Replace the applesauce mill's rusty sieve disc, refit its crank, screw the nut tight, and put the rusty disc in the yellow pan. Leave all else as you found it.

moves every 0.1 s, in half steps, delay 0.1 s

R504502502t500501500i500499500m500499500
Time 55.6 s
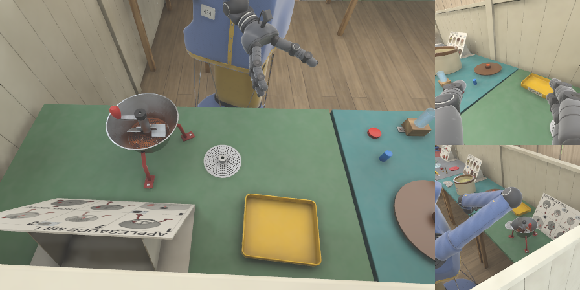C558 R545616384552529419415504447153t500408677i515590678m485590678e412542412

Rt500509500i500491500m500491500
R503500501t500512500i500488500m500488500
Rt500511499i500489499m500489499
Rt500508499i500490499m500490499
Rt500506500i500489500m500489500
Rt500506500i500488500m500488500
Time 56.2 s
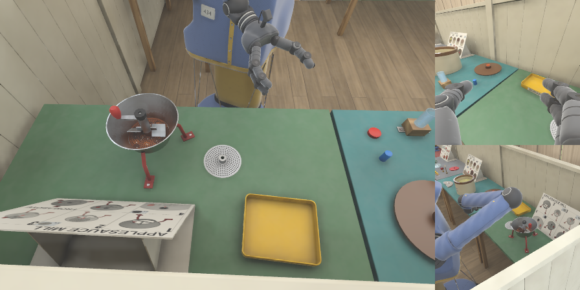C558 R545616384552529419415504447131t500422676i515575678m485575678e411542412

Rt500506500i500488500m500488500
Rt500507500i500488500m500488500
Rt500508500i500488500m500488500
R505502504t500509500i500488500m500488500
Rt500509500i500488500m500488500
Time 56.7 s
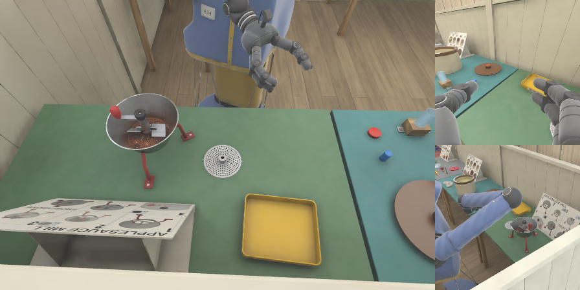C558 R545616384552529419415504447102t500433677i515557678m485557678e411542412

Rt500509500i500488500m500488500
Rt500509500i500488500m500488500
Rt500510500i500488500m500488500
Rt500510500i500488500m500488500
Rt500512500i500488500m500488500
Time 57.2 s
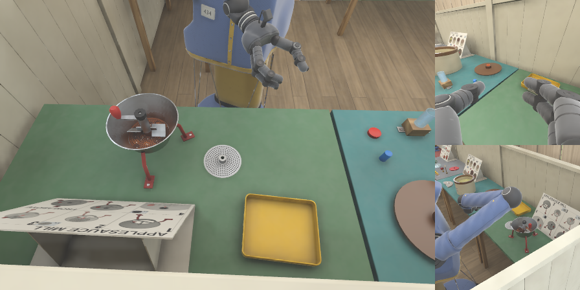C558 R545616384552529419415504447066t500448677i515537678m485537678e412542412

Rt500512500i500495500m500495500 B498504500
Rt500512500i500495500m500495500 B495513500
Rt500512500 B491524500
R510504501t500502500 B487534500
Rt500511497i500490498m500490498 B483544500
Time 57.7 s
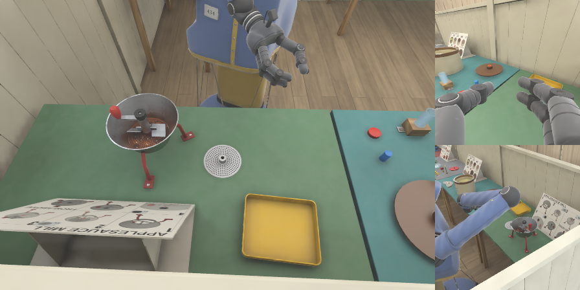C558 R550616384552529419415504447041t500465677i515528678m485528678e418542411

Rt500505500i500499500m500499500 B480551500
Rt500510497i500494498m500494498 B478557500
Rt500500501i500505501m500505501 B477560501
Ri500504501m500504501 B476561501
B477560500
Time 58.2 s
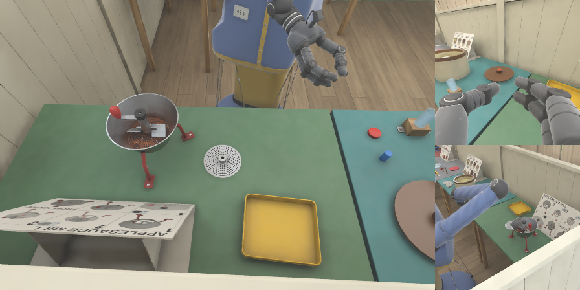C558 R585616382552529420415504447028t500474675i515524677m485524677e455542409

B478558500
B480552500
B482545500
B486536500
B489527501
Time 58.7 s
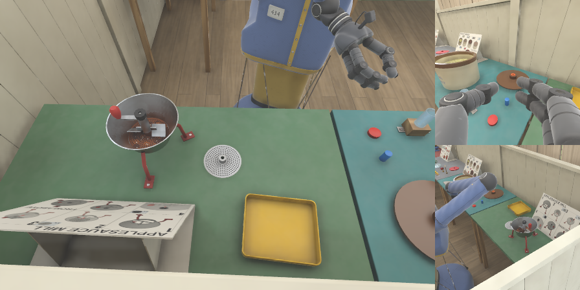C558 R613616381552529419415504447032t500472676i515526678m485526678e479542408

B494516501
hold
hold
hold
hold
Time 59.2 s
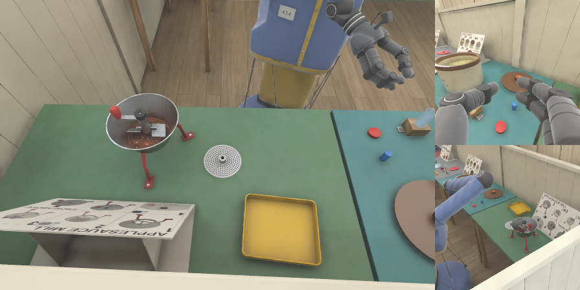C558 R621616380552529419415504447032t500472676i515526678m485526678e488542408

hold
hold
hold
R481500500517508489500
R458498498534516479500
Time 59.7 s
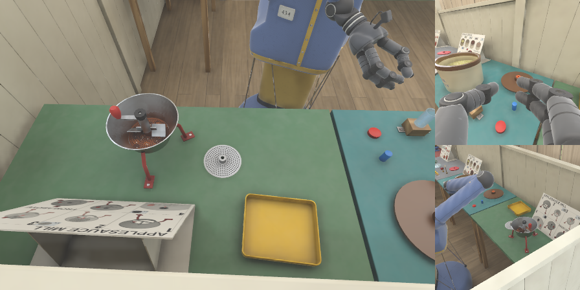C558 R621616380552529420415504447032t500472676i515527678m485527678e488542408

R436494496547526466500
R420492493553534457500
R412492492555540451500e386504562
R409494491552544448500e390508565
R408494489551548446500
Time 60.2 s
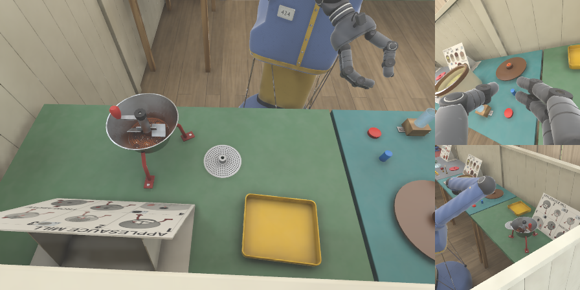C558 R602615379544546423416550481032t500472676i515527678m485527678e465541419

R406494490548552444500
R405494491543556445500
R402494491540558444500e415514572
R404494490539560445500e421512573
R406494490540560447500e432512571
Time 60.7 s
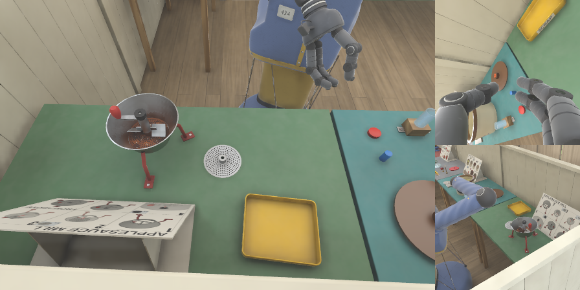C558 R575613376535557426460581543032t500472676i515527678m485527678e440546436

R406494490539562449500e439510569
R406494490537564450500e449510565
R408494489535566454500e457506560
R408492489532568456500e461504555
R409494491529570456500e468502551
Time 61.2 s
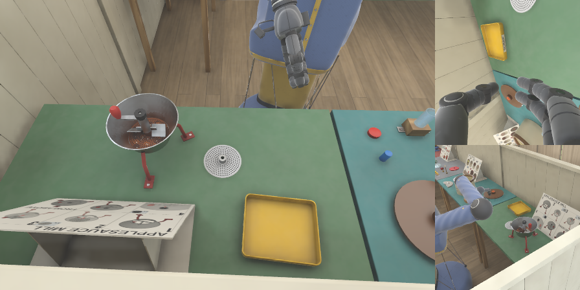C558 R548612373523568431534561572032t500472676i515527678m485527678e424549454

R411494490527572457500e470502547
R410494488524572459500e477502543
R407494488522576460500
R408494489519576462500
R409494491517578463500
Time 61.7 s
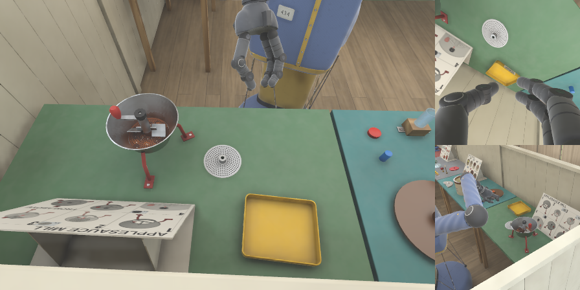C558 R522610371510578438591519538032t500472676i515527678m485527678e416550466

R414494491515576467500e493486530
R415492489510574470500e505452549
R416492491506574472500e513436558
R418492493505574473500e519432557
R415494489505578473500e529422557
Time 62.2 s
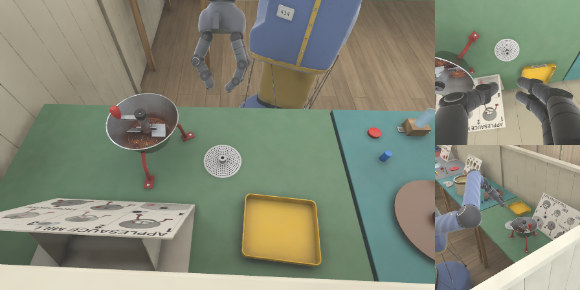C558 R496609368495584446594486469032t500472676i515527678m485527678e415543477

R413496489504582472500e540416555
R414498488504582469500e546418547
R415498485506582468500e533448522
R420500482510580468500e528468499
R425506479512580466500e522482482
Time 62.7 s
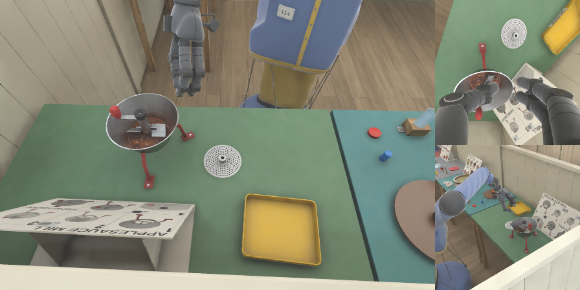C558 R472608365485590459540468414032t500472676i515527678m485527678e425524488

R432506479514578470500e516496466
R438508480518576472500e527488457
R441510478521574473500e533490444
R445508476523574476500e541488434
R452512480522564482500e543490433
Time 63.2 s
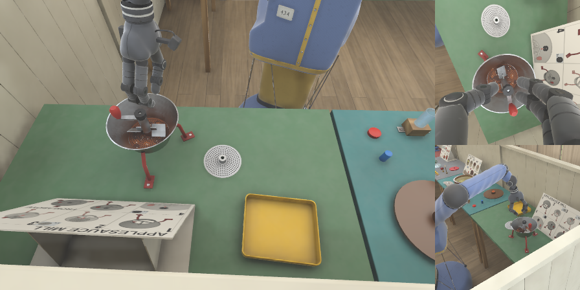C558 R453610360492598484463482409032t500472676i515527678m485527678e431521479

R464508485519550488500e535496440
R479504492513530494500
R493502497504512500500
R501500502
hold
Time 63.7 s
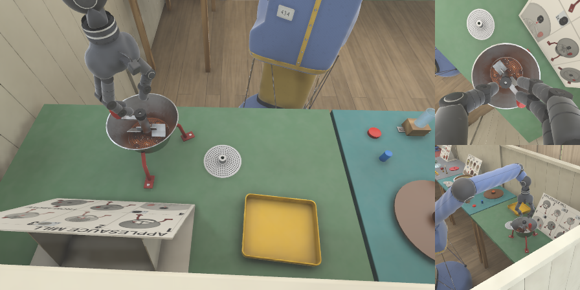C558 R444612356501600500429501429032t500472676i515527678m485527678e438520467

hold
hold
hold
R504500500
hold
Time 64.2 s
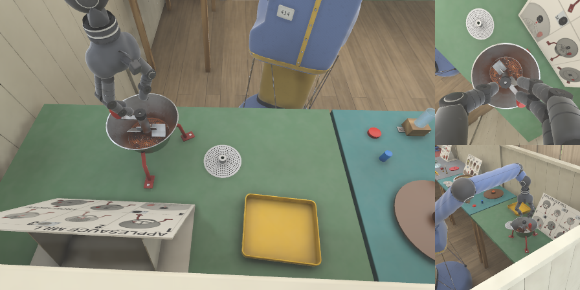C558 R444612356500600500430500429032t500472676i515527678m485527678e438520467

hold
R501504502
R500520507500498500500
R501540513500496500500
R501550516500494500500
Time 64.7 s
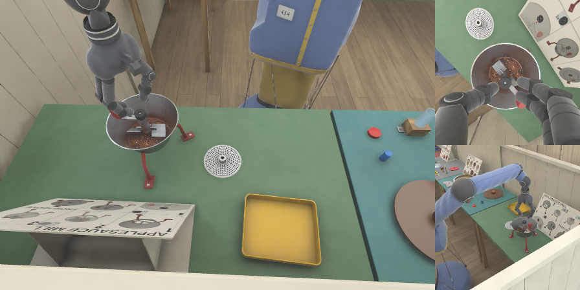C558 R444613356500600500430500429032t500472676i515527678m485527678e438521467

R500548514t500504500i500496500m500496500e479520504
R501540509i500495500m500495500e487516501
R503532505t500504500i500495500m500495500
R504518502t500504500i500495500m500495500
Rt500499500i500499500m500499500
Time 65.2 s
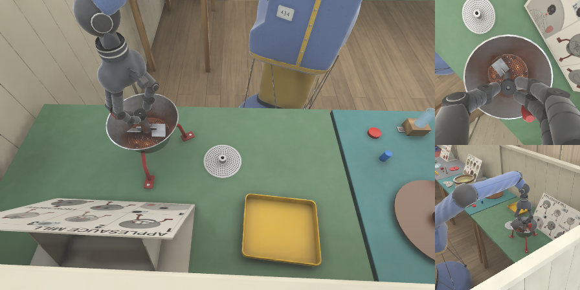C558 R444625359500600500432500427025t500475676i515523678m485522678e432526468

Rt500511496i500491497m500491497
Rt500523490i500482493m500482493
R503502501500494500500t500532484i500474489m500475489
R501500502500476500500
R501500502500454500500t500531485m500476490
R501500502502428499500e517482497
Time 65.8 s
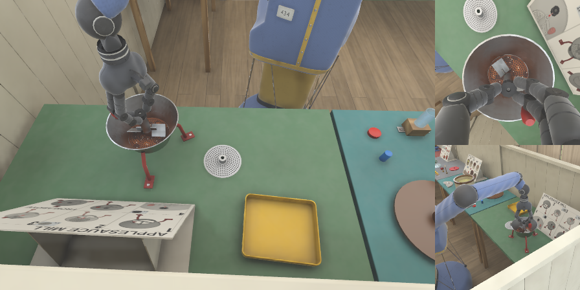C558 R444626359500600500438500422020t500478675i515520678m485520677e432526468

R501500502502410499500
R501500502500400500500e525474498
R501500502500396500500
R501500502500398500500e528472499
R500500500500398500500
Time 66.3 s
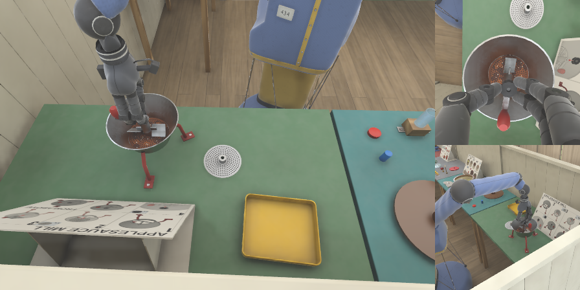C558 R444626359500600500514500401020t500478675i515520678m485520677e437520469

R501500502500398500500e531474497
R503500501500400500500
R503500501501404502500
R503500501498406501500
R503500501498406501500e505496497
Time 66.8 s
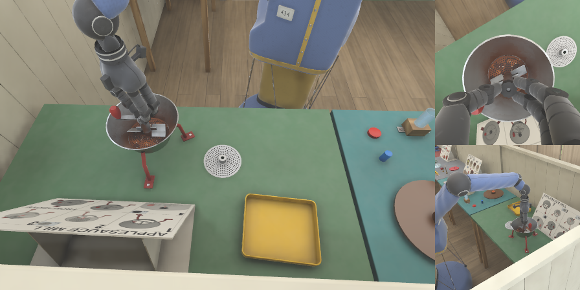C558 R443626359500600501592500461020t500478675i515520677m485520677e446512470

R503500501500406500500e498504494
R503500501500408500500e500504493
R504500500501406502500e501502494
R504500500501404502500e501502494
R504500500500404500500e501502494
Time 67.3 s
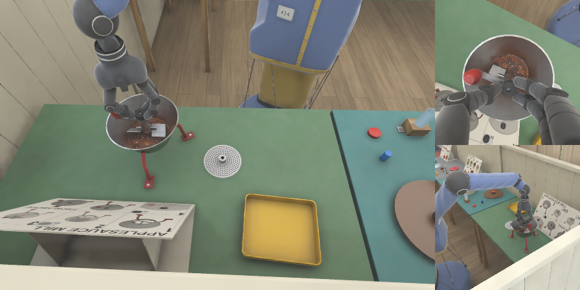C558 R443626359500600500592500539020t500478675i515520677m485520677e446512469

R506500501500404500500e501502497
R504500502498404501500e501502497
R504500502500404500500e501500497
R504500502500402500500e500502496
R504500502500404500500e498502497
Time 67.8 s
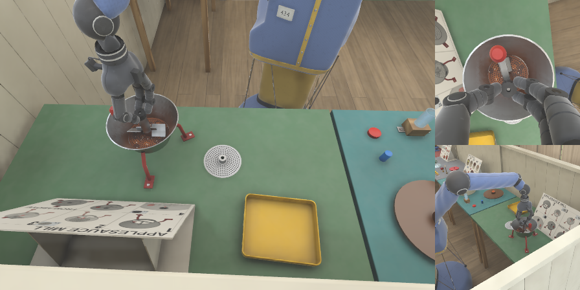C558 R443626358500600500516500599020t500478675i515520677m485520677e446512469

R505500504498406501500e499502498
R505500504500406500500e499502498
R505500504500408500500e498504497
R505500504500406500500e498502497
R503500505500408500500e499502498
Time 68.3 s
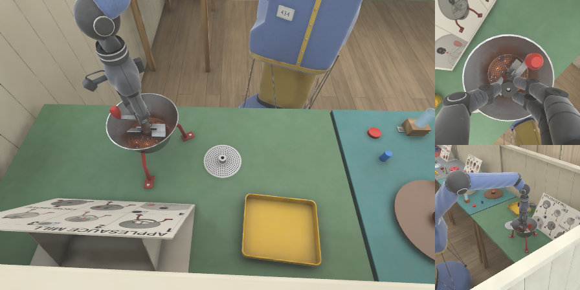C558 R444626358500600500440500580020t500478675i515520677m485520677e446512469

R503500505500408500500e499504498
R502500503500410500500t500522491i500483494m500483494e493508497
R502500503500424500500t500507498i500495499m500495499e479520497
R502500503500444500500t500499500i500501500m500501500e466530495
R502502503500470500500t500498500i500502500m500502500
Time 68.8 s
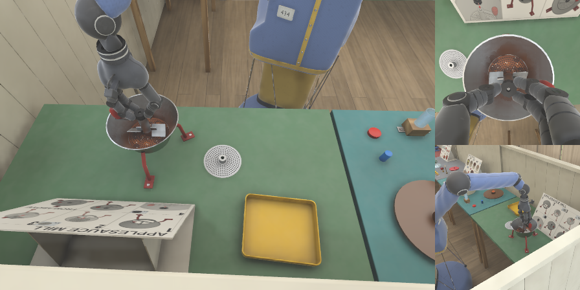C558 R444625359500600500401500511021t500477676i515521678m485520678e444513469

R502502503500490500500t500497499i500503499m500503499
hold
R503500501m500502500
R502500499500506500500e493512493
R502494499500526500500t500501500i500502500m500502500e485522491
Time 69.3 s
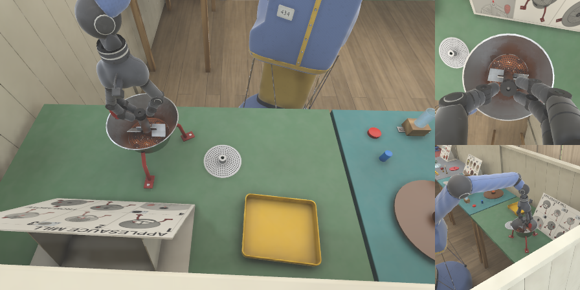C558 R444626359500600500400500497028t500473675i515524677m485523677e441515470

R502488499500550500500t500500501
R502486499500576500500t500499501m500502500
R503488498500594500500i500501501
R504494500502600499500m500501501
R503498501502598499500e484522489
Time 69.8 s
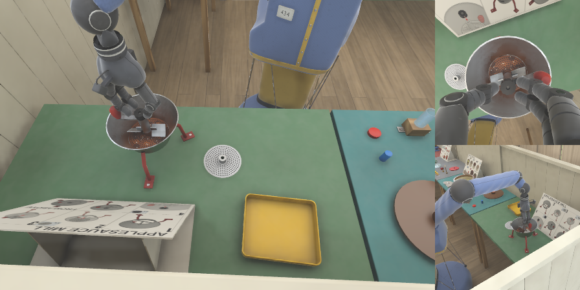C558 R444623358500600500413501549031t500473676i515526678m485525677e436521469

R502500499501598502500
R503498501501598502500
R503500501500598500500
R500502500500598500500e485522495
R501500502500598500500
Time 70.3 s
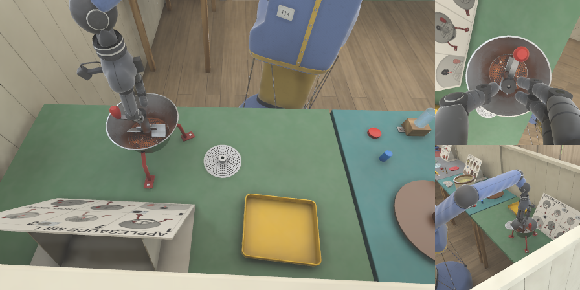C558 R444622358501600500488500599032t500473676i515527678m485526678e431528467

R504500502501598502500
R501502502501598502500e490518492
R501500502500596500500
R502500503500594500500e492514495
R502502503500594500500e497506495
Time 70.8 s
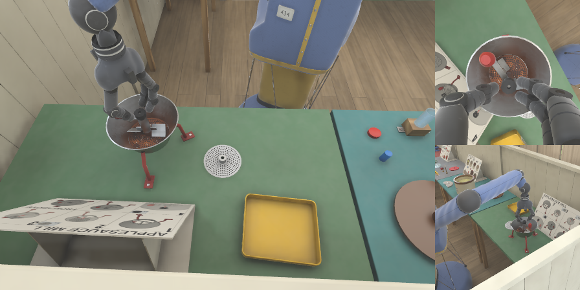C558 R443622358500600500572500570032t500473676i515527678m485526678e427532467

R504500502500592500500e501500494
R504498502500594500500e502500496
R504500502500594500500e502500496
R504500502500592500500e502500496
R504500502500592500500e501500494
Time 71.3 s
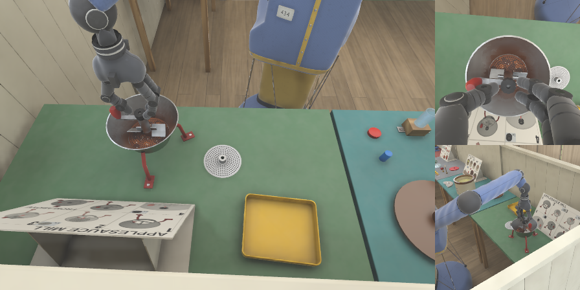C558 R443622359500600500599500488032t500473676i515527678m485526678e427533467

R504500502500592500500e500502496
R504500502500594500500e502500496
R504500502500594500500e502500496
R504500502500592500500e501502494
R504504502500594500500e500504496
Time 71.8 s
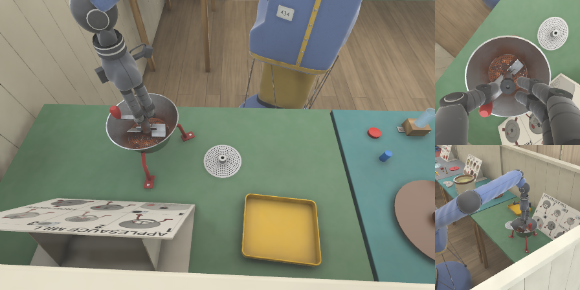C558 R443622359500600500554500416032t500473676i515527678m485526678e427533467

R503508501500594500500e497508495
R503510501500588500500t500504501i500494500m500495500e502500496
R504512502500574500500e517478501
R506510501498552501500t500504500i500494500m500495500e524468504
R503504501498526501500t500499500i500494500m500494500e514480500
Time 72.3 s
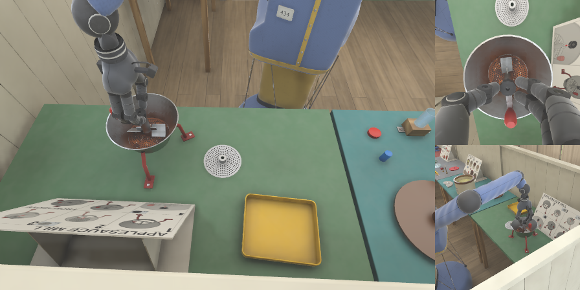C558 R443625359500600501475501403026t500474677i515523678m485523678e429531467

Rt500504498i500498499m500498499
R501504502500500500500t500514496i500492497m500491497
Rt500523491i500486494m500486494
R504500502500490500500t500526489i500483493m500483493e508492497
R501502502500468500500i500482493e515482502
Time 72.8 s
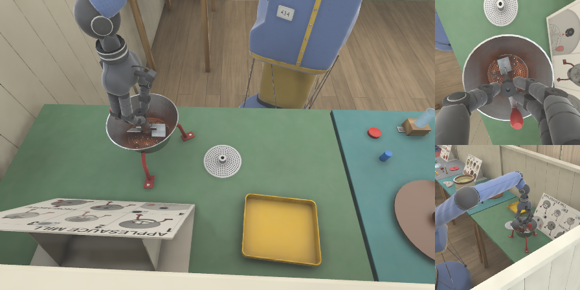C558 R444625359500600500464500407022t500476677i515520678m485520678e430528468

R501500502498444501500
R501500502500422500500e515482502
R499500503500406500500
R500500500500400500500e522476501
R500500500500400500500
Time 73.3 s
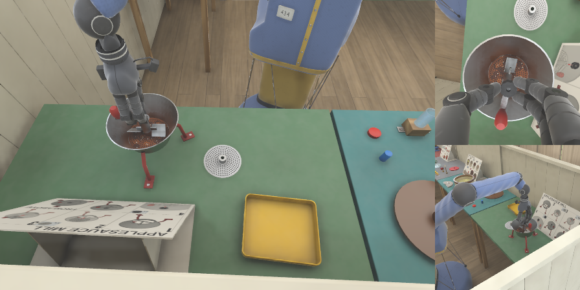C558 R443625359500600500521500402021t500477676i515520678m485520677e434523469

R500500500500400500500e527474497
R500500500498402501500
R503500501498402501500e529472498
R503500501501398502500
R502500499501396502500
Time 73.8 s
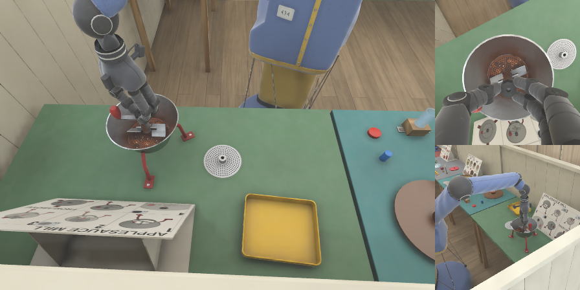C558 R443625359501600500591499458021t500477676i515520678m485520677e441516470

R503500501500400500500
R503500501498404501500e509494499
R503500501498406501500e499502498
R503500501500406500500e500504496
R503500501500404500500e501502494
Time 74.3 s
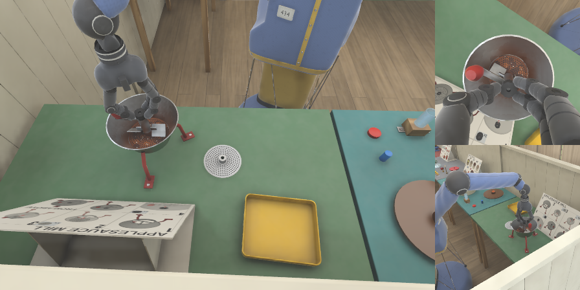C558 R443625358500600500587500548021t500477676i515520678m485520677e446512469

R503500501500406500500e501502494
R504500502500406500500e500502496
R504500502500406500500e500502496
R504500502498404501500e501502497
R504500502498406501500e501502497
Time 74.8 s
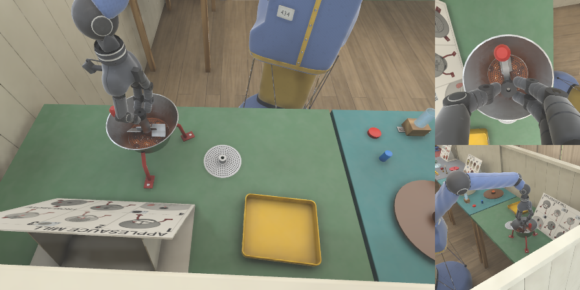C558 R443625358501600500516500599021t500477676i515520678m485520677e446512469

R504500502500404500500e500502496
R504500502500404500500e500502496
R502500503500406500500e501502497
R502500503500404500500e501502497
R502500503500404500500e498502497
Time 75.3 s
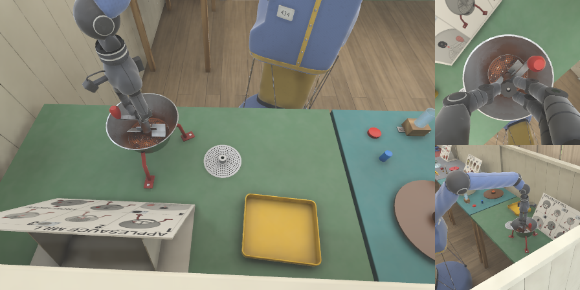C558 R444625358500600500433500575021t500477676i515520678m485520677e446512469

R502500503500404500500e498502497
R502500503500414500500t500513496i500490497m500490497e491508496
R502500503500428500500t500501500i500499500m500499500e475524497
R502500503500450500500t500499500i500501500m500501500e469530496
R501502502500476500500t500498500i500502500m500503500
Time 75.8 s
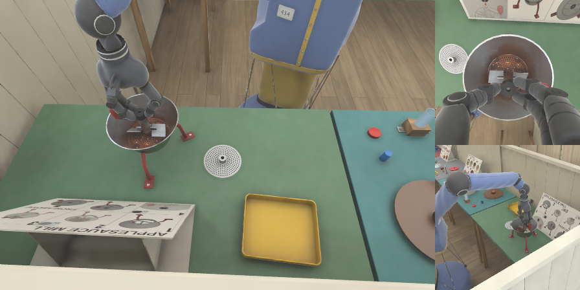C558 R444625359500600500400500501022t500476677i515520678m485521678e444514469

Rt500498499i500503499m500504499
Ri500503500m500503500
R504500502t500499499i500502500
Ri500502500m500501500
Ri500502500m500502500
R504498502t500500501i500502500
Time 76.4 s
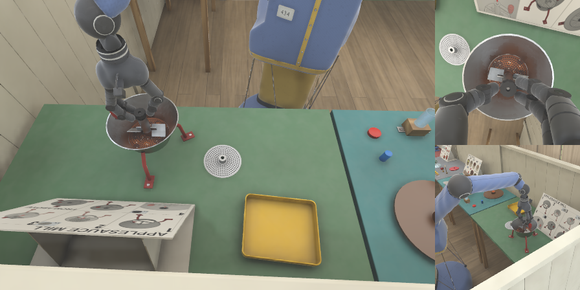C558 R444625359500600500400500491030t500472676i515524678m485524677e441516469

hold
Ri500501500
R501500502
hold
R503500501500502500500
R503496501500522500500e484520493
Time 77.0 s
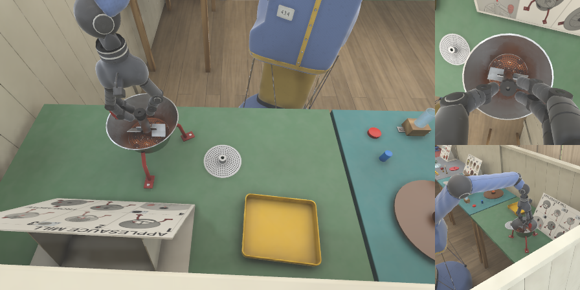C558 R444625359500600500400500491031t500472677i515526678m485526678e441515469

R502492499500546500500
R501490497500570500500
R503488498500590500500
R504492500501598502500
R503498501501598502500
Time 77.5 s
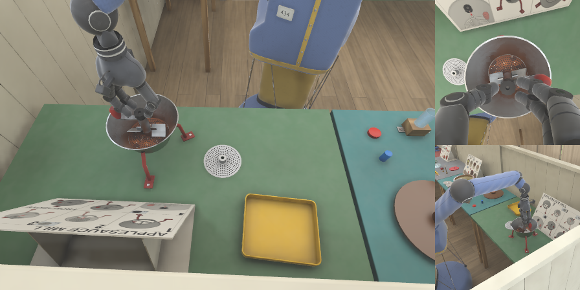C558 R444623358501600500409501540032t500472677i515526678m485526678e437521469

R502500499500598500500e483522492
R500500500500600500500
R501500502500600500500
R501502502500598500500e486522492
R501500502501600502500
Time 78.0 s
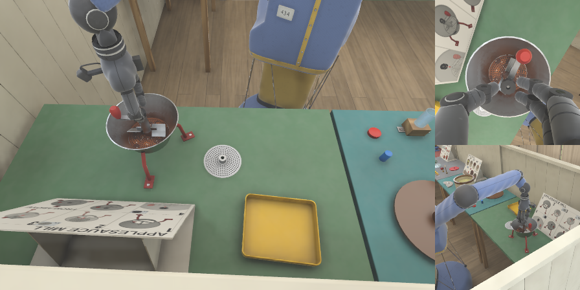C558 R443622358501600500478500598032t500472677i515526678m485526678e431527468

R503498501501598502500
R503502501500596500500
R501502502500594500500e490518495
R502500503500594500500
R504500502500594500500e497506495
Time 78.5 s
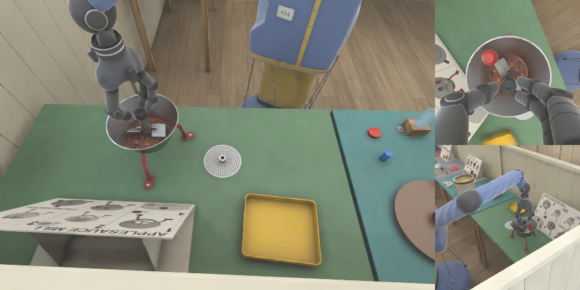C558 R443623358500600500565500576032t500472677i515526678m485526678e427532467

R502500503500594500500e502498496
R502500503500596500500e502498496
R504500502500596500500e501502497
R504500502500596500500e502500496
R504500502500596500500e502500496
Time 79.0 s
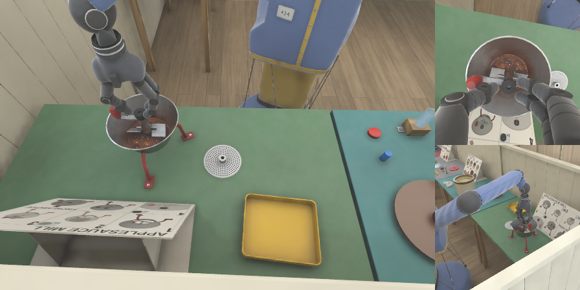C558 R443623359500600500600500497032t500472677i515526678m485526678e427533467

R504500502500596500500e500502496
R502500503500594500500e500502496
R502500503500594500500e501500497
R504500502500596500500e501500497
R506502501500596500500e500502496
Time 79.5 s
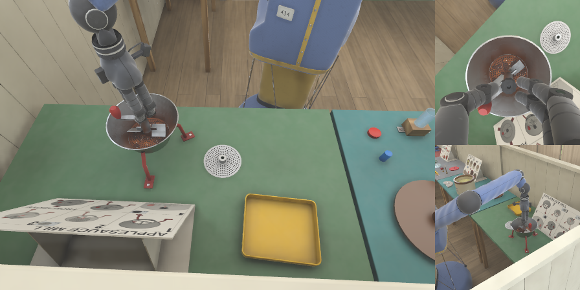C558 R443623359500600500560500420032t500472677i515526678m485526678e427533467

R506506501500596500500e498506494
R503510501500594500500t500504500i500497501m500498501e500506496
R503510501500580500500t500505500i500496501m500496501e511488498
R506510501500564500500t500505500i500495500e524468504
R504506502498536501500t500500499i500494500m500494500e521472503
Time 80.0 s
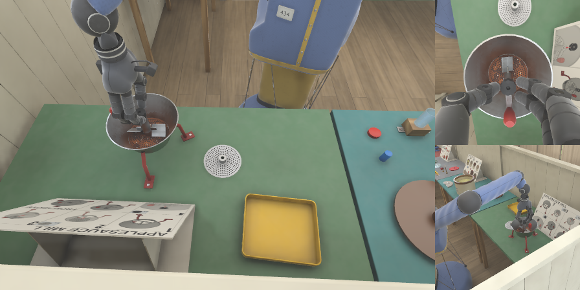C558 R443625359500600500473501404026t500475677i515524679m485524678e429530467

R503502501498512501500i500494499m500494499
Rt500505499i500496499m500497499
R501502502500500500500t500516495i500491496m500491496
R502500503500498500500t500525491i500485494m500486494
R504500502500478500500t500526489i500482493m500483494e512484500
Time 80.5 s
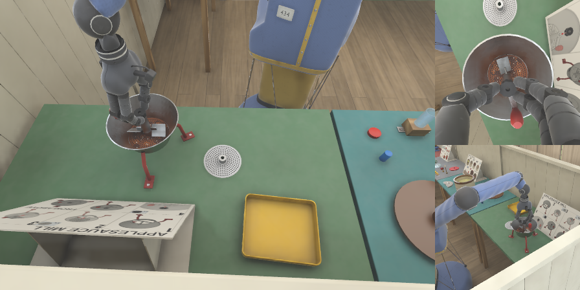C558 R443625359500600500463500407022t500476677i515521678m485520678e430528468

R503500501500454500500
R501500502500430500500i500481493m500484494e519478500
R501500502500410500500
R501500502498402501500
R501500502500400500500e523476500
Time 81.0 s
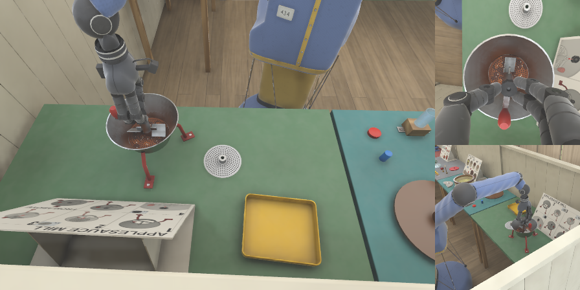C558 R443625359500600500512500401020t500478676i515521678m485520678e434523469

R501500502500402500500
R503498501501400502500e528474496
R503500501501402502500e531472497
R503500501500402500500
R503498501500400500500e529474498
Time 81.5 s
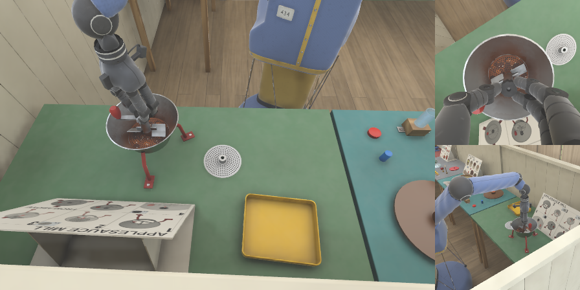C558 R443625359500600500587500451020t500478676i515521678m485520678e440516469

R502500503500400500500
R502500503498404501500e517488497
R502500503498404501500e505498497
R502500503500406500500e501502494
R502500503501406502500e502502492
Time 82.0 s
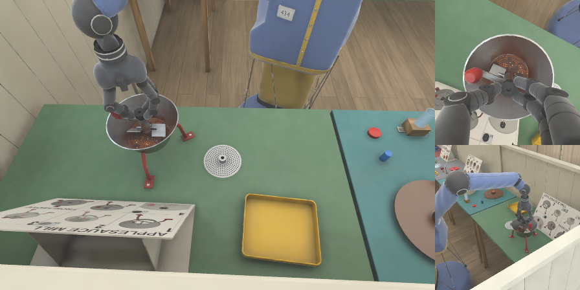C558 R443625358501600500592500540020t500478676i515521678m485520678e445512470

R502500503501404502500e501502494
R502500503500404500500e501502494
R502500503500404500500e501502497
R502500503500406500500e501502497
R500500504500406500500e500502496
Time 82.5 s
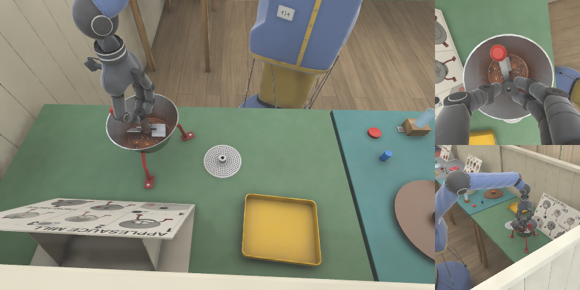C558 R444625358501600500526500597020t500478676i515521678m485520678e446512469

R500500504500404500500e501502497
R500500504498406501500e501502497
R500500504498406501500e501502497
R500500504500406500500e500502496
R499500503500406500500e501502494
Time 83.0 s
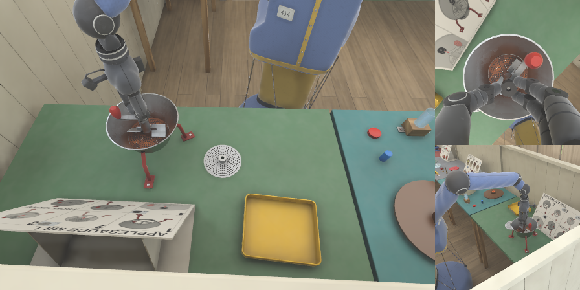C558 R444625358501600500440500580020t500478676i515521678m485519678e446512469

R499500503500406500500e500502496
R499500503500408500500t500519492i500485494m500487495e498504497
R499500503500420500500t500508497i500494498m500495498e483516496
R501500502498436501500t500499500i500501500m500501500e468530494
R501500502500462500500t500498500i500502500m500502500e473526495
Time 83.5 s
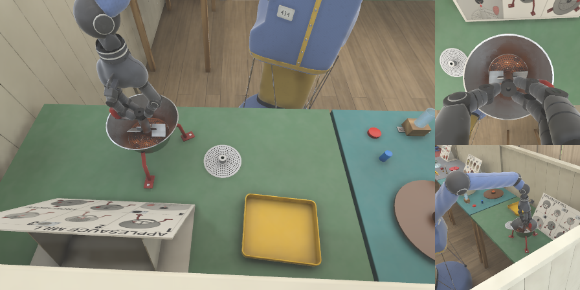C558 R444625359500600500400500508021t500477676i515521678m485519678e445513469

Rt500498500i500503500m500503500
Rt500498500i500504500m500504500
hold
R503500501501504502500
R503496501499522503500i500502500m500502500e486516492
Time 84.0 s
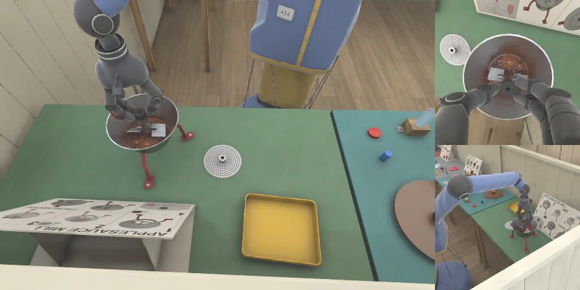C558 R444625359500600500400501492029t500473677i515525678m485524678e441516469

R503490498498546501500m500502500
R502488499498572501500
R504490500500592500500
R504494500500600500500
R502496499500600500500e487522487
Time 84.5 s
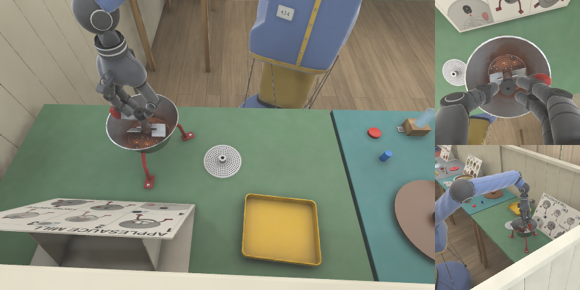C558 R444623358500600500413500550032t500472677i515527678m485526678e435522468

R502500499500600500500
R503500501501600502500
R503500501500600500500
R502502499500600500500e486520490
R498500501500598500500
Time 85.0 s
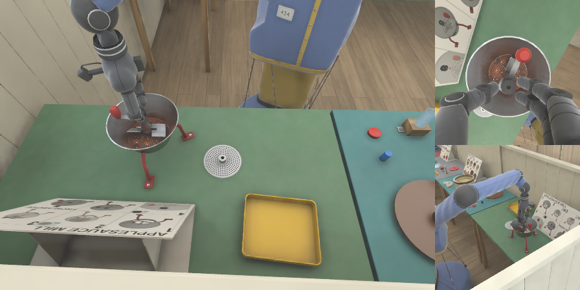C558 R444622358500600500490500600032t500472677i515527678m485526678e431528467

R501500502500596500500
R502502503500598500500e487522491
R504500502500596500500
R504500502500596500500e496510493
R501502502500596500500e500504496
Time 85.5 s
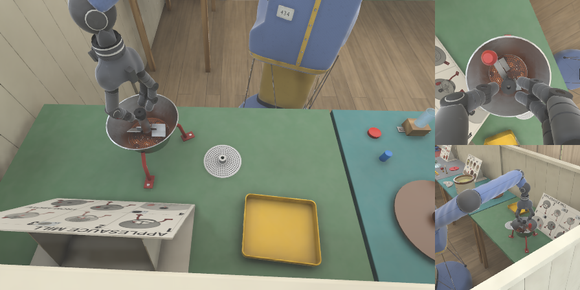C558 R443622358500600500566500575032t500472677i515527678m485526678e428532467

R501498502500594500500e500502496
R502500503500594500500e498504497
R502500503500594500500e501502497
R504500502500596500500e501502497
R504500502500596500500e499502498
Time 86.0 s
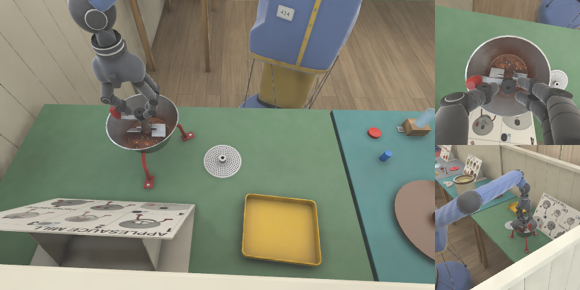C558 R443622359501600500600499495032t500472677i515527678m485526678e427533467

R504500502500596500500e498502497
R504500502500594500500e499502498
R504500502500594500500e499502498
R504500502500594500500e501502497
R504502502500594500500e501502497
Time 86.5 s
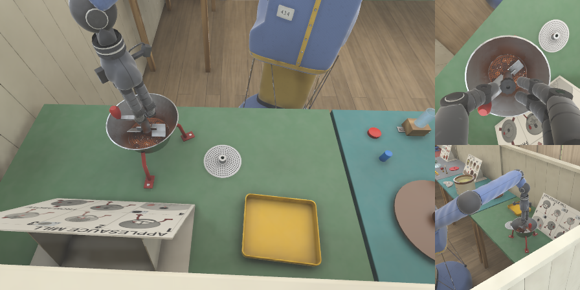C558 R443622359500600500551499414032t500472677i515527678m485526678e427533467

R506506501500594500500e498506497
R506508501500592500500t500505500i500495500m500496500e498504497
R504510502500580500500i500494500e512484500
R503510501500562500500t500505500m500496500e525466506
R503504501498534501500t500499500i500494500m500496501e519474504
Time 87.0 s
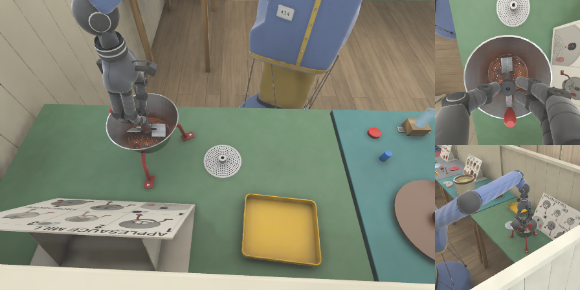C558 R444624359500600500477500403026t500475677i515523678m485524678e427532467

Ri500500499m500496500
Rt500503499i500499499m500499500
R504502502500500500500t500513496i500493497m500494497
R504500502t500521492i500486495m500489495
R503500501500496500500t500519493m500488496
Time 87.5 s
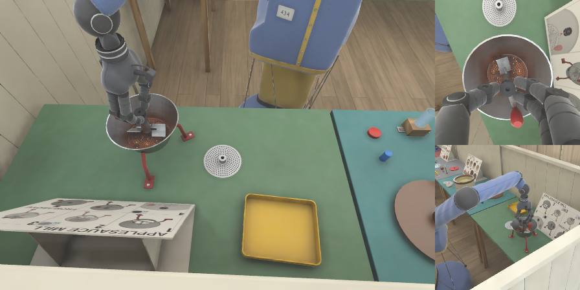C558 R444625359500600500463499407023t500476677i515521678m485521678e430528468

R503500501500476500500i500487496m500488496e515484498
R503500501500452500500t500520492i500485495m500487495
R501500502501426502500t500521492i500484495m500486495e521478499
R501500502500408500500t500523490i500483494m500484494
R501500502500402500500t500524489i500482493m500483493e522476501
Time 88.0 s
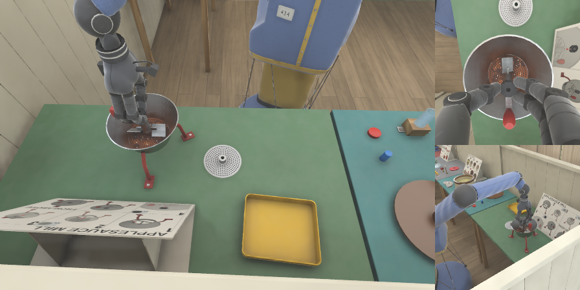C558 R443625359500600500496500400021t500477676i515520678m485520677e433525469

R501500502500402500500
R503500501500400500500t500523490e527474497
R503500501500400500500
R503500501501400502500
R503500501500400500500e531474497
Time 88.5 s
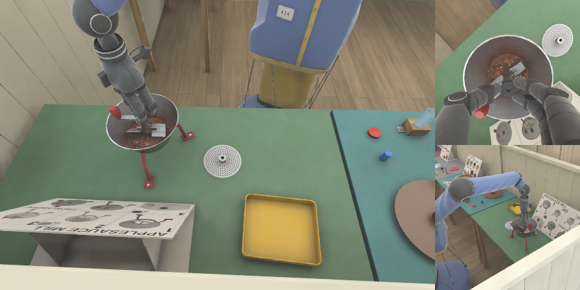C558 R443625359501600500583500444020t500478676i515520677m485520677e440517469

R503500501500400500500
R503500501498402501500
R503500501498404501500e515488498
R503500501500406500500e504498495
R503500501500404500500e501502494
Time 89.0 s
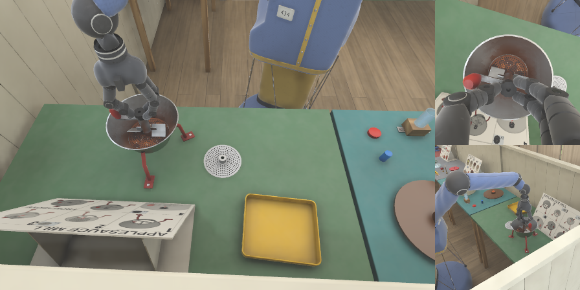C558 R443625359500600500597500524020t500478676i515520677m485520677e446512469

R504500502500406500500e500502496
R504500502498404501500e500502496
R504500502498404501500e501502494
R504500502500404500500e501502494
R504500502500406500500e500502493
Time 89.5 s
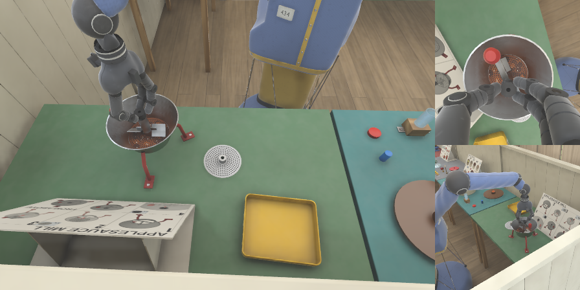C558 R443625358500600500541500591020t500477676i515520677m485520677e446512469

R504500502500404500500e500502496
R504500502500406500500e500502496
R504500502500406500500e500502496
R504500502500404500500e501502497
R504500502500404500500e501502497
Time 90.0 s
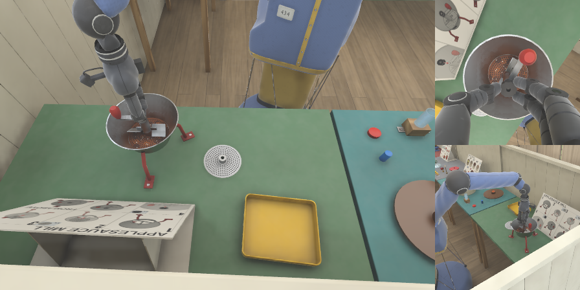C558 R444625358500600500455500589020t500477676i515520677m485520677e446511469

R502500503500406500500e499502498
R502500503500406500500e499502498
R502500503500408500500t500518493i500486495m500487495e496506498
R502500503500420500500t500506498i500495499m500496499e482518497
R502500503500438500500t500499500i500501500m500501500e469530496
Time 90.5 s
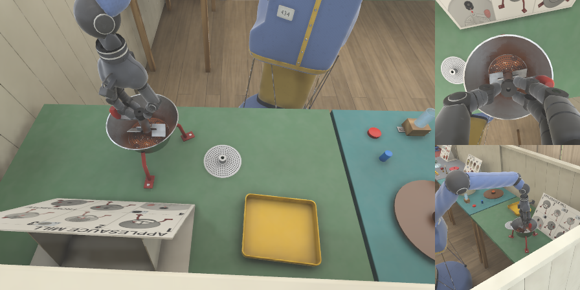C558 R444625359500600500402500521021t500477676i515520677m485520677e446512469

R503500501500466500500t500498500i500502500m500502500
Rt500497500i500503500m500503500e491510494
R504500502i500503500m500503500
R504500502500500500500
R503500501500504500500i500502500m500502500
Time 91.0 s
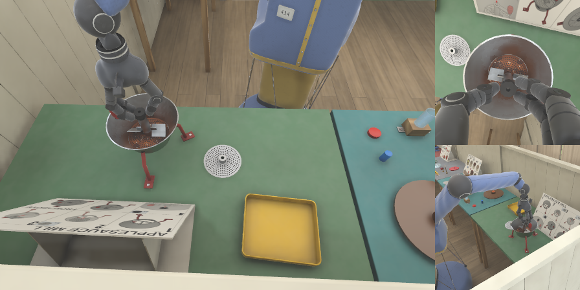C558 R444625359500600500400500492028t500473677i515523678m485523678e441515469

R503496501500524500500t500499500i500502500e486518492
R503492501500548500500m500502500
R500492500500572500500
R502492499500590500500i500501500
R503494498500598500500
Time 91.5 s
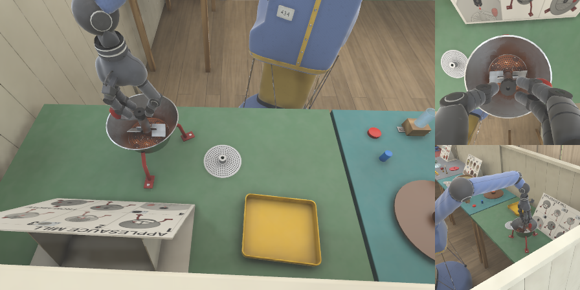C558 R444623359500600500403500525031t500472677i515526678m485526678e438519469

R502498499501600502500
R503500501501598502500e486522490
R503500501500598500500
R503500501500600500500
R501502502500600500500e486520492
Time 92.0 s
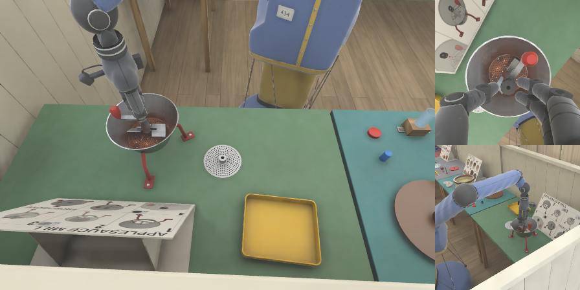C558 R444622358500600500462500592032t500472677i515526678m485526678e432526468

R501500502500600500500
R503500501500598500500
R501502502500598500500e489520490
R501500502500598500500
R502498503501596502500e494512494
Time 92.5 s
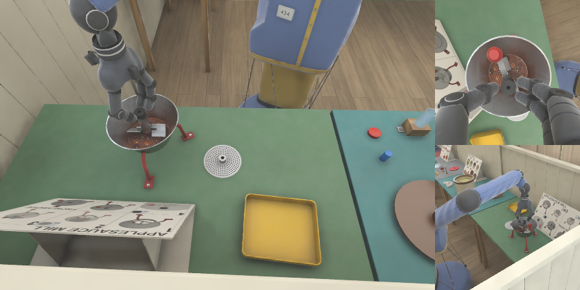C558 R443623358500600500552500585032t500472677i515526678m485526678e428531467

R502502503501594502500e498506494
R504500502500594500500e501502494
R504500502500596500500e501502497
R502500503500596500500e501500497
R504500502500594500500e501500497
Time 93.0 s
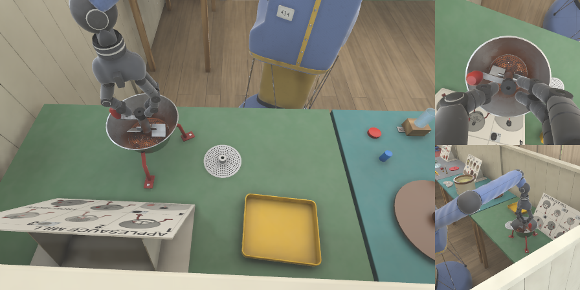C558 R443623359500600500600500502032t500472677i515526678m485526678e427533467

R504500502500594500500e501502497
R504500502500596500500e501502497
R504500502500596500500e501500497
R504500502500594500500e501500497
R504500502500594500500e501502497
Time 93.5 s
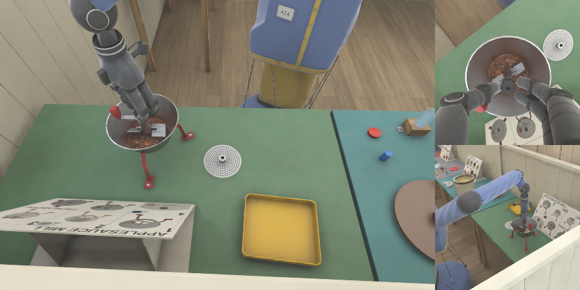C558 R443623359500600500571500430032t500472677i515526678m485526678e427533467

R504502502500596500500e501504497
R503504501500596500500e498506497
R503508501498592501500t500505500i500495500m500496500e500502496
R506510501498576501500e514480500
R506508501500556500500t500505500e525466503
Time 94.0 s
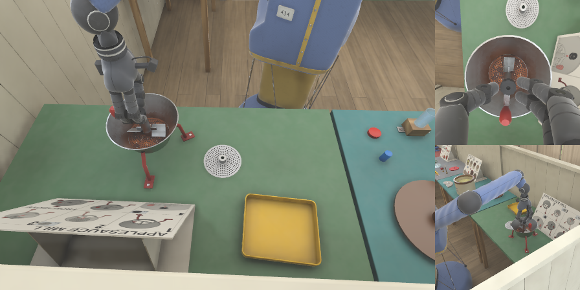C558 R443624359500600500490500401030t500473677i515526678m485526678e427533467

R504502502500532500500t500499500i500495500m500496501e519476500
Ri500501500
Rt500506498i500497499m500497499
R501502502t500516494i500490496m500491496
R503500501500494500500t500519493i500487495m500488495e506494498
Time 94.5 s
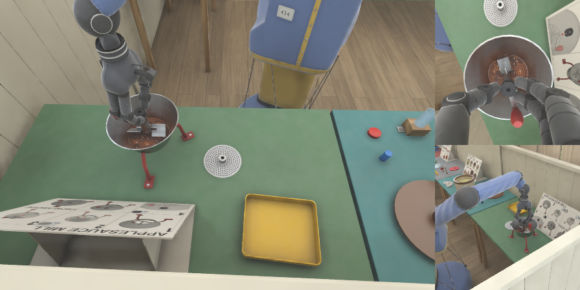C558 R444625359500600500464500407024t500476677i515522678m485522678e430528468

R501500502498474501500t500519493i500486495e515480502
R500500500498448501500t500520492i500485495m500487495
R500498500500424500500t500522491i500483494m500485494
R500500500500408500500t500523490i500482494m500484494e519480500
R500500500500400500500
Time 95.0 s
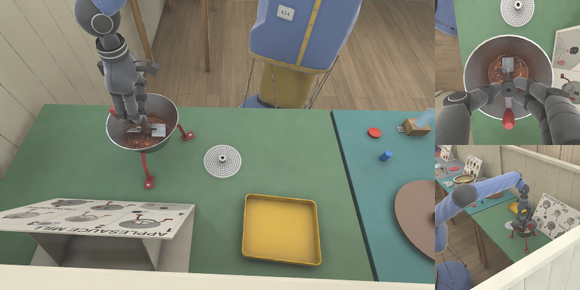C558 R444625359500600500498500400021t500478676i515521677m485521677e433525469

R500498500500400500500e524474501
R500498500500400500500
R500498500498400501500e526474500
R502500499500400500500
R502498499500402500500e533472496
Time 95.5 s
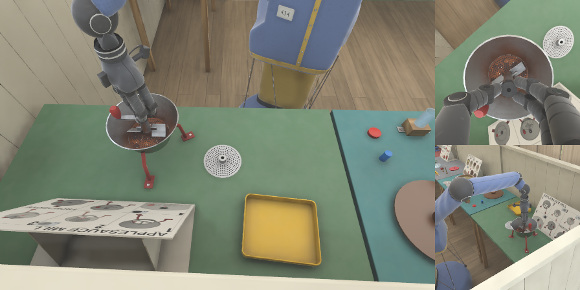C558 R443625359501600500579500439021t500478676i515521678m485521677e439518470

R502498499500402500500
R502500499498402501500
R503500501498402501500e511492498
R503500501500404500500e502500496
R503500501500404500500e501502494
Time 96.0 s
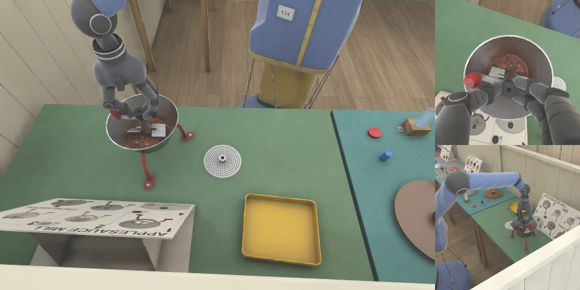C558 R443625358501600500594499535020t500478676i515521678m485521677e446512469

R503500501500404500500e501502494
R504498502500406500500e501502494
R504500502500406500500e501502494
R504500502498406501500e501502497
R504498502498404501500e501500497
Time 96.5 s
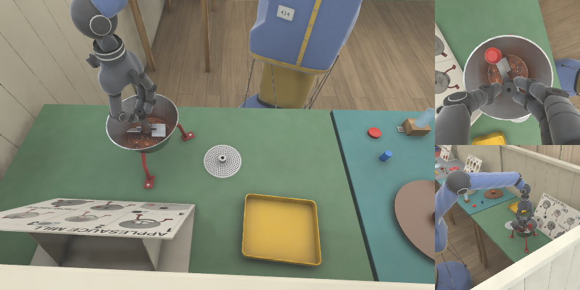C558 R443625358501600501531499595020t500478676i515521678m485521677e446512469

R504500502500404500500e500502496
R502500503500406500500e501502494
R502498503500406500500e501502497
R502500503500406500500e501502497
R502500503500404500500e501500497
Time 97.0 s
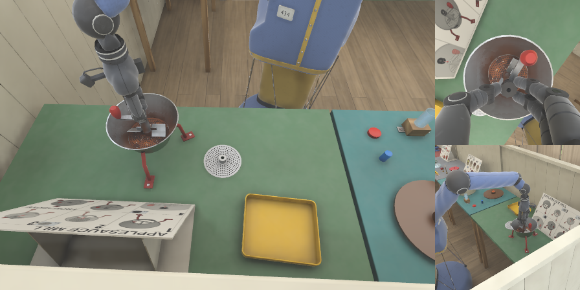C558 R444625358500600500453500588020t500478676i515521678m485521677e447512469

R500498504500406500500e499500498
R500500504500406500500e499502498
R502500503500410500500e494506499
R501496502500424500500e482518497
R499494503500440500500i500481492m500485494e469528496
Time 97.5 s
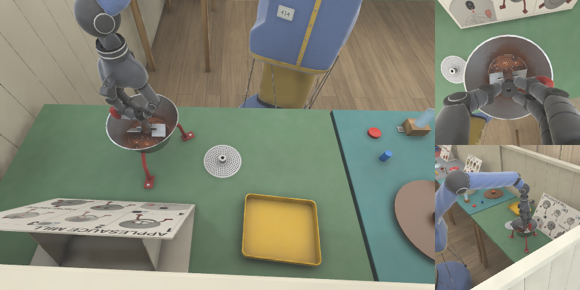C558 R444624359500600500402500519020t500478676i515521678m485521677e446512469

R501496502500468500500
R501498502
R501498502501500502500
hold
hold
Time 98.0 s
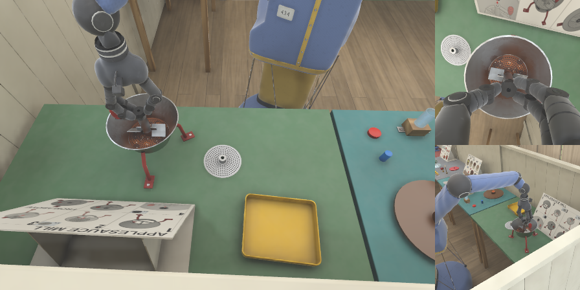C558 R444624359500600500400500491020t500478676i515521678m485521677e442515469

R501480502e492510498
R499458503498502501500e488510503
R488450507495506503500e492500517
R475452513492510505500
R450468526484520512500
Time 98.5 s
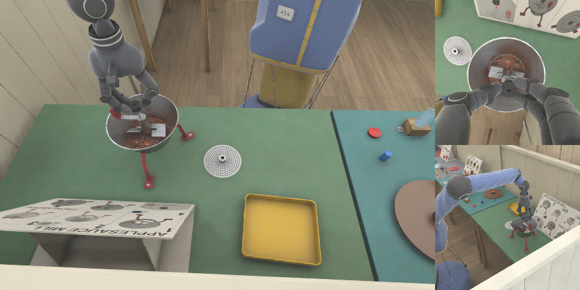C558 R442617359499600498400499493020t500478676i515521678m485521677e440515472

R425482538476530518500
R408492549468534517500
R400494551464536518500e434528617
R395502552464538518500e438536612
R399512547468538513500e441548598
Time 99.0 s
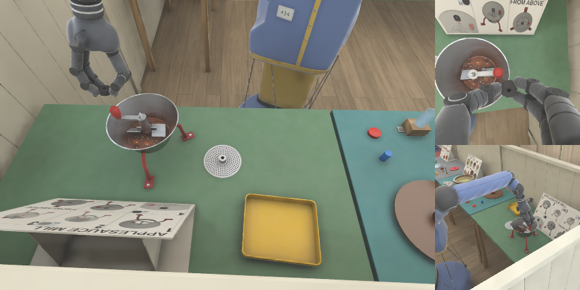C558 R421612369482596478403487521020t500478676i515521678m485521677e427519497

R403530545474536507500e444556580
R405546544479534504500e445564563
R417564538487532499500e434592537
R428578531496528493500e433608514
R444590523506524487500e455580488
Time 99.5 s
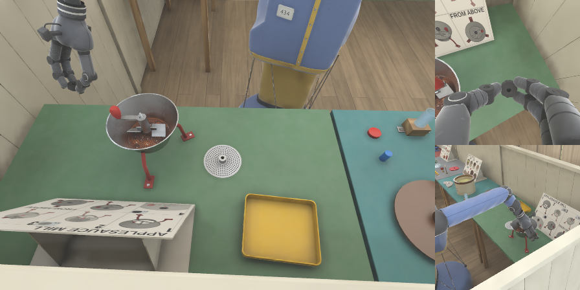C558 R394621380468588466416491553020t500478676i515521678m485521677e411536516

R465598515513520480500e478546464
R486600504520516476500e490528440
R494604499524512471500e495526421
R498604497526510470500e498528411
R497598499525510472500e502532409
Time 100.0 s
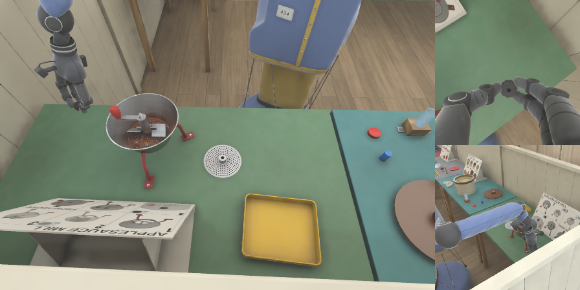C558 R385648384483597484426498567020t500478676i515521678m485521677e404549505

R500580500519508478500e503530425
R502560499513504487500
R501542502507502493500
R504532502t500518493i500485494m500488496
R504518502t500507498i500494498m500495499
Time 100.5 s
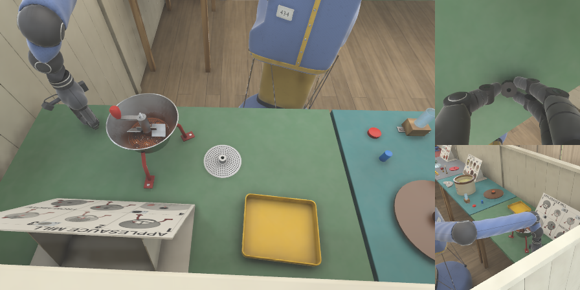C558 R384668384500600500430500571020t500478676i515521678m485521677e405556489

R503508501t500499500i500501500m500501500
Rt500498500i500502500m500502500
Rt500497500i500503500m500503500
Rt500496500i500503500m500504500
Rt500494500i500506500m500506500
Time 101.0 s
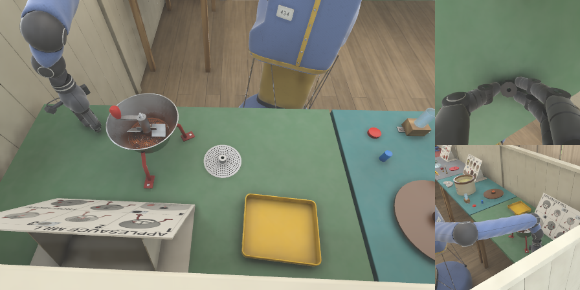C558 R385671384500600500429500571027t500475676i515524678m485524678e404557488

Rt500494500
Rt500494500
R503486501498500501500t500497500
R504466502t500500501
R504438502496506505500t500501500
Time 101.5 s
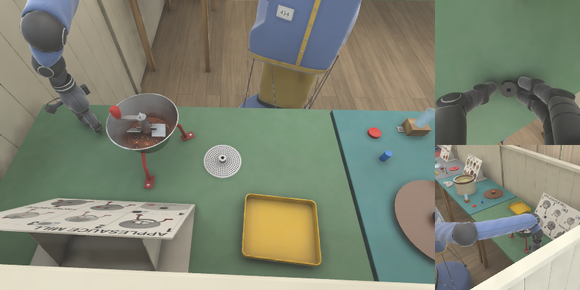C558 R385669384500600500429500571040t500468676i515529678m485529678e404556489

R507412500489514509500
R512396500485520514500e507462548
R514386500482524516500e508460554
R516382499477526517500e509464556
R518384498476528518500e509468556
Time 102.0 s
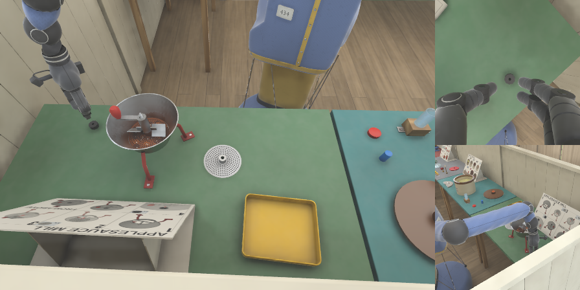C558 R386646383490599489440502580039t500469676i515530678m485529678e406548500

R534392490474530514500t500502500i500498500m500499500e509472544
R555402479471530511500t500507498i500494499m500494499e510476531
R580424469473528505500t500503500i500498500m500498500e512478511
R597448463476526499500t500508498i500494498m500493498e514478491
R605468457485526491500t500497502i500502501m500502501e519474467
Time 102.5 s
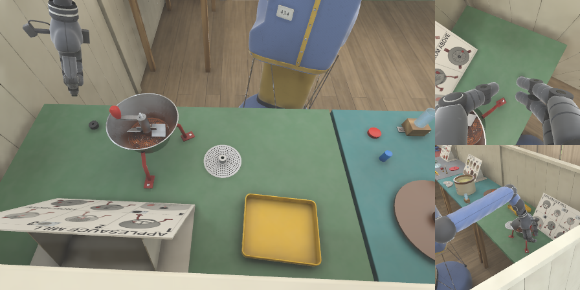C558 R397618379473592470463519591031t500473675i515526677m485526677e409540511

R611480454494526483500t500497501e528468440
R609490452508524476500e539464412
R607494452521524470500t500498500e552464387
R599500454529524467500e557472377
R589502458532522468500e560480375
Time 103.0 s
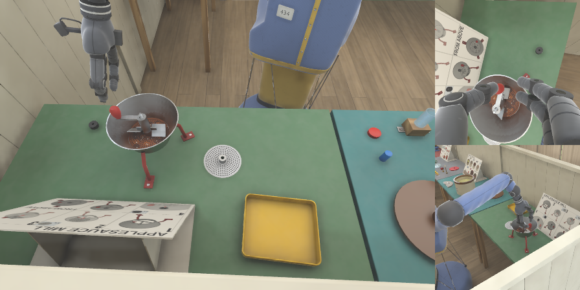C558 R426613366481595477490522597034t500471676i515528678m485528678e418531492

R573502466528518473500e559482394
R552502477522512482500e556478424
R530500488512506490500e541480456
Re518492479
hold
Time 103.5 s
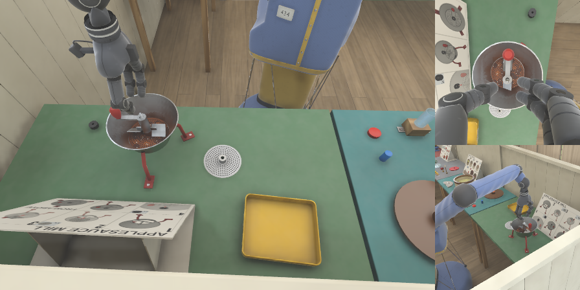C558 R443613359499600500507500600035t500470676i515528678m485528678e434524468

R501502502
hold
hold
R503518501e506496498
R503540501t500504500i500495500m500495500e506494498
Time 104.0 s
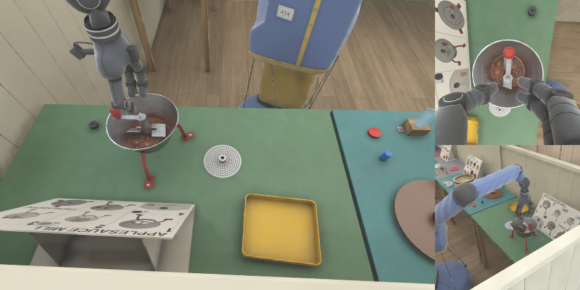C558 R443613358500600500507500600035t500470676i515528678m485528678e433524468

R502556499500498500500t500505500i500494500m500494500e494510494
R502562499i500494500m500494500e483524492
R500560500499498498500t500505500i500494500m500494500
R501550502499498498500t500505500i500494500m500494500
R504540502i500494499m500494499
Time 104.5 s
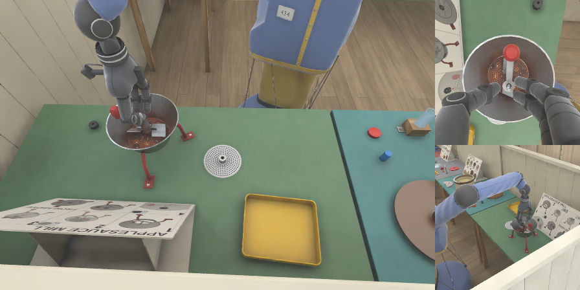C558 R443629358500600500505500600021t500477676i515520678m485520678e431529467

R506532501t500505500i500494499m500500499
R503518501t500505498i500496498m500495498
Rt500515494i500489496m500488496
Rt500521490i500485493m500482493
Rt500519491i500486494m500484494
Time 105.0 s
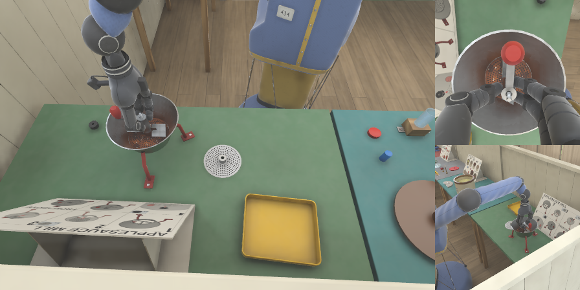C558 R443634358500600500505500600015t500480676i515516678m485518678e429531466

R503496501t500518492i500487495
R503478501
R503458501t500519492i500486495m500483494
R504436502t500522490i500484494m500481493
R506426501t500524488i500482492m500479491e533458503
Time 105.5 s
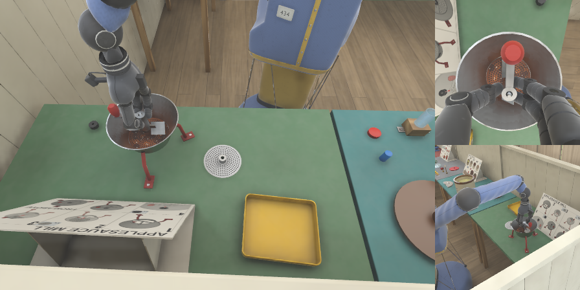C558 R443630358500600500505500600014t500481676i515516677m485518678e430529467

R504422500t500525488i500481492m500478491e552440503
R501422502499500503500e554442506
R493432507498500504500t500525488e534460516
R477446517494500506500e509474530
R455468533488500510500e479488560
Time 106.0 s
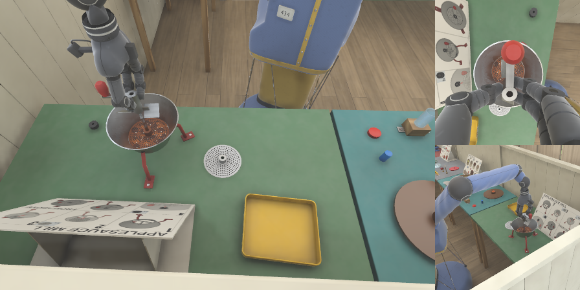C558 R442609359499600498505502600013t500481675i515515677m485518678e440515473

R438484548482500516500e450510586
R422490561477500519500
R411492565475500520500
R408504567478500521500
R408520565481500519500e446542605
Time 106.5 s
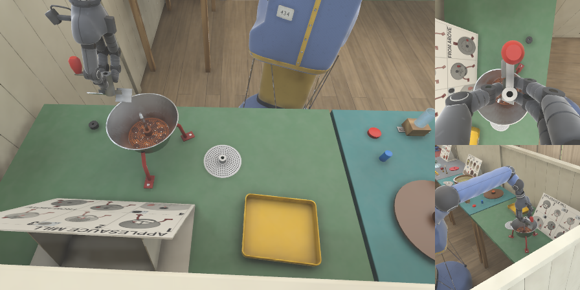C558 R423605371486597482503519598013t500481675i515515677m485518678e427519496

R411540561488500515500e450546586
R416556558496502512500
R431574548505502504500e447572529
R447588536513502494500e445586499
R462602522523500483500e463564464
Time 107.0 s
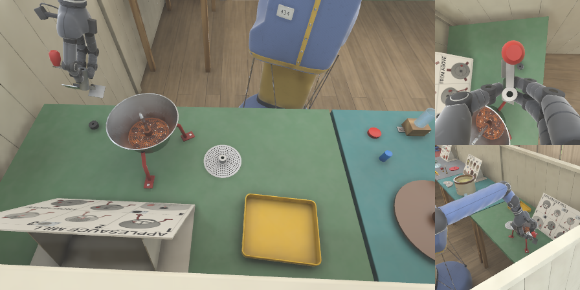C558 R398620387476594475502526596013t500481675i515515678m485518678e410538516

R480606510529500475500e485536431
R496600500530500472500e496524415
R501594497526500474500e499526416
R500572500516500485500e496524441
R499550503e493522474
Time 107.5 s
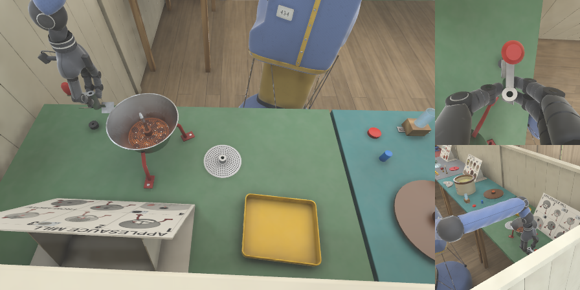C558 R394645389497600497505503600013t500481675i515515678m485518678e408545500

R502524503500500500500e495512492
hold
hold
hold
hold
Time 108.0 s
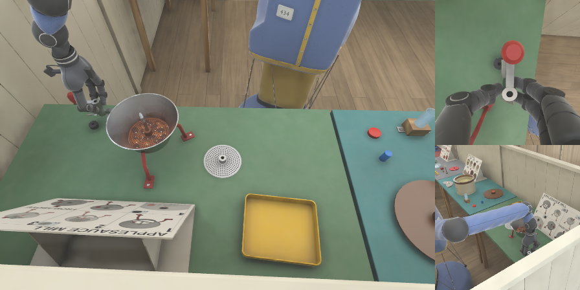C558 R394652390500600500505500600013t500481675i515515678m485518678e407547497

hold
R503514501504500502500
R503528501509500506500
R502530499509500506500
R502522499
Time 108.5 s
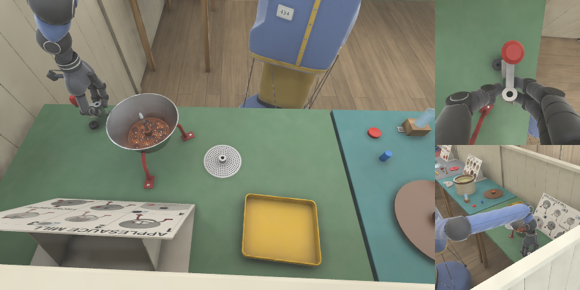C558 R394656390497600504505496600013t500481675i515515678m485518678e407548494

R501516502
R502514503t500519491i500486494m500483493
R503510501t500507497i500495498m500494498
R503504501t500499500i500501500m500501500
Rt500498500i500502500m500502500
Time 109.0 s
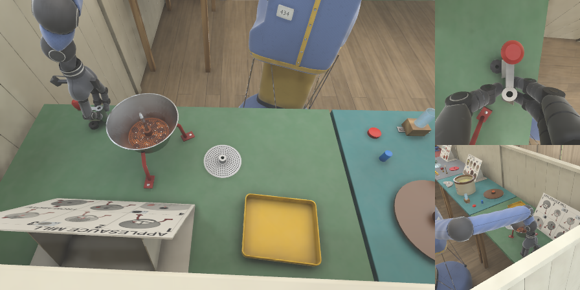C558 R394660390497600505505496600014t500480676i515516678m485518678e407550492

Rt500497500i500503500m500503500
Rt500496500i500504500m500504500
Rt500490500i500512500m500509500
Rt500493501
Ri500507500m500505500
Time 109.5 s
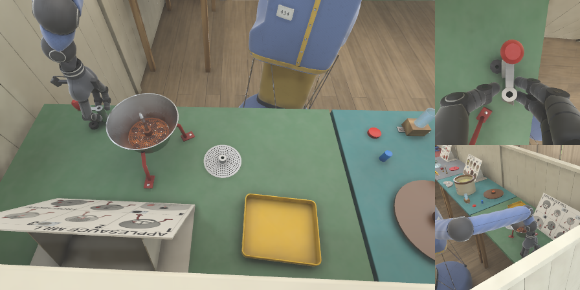C558 R394661390497600505505496600034t500471676i515527678m485527678e407550492

Ri500502500
R503498501
R503492501
R503476501
R503456501499500498500
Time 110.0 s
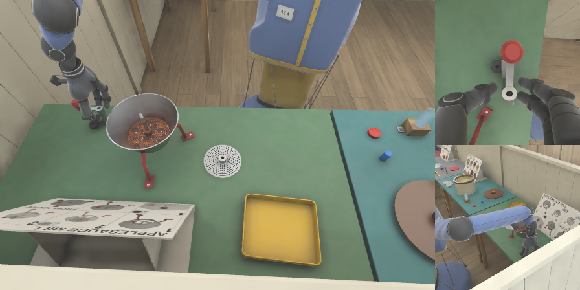C558 R394659390497600504505496600036t500470677i515529678m485529678e407549492

R503436501495500496500e510476515
R504422502493500497500
R507410503489500505500
R511406498482500513500
R518406495474500523500e504474571
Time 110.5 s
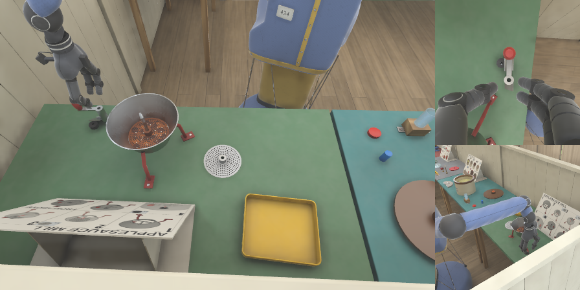C558 R394639389495600497505503600036t500470677i515529678m485529678e409543499

R530406491469500529500t500501500e505474575
R552414477468500527500t500504499i500498499m500497499e506478555
R574428460471500521500t500501500i500500501m500499500e512480526
R588450449480500513500i500499500e518476491
R596466442488498503500e523470462
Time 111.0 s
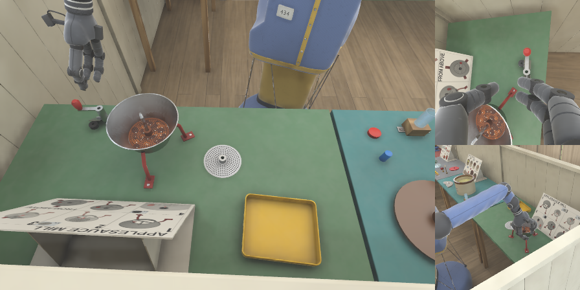C558 R407617382474592471501531595033t500472676i515528678m485527678e411536514

R600478437502498492500i500499500e533462429
R595486438515500483500e546462400
R591492438527500476500e557464377
R584500442535498473500e565470367
R576516448533498474500e574468373
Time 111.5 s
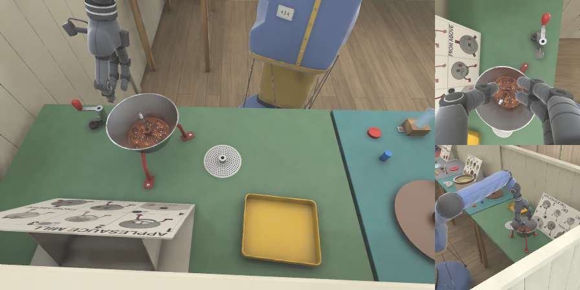C558 R432612366486597482504519598034t500472677i515528678m485528678e423525492

R563534458528500477500e567482389
R539554475518500484500e530510424
R516576492507500493500
R503586501
R501586502t500504500i500496500m500496500
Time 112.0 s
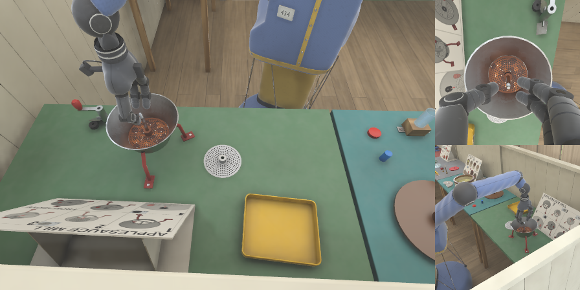C558 R443629358499600500505500600034t500472677i515528678m485528678e432526467

R506574501t500505500i500495500m500495500
R506560501t500505500i500495500m500495500
R504546502500500500500t500505500i500495500m500495500e487522491
R501536502t500505500i500495500m500495500e493516493
R503520501t500505500i500495500m500495500e495510496
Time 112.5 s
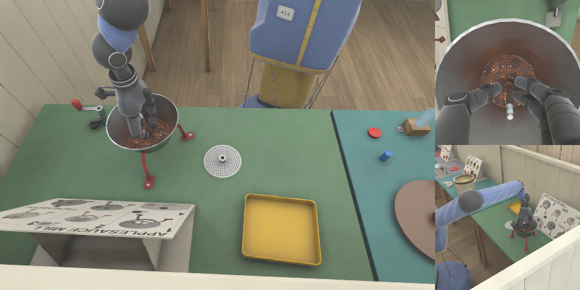C558 R444643358500600501505499600021t500478677i515521678m485521678e428533464

Rt500502500i500495500m500495500e497504499
Rt500499500i500495500m500495500
Rt500504499i500497499m500498499
Rt500513495i500493497m500493497
Rt500521491i500488494m500488494
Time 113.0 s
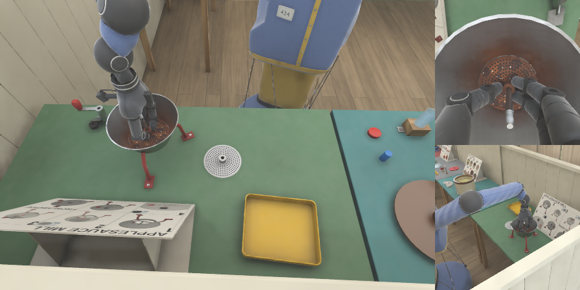C558 R443645358500600500505500600015t500480677i515516678m485517678e428534464

R503496501t500522490i500485494m500485494
R503478501m500484494
R504456502
R502436503
R502424503
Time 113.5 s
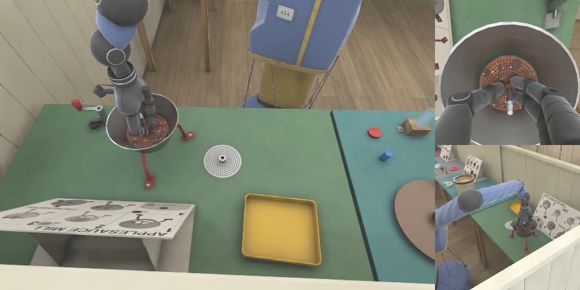C558 R443639358500600500505500600011t500483676i515515678m485517678e429532465

R503422501499500498500e525464510
R504424500
R510430496
R523442488
R549466469498500501500
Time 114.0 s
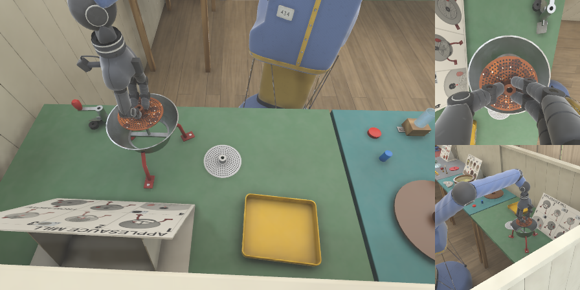C558 R445619358501600499505501600011t500483676i515516678m485517678e435523468

R573490454497500502500
R590500441494500502500e537498446
R600498434494500502500e542498443
R605496434494500502500e547500440
R605498434493500500500e549504439
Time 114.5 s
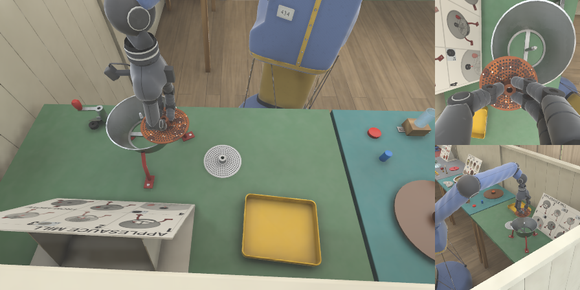C558 R469616341499600495505505600011t500483676i515516678m485517678e447521453

R603498435493500500500e551504442
R605500434493500500500e555506437
R604504432493500500500e557510436
R604508432493500500500e559514437
R602514433e564518436
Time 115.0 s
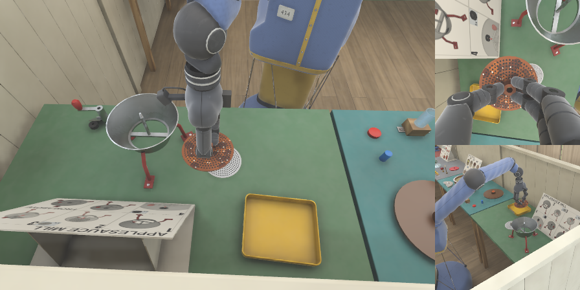C558 R494616324499600490505510599011t500483676i515516678m485517678e460521440

R600516434494500499500e566520435
R602524436e567526434
R602528436e573532433
R600532434496500498500e577536435
R597534437
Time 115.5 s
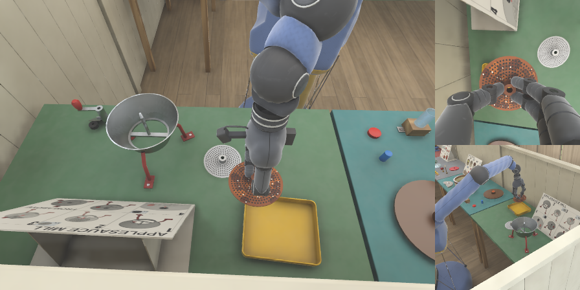C558 R524623304500599488505512599011t500483676i515516678m485517678e484529418

R587536443499500498500
R573538451502500499500
R545556470512500500500
R520570487520500502500
R507564496514500500500
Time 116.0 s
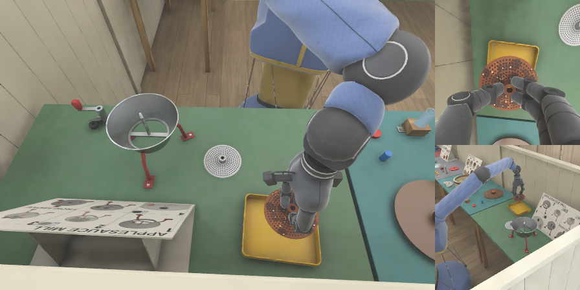C558 R539635293501600495505505600011t500483676i515516678m485517678e502538406

R503544501506500501500
R498520504
R502506503
hold
hold
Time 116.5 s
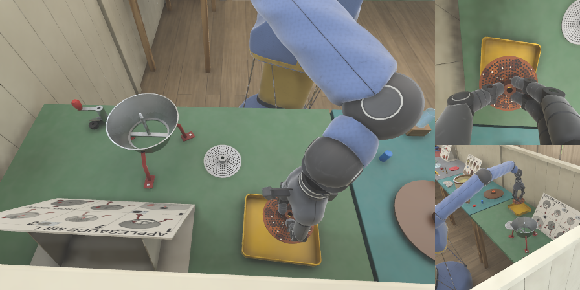C558 R540643293500600500505500600011t500483676i515516678m485517678e508545401

hold
hold
R499500503
R499502503
Rt500519492m500483493
hold
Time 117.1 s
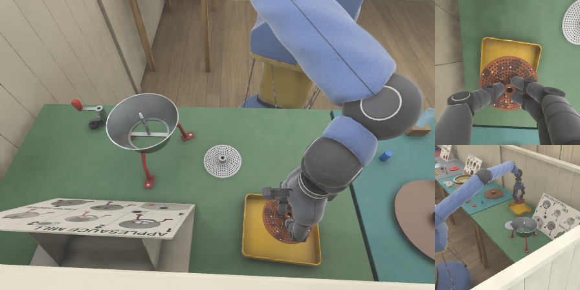C558 R539644293500600500505500600011t500483676i515516678m485517678e507545401

hold
R501522502
R499548503
R498572504
R497580502
R499574503
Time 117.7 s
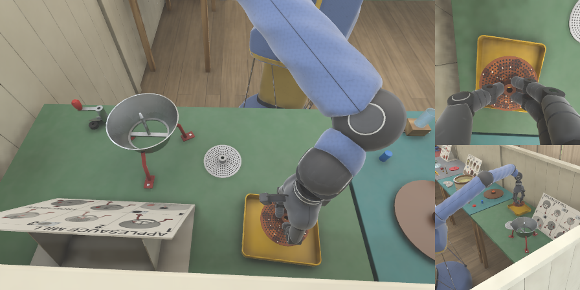C558 R539653293500600500505500600011t500483676i515516678m485517678e504550399

R502560503
R504540502
R504528502t500514494i500489496m500487495
R501516502t500505498i500496498m500496498
R501508502t500499500i500501500m500501500
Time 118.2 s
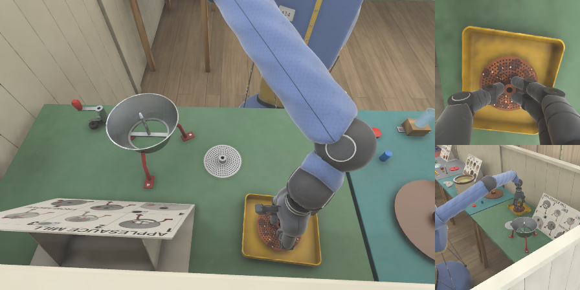C558 R539668293500600500505500600012t500483676i515516678m485517678e500558396

Rt500498500i500502500m500502500
Rt500497500i500503500m500503500
Rt500496500i500504500m500504500
Rt500491500i500510500m500509500
Rt500493500
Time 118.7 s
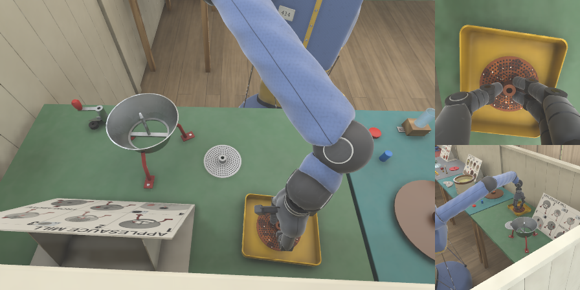C558 R538669293500600500505500600019t500479676i515519678m485521678e500559396

Rt500495500i500506500m500505500
hold
R504498502
hold
hold
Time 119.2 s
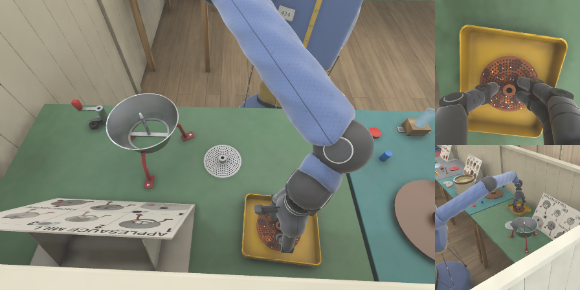C558 R539668293500600500505500600034t500471676i515527678m485528678e500558396

hold
R501480502
R499460503497500499500e501470513
R496452509480500498500e451446535
R492458517466500498500t500499500
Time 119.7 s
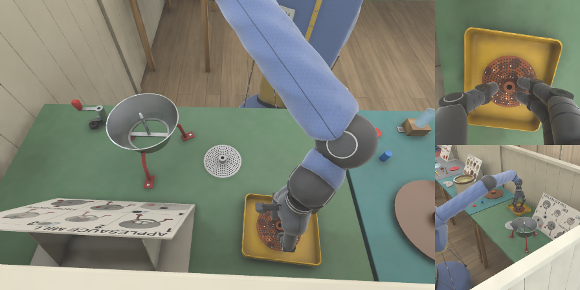C558 R539664293500600499505501600034t500471676i515527678m485528678e500555397

R485464526456498497500
R484470531454500498500
R476474548461500498500
R465476565474500500500
R448476582482500502500e410468578
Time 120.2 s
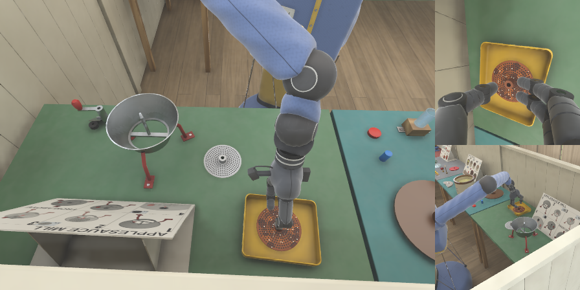C558 R534654300501593464505536593035t500470676i515528678m485528678e471543414

R438476593486500504500e416466584
R432478599e420470586
R432484599500502504500
R432492599509502504500
R435498595517500504500
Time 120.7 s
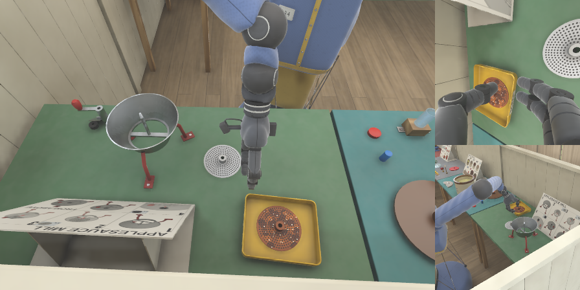C558 R517648324497588453504547588035t500470676i515528678m485528678e448535437

R439504583525500503500e470486547
R451512569536502501500e491488523
R466524547544500498500e511500488
R478530526549500495500e528510459
R489528512545500496500e538512448
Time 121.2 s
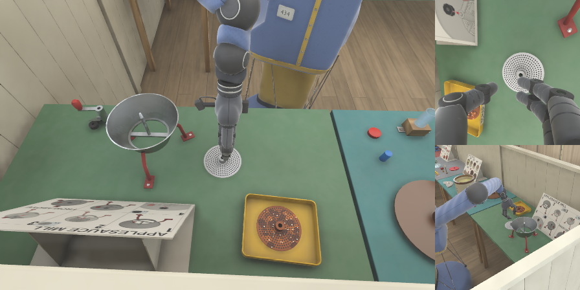C558 R502650345497597475504525597035t500470676i515528678m485528678e441533447

R494522506536502496500e536510452
R500514504521500499500e525506468
R503504501507500500500e512502485
hold
hold
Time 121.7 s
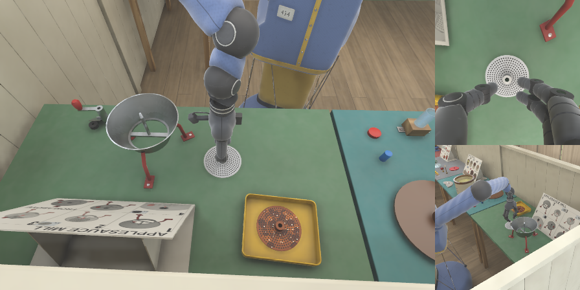C558 R500655348500600500505500600035t500470676i515528678m485528678e447535439

hold
hold
hold
R503502501
hold
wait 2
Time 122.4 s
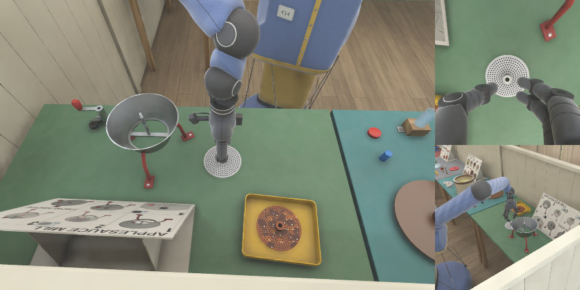C558 R500655348500600500505500600035t500470676i515528678m485528678e447535438

R502520499
R501540497t500504500i500496500m500496500
R500552496t500505500m500495500
R501548497i500496500
R503540501t500505500i500496500m500495500
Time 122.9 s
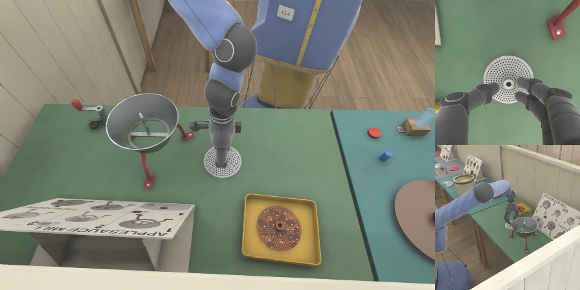C558 R500663347500600500505500600028t500474676i515524678m485524678e446539435

R504532502t500504500i500496500m500495500
R503518501t500504500i500496500m500495500e498506497
Rt500504500i500496500m500495500
Rt500504500i500496500m500501500
Rt500504500i500496500m500501500
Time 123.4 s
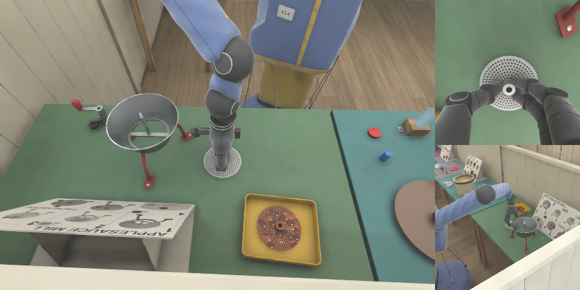C558 R500669347500600500505500600017t500480677i515519678m485519678e446542433

Rt500499500i500495500
Rt500504499i500497499m500496499
Rt500512495i500492496m500489496
Rt500516494i500490496m500487496
R503498501m500489496
R503480501t500514494i500490496m500489496
R503460501497500499500
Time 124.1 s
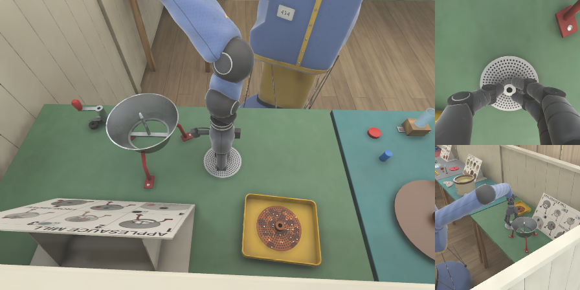C558 R500669347500600500505500600012t500483676i515516678m485518678e446542433

R502438503489500502500
R502422506479500504500t500515494i500489496m500488496e485456555
R502406506470500505500t500517493i500488495m500486495e478448573
R503390505462500507500t500519491i500486494m500484494e472448586
R499384506459500507500t500519491i500485494m500483494e470452592
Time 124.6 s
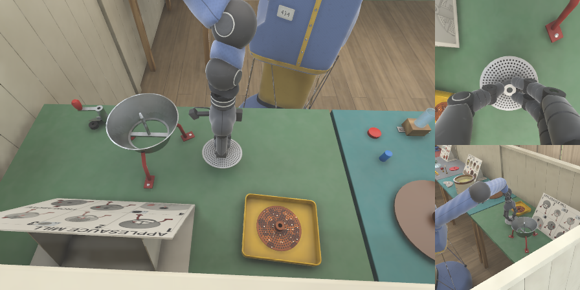C558 R500651347498599486505514599012t500483676i515516677m485518678e442533445

R491386508462500507500e471458594
R470396512471500506500e473466588
R445408514483500506500e474474583
R422422516496502505500
R407442518508502505500
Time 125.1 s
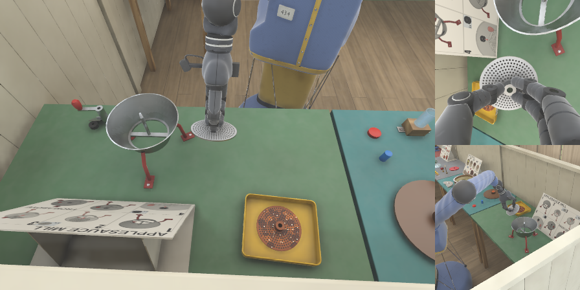C558 R492622349492590457503543590011t500484676i515516677m485518678e435522469

R396466518520502502500e484498538
R390482520527500497500e491500520
R390500520533500493500e498504497
R389512518539500490500e508506471
R399518516537500491500e517504456
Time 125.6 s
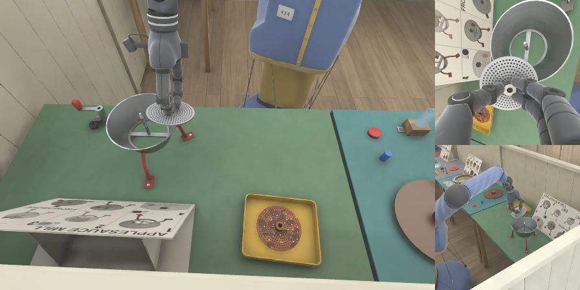C558 R461614355495597478504522597011t500484676i515516677m485518678e431522477

R419518513532502494500e523502450
R444516512524502497500e522502456
R468516506515500498500e516504466
R488512503e509502480
hold
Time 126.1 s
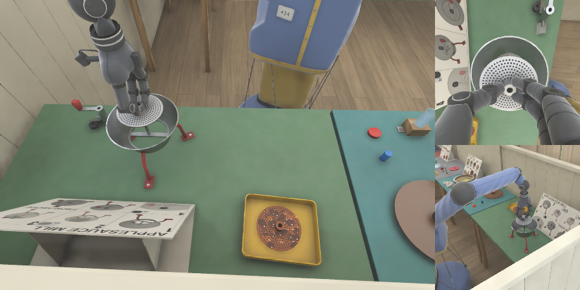C558 R443618358501600499505501600011t500484676i515516677m485518678e434523469

hold
hold
R503500501
R503504501
R502508499
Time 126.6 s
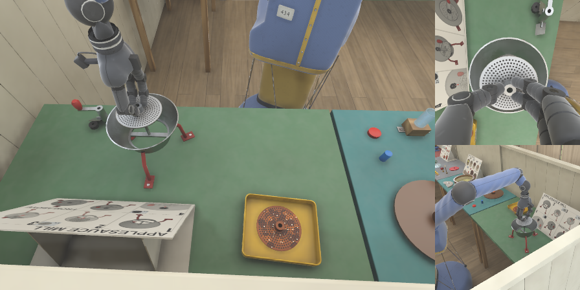C558 R443619358501600500505500600011t500484676i515516677m485518678e435523468

R502508499
R503508501
R504508502
R504510502
R503508501t500518492m500482493
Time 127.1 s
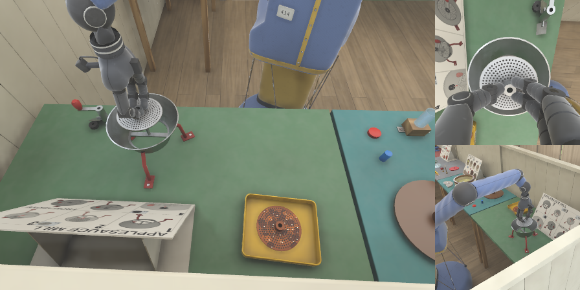C558 R443621358500600500505500600011t500484676i515516677m485518678e434524468

R503508501
hold
hold
hold
hold
hold
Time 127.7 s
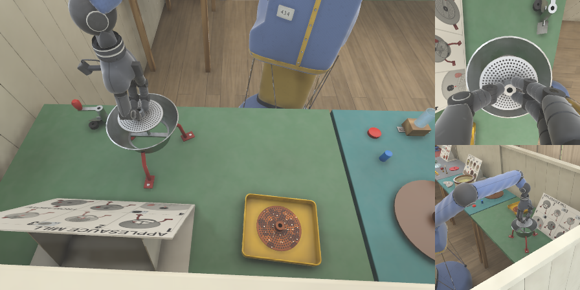C558 R443623358500600500505500600011t500483676i515515677m485518678e433525468

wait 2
R503516501
R503536501
R501550502
R502554503
R502554503
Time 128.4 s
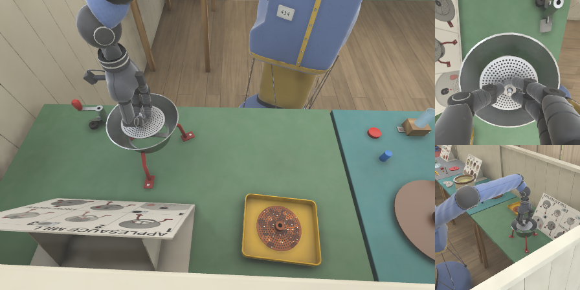C558 R443633358500600500505500600011t500483676i515515677m485518678e430530466

R504552502e487522491
R503542501
R503532501
R503524501
R504518502t500514494i500490496m500486494
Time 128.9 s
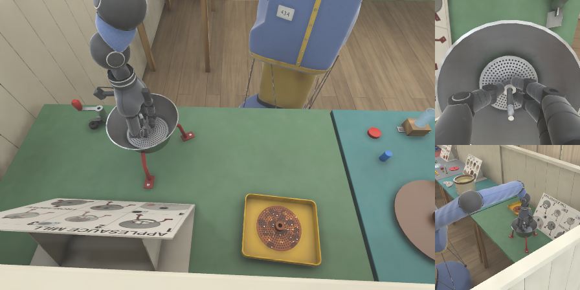C558 R443643358500600500505500600011t500483676i515515677m485518678e427534465

R504510502t500505498i500496499m500495498
Rt500499500i500501500m500501500
R501500502t500498500i500502500m500502500
Rt500498500i500503500m500503500
Rt500497500i500504500m500504500
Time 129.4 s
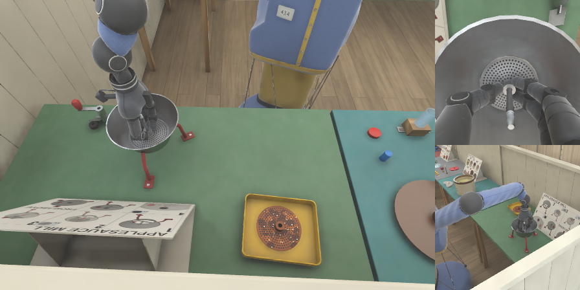C558 R443645358500600500505500600016t500480676i515517678m485520678e427535465

Rt500491500i500510500m500509500
Rm500507500
Rm500504500
hold
R503484501
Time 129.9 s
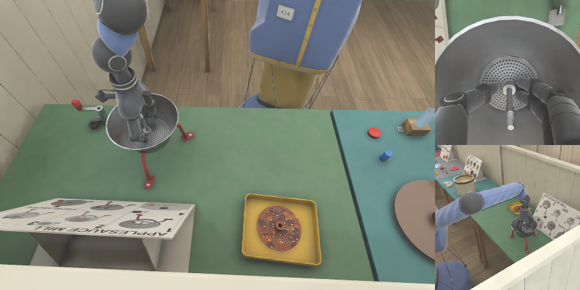C558 R443645358500600500505500600034t500471676i515527678m485528678e426535465

R503462501
R503430501
R503408501e531454509
R502394503499500503500e540446510
R499390506498500504500t500499500e537448517
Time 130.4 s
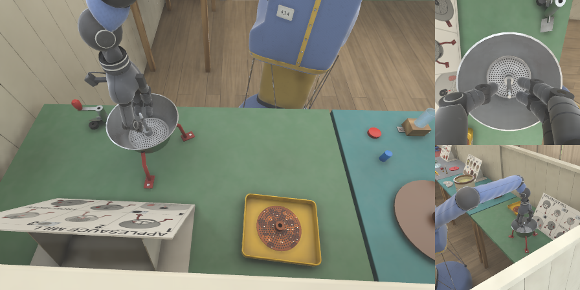C558 R443628358500600499505501600034t500471676i515528678m485528678e430529467

R478412518489500509500
R454442536478498518500
R431476555468498525500
R421496562463498528500e434522639
R416510565469498526500e438534631
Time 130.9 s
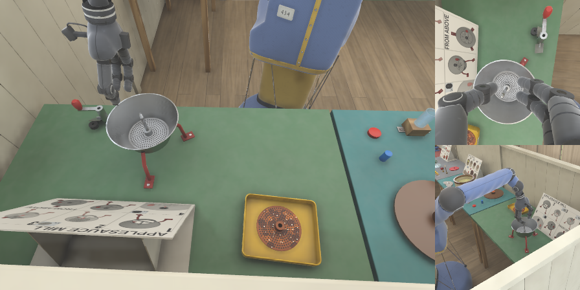C558 R431612366486597481502520598035t500470676i515528678m485528678e427521487

R413514564476500522500
R407522563488500515500e435572588
R406530564503500508500e444572561
R413548557518498495500e467548523
R424562548528498485500e485528488
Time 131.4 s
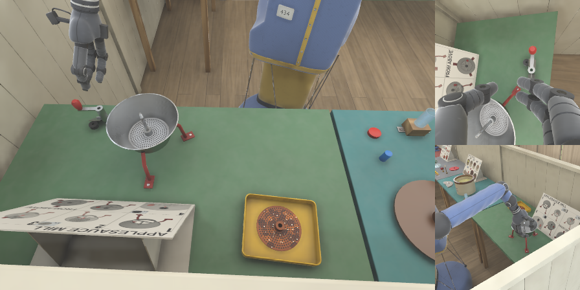C558 R405618383474592470498531595035t500470676i515528678m485528678e411536514

R446572531534500476500e495514451
R466576517534500471500e508500422
R483566506529500475500e511498420
R493548504521500480500e510504433
R498526504511500488500e504506457
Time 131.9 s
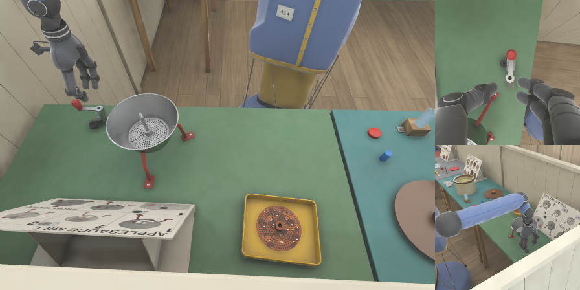C558 R394636390496600496500504600035t500470676i515528678m485528678e410539503

hold
hold
hold
hold
hold
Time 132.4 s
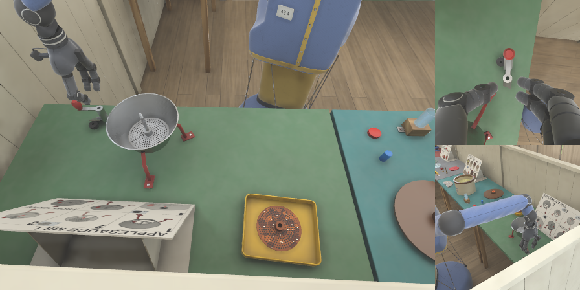C558 R394638390500600500500500600035t500470676i515528678m485528678e411540498

R503520501
R503542501501498502500t500504500i500497500m500496500
R502560499t500505500i500496500m500495500
R503568498m500495500
R504564500t500505500i500496501m500495500
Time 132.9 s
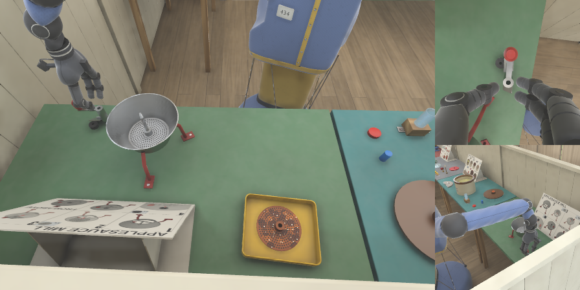C558 R394648390499600500500500600028t500474676i515525678m485524678e409543497

R503552501t500505500i500496500m500495500
R503540501t500505500i500496500m500495500e493516493
R504532502t500501500i500495500m500495500
R503518501500500500500t500499500i500495500m500500499
Ri500495500m500500499
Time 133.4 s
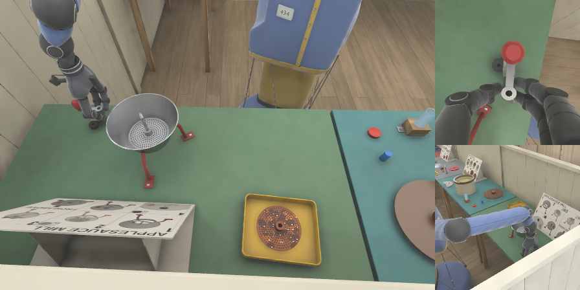C558 R394661389500600501500499600018t500478677i515519678m485518678e406549495

R503500501t500502500i500500499m500498500
Rt500513495i500494497m500490497
Rt500518493i500489496m500486496
Rt500519492i500487495m500485494
R503496501t500519492i500486495m500484494
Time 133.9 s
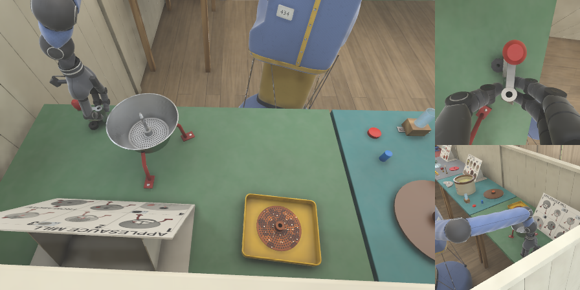C558 R394661389500600501500499600014t500480676i515517677m485517678e406549495

R503480501
R503458501498500501500i500485494m500483493
R504436502493500507500t500519492
R505422504487500513500t500520491m500482493
R503402505483502518500t500521490i500483493m500481492e508468558
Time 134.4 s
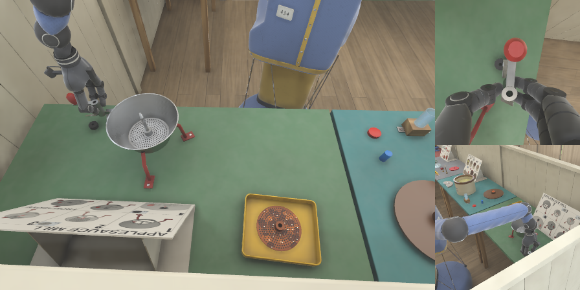C558 R394651389496600497500503600014t500481676i515517678m485517678e407547498

R505388504478502521500t500524489i500481492m500479491e511464566
R510382501475502525500t500525487i500480491m500478490e512468568
R515384498476502522500t500525488e513472558
R531392485482502516500e517468532
R550402471485504510500e525460503
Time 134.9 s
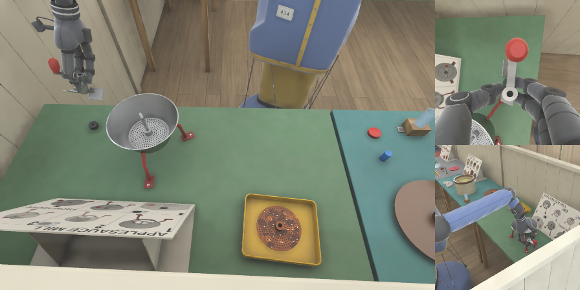C558 R396621389478595476499524597013t500482675i515517677m485517678e410538516

R572424457494504502500e532454473
R584440449500502493500e537454446
R593458441507502489500e541456422
R596478439514504484500e545460403
R599498435521504480500e552468384
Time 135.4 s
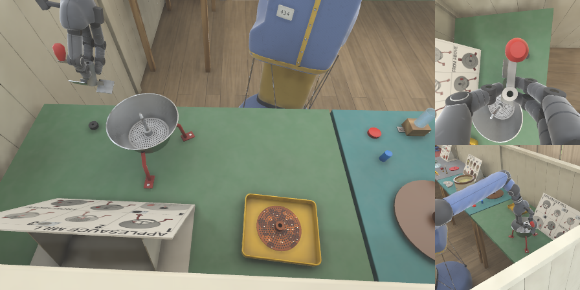C558 R416604376480595476503525597013t500482675i515517677m485517678e419526507

R599510435524504478500e559472376
R591514442523504481500e572466386
R581514449522504482500e572472396
R560516464515502486500e547492421
R534522479509502492500e530496450
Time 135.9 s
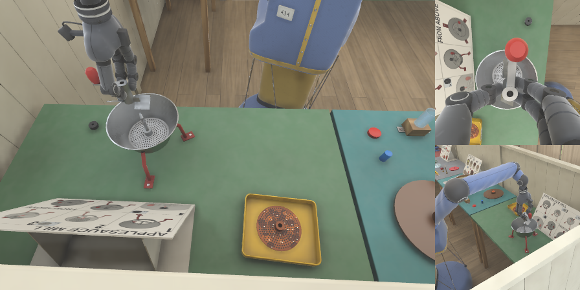C558 R440607360497600497509504600013t500481675i515517677m485517678e437517476

R515528493504500495500e520494476
R509526499e508498490
R504514502500500500500
R501504502
hold
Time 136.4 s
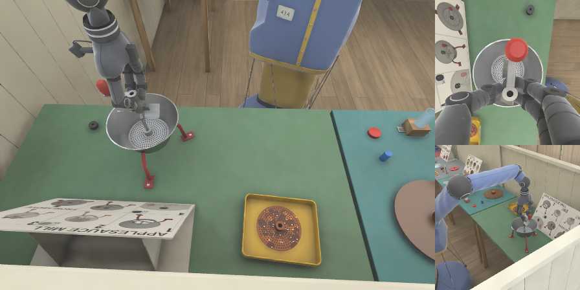C558 R444612358500600500509500600013t500482675i515517677m485517678e441516470

Rm500477490
hold
R503502501502500503500
R503504501503500505500
R504506500504500507500
R504506500504500507500
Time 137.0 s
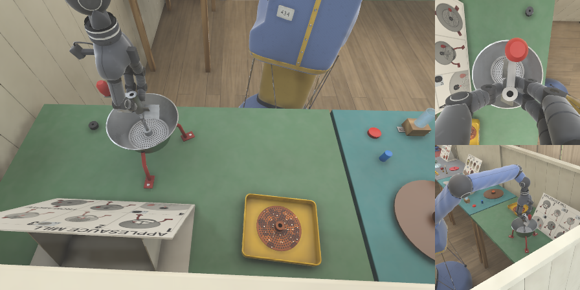C558 R443614358498600502510498600013t500481675i515517677m485517678e443515468

R504506500504500507500
R503508501503500505500
R503508501503500505500
R503510501
R504510500
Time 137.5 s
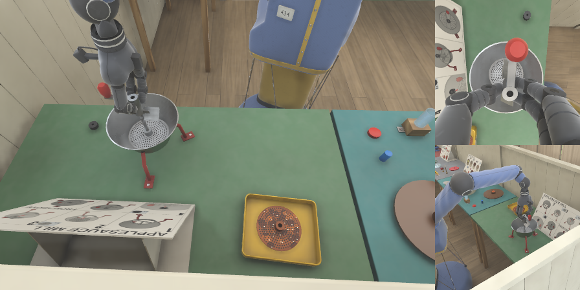C558 R443616358493600505510496599013t500481675i515517677m485517678e445515464

R504510502
R504508502
R503508501
hold
hold
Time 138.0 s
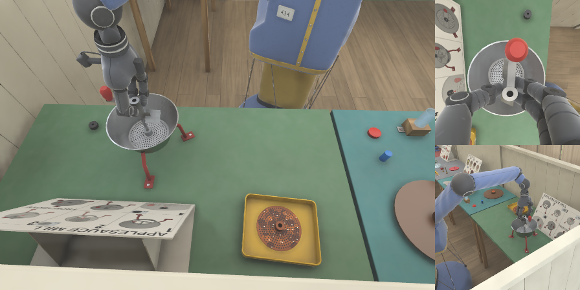C558 R443618358493600505510496599013t500481675i515517677m485517678e445516464

Rt500524489m500476489
hold
R504502502
R504518502
R503536501
R503548501
R504552502
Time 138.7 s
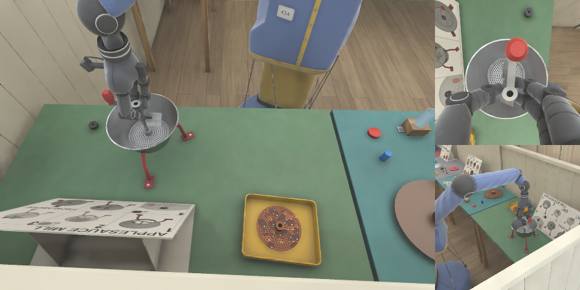C558 R444624358493600505510495599013t500481675i515517677m485517678e442519462

R504546502e486520490
R504534502e493512493
R504522502
R503518501t500518492i500485493m500482492
R503512501t500506498i500495498m500494498
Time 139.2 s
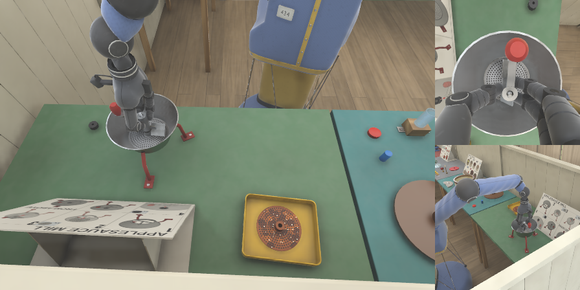C558 R444634358493600505510496599013t500481675i515517677m485517678e439523461

Rt500499500i500501500m500501500
Rt500498500i500502500m500502500
Rt500497500i500503500m500503500
R503502501t500496500i500504500m500504500
Rt500491500i500509500m500509500
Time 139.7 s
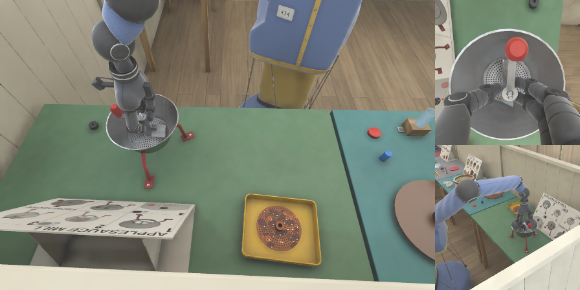C558 R444635358493600505510496599019t500478676i515520678m485519678e439523461

Rt500494500
Ri500505500m500505500
hold
R501482502499500498500
R501460502498500497500t500499501
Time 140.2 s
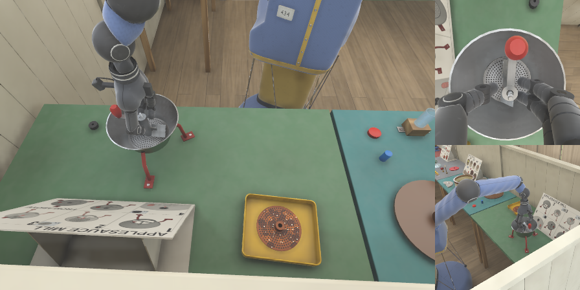C558 R444635358493600505510496599034t500471676i515528678m485528678e439523461

R502432503495500496500
R500410504492500495500
R481410512487492499500e498468558
R460430523480484506500
R435460536474476519500
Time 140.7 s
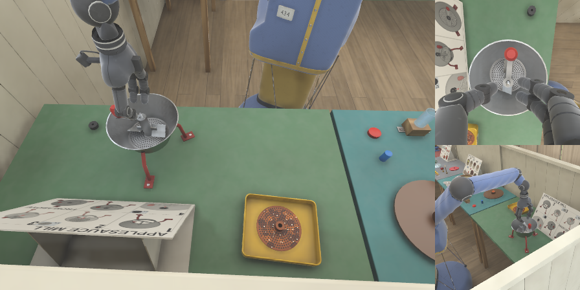C558 R442617359496600498507502600035t500470677i515528678m485528678e439517471

R416488543469470529500
R406504550471466533500e441518627
R400510551476464534500
R399516550487464532500e427562598
R396522549498464527500e410602571
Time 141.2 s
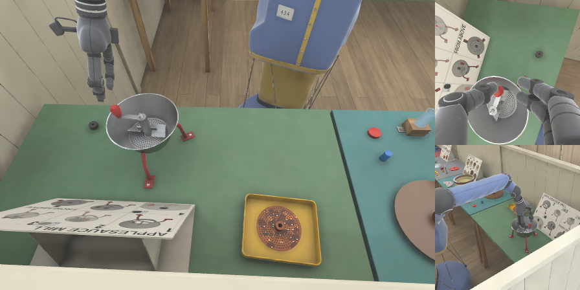C558 R418612369478593471476524594035t500470677i515528678m485528678e425519502

R392534547512464519500e422602542
R396546544524464511500e457564515
R416562536531462504500
R442578525532460499500
R464594513532462491500
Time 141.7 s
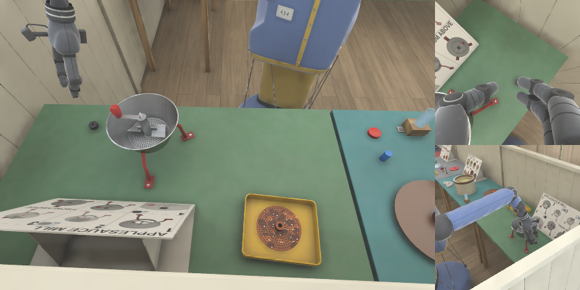C558 R391623381476593473442508581035t500470677i515528678m485528678e410538512

R479604508531464485500e497520431
R488604503527466483500e500522425
R492594503523470483500
R497576502516476485500e494536438
R498554501511482488500e488542455
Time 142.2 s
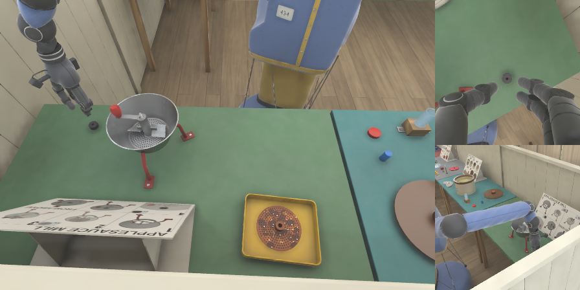C558 R384650384494600494418499558035t500470677i515528678m485528678e409544495

R501528502506490494500e490532473
Re496516486
hold
hold
R503520501
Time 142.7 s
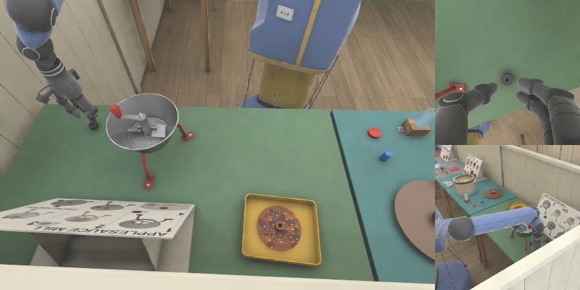C558 R384657384500600500414501550035t500470677i515528678m485528678e407550490

R503540498501500502500
R505548497
R505544497t500505500i500496500m500496500
R506538501m500495500
R504530502t500506500i500496500
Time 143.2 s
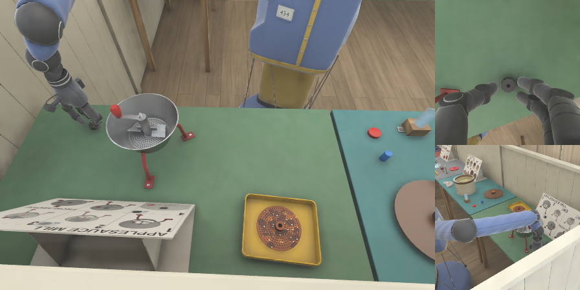C558 R385666383500600500414500550034t500471677i515527678m485527678e406554488

R503516501t500506500i500496500m500495500
Rt500501500i500496500m500495500
Rt500501500i500500501m500499500
Rt500508497i500495498m500495498
Rt500516494i500490496m500490496
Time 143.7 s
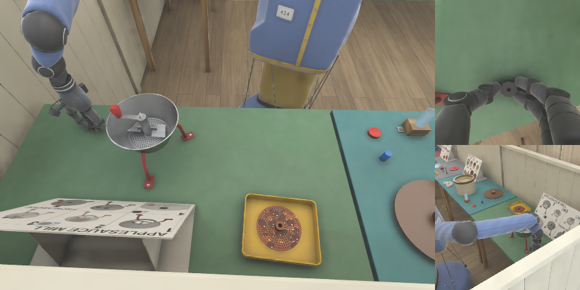C558 R385670383500600500414500550024t500476677i515523678m485523678e405556488

Rt500521492i500486495m500486495
R501498502t500519492m500486495
R501478502i500486495m500485495
R504456502499500503500
R506432501492498510500i500485495
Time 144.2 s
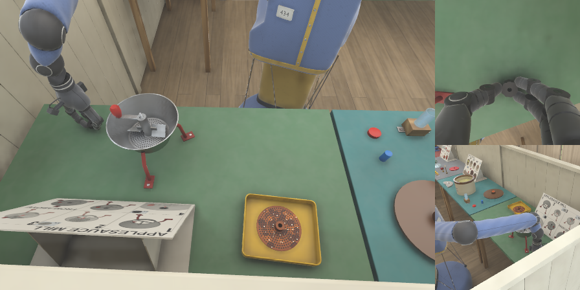C558 R384668383500600500414500550021t500479676i515522678m485522678e405556488

R507414503483494518500e503464557
R506394506477490527500
R508380505473488531500e489488592
R508378502473486531500e489500587
R513382499475486532500
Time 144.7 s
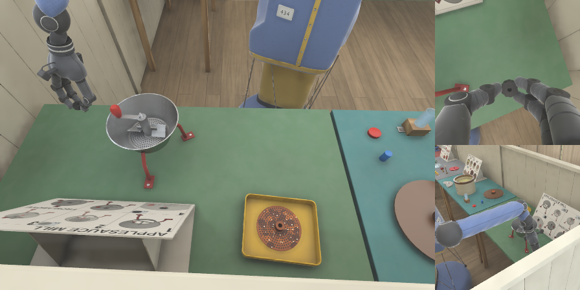C558 R385641384479596480411490544021t500479676i515522678m485522678e405548506

R537386488481484526500
R563396477490482518500
R585418466501480509500e529448479
R598438460509478499500e543432456
R607460456516478492500e551430435
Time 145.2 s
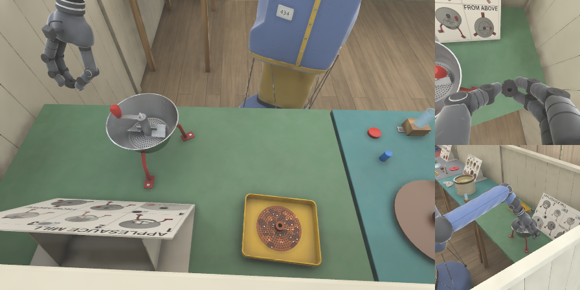C558 R399614377469589466407479530021t500479676i515522678m485522678e409540514

R612478453525476487500e553442412
R615496449532474483500e557454388
R612512449535476480500e560466375
R607518452536478478500e559478373
R598520457533478477500e560486382
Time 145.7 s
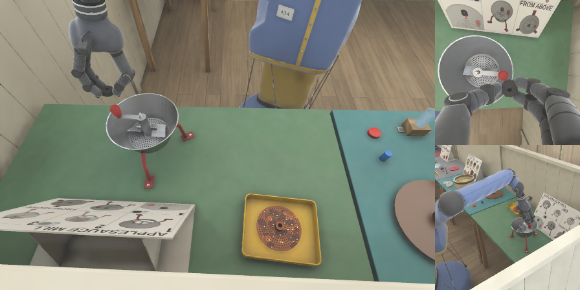C558 R429611365487598485401487504021t500479676i515522678m485522678e424524489

R576522466523482481500e555486411
R548526482513490487500e543484445
R525530494507496493500e527488471
R509530499e509498487
R500520500
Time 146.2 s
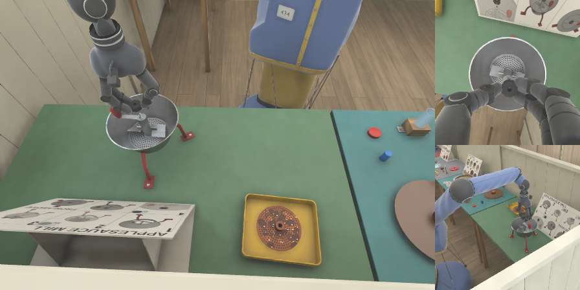C558 R444619359500600500400500492021t500479676i515522678m485522678e437520469

R501508502
hold
hold
R503500501
R504504500
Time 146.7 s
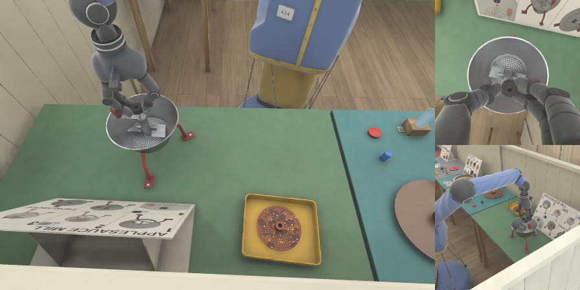C558 R444620359500600500400500492021t500479676i515522678m485522678e437520469

R507508500
R507512503498500501500
R507512503
R504512502
R503510501
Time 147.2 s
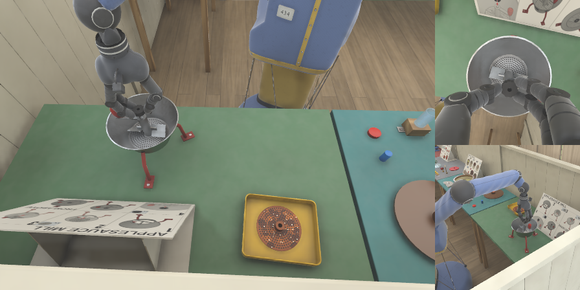C558 R445622359500600500400499492021t500479676i515522678m485522678e436521469

R503512501
R503510501
R503506501
hold
hold
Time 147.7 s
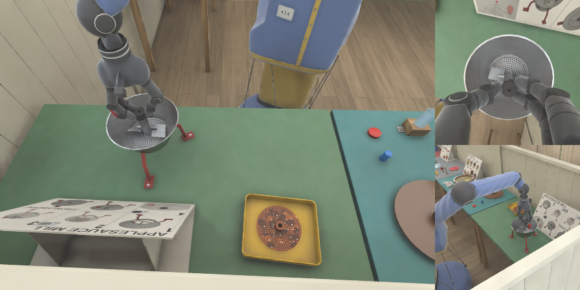C558 R444625359499600500400499492021t500479676i515522678m485522678e435522469

R504502500499522498500
R503502498501548497500
R503502498502574499500e480532487
R502502496500592500500
R502504496500600500500
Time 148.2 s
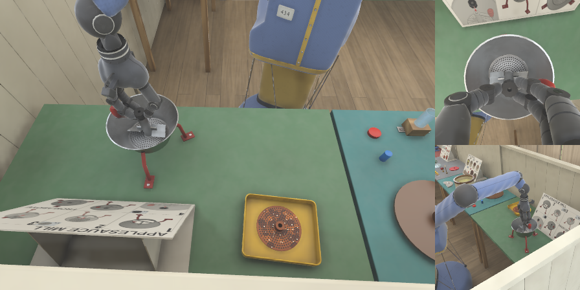C558 R444625358500600500409500542021t500479676i515522678m485522678e431528467

R501502497500602500500
R501502497500600500500e487522491
R501502497500600500500
R499502498498598501500
R500502500498596501500e488520496
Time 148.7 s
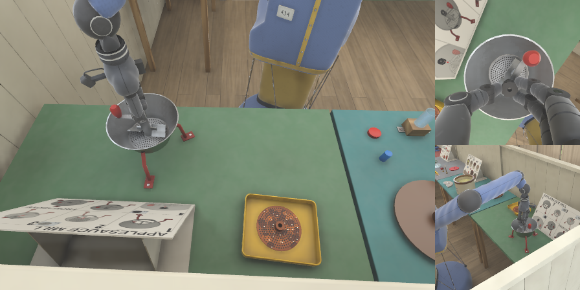C558 R444625358500600500479500598021t500479676i515522678m485522678e427534466

R498502501500598500500e492512495
R498502501500596500500e496506498
R498502501498596501500t500517494e497504499
R499502503498596501500e498504501
R499502503500596500500e500502500
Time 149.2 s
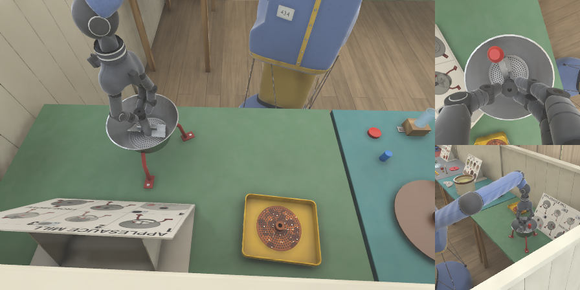C558 R443625358500600500557500582021t500479676i515522678m485522678e426535465

R499502503500598500500e499500498
R500502504500596500500e497500499
R500504504498596501500e498502501
R500504504501596502500e500502500
R503502505501596502500e501502497
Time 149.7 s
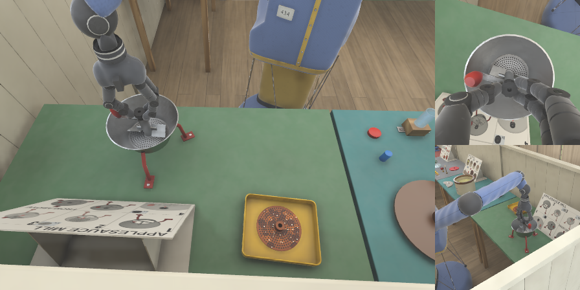C558 R443625359500600500600500506021t500479676i515522678m485522678e426535466

R503504505500596500500e499500498
R503502505500596500500e500502500
R503502505500596500500e499502498
R505504504500596500500e499502498
R505502504501596502500e501500497
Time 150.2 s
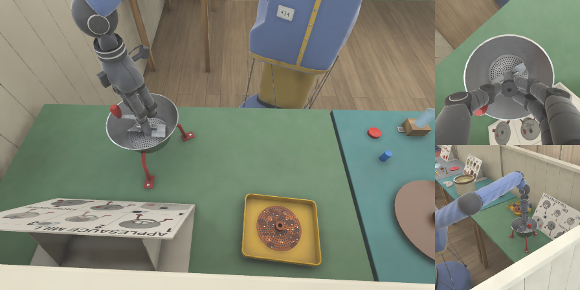C558 R443625359500600500566500425021t500479676i515522678m485521678e426535467

R507502503501596502500e501502497
R507504503500596500500e499504498
R507502503500596500500e499502498
R507502503500596500500t500517493m500486495e500502496
R507504500500584500500t500508497i500493498m500493498e508492497
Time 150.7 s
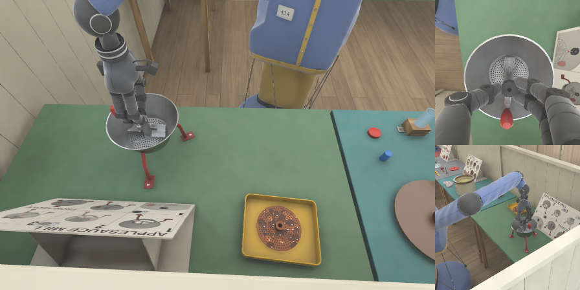C558 R444625360500600500482500402021t500479676i515522678m485521678e425535467

R507504500500568500500t500499500i500500501m500500501e519476500
R506502501500544500500t500498500i500502500m500502500e519476500
R504504502500518500500t500498500i500503500m500503500
Rt500497500i500504500m500503500
Ri500503500m500502500
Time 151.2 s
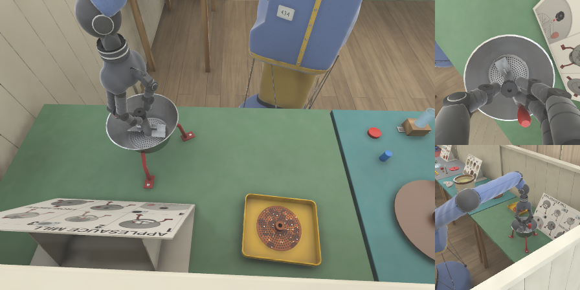C558 R444626359500600500441500419028t500475677i515525678m485525678e428531468

R504498502
R503492501500484500500t500498500i500499500e515482498
R501486497500462500500i500499500e523472500
R501484497498438501500e522474501
R500490500498418501500e520476502
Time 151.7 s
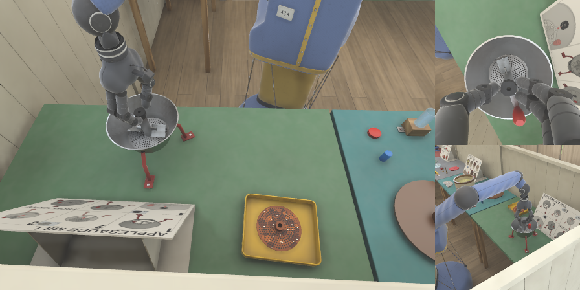C558 R444623359500600500465500406031t500472677i515526678m485526678e432526468

R501492502500406500500e520476502
R501496502500404500500i500501500e521478499
R501498502500400500500
R501500502500400500500e523478500
R501500502498400501500
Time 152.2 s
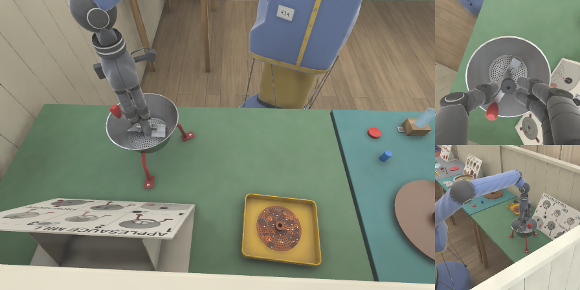C558 R443622359501600500545500411032t500472677i515527678m485526678e436521469

R503500501498400501500e525476498
R502500499500400500500
R502498499500400500500e530474495
R502500499500400500500
R503500501498400501500
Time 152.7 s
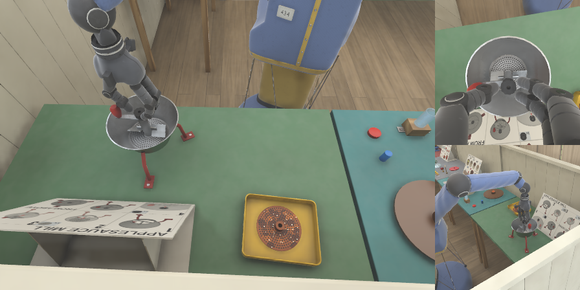C558 R443622359501600500599500484032t500472677i515527678m485526678e443514470

R503500501498402501500e515488498
R503500501500406500500e507498496
R503502501500404500500e503502493
R504500500500402500500e501502494
R504498500500404500500e500502496
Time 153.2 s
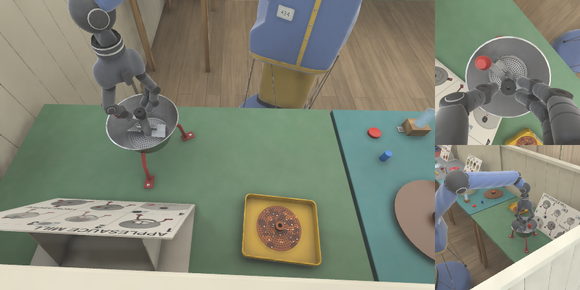C558 R443622358501600500566499575032t500472677i515527678m485526678e447511470

R504500500500404500500e500502496
R503502501500404500500e500502496
R504500502500406500500e501502497
R506500501500404500500e501502497
R506500501500404500500e501502497
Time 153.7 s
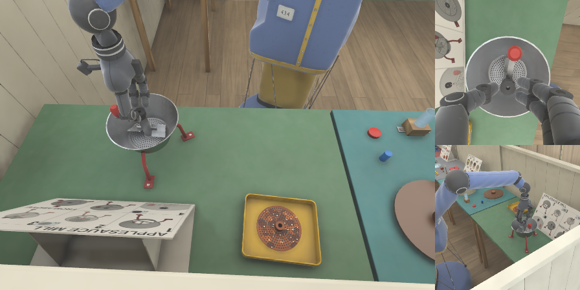C558 R444622358500600500481500598032t500472677i515527678m485526678e447511469

R504500502500404500500e501502497
R504500502500404500500e501502497
R504500502500404500500e499502498
R504502502500404500500e498502497
R503506501500404500500e498504497
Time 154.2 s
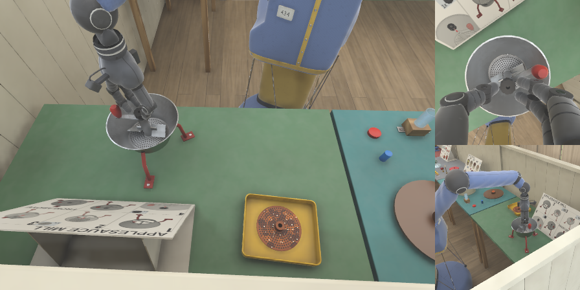C558 R444622359500600500416500553032t500472677i515527678m485526678e447511469

R503510501500412500500t500505500i500495500m500495500e491510496
R504512502500428500500e479520497
R502508503500450500500t500505500i500495500m500495500e476522496
R501504502500478500500t500499500i500495500m500499500
Ri500495500
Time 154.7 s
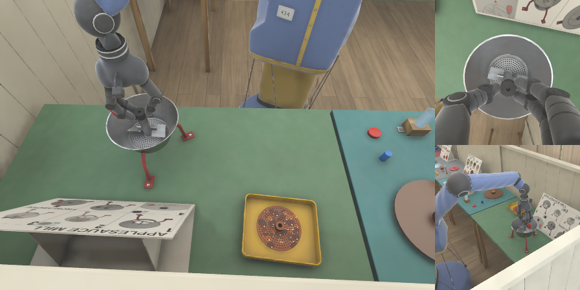C558 R444624359500600500400500491025t500475677i515522678m485522678e443514469

Ri500499500m500501500
R504500502500500500500t500511497i500495498m500493498
Rt500517494i500491496m500489496
Rt500513496i500492497m500491497
R503500501500510500500t500514495i500490497m500490497e490512495
R503500501500532500500t500516494i500488496m500489496e478524495
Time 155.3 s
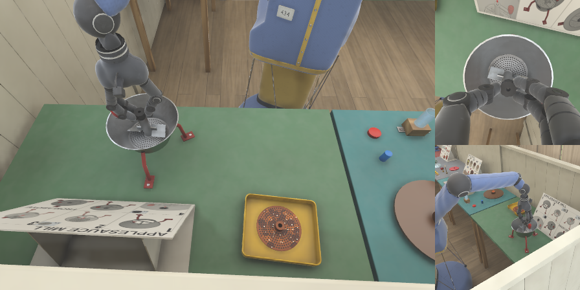C558 R444625359500600500400500492022t500477677i515521678m485521678e443514469

R503502501500558500500t500517493i500487495m500487495
R503502501500582500500t500519493i500486495m500486495
R502500499500596500500t500522491i500484494m500484494
R502502499501600502500t500524490i500482493m500483494
R500502500501600502500e483522492
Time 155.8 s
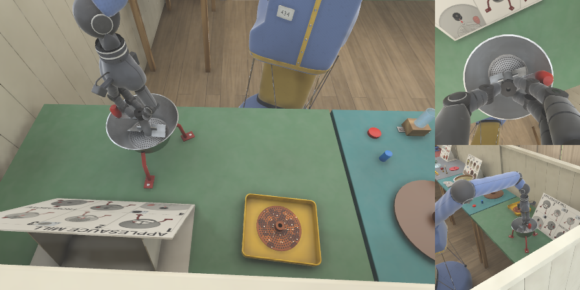C558 R444625358500600500423500564021t500477676i515520678m485520677e435522468

R500502500500600500500
R501500502500600500500
R501500502500600500500e484524493
R501502502500600500500
R501500502501600502500
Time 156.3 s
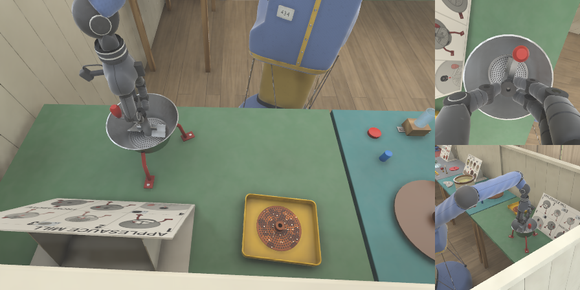C558 R444625358501600500497500600020t500477676i515520678m485520677e431527468

R501500502501598502500e489518493
R501502502500596500500
R502500503500594500500
R502500503500596500500e491518494
R502502503501596502500
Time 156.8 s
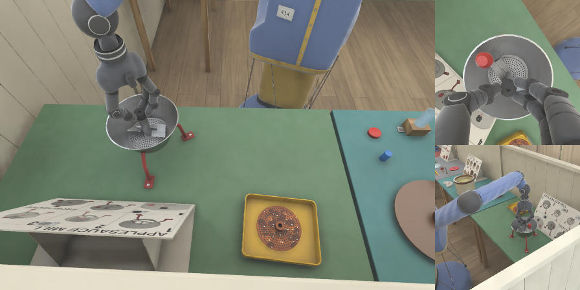C558 R443625358501600500583500556020t500477676i515520678m485520677e426534467

R502500503501596502500e497508495
R502500503500596500500e499500498
R502502503500594500500e500500500
R502500503500594500500e501502497
R504500502500596500500e501500497
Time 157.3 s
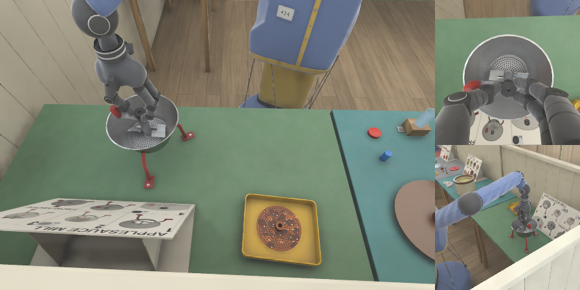C558 R443625359500600500598500478020t500478676i515520678m485520678e426535467

R504502502501596502500e501500497
R504500502501596502500e502500496
R504500502500596500500e501502497
R504500502500596500500e499502498
R504500502500596500500e501502497
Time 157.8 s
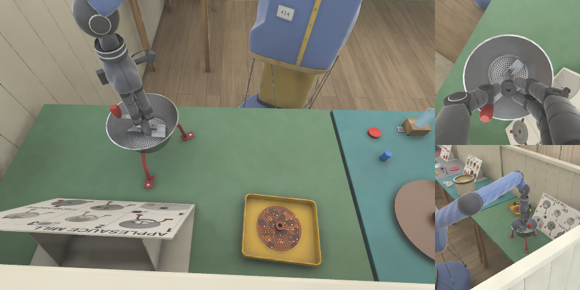C558 R443625359500600500543500410020t500477676i515520678m485520678e426535467

R506500501500594500500e501502497
R506500501500596500500e501502497
R506502501500590500500t500515494i500488496m500488496e505496497
R503500501500576500500t500504499i500497499m500497499e514480500
R503500501500554500500t500499500i500501500m500501500e520472502
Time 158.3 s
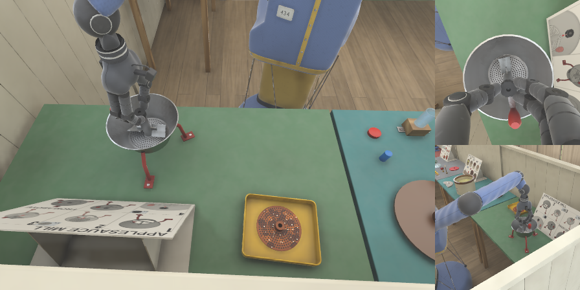C558 R444625359500600500459500409021t500477676i515520678m485520678e426534467

R504502502500528500500t500498500i500502500m500503500
Rt500497500i500503500m500503500
Ri500503500m500503500
hold
R503496501500492500500i500502500e511490498
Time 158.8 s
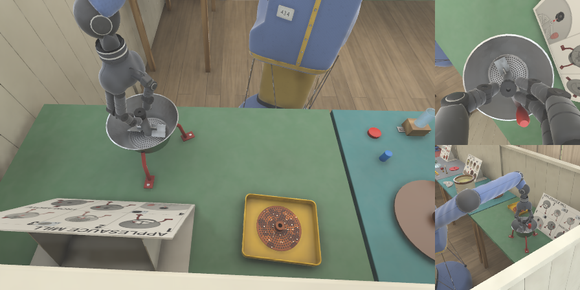C558 R444625359500600500443500418029t500473677i515524678m485524678e428531468

R503492501499472503500i500502500m500501500e520476502
R503488501499448503500t500499500m500501500e522472501
R501488502500426500500e520476502
R500490500500410500500m500501500e518478503
R501494502500404500500e520478502
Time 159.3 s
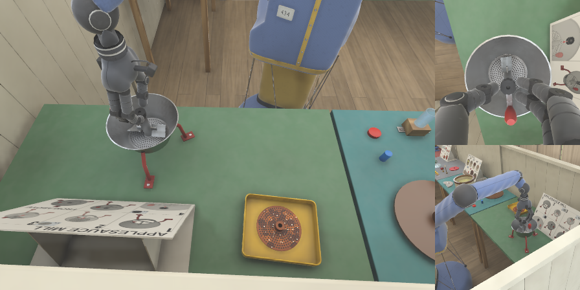C558 R443623359500600500484500401032t500472677i515526678m485526678e432525469

R501498502500400500500
R501500502500400500500e522478501
R502500499500400500500
R503498501500400500500e525474498
R503500501500400500500
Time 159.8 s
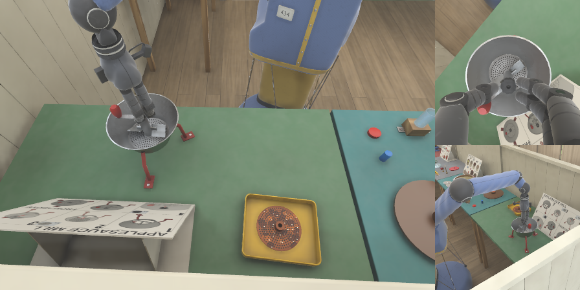C558 R443622359500600500570500429032t500472677i515526678m485526678e438519470

R502500499498400501500e528474499
R500500500498400501500
R503498501500402500500
R503498501500402500500
R503500501500404500500e511494495
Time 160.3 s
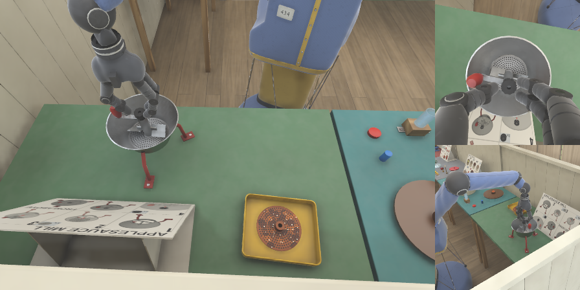C558 R443622359501600500599499515032t500472677i515526678m485526678e445512470

R503502501500404500500e501502494
R503502501500406500500e498504494
R504500500500406500500e501502494
R504500500500406500500e501502494
R504500500500404500500e501502494
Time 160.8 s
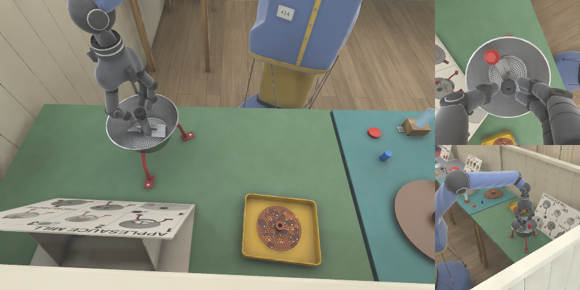C558 R443622358501600500549499587032t500472677i515526678m485526678e447511469

R504500500500404500500e500502496
R506500501500406500500e501502497
R504500502500404500500e501502497
R504500502500404500500e501502497
R504500502500404500500e501500497
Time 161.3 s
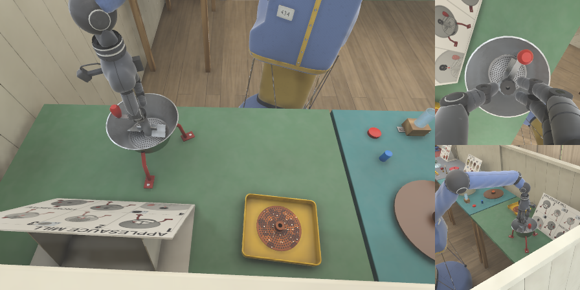C558 R443622358500600501462499593032t500472677i515526678m485526678e447511469

R504500502500404500500e501500497
R504502502500406500500e501502497
R504506502500406500500e498504497
R504508502500408500500t500505500i500496500m500496500e495508496
R503510501500422500500i500495500m500495500e483516496
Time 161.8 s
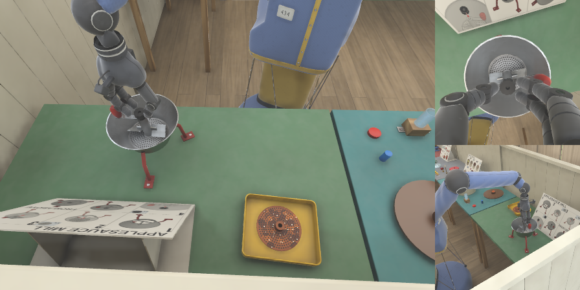C558 R444623359500600501404500528032t500472677i515526678m485526678e447511469

R503510501500440500500t500505500e475524494
R501508502500466500500t500500499i500495500m500495500e481518496
Ri500495500m500499500
Ri500495500m500501500
R504500502t500511497i500495498m500495498
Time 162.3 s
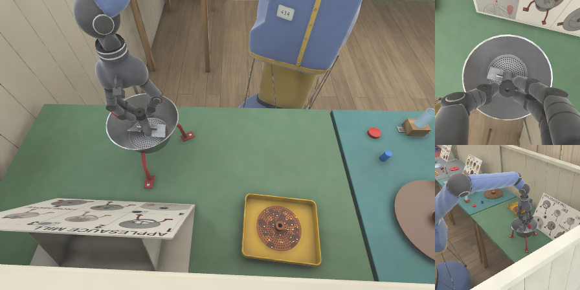C558 R444625359500600500400500491025t500473677i515520678m485521678e443514469

Rt500517495i500491496m500490496
Rt500513496i500493497m500492498
R501500502500504500500t500514495i500491496m500491497
R503500501500524500500t500516495i500489496m500489497e481520496
R504500502500546500500t500518493i500487495m500488496
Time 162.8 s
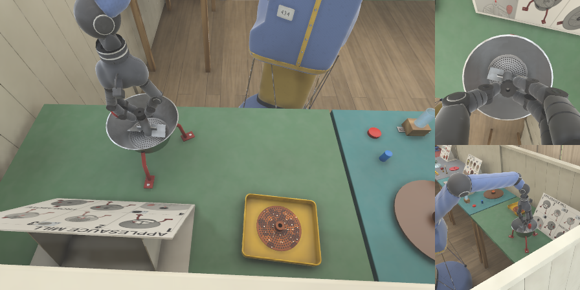C558 R444625359500600500400500495022t500476676i515520678m485520677e443514469

R501500502500572500500t500519493i500485495m500486495
R503500501500592500500t500522491i500483494m500483494
R503500501500600500500t500523490i500482493
R503500501500600500500
R503500501500602500500e481524493
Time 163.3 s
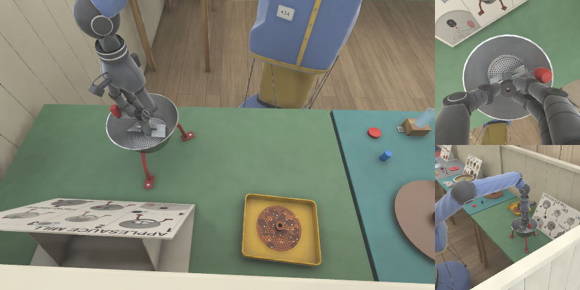C558 R444625358500600500424500565021t500477676i515520678m485520677e436522468

R503500501500600500500
R501500502500598500500
R501500502500598500500
R501500502501596502500e489520493
R503500501501596502500
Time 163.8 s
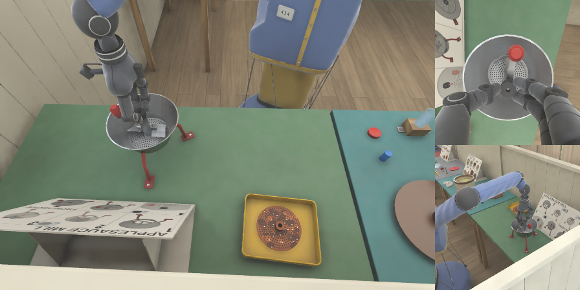C558 R443625358501600500508500600020t500477676i515519678m485520677e430529467

R503500501500596500500e490518495
R501500502498596501500
R501500502498596501500
R503500501500594500500e490518492
R501500502500596500500e496510493
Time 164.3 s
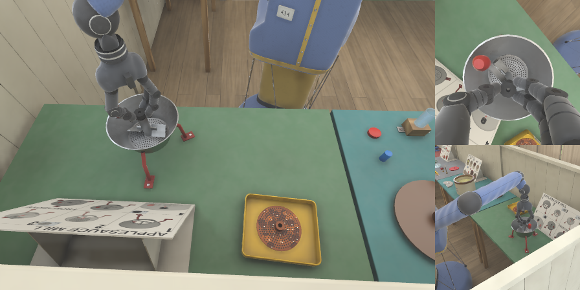C558 R443625359500600499583500555020t500477676i515520678m485520677e426534467

R503500501501596502500e500504496
R503500501500596500500e501502494
R503500501500596500500e501500497
R502500503500594500500e502500499
R502500503501596502500e502500496
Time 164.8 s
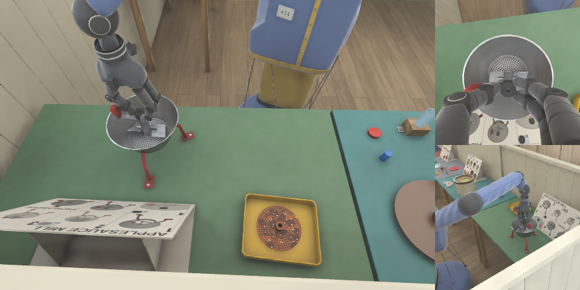C558 R443625359501600500592499461020t500477676i515520678m485520678e425535467

R503500501501596502500e502500496
R503500501500596500500e501500497
R504500502500596500500e502500499
R504500502501596502500e502500496
R503500501501596502500t500522491m500482493e502500496
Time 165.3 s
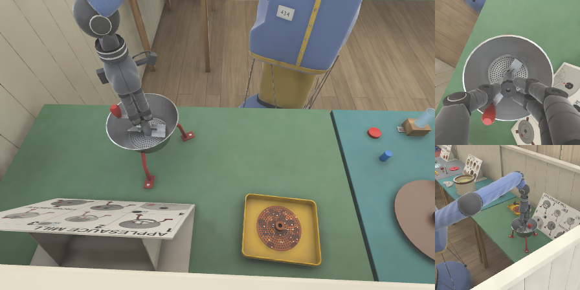C558 R444625359500600500526500403020t500477676i515520678m485520678e426535467

R503500501500596500500e501500497
R503500501500594500500t500520492i500484494m500484494e502500499
R503500501500584500500t500509497i500493498m500493498e509490499
R503500501500568500500t500499500i500501500m500501500e520474502
R504500502500542500500t500498500i500502500m500502500
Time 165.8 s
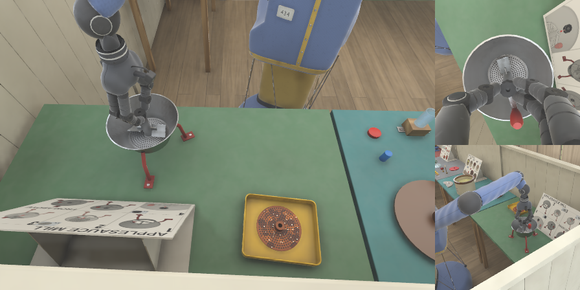C558 R444625359500600500448500414022t500476676i515520678m485520678e428532467

Rt500498500i500503500m500503500e509490499
Rt500497500i500503500m500502500
Rm500502500
Rt500499500
Ri500502500m500502500
R503498501498494501500i500502500m500502500
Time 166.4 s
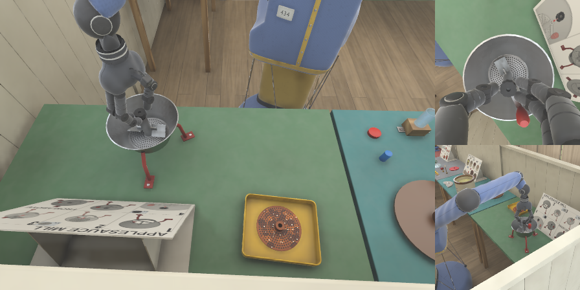C558 R444625359500600500443500418030t500472677i515524678m485524678e429530467

R501492502499474503500e515478502
R501488502501448502500e523470502
R503486501500424500500e521474503
R501490502500410500500e519476504
R501494502500404500500e519476504
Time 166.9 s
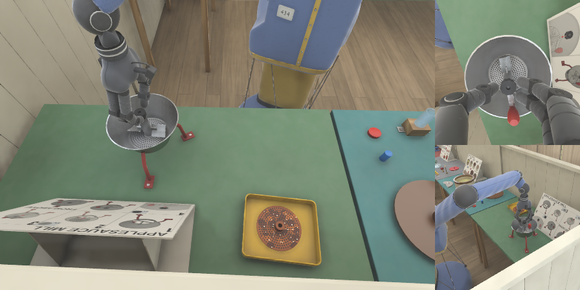C558 R444623359500600500476500403031t500472677i515526678m485526678e432525469

R500496500500400500500
R501498502500400500500e522478501
R503500501500400500500
R502500499500402500500e523478500
R500500500500402500500
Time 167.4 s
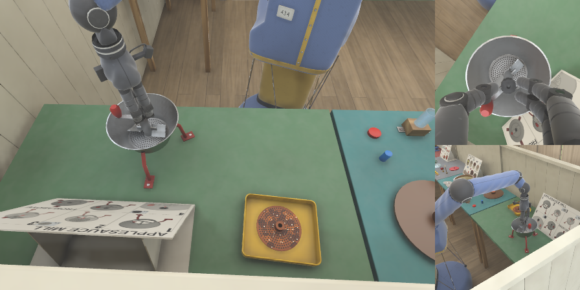C558 R443622359500600500563500423032t500472676i515526678m485526678e438519470

R500500500498400501500e528474499
R503500501498400501500
R503498501500400500500
R503498501500402500500
R504500500500404500500e511494495
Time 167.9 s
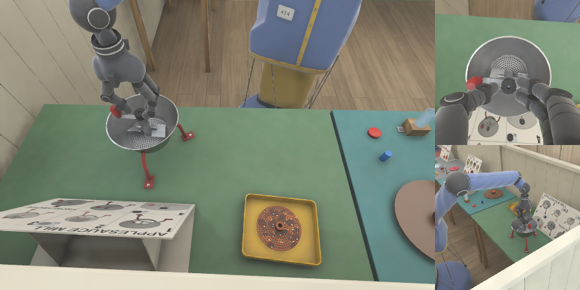C558 R443622359501600500599499515032t500472676i515526678m485526678e446511470

R504502500500404500500e501502494
R502502499500404500500e500504493
R503500501500406500500e501502494
R506500501500406500500e501502494
R504498500500404500500e501502494
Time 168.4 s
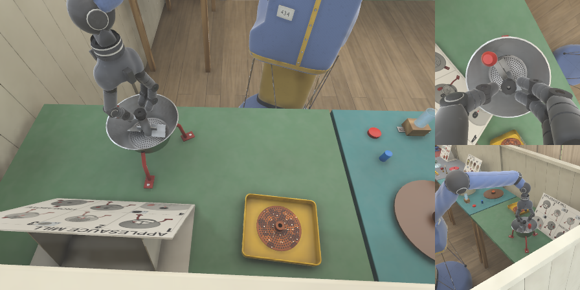C558 R443622358501600501558499582032t500472676i515526678m485526678e447511469

R504500500500404500500e501502494
R504500500500404500500e502502496
R504500502500404500500e501500497
R504500502500406500500e501500497
R504500502500404500500e501502497
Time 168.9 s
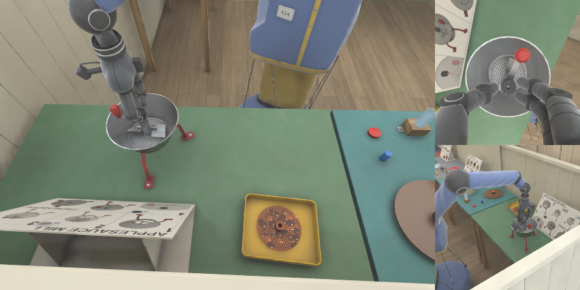C558 R443622358500600501471499596032t500472676i515526678m485526678e447511469

R504500502500404500500e501502497
R504502502500404500500e499502498
R504506502500404500500e498504497
R504510502500406500500t500504500i500496500m500496500e495508496
R504512502500422500500t500505500i500495500e483516496
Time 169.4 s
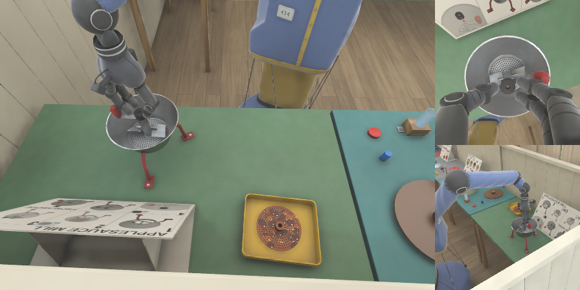C558 R444623359500600501407500536032t500472676i515526678m485526678e447511469

R502512503500442500500t500505500i500495500m500496500e473524495
R501508502500468500500t500499500i500495500m500496500e481520496
Ri500499500m500496500e492508495
R504502502500498500500m500495500
Rt500511497i500494498m500496499
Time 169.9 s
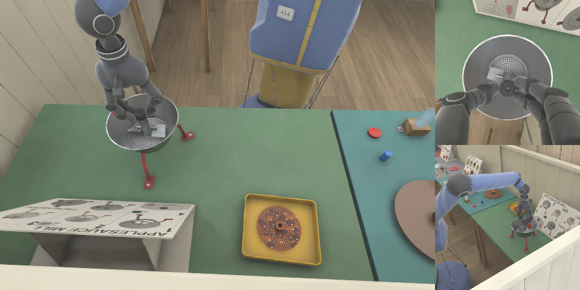C558 R444625359500600500400500492025t500473677i515521678m485521678e443514469

Rt500519493i500487495m500490496
R503500501500504500500t500519493i500486495m500489495
R503500501500524500500e484520493
R502500499500548500500m500489496
R500500500500572500500i500486496m500488496
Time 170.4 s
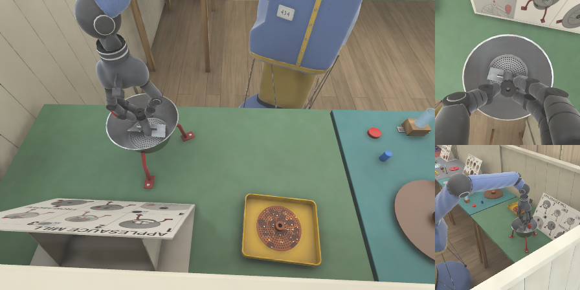C558 R444625359500600500400500504021t500476676i515520678m485520677e440517469

R502498499500590500500t500521492i500484494m500485495
R502500499500602500500t500523490i500482493m500484493
R502500499500602500500t500524490i500481493m500483493
R500498500500600500500e481524493
R500498500500602500500
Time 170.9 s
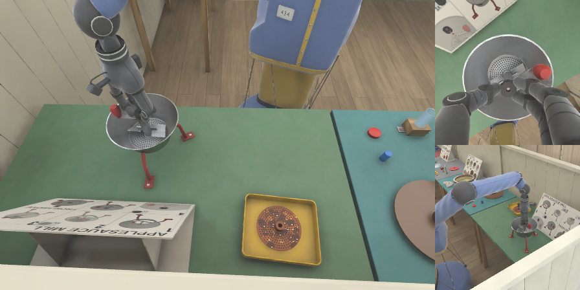C558 R444625358500600500431500572021t500477676i515520678m485519677e434524468

R500500500501602502500
R500500500501600502500e486522492
R500498500498600501500
R500498500498598501500
R500500500500596500500e489518493
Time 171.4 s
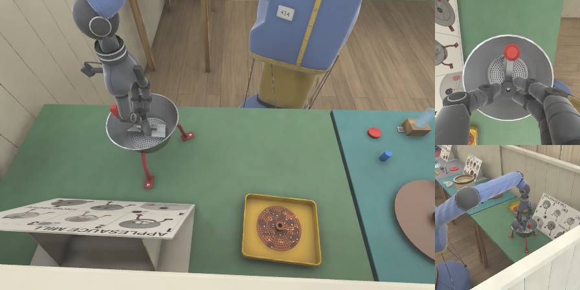C558 R443625358500600500528500596020t500477676i515520678m485520677e428531467

R500500500500596500500
R501498502500596500500
R501498502500596500500e491518494
R501500502500596500500e498508497
R501500502499596503500e501502497
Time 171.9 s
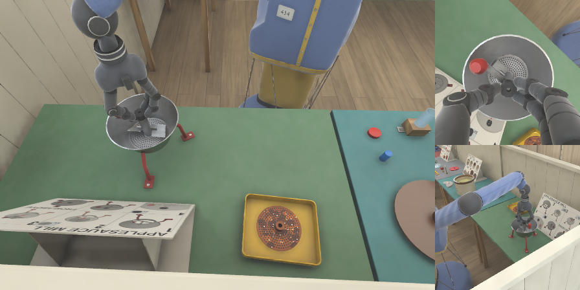C558 R443625359501600500589499546020t500477676i515520678m485520677e426535466

R501498502499596503500e501500497
R503498501500596500500e501500497
R503500501500598500500e501500497
R503500501500594500500e501500497
R503498501498596501500e502500499
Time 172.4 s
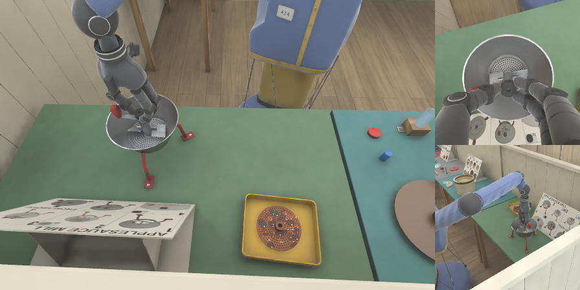C558 R443625359501600500591500458020t500477676i515520678m485520677e425535467

R503500501499596503500e503500498
R503500501501596502500e502500496
R503498501500596500500e502498496
R503500501500596500500e502500496
R503500501500596500500e502500496
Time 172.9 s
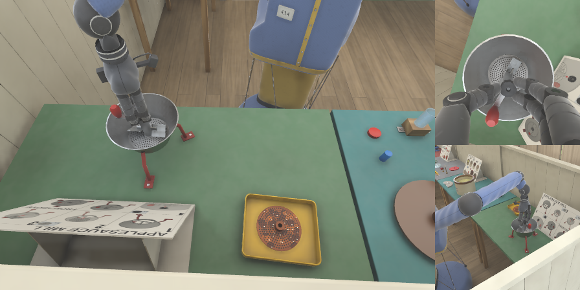C558 R443625359500600500523500403020t500477676i515520678m485520677e425535467

R503498501501594502500t500519493i500483494m500485495e504498495
R502500499501582502500t500508497i500493498m500494498e512486497
R502500499500564500500t500499500i500501500m500501500e522470501
R503498501498538501500t500499500i500502500m500502500
R501500502498514501500t500498500i500503500m500503500
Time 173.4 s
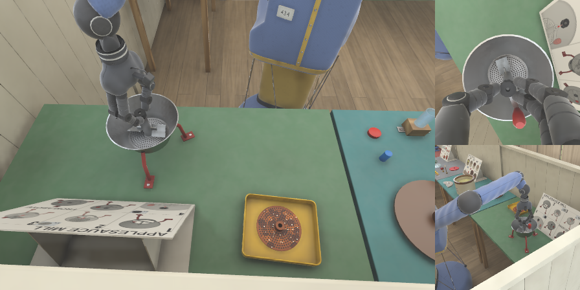C558 R444625359500600500447501415023t500475677i515520678m485520677e428532467

Rt500498500i500503500m500503500
Ri500503500
R506498501501498502500t500499499i500502500e510492496
R506494501501480502500e521476499
R504490502500458500500i500502500m500501500
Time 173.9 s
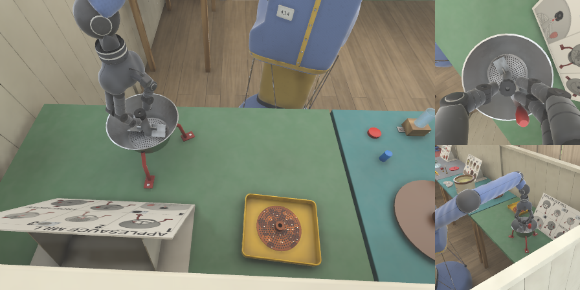C558 R443625359500600500442500418030t500472677i515525678m485524678e428531467

R504486502500434500500m500502500e521474503
R501488502500414500500t500500501e524472501
R503490501500406500500e524474501
R501496502500402500500e520478502
R501498502500400500500
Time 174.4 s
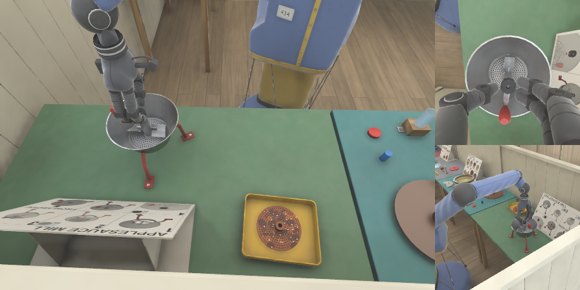C558 R443623359500600500504500400032t500472677i515526678m485526678e434523469

R501500502500400500500e522476501
R500502500500400500500
R502498499498400501500
R502500499498398501500e526474500
R503500501500400500500
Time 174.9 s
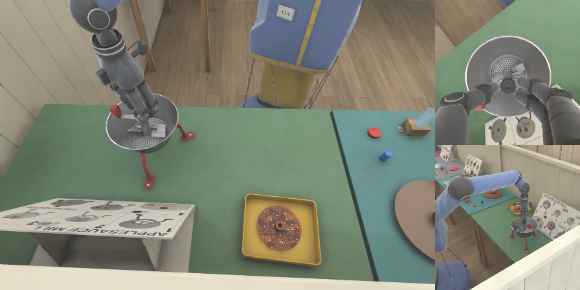C558 R443622359500600500583500444032t500472677i515527678m485526678e440517470

R503498501500400500500e532474499
R503500501500400500500
R503498501500402500500e513490499
R503500501498404501500e500500496
R502502499498406501500e498504497
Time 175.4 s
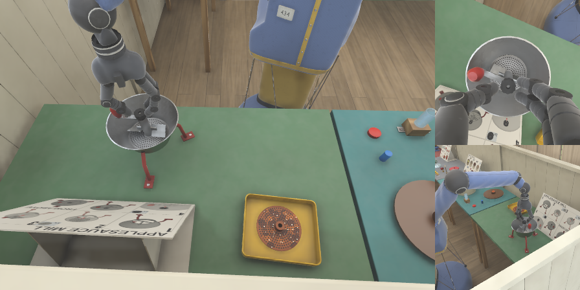C558 R443622359500600500591500542032t500472677i515527678m485526678e446511470

R504502500500404500500e501504494
R504500500500404500500e501502494
R504498500500404500500e501502494
R504500502500406500500e501502494
R504502502500406500500e501502494
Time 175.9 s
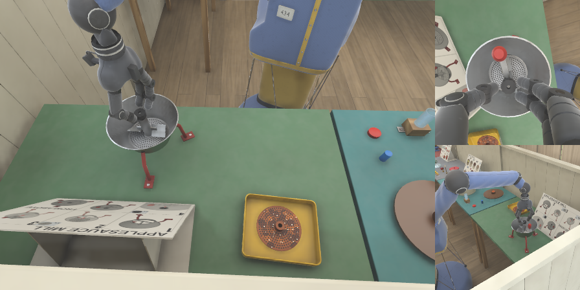C558 R443622358501600500531500595032t500472677i515527678m485526678e447511470

R504500502500404500500e500502496
R506500501500404500500e500502496
R506500501500404500500e501502494
R504500502500404500500e501502494
R504500502500404500500e500502496
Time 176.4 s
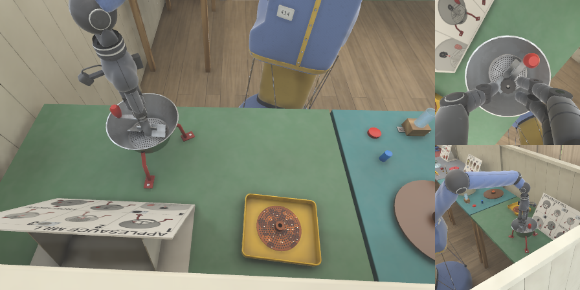C558 R444622358501600500437500578032t500472677i515527678m485526678e447511469

R504504502500404500500e500504496
R504510502500404500500t500501500i500498500e497506495
R501512502500416500500t500505500i500494500m500496501e489512493
R501512502500432500500t500505500m500496500e477522493
R503512501500456500500t500505500i500494500m500495500e477524493
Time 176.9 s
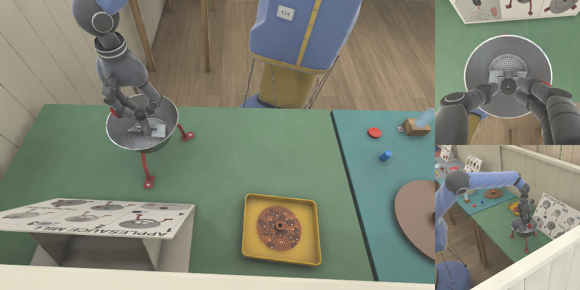C558 R444624359500600501401500512029t500474677i515525678m485525678e446512469

R504506502500482500500t500500499i500498500m500494500
Rt500502499m500499500
Rt500515495i500489496m500491497
Rt500528489i500480492m500482493
R503500501500516500500t500534483i500474488m500475489e480522494
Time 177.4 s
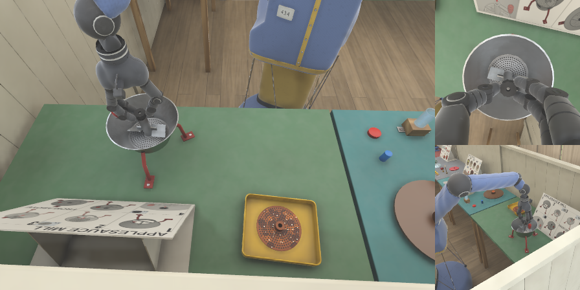C558 R444625359500600501400500491023t500476677i515521678m485521678e443514469

R500500500498538501500
R497500499498564501500t500532484i500473488m500475489
R499500498498588501500i500474489e483522492
R499500498500598500500
R499500498500600500500
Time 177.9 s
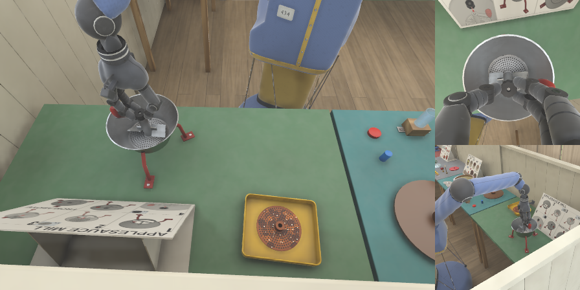C558 R444626358500600500410500544020t500478676i515520678m485520677e436521468

R497500499500602500500
R498500501501602502500e485522491
R500500500501602502500
R500500500501602502500
R498500501500598500500e485522495
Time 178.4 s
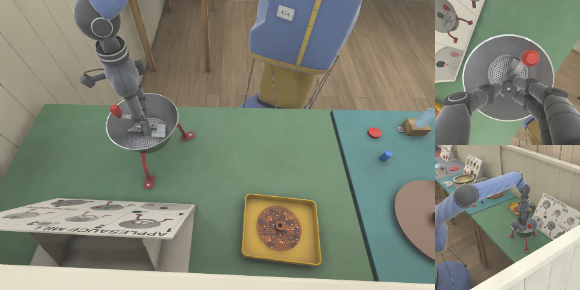C558 R444626358500600500474500597020t500478676i515520678m485520678e432527467

R499500503500598500500
R499500503501598502500
R501500502501596502500e489518493
R501500502500598500500
R501500502500598500500e488518496
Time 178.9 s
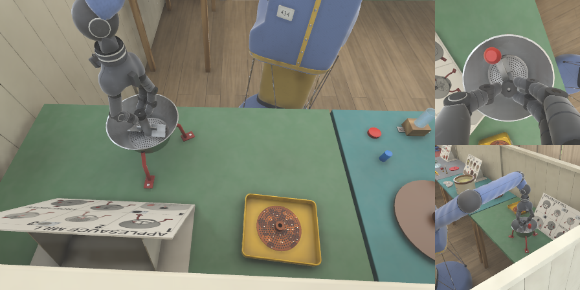C558 R443626358500600500561499579020t500478676i515520678m485520678e428533466

R501500502500584500500e503498498
R503500501501566502500e518476503
R503500501501554502500e527464505
R503500501498550501500e529462505
R501500502498550501500e525468506
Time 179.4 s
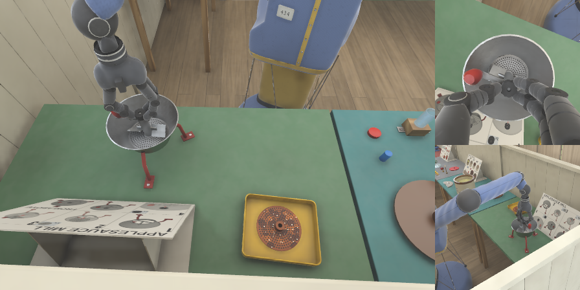C558 R443626359501600500599499514020t500478676i515520678m485520677e430528468

R501500502500550500500
R503500501500550500500e498504497
R503500501500550500500
R503500501498552501500
R503500501498550501500e498502497
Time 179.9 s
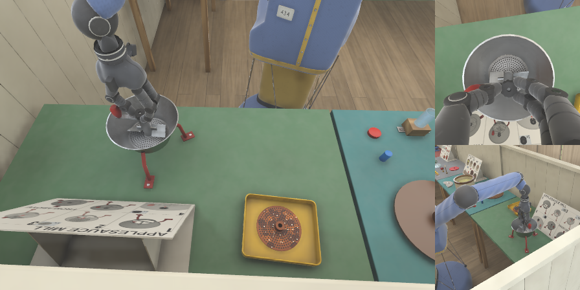C558 R443626359501600500596499472020t500478676i515520678m485520678e431527468

R503500501501552502500e512486497
R502500499501552502500e511490495
R502500499500552500500
R501500497500552500500
R499500498498552501500e496506498
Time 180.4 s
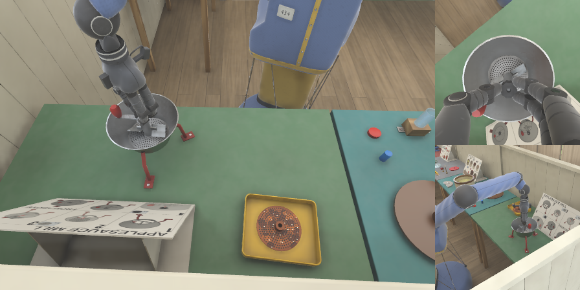C558 R443626359501600500572500431019t500478676i515518678m485521678e431527468

R498500497498552501500i500478490m500473488e510488501
R502500499500484500500i500477490m500474490e501502494
R499500498
hold
hold
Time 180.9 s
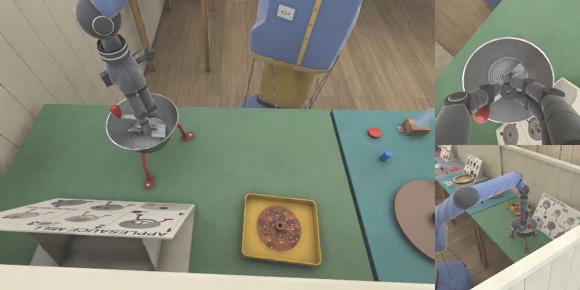C558 R444626360501600500564500423018t500478676i515514677m485523678e430528468

hold
R498498497501490502500t500519493i500489496m500484495
R498498497499482503500t500502500i500499500m500498500
R501496497t500499500i500501500m500501500
R499492498t500498499i500502499m500503500
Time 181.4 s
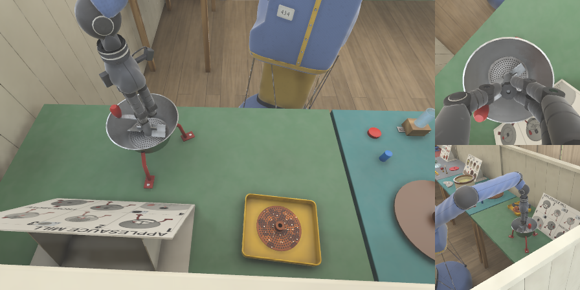C558 R444626360500600500568500426020t500477677i515515677m485523678e431527468

R499476498t500497499i500502499m500504499
R503452498t500501499i500498499m500499499e527466505
R519426500492498503500t500494500i500507499m500506500e530454521
R540410501484498508500t500485500i500519500m500514500e519458542
R567414501470500512500t500479500i500526501m500521500e499470562
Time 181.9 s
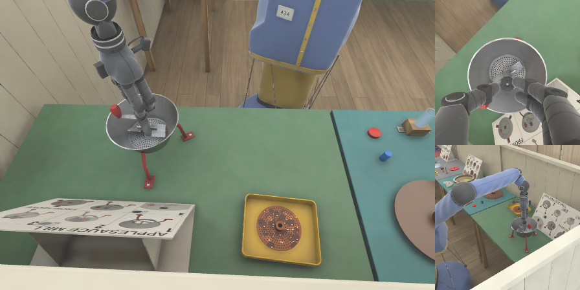C558 R445616359499600498569499428026t500474676i515518677m485526678e435521471

R587424495459500514500t500484500i500520501m500514500e486478572
R591434495456498516500e488482567
R584444494461498513500m500502500e494486551
R565458494470500509500
R543474497480500506500
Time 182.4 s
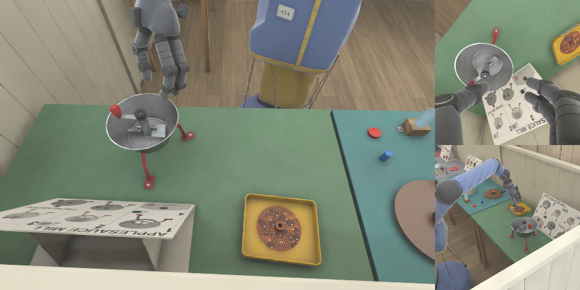C558 R465596357487593465571484431069t500453676i515544678m485545678e434514487

R522488498488498503500
R507496500496498500500
hold
hold
hold
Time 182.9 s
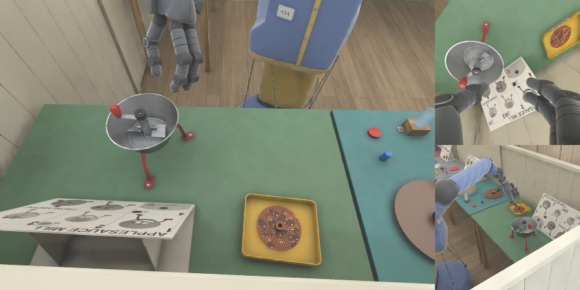C558 R470592356484589456571480433070t500453676i515545678m485545678e434513490

hold
hold
hold
hold
hold
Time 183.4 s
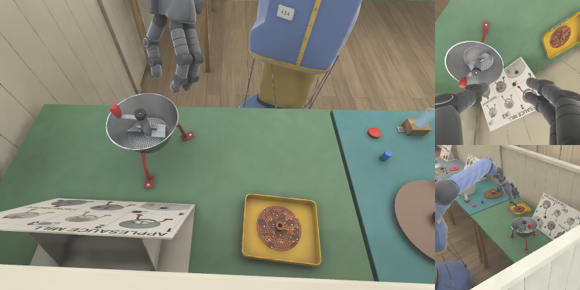C558 R470592356484589456571480433070t500453676i515545678m485545678e434513490

hold
hold
hold
hold
hold
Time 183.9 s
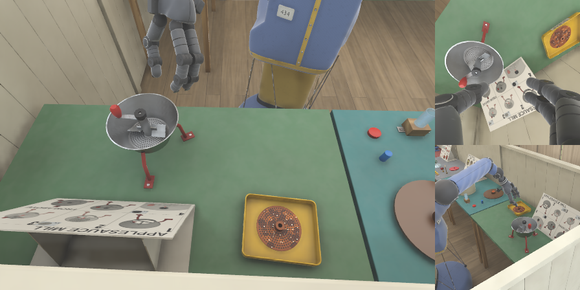C558 R470592356484589456571480433070t500453676i515545678m485545678e434513490

done
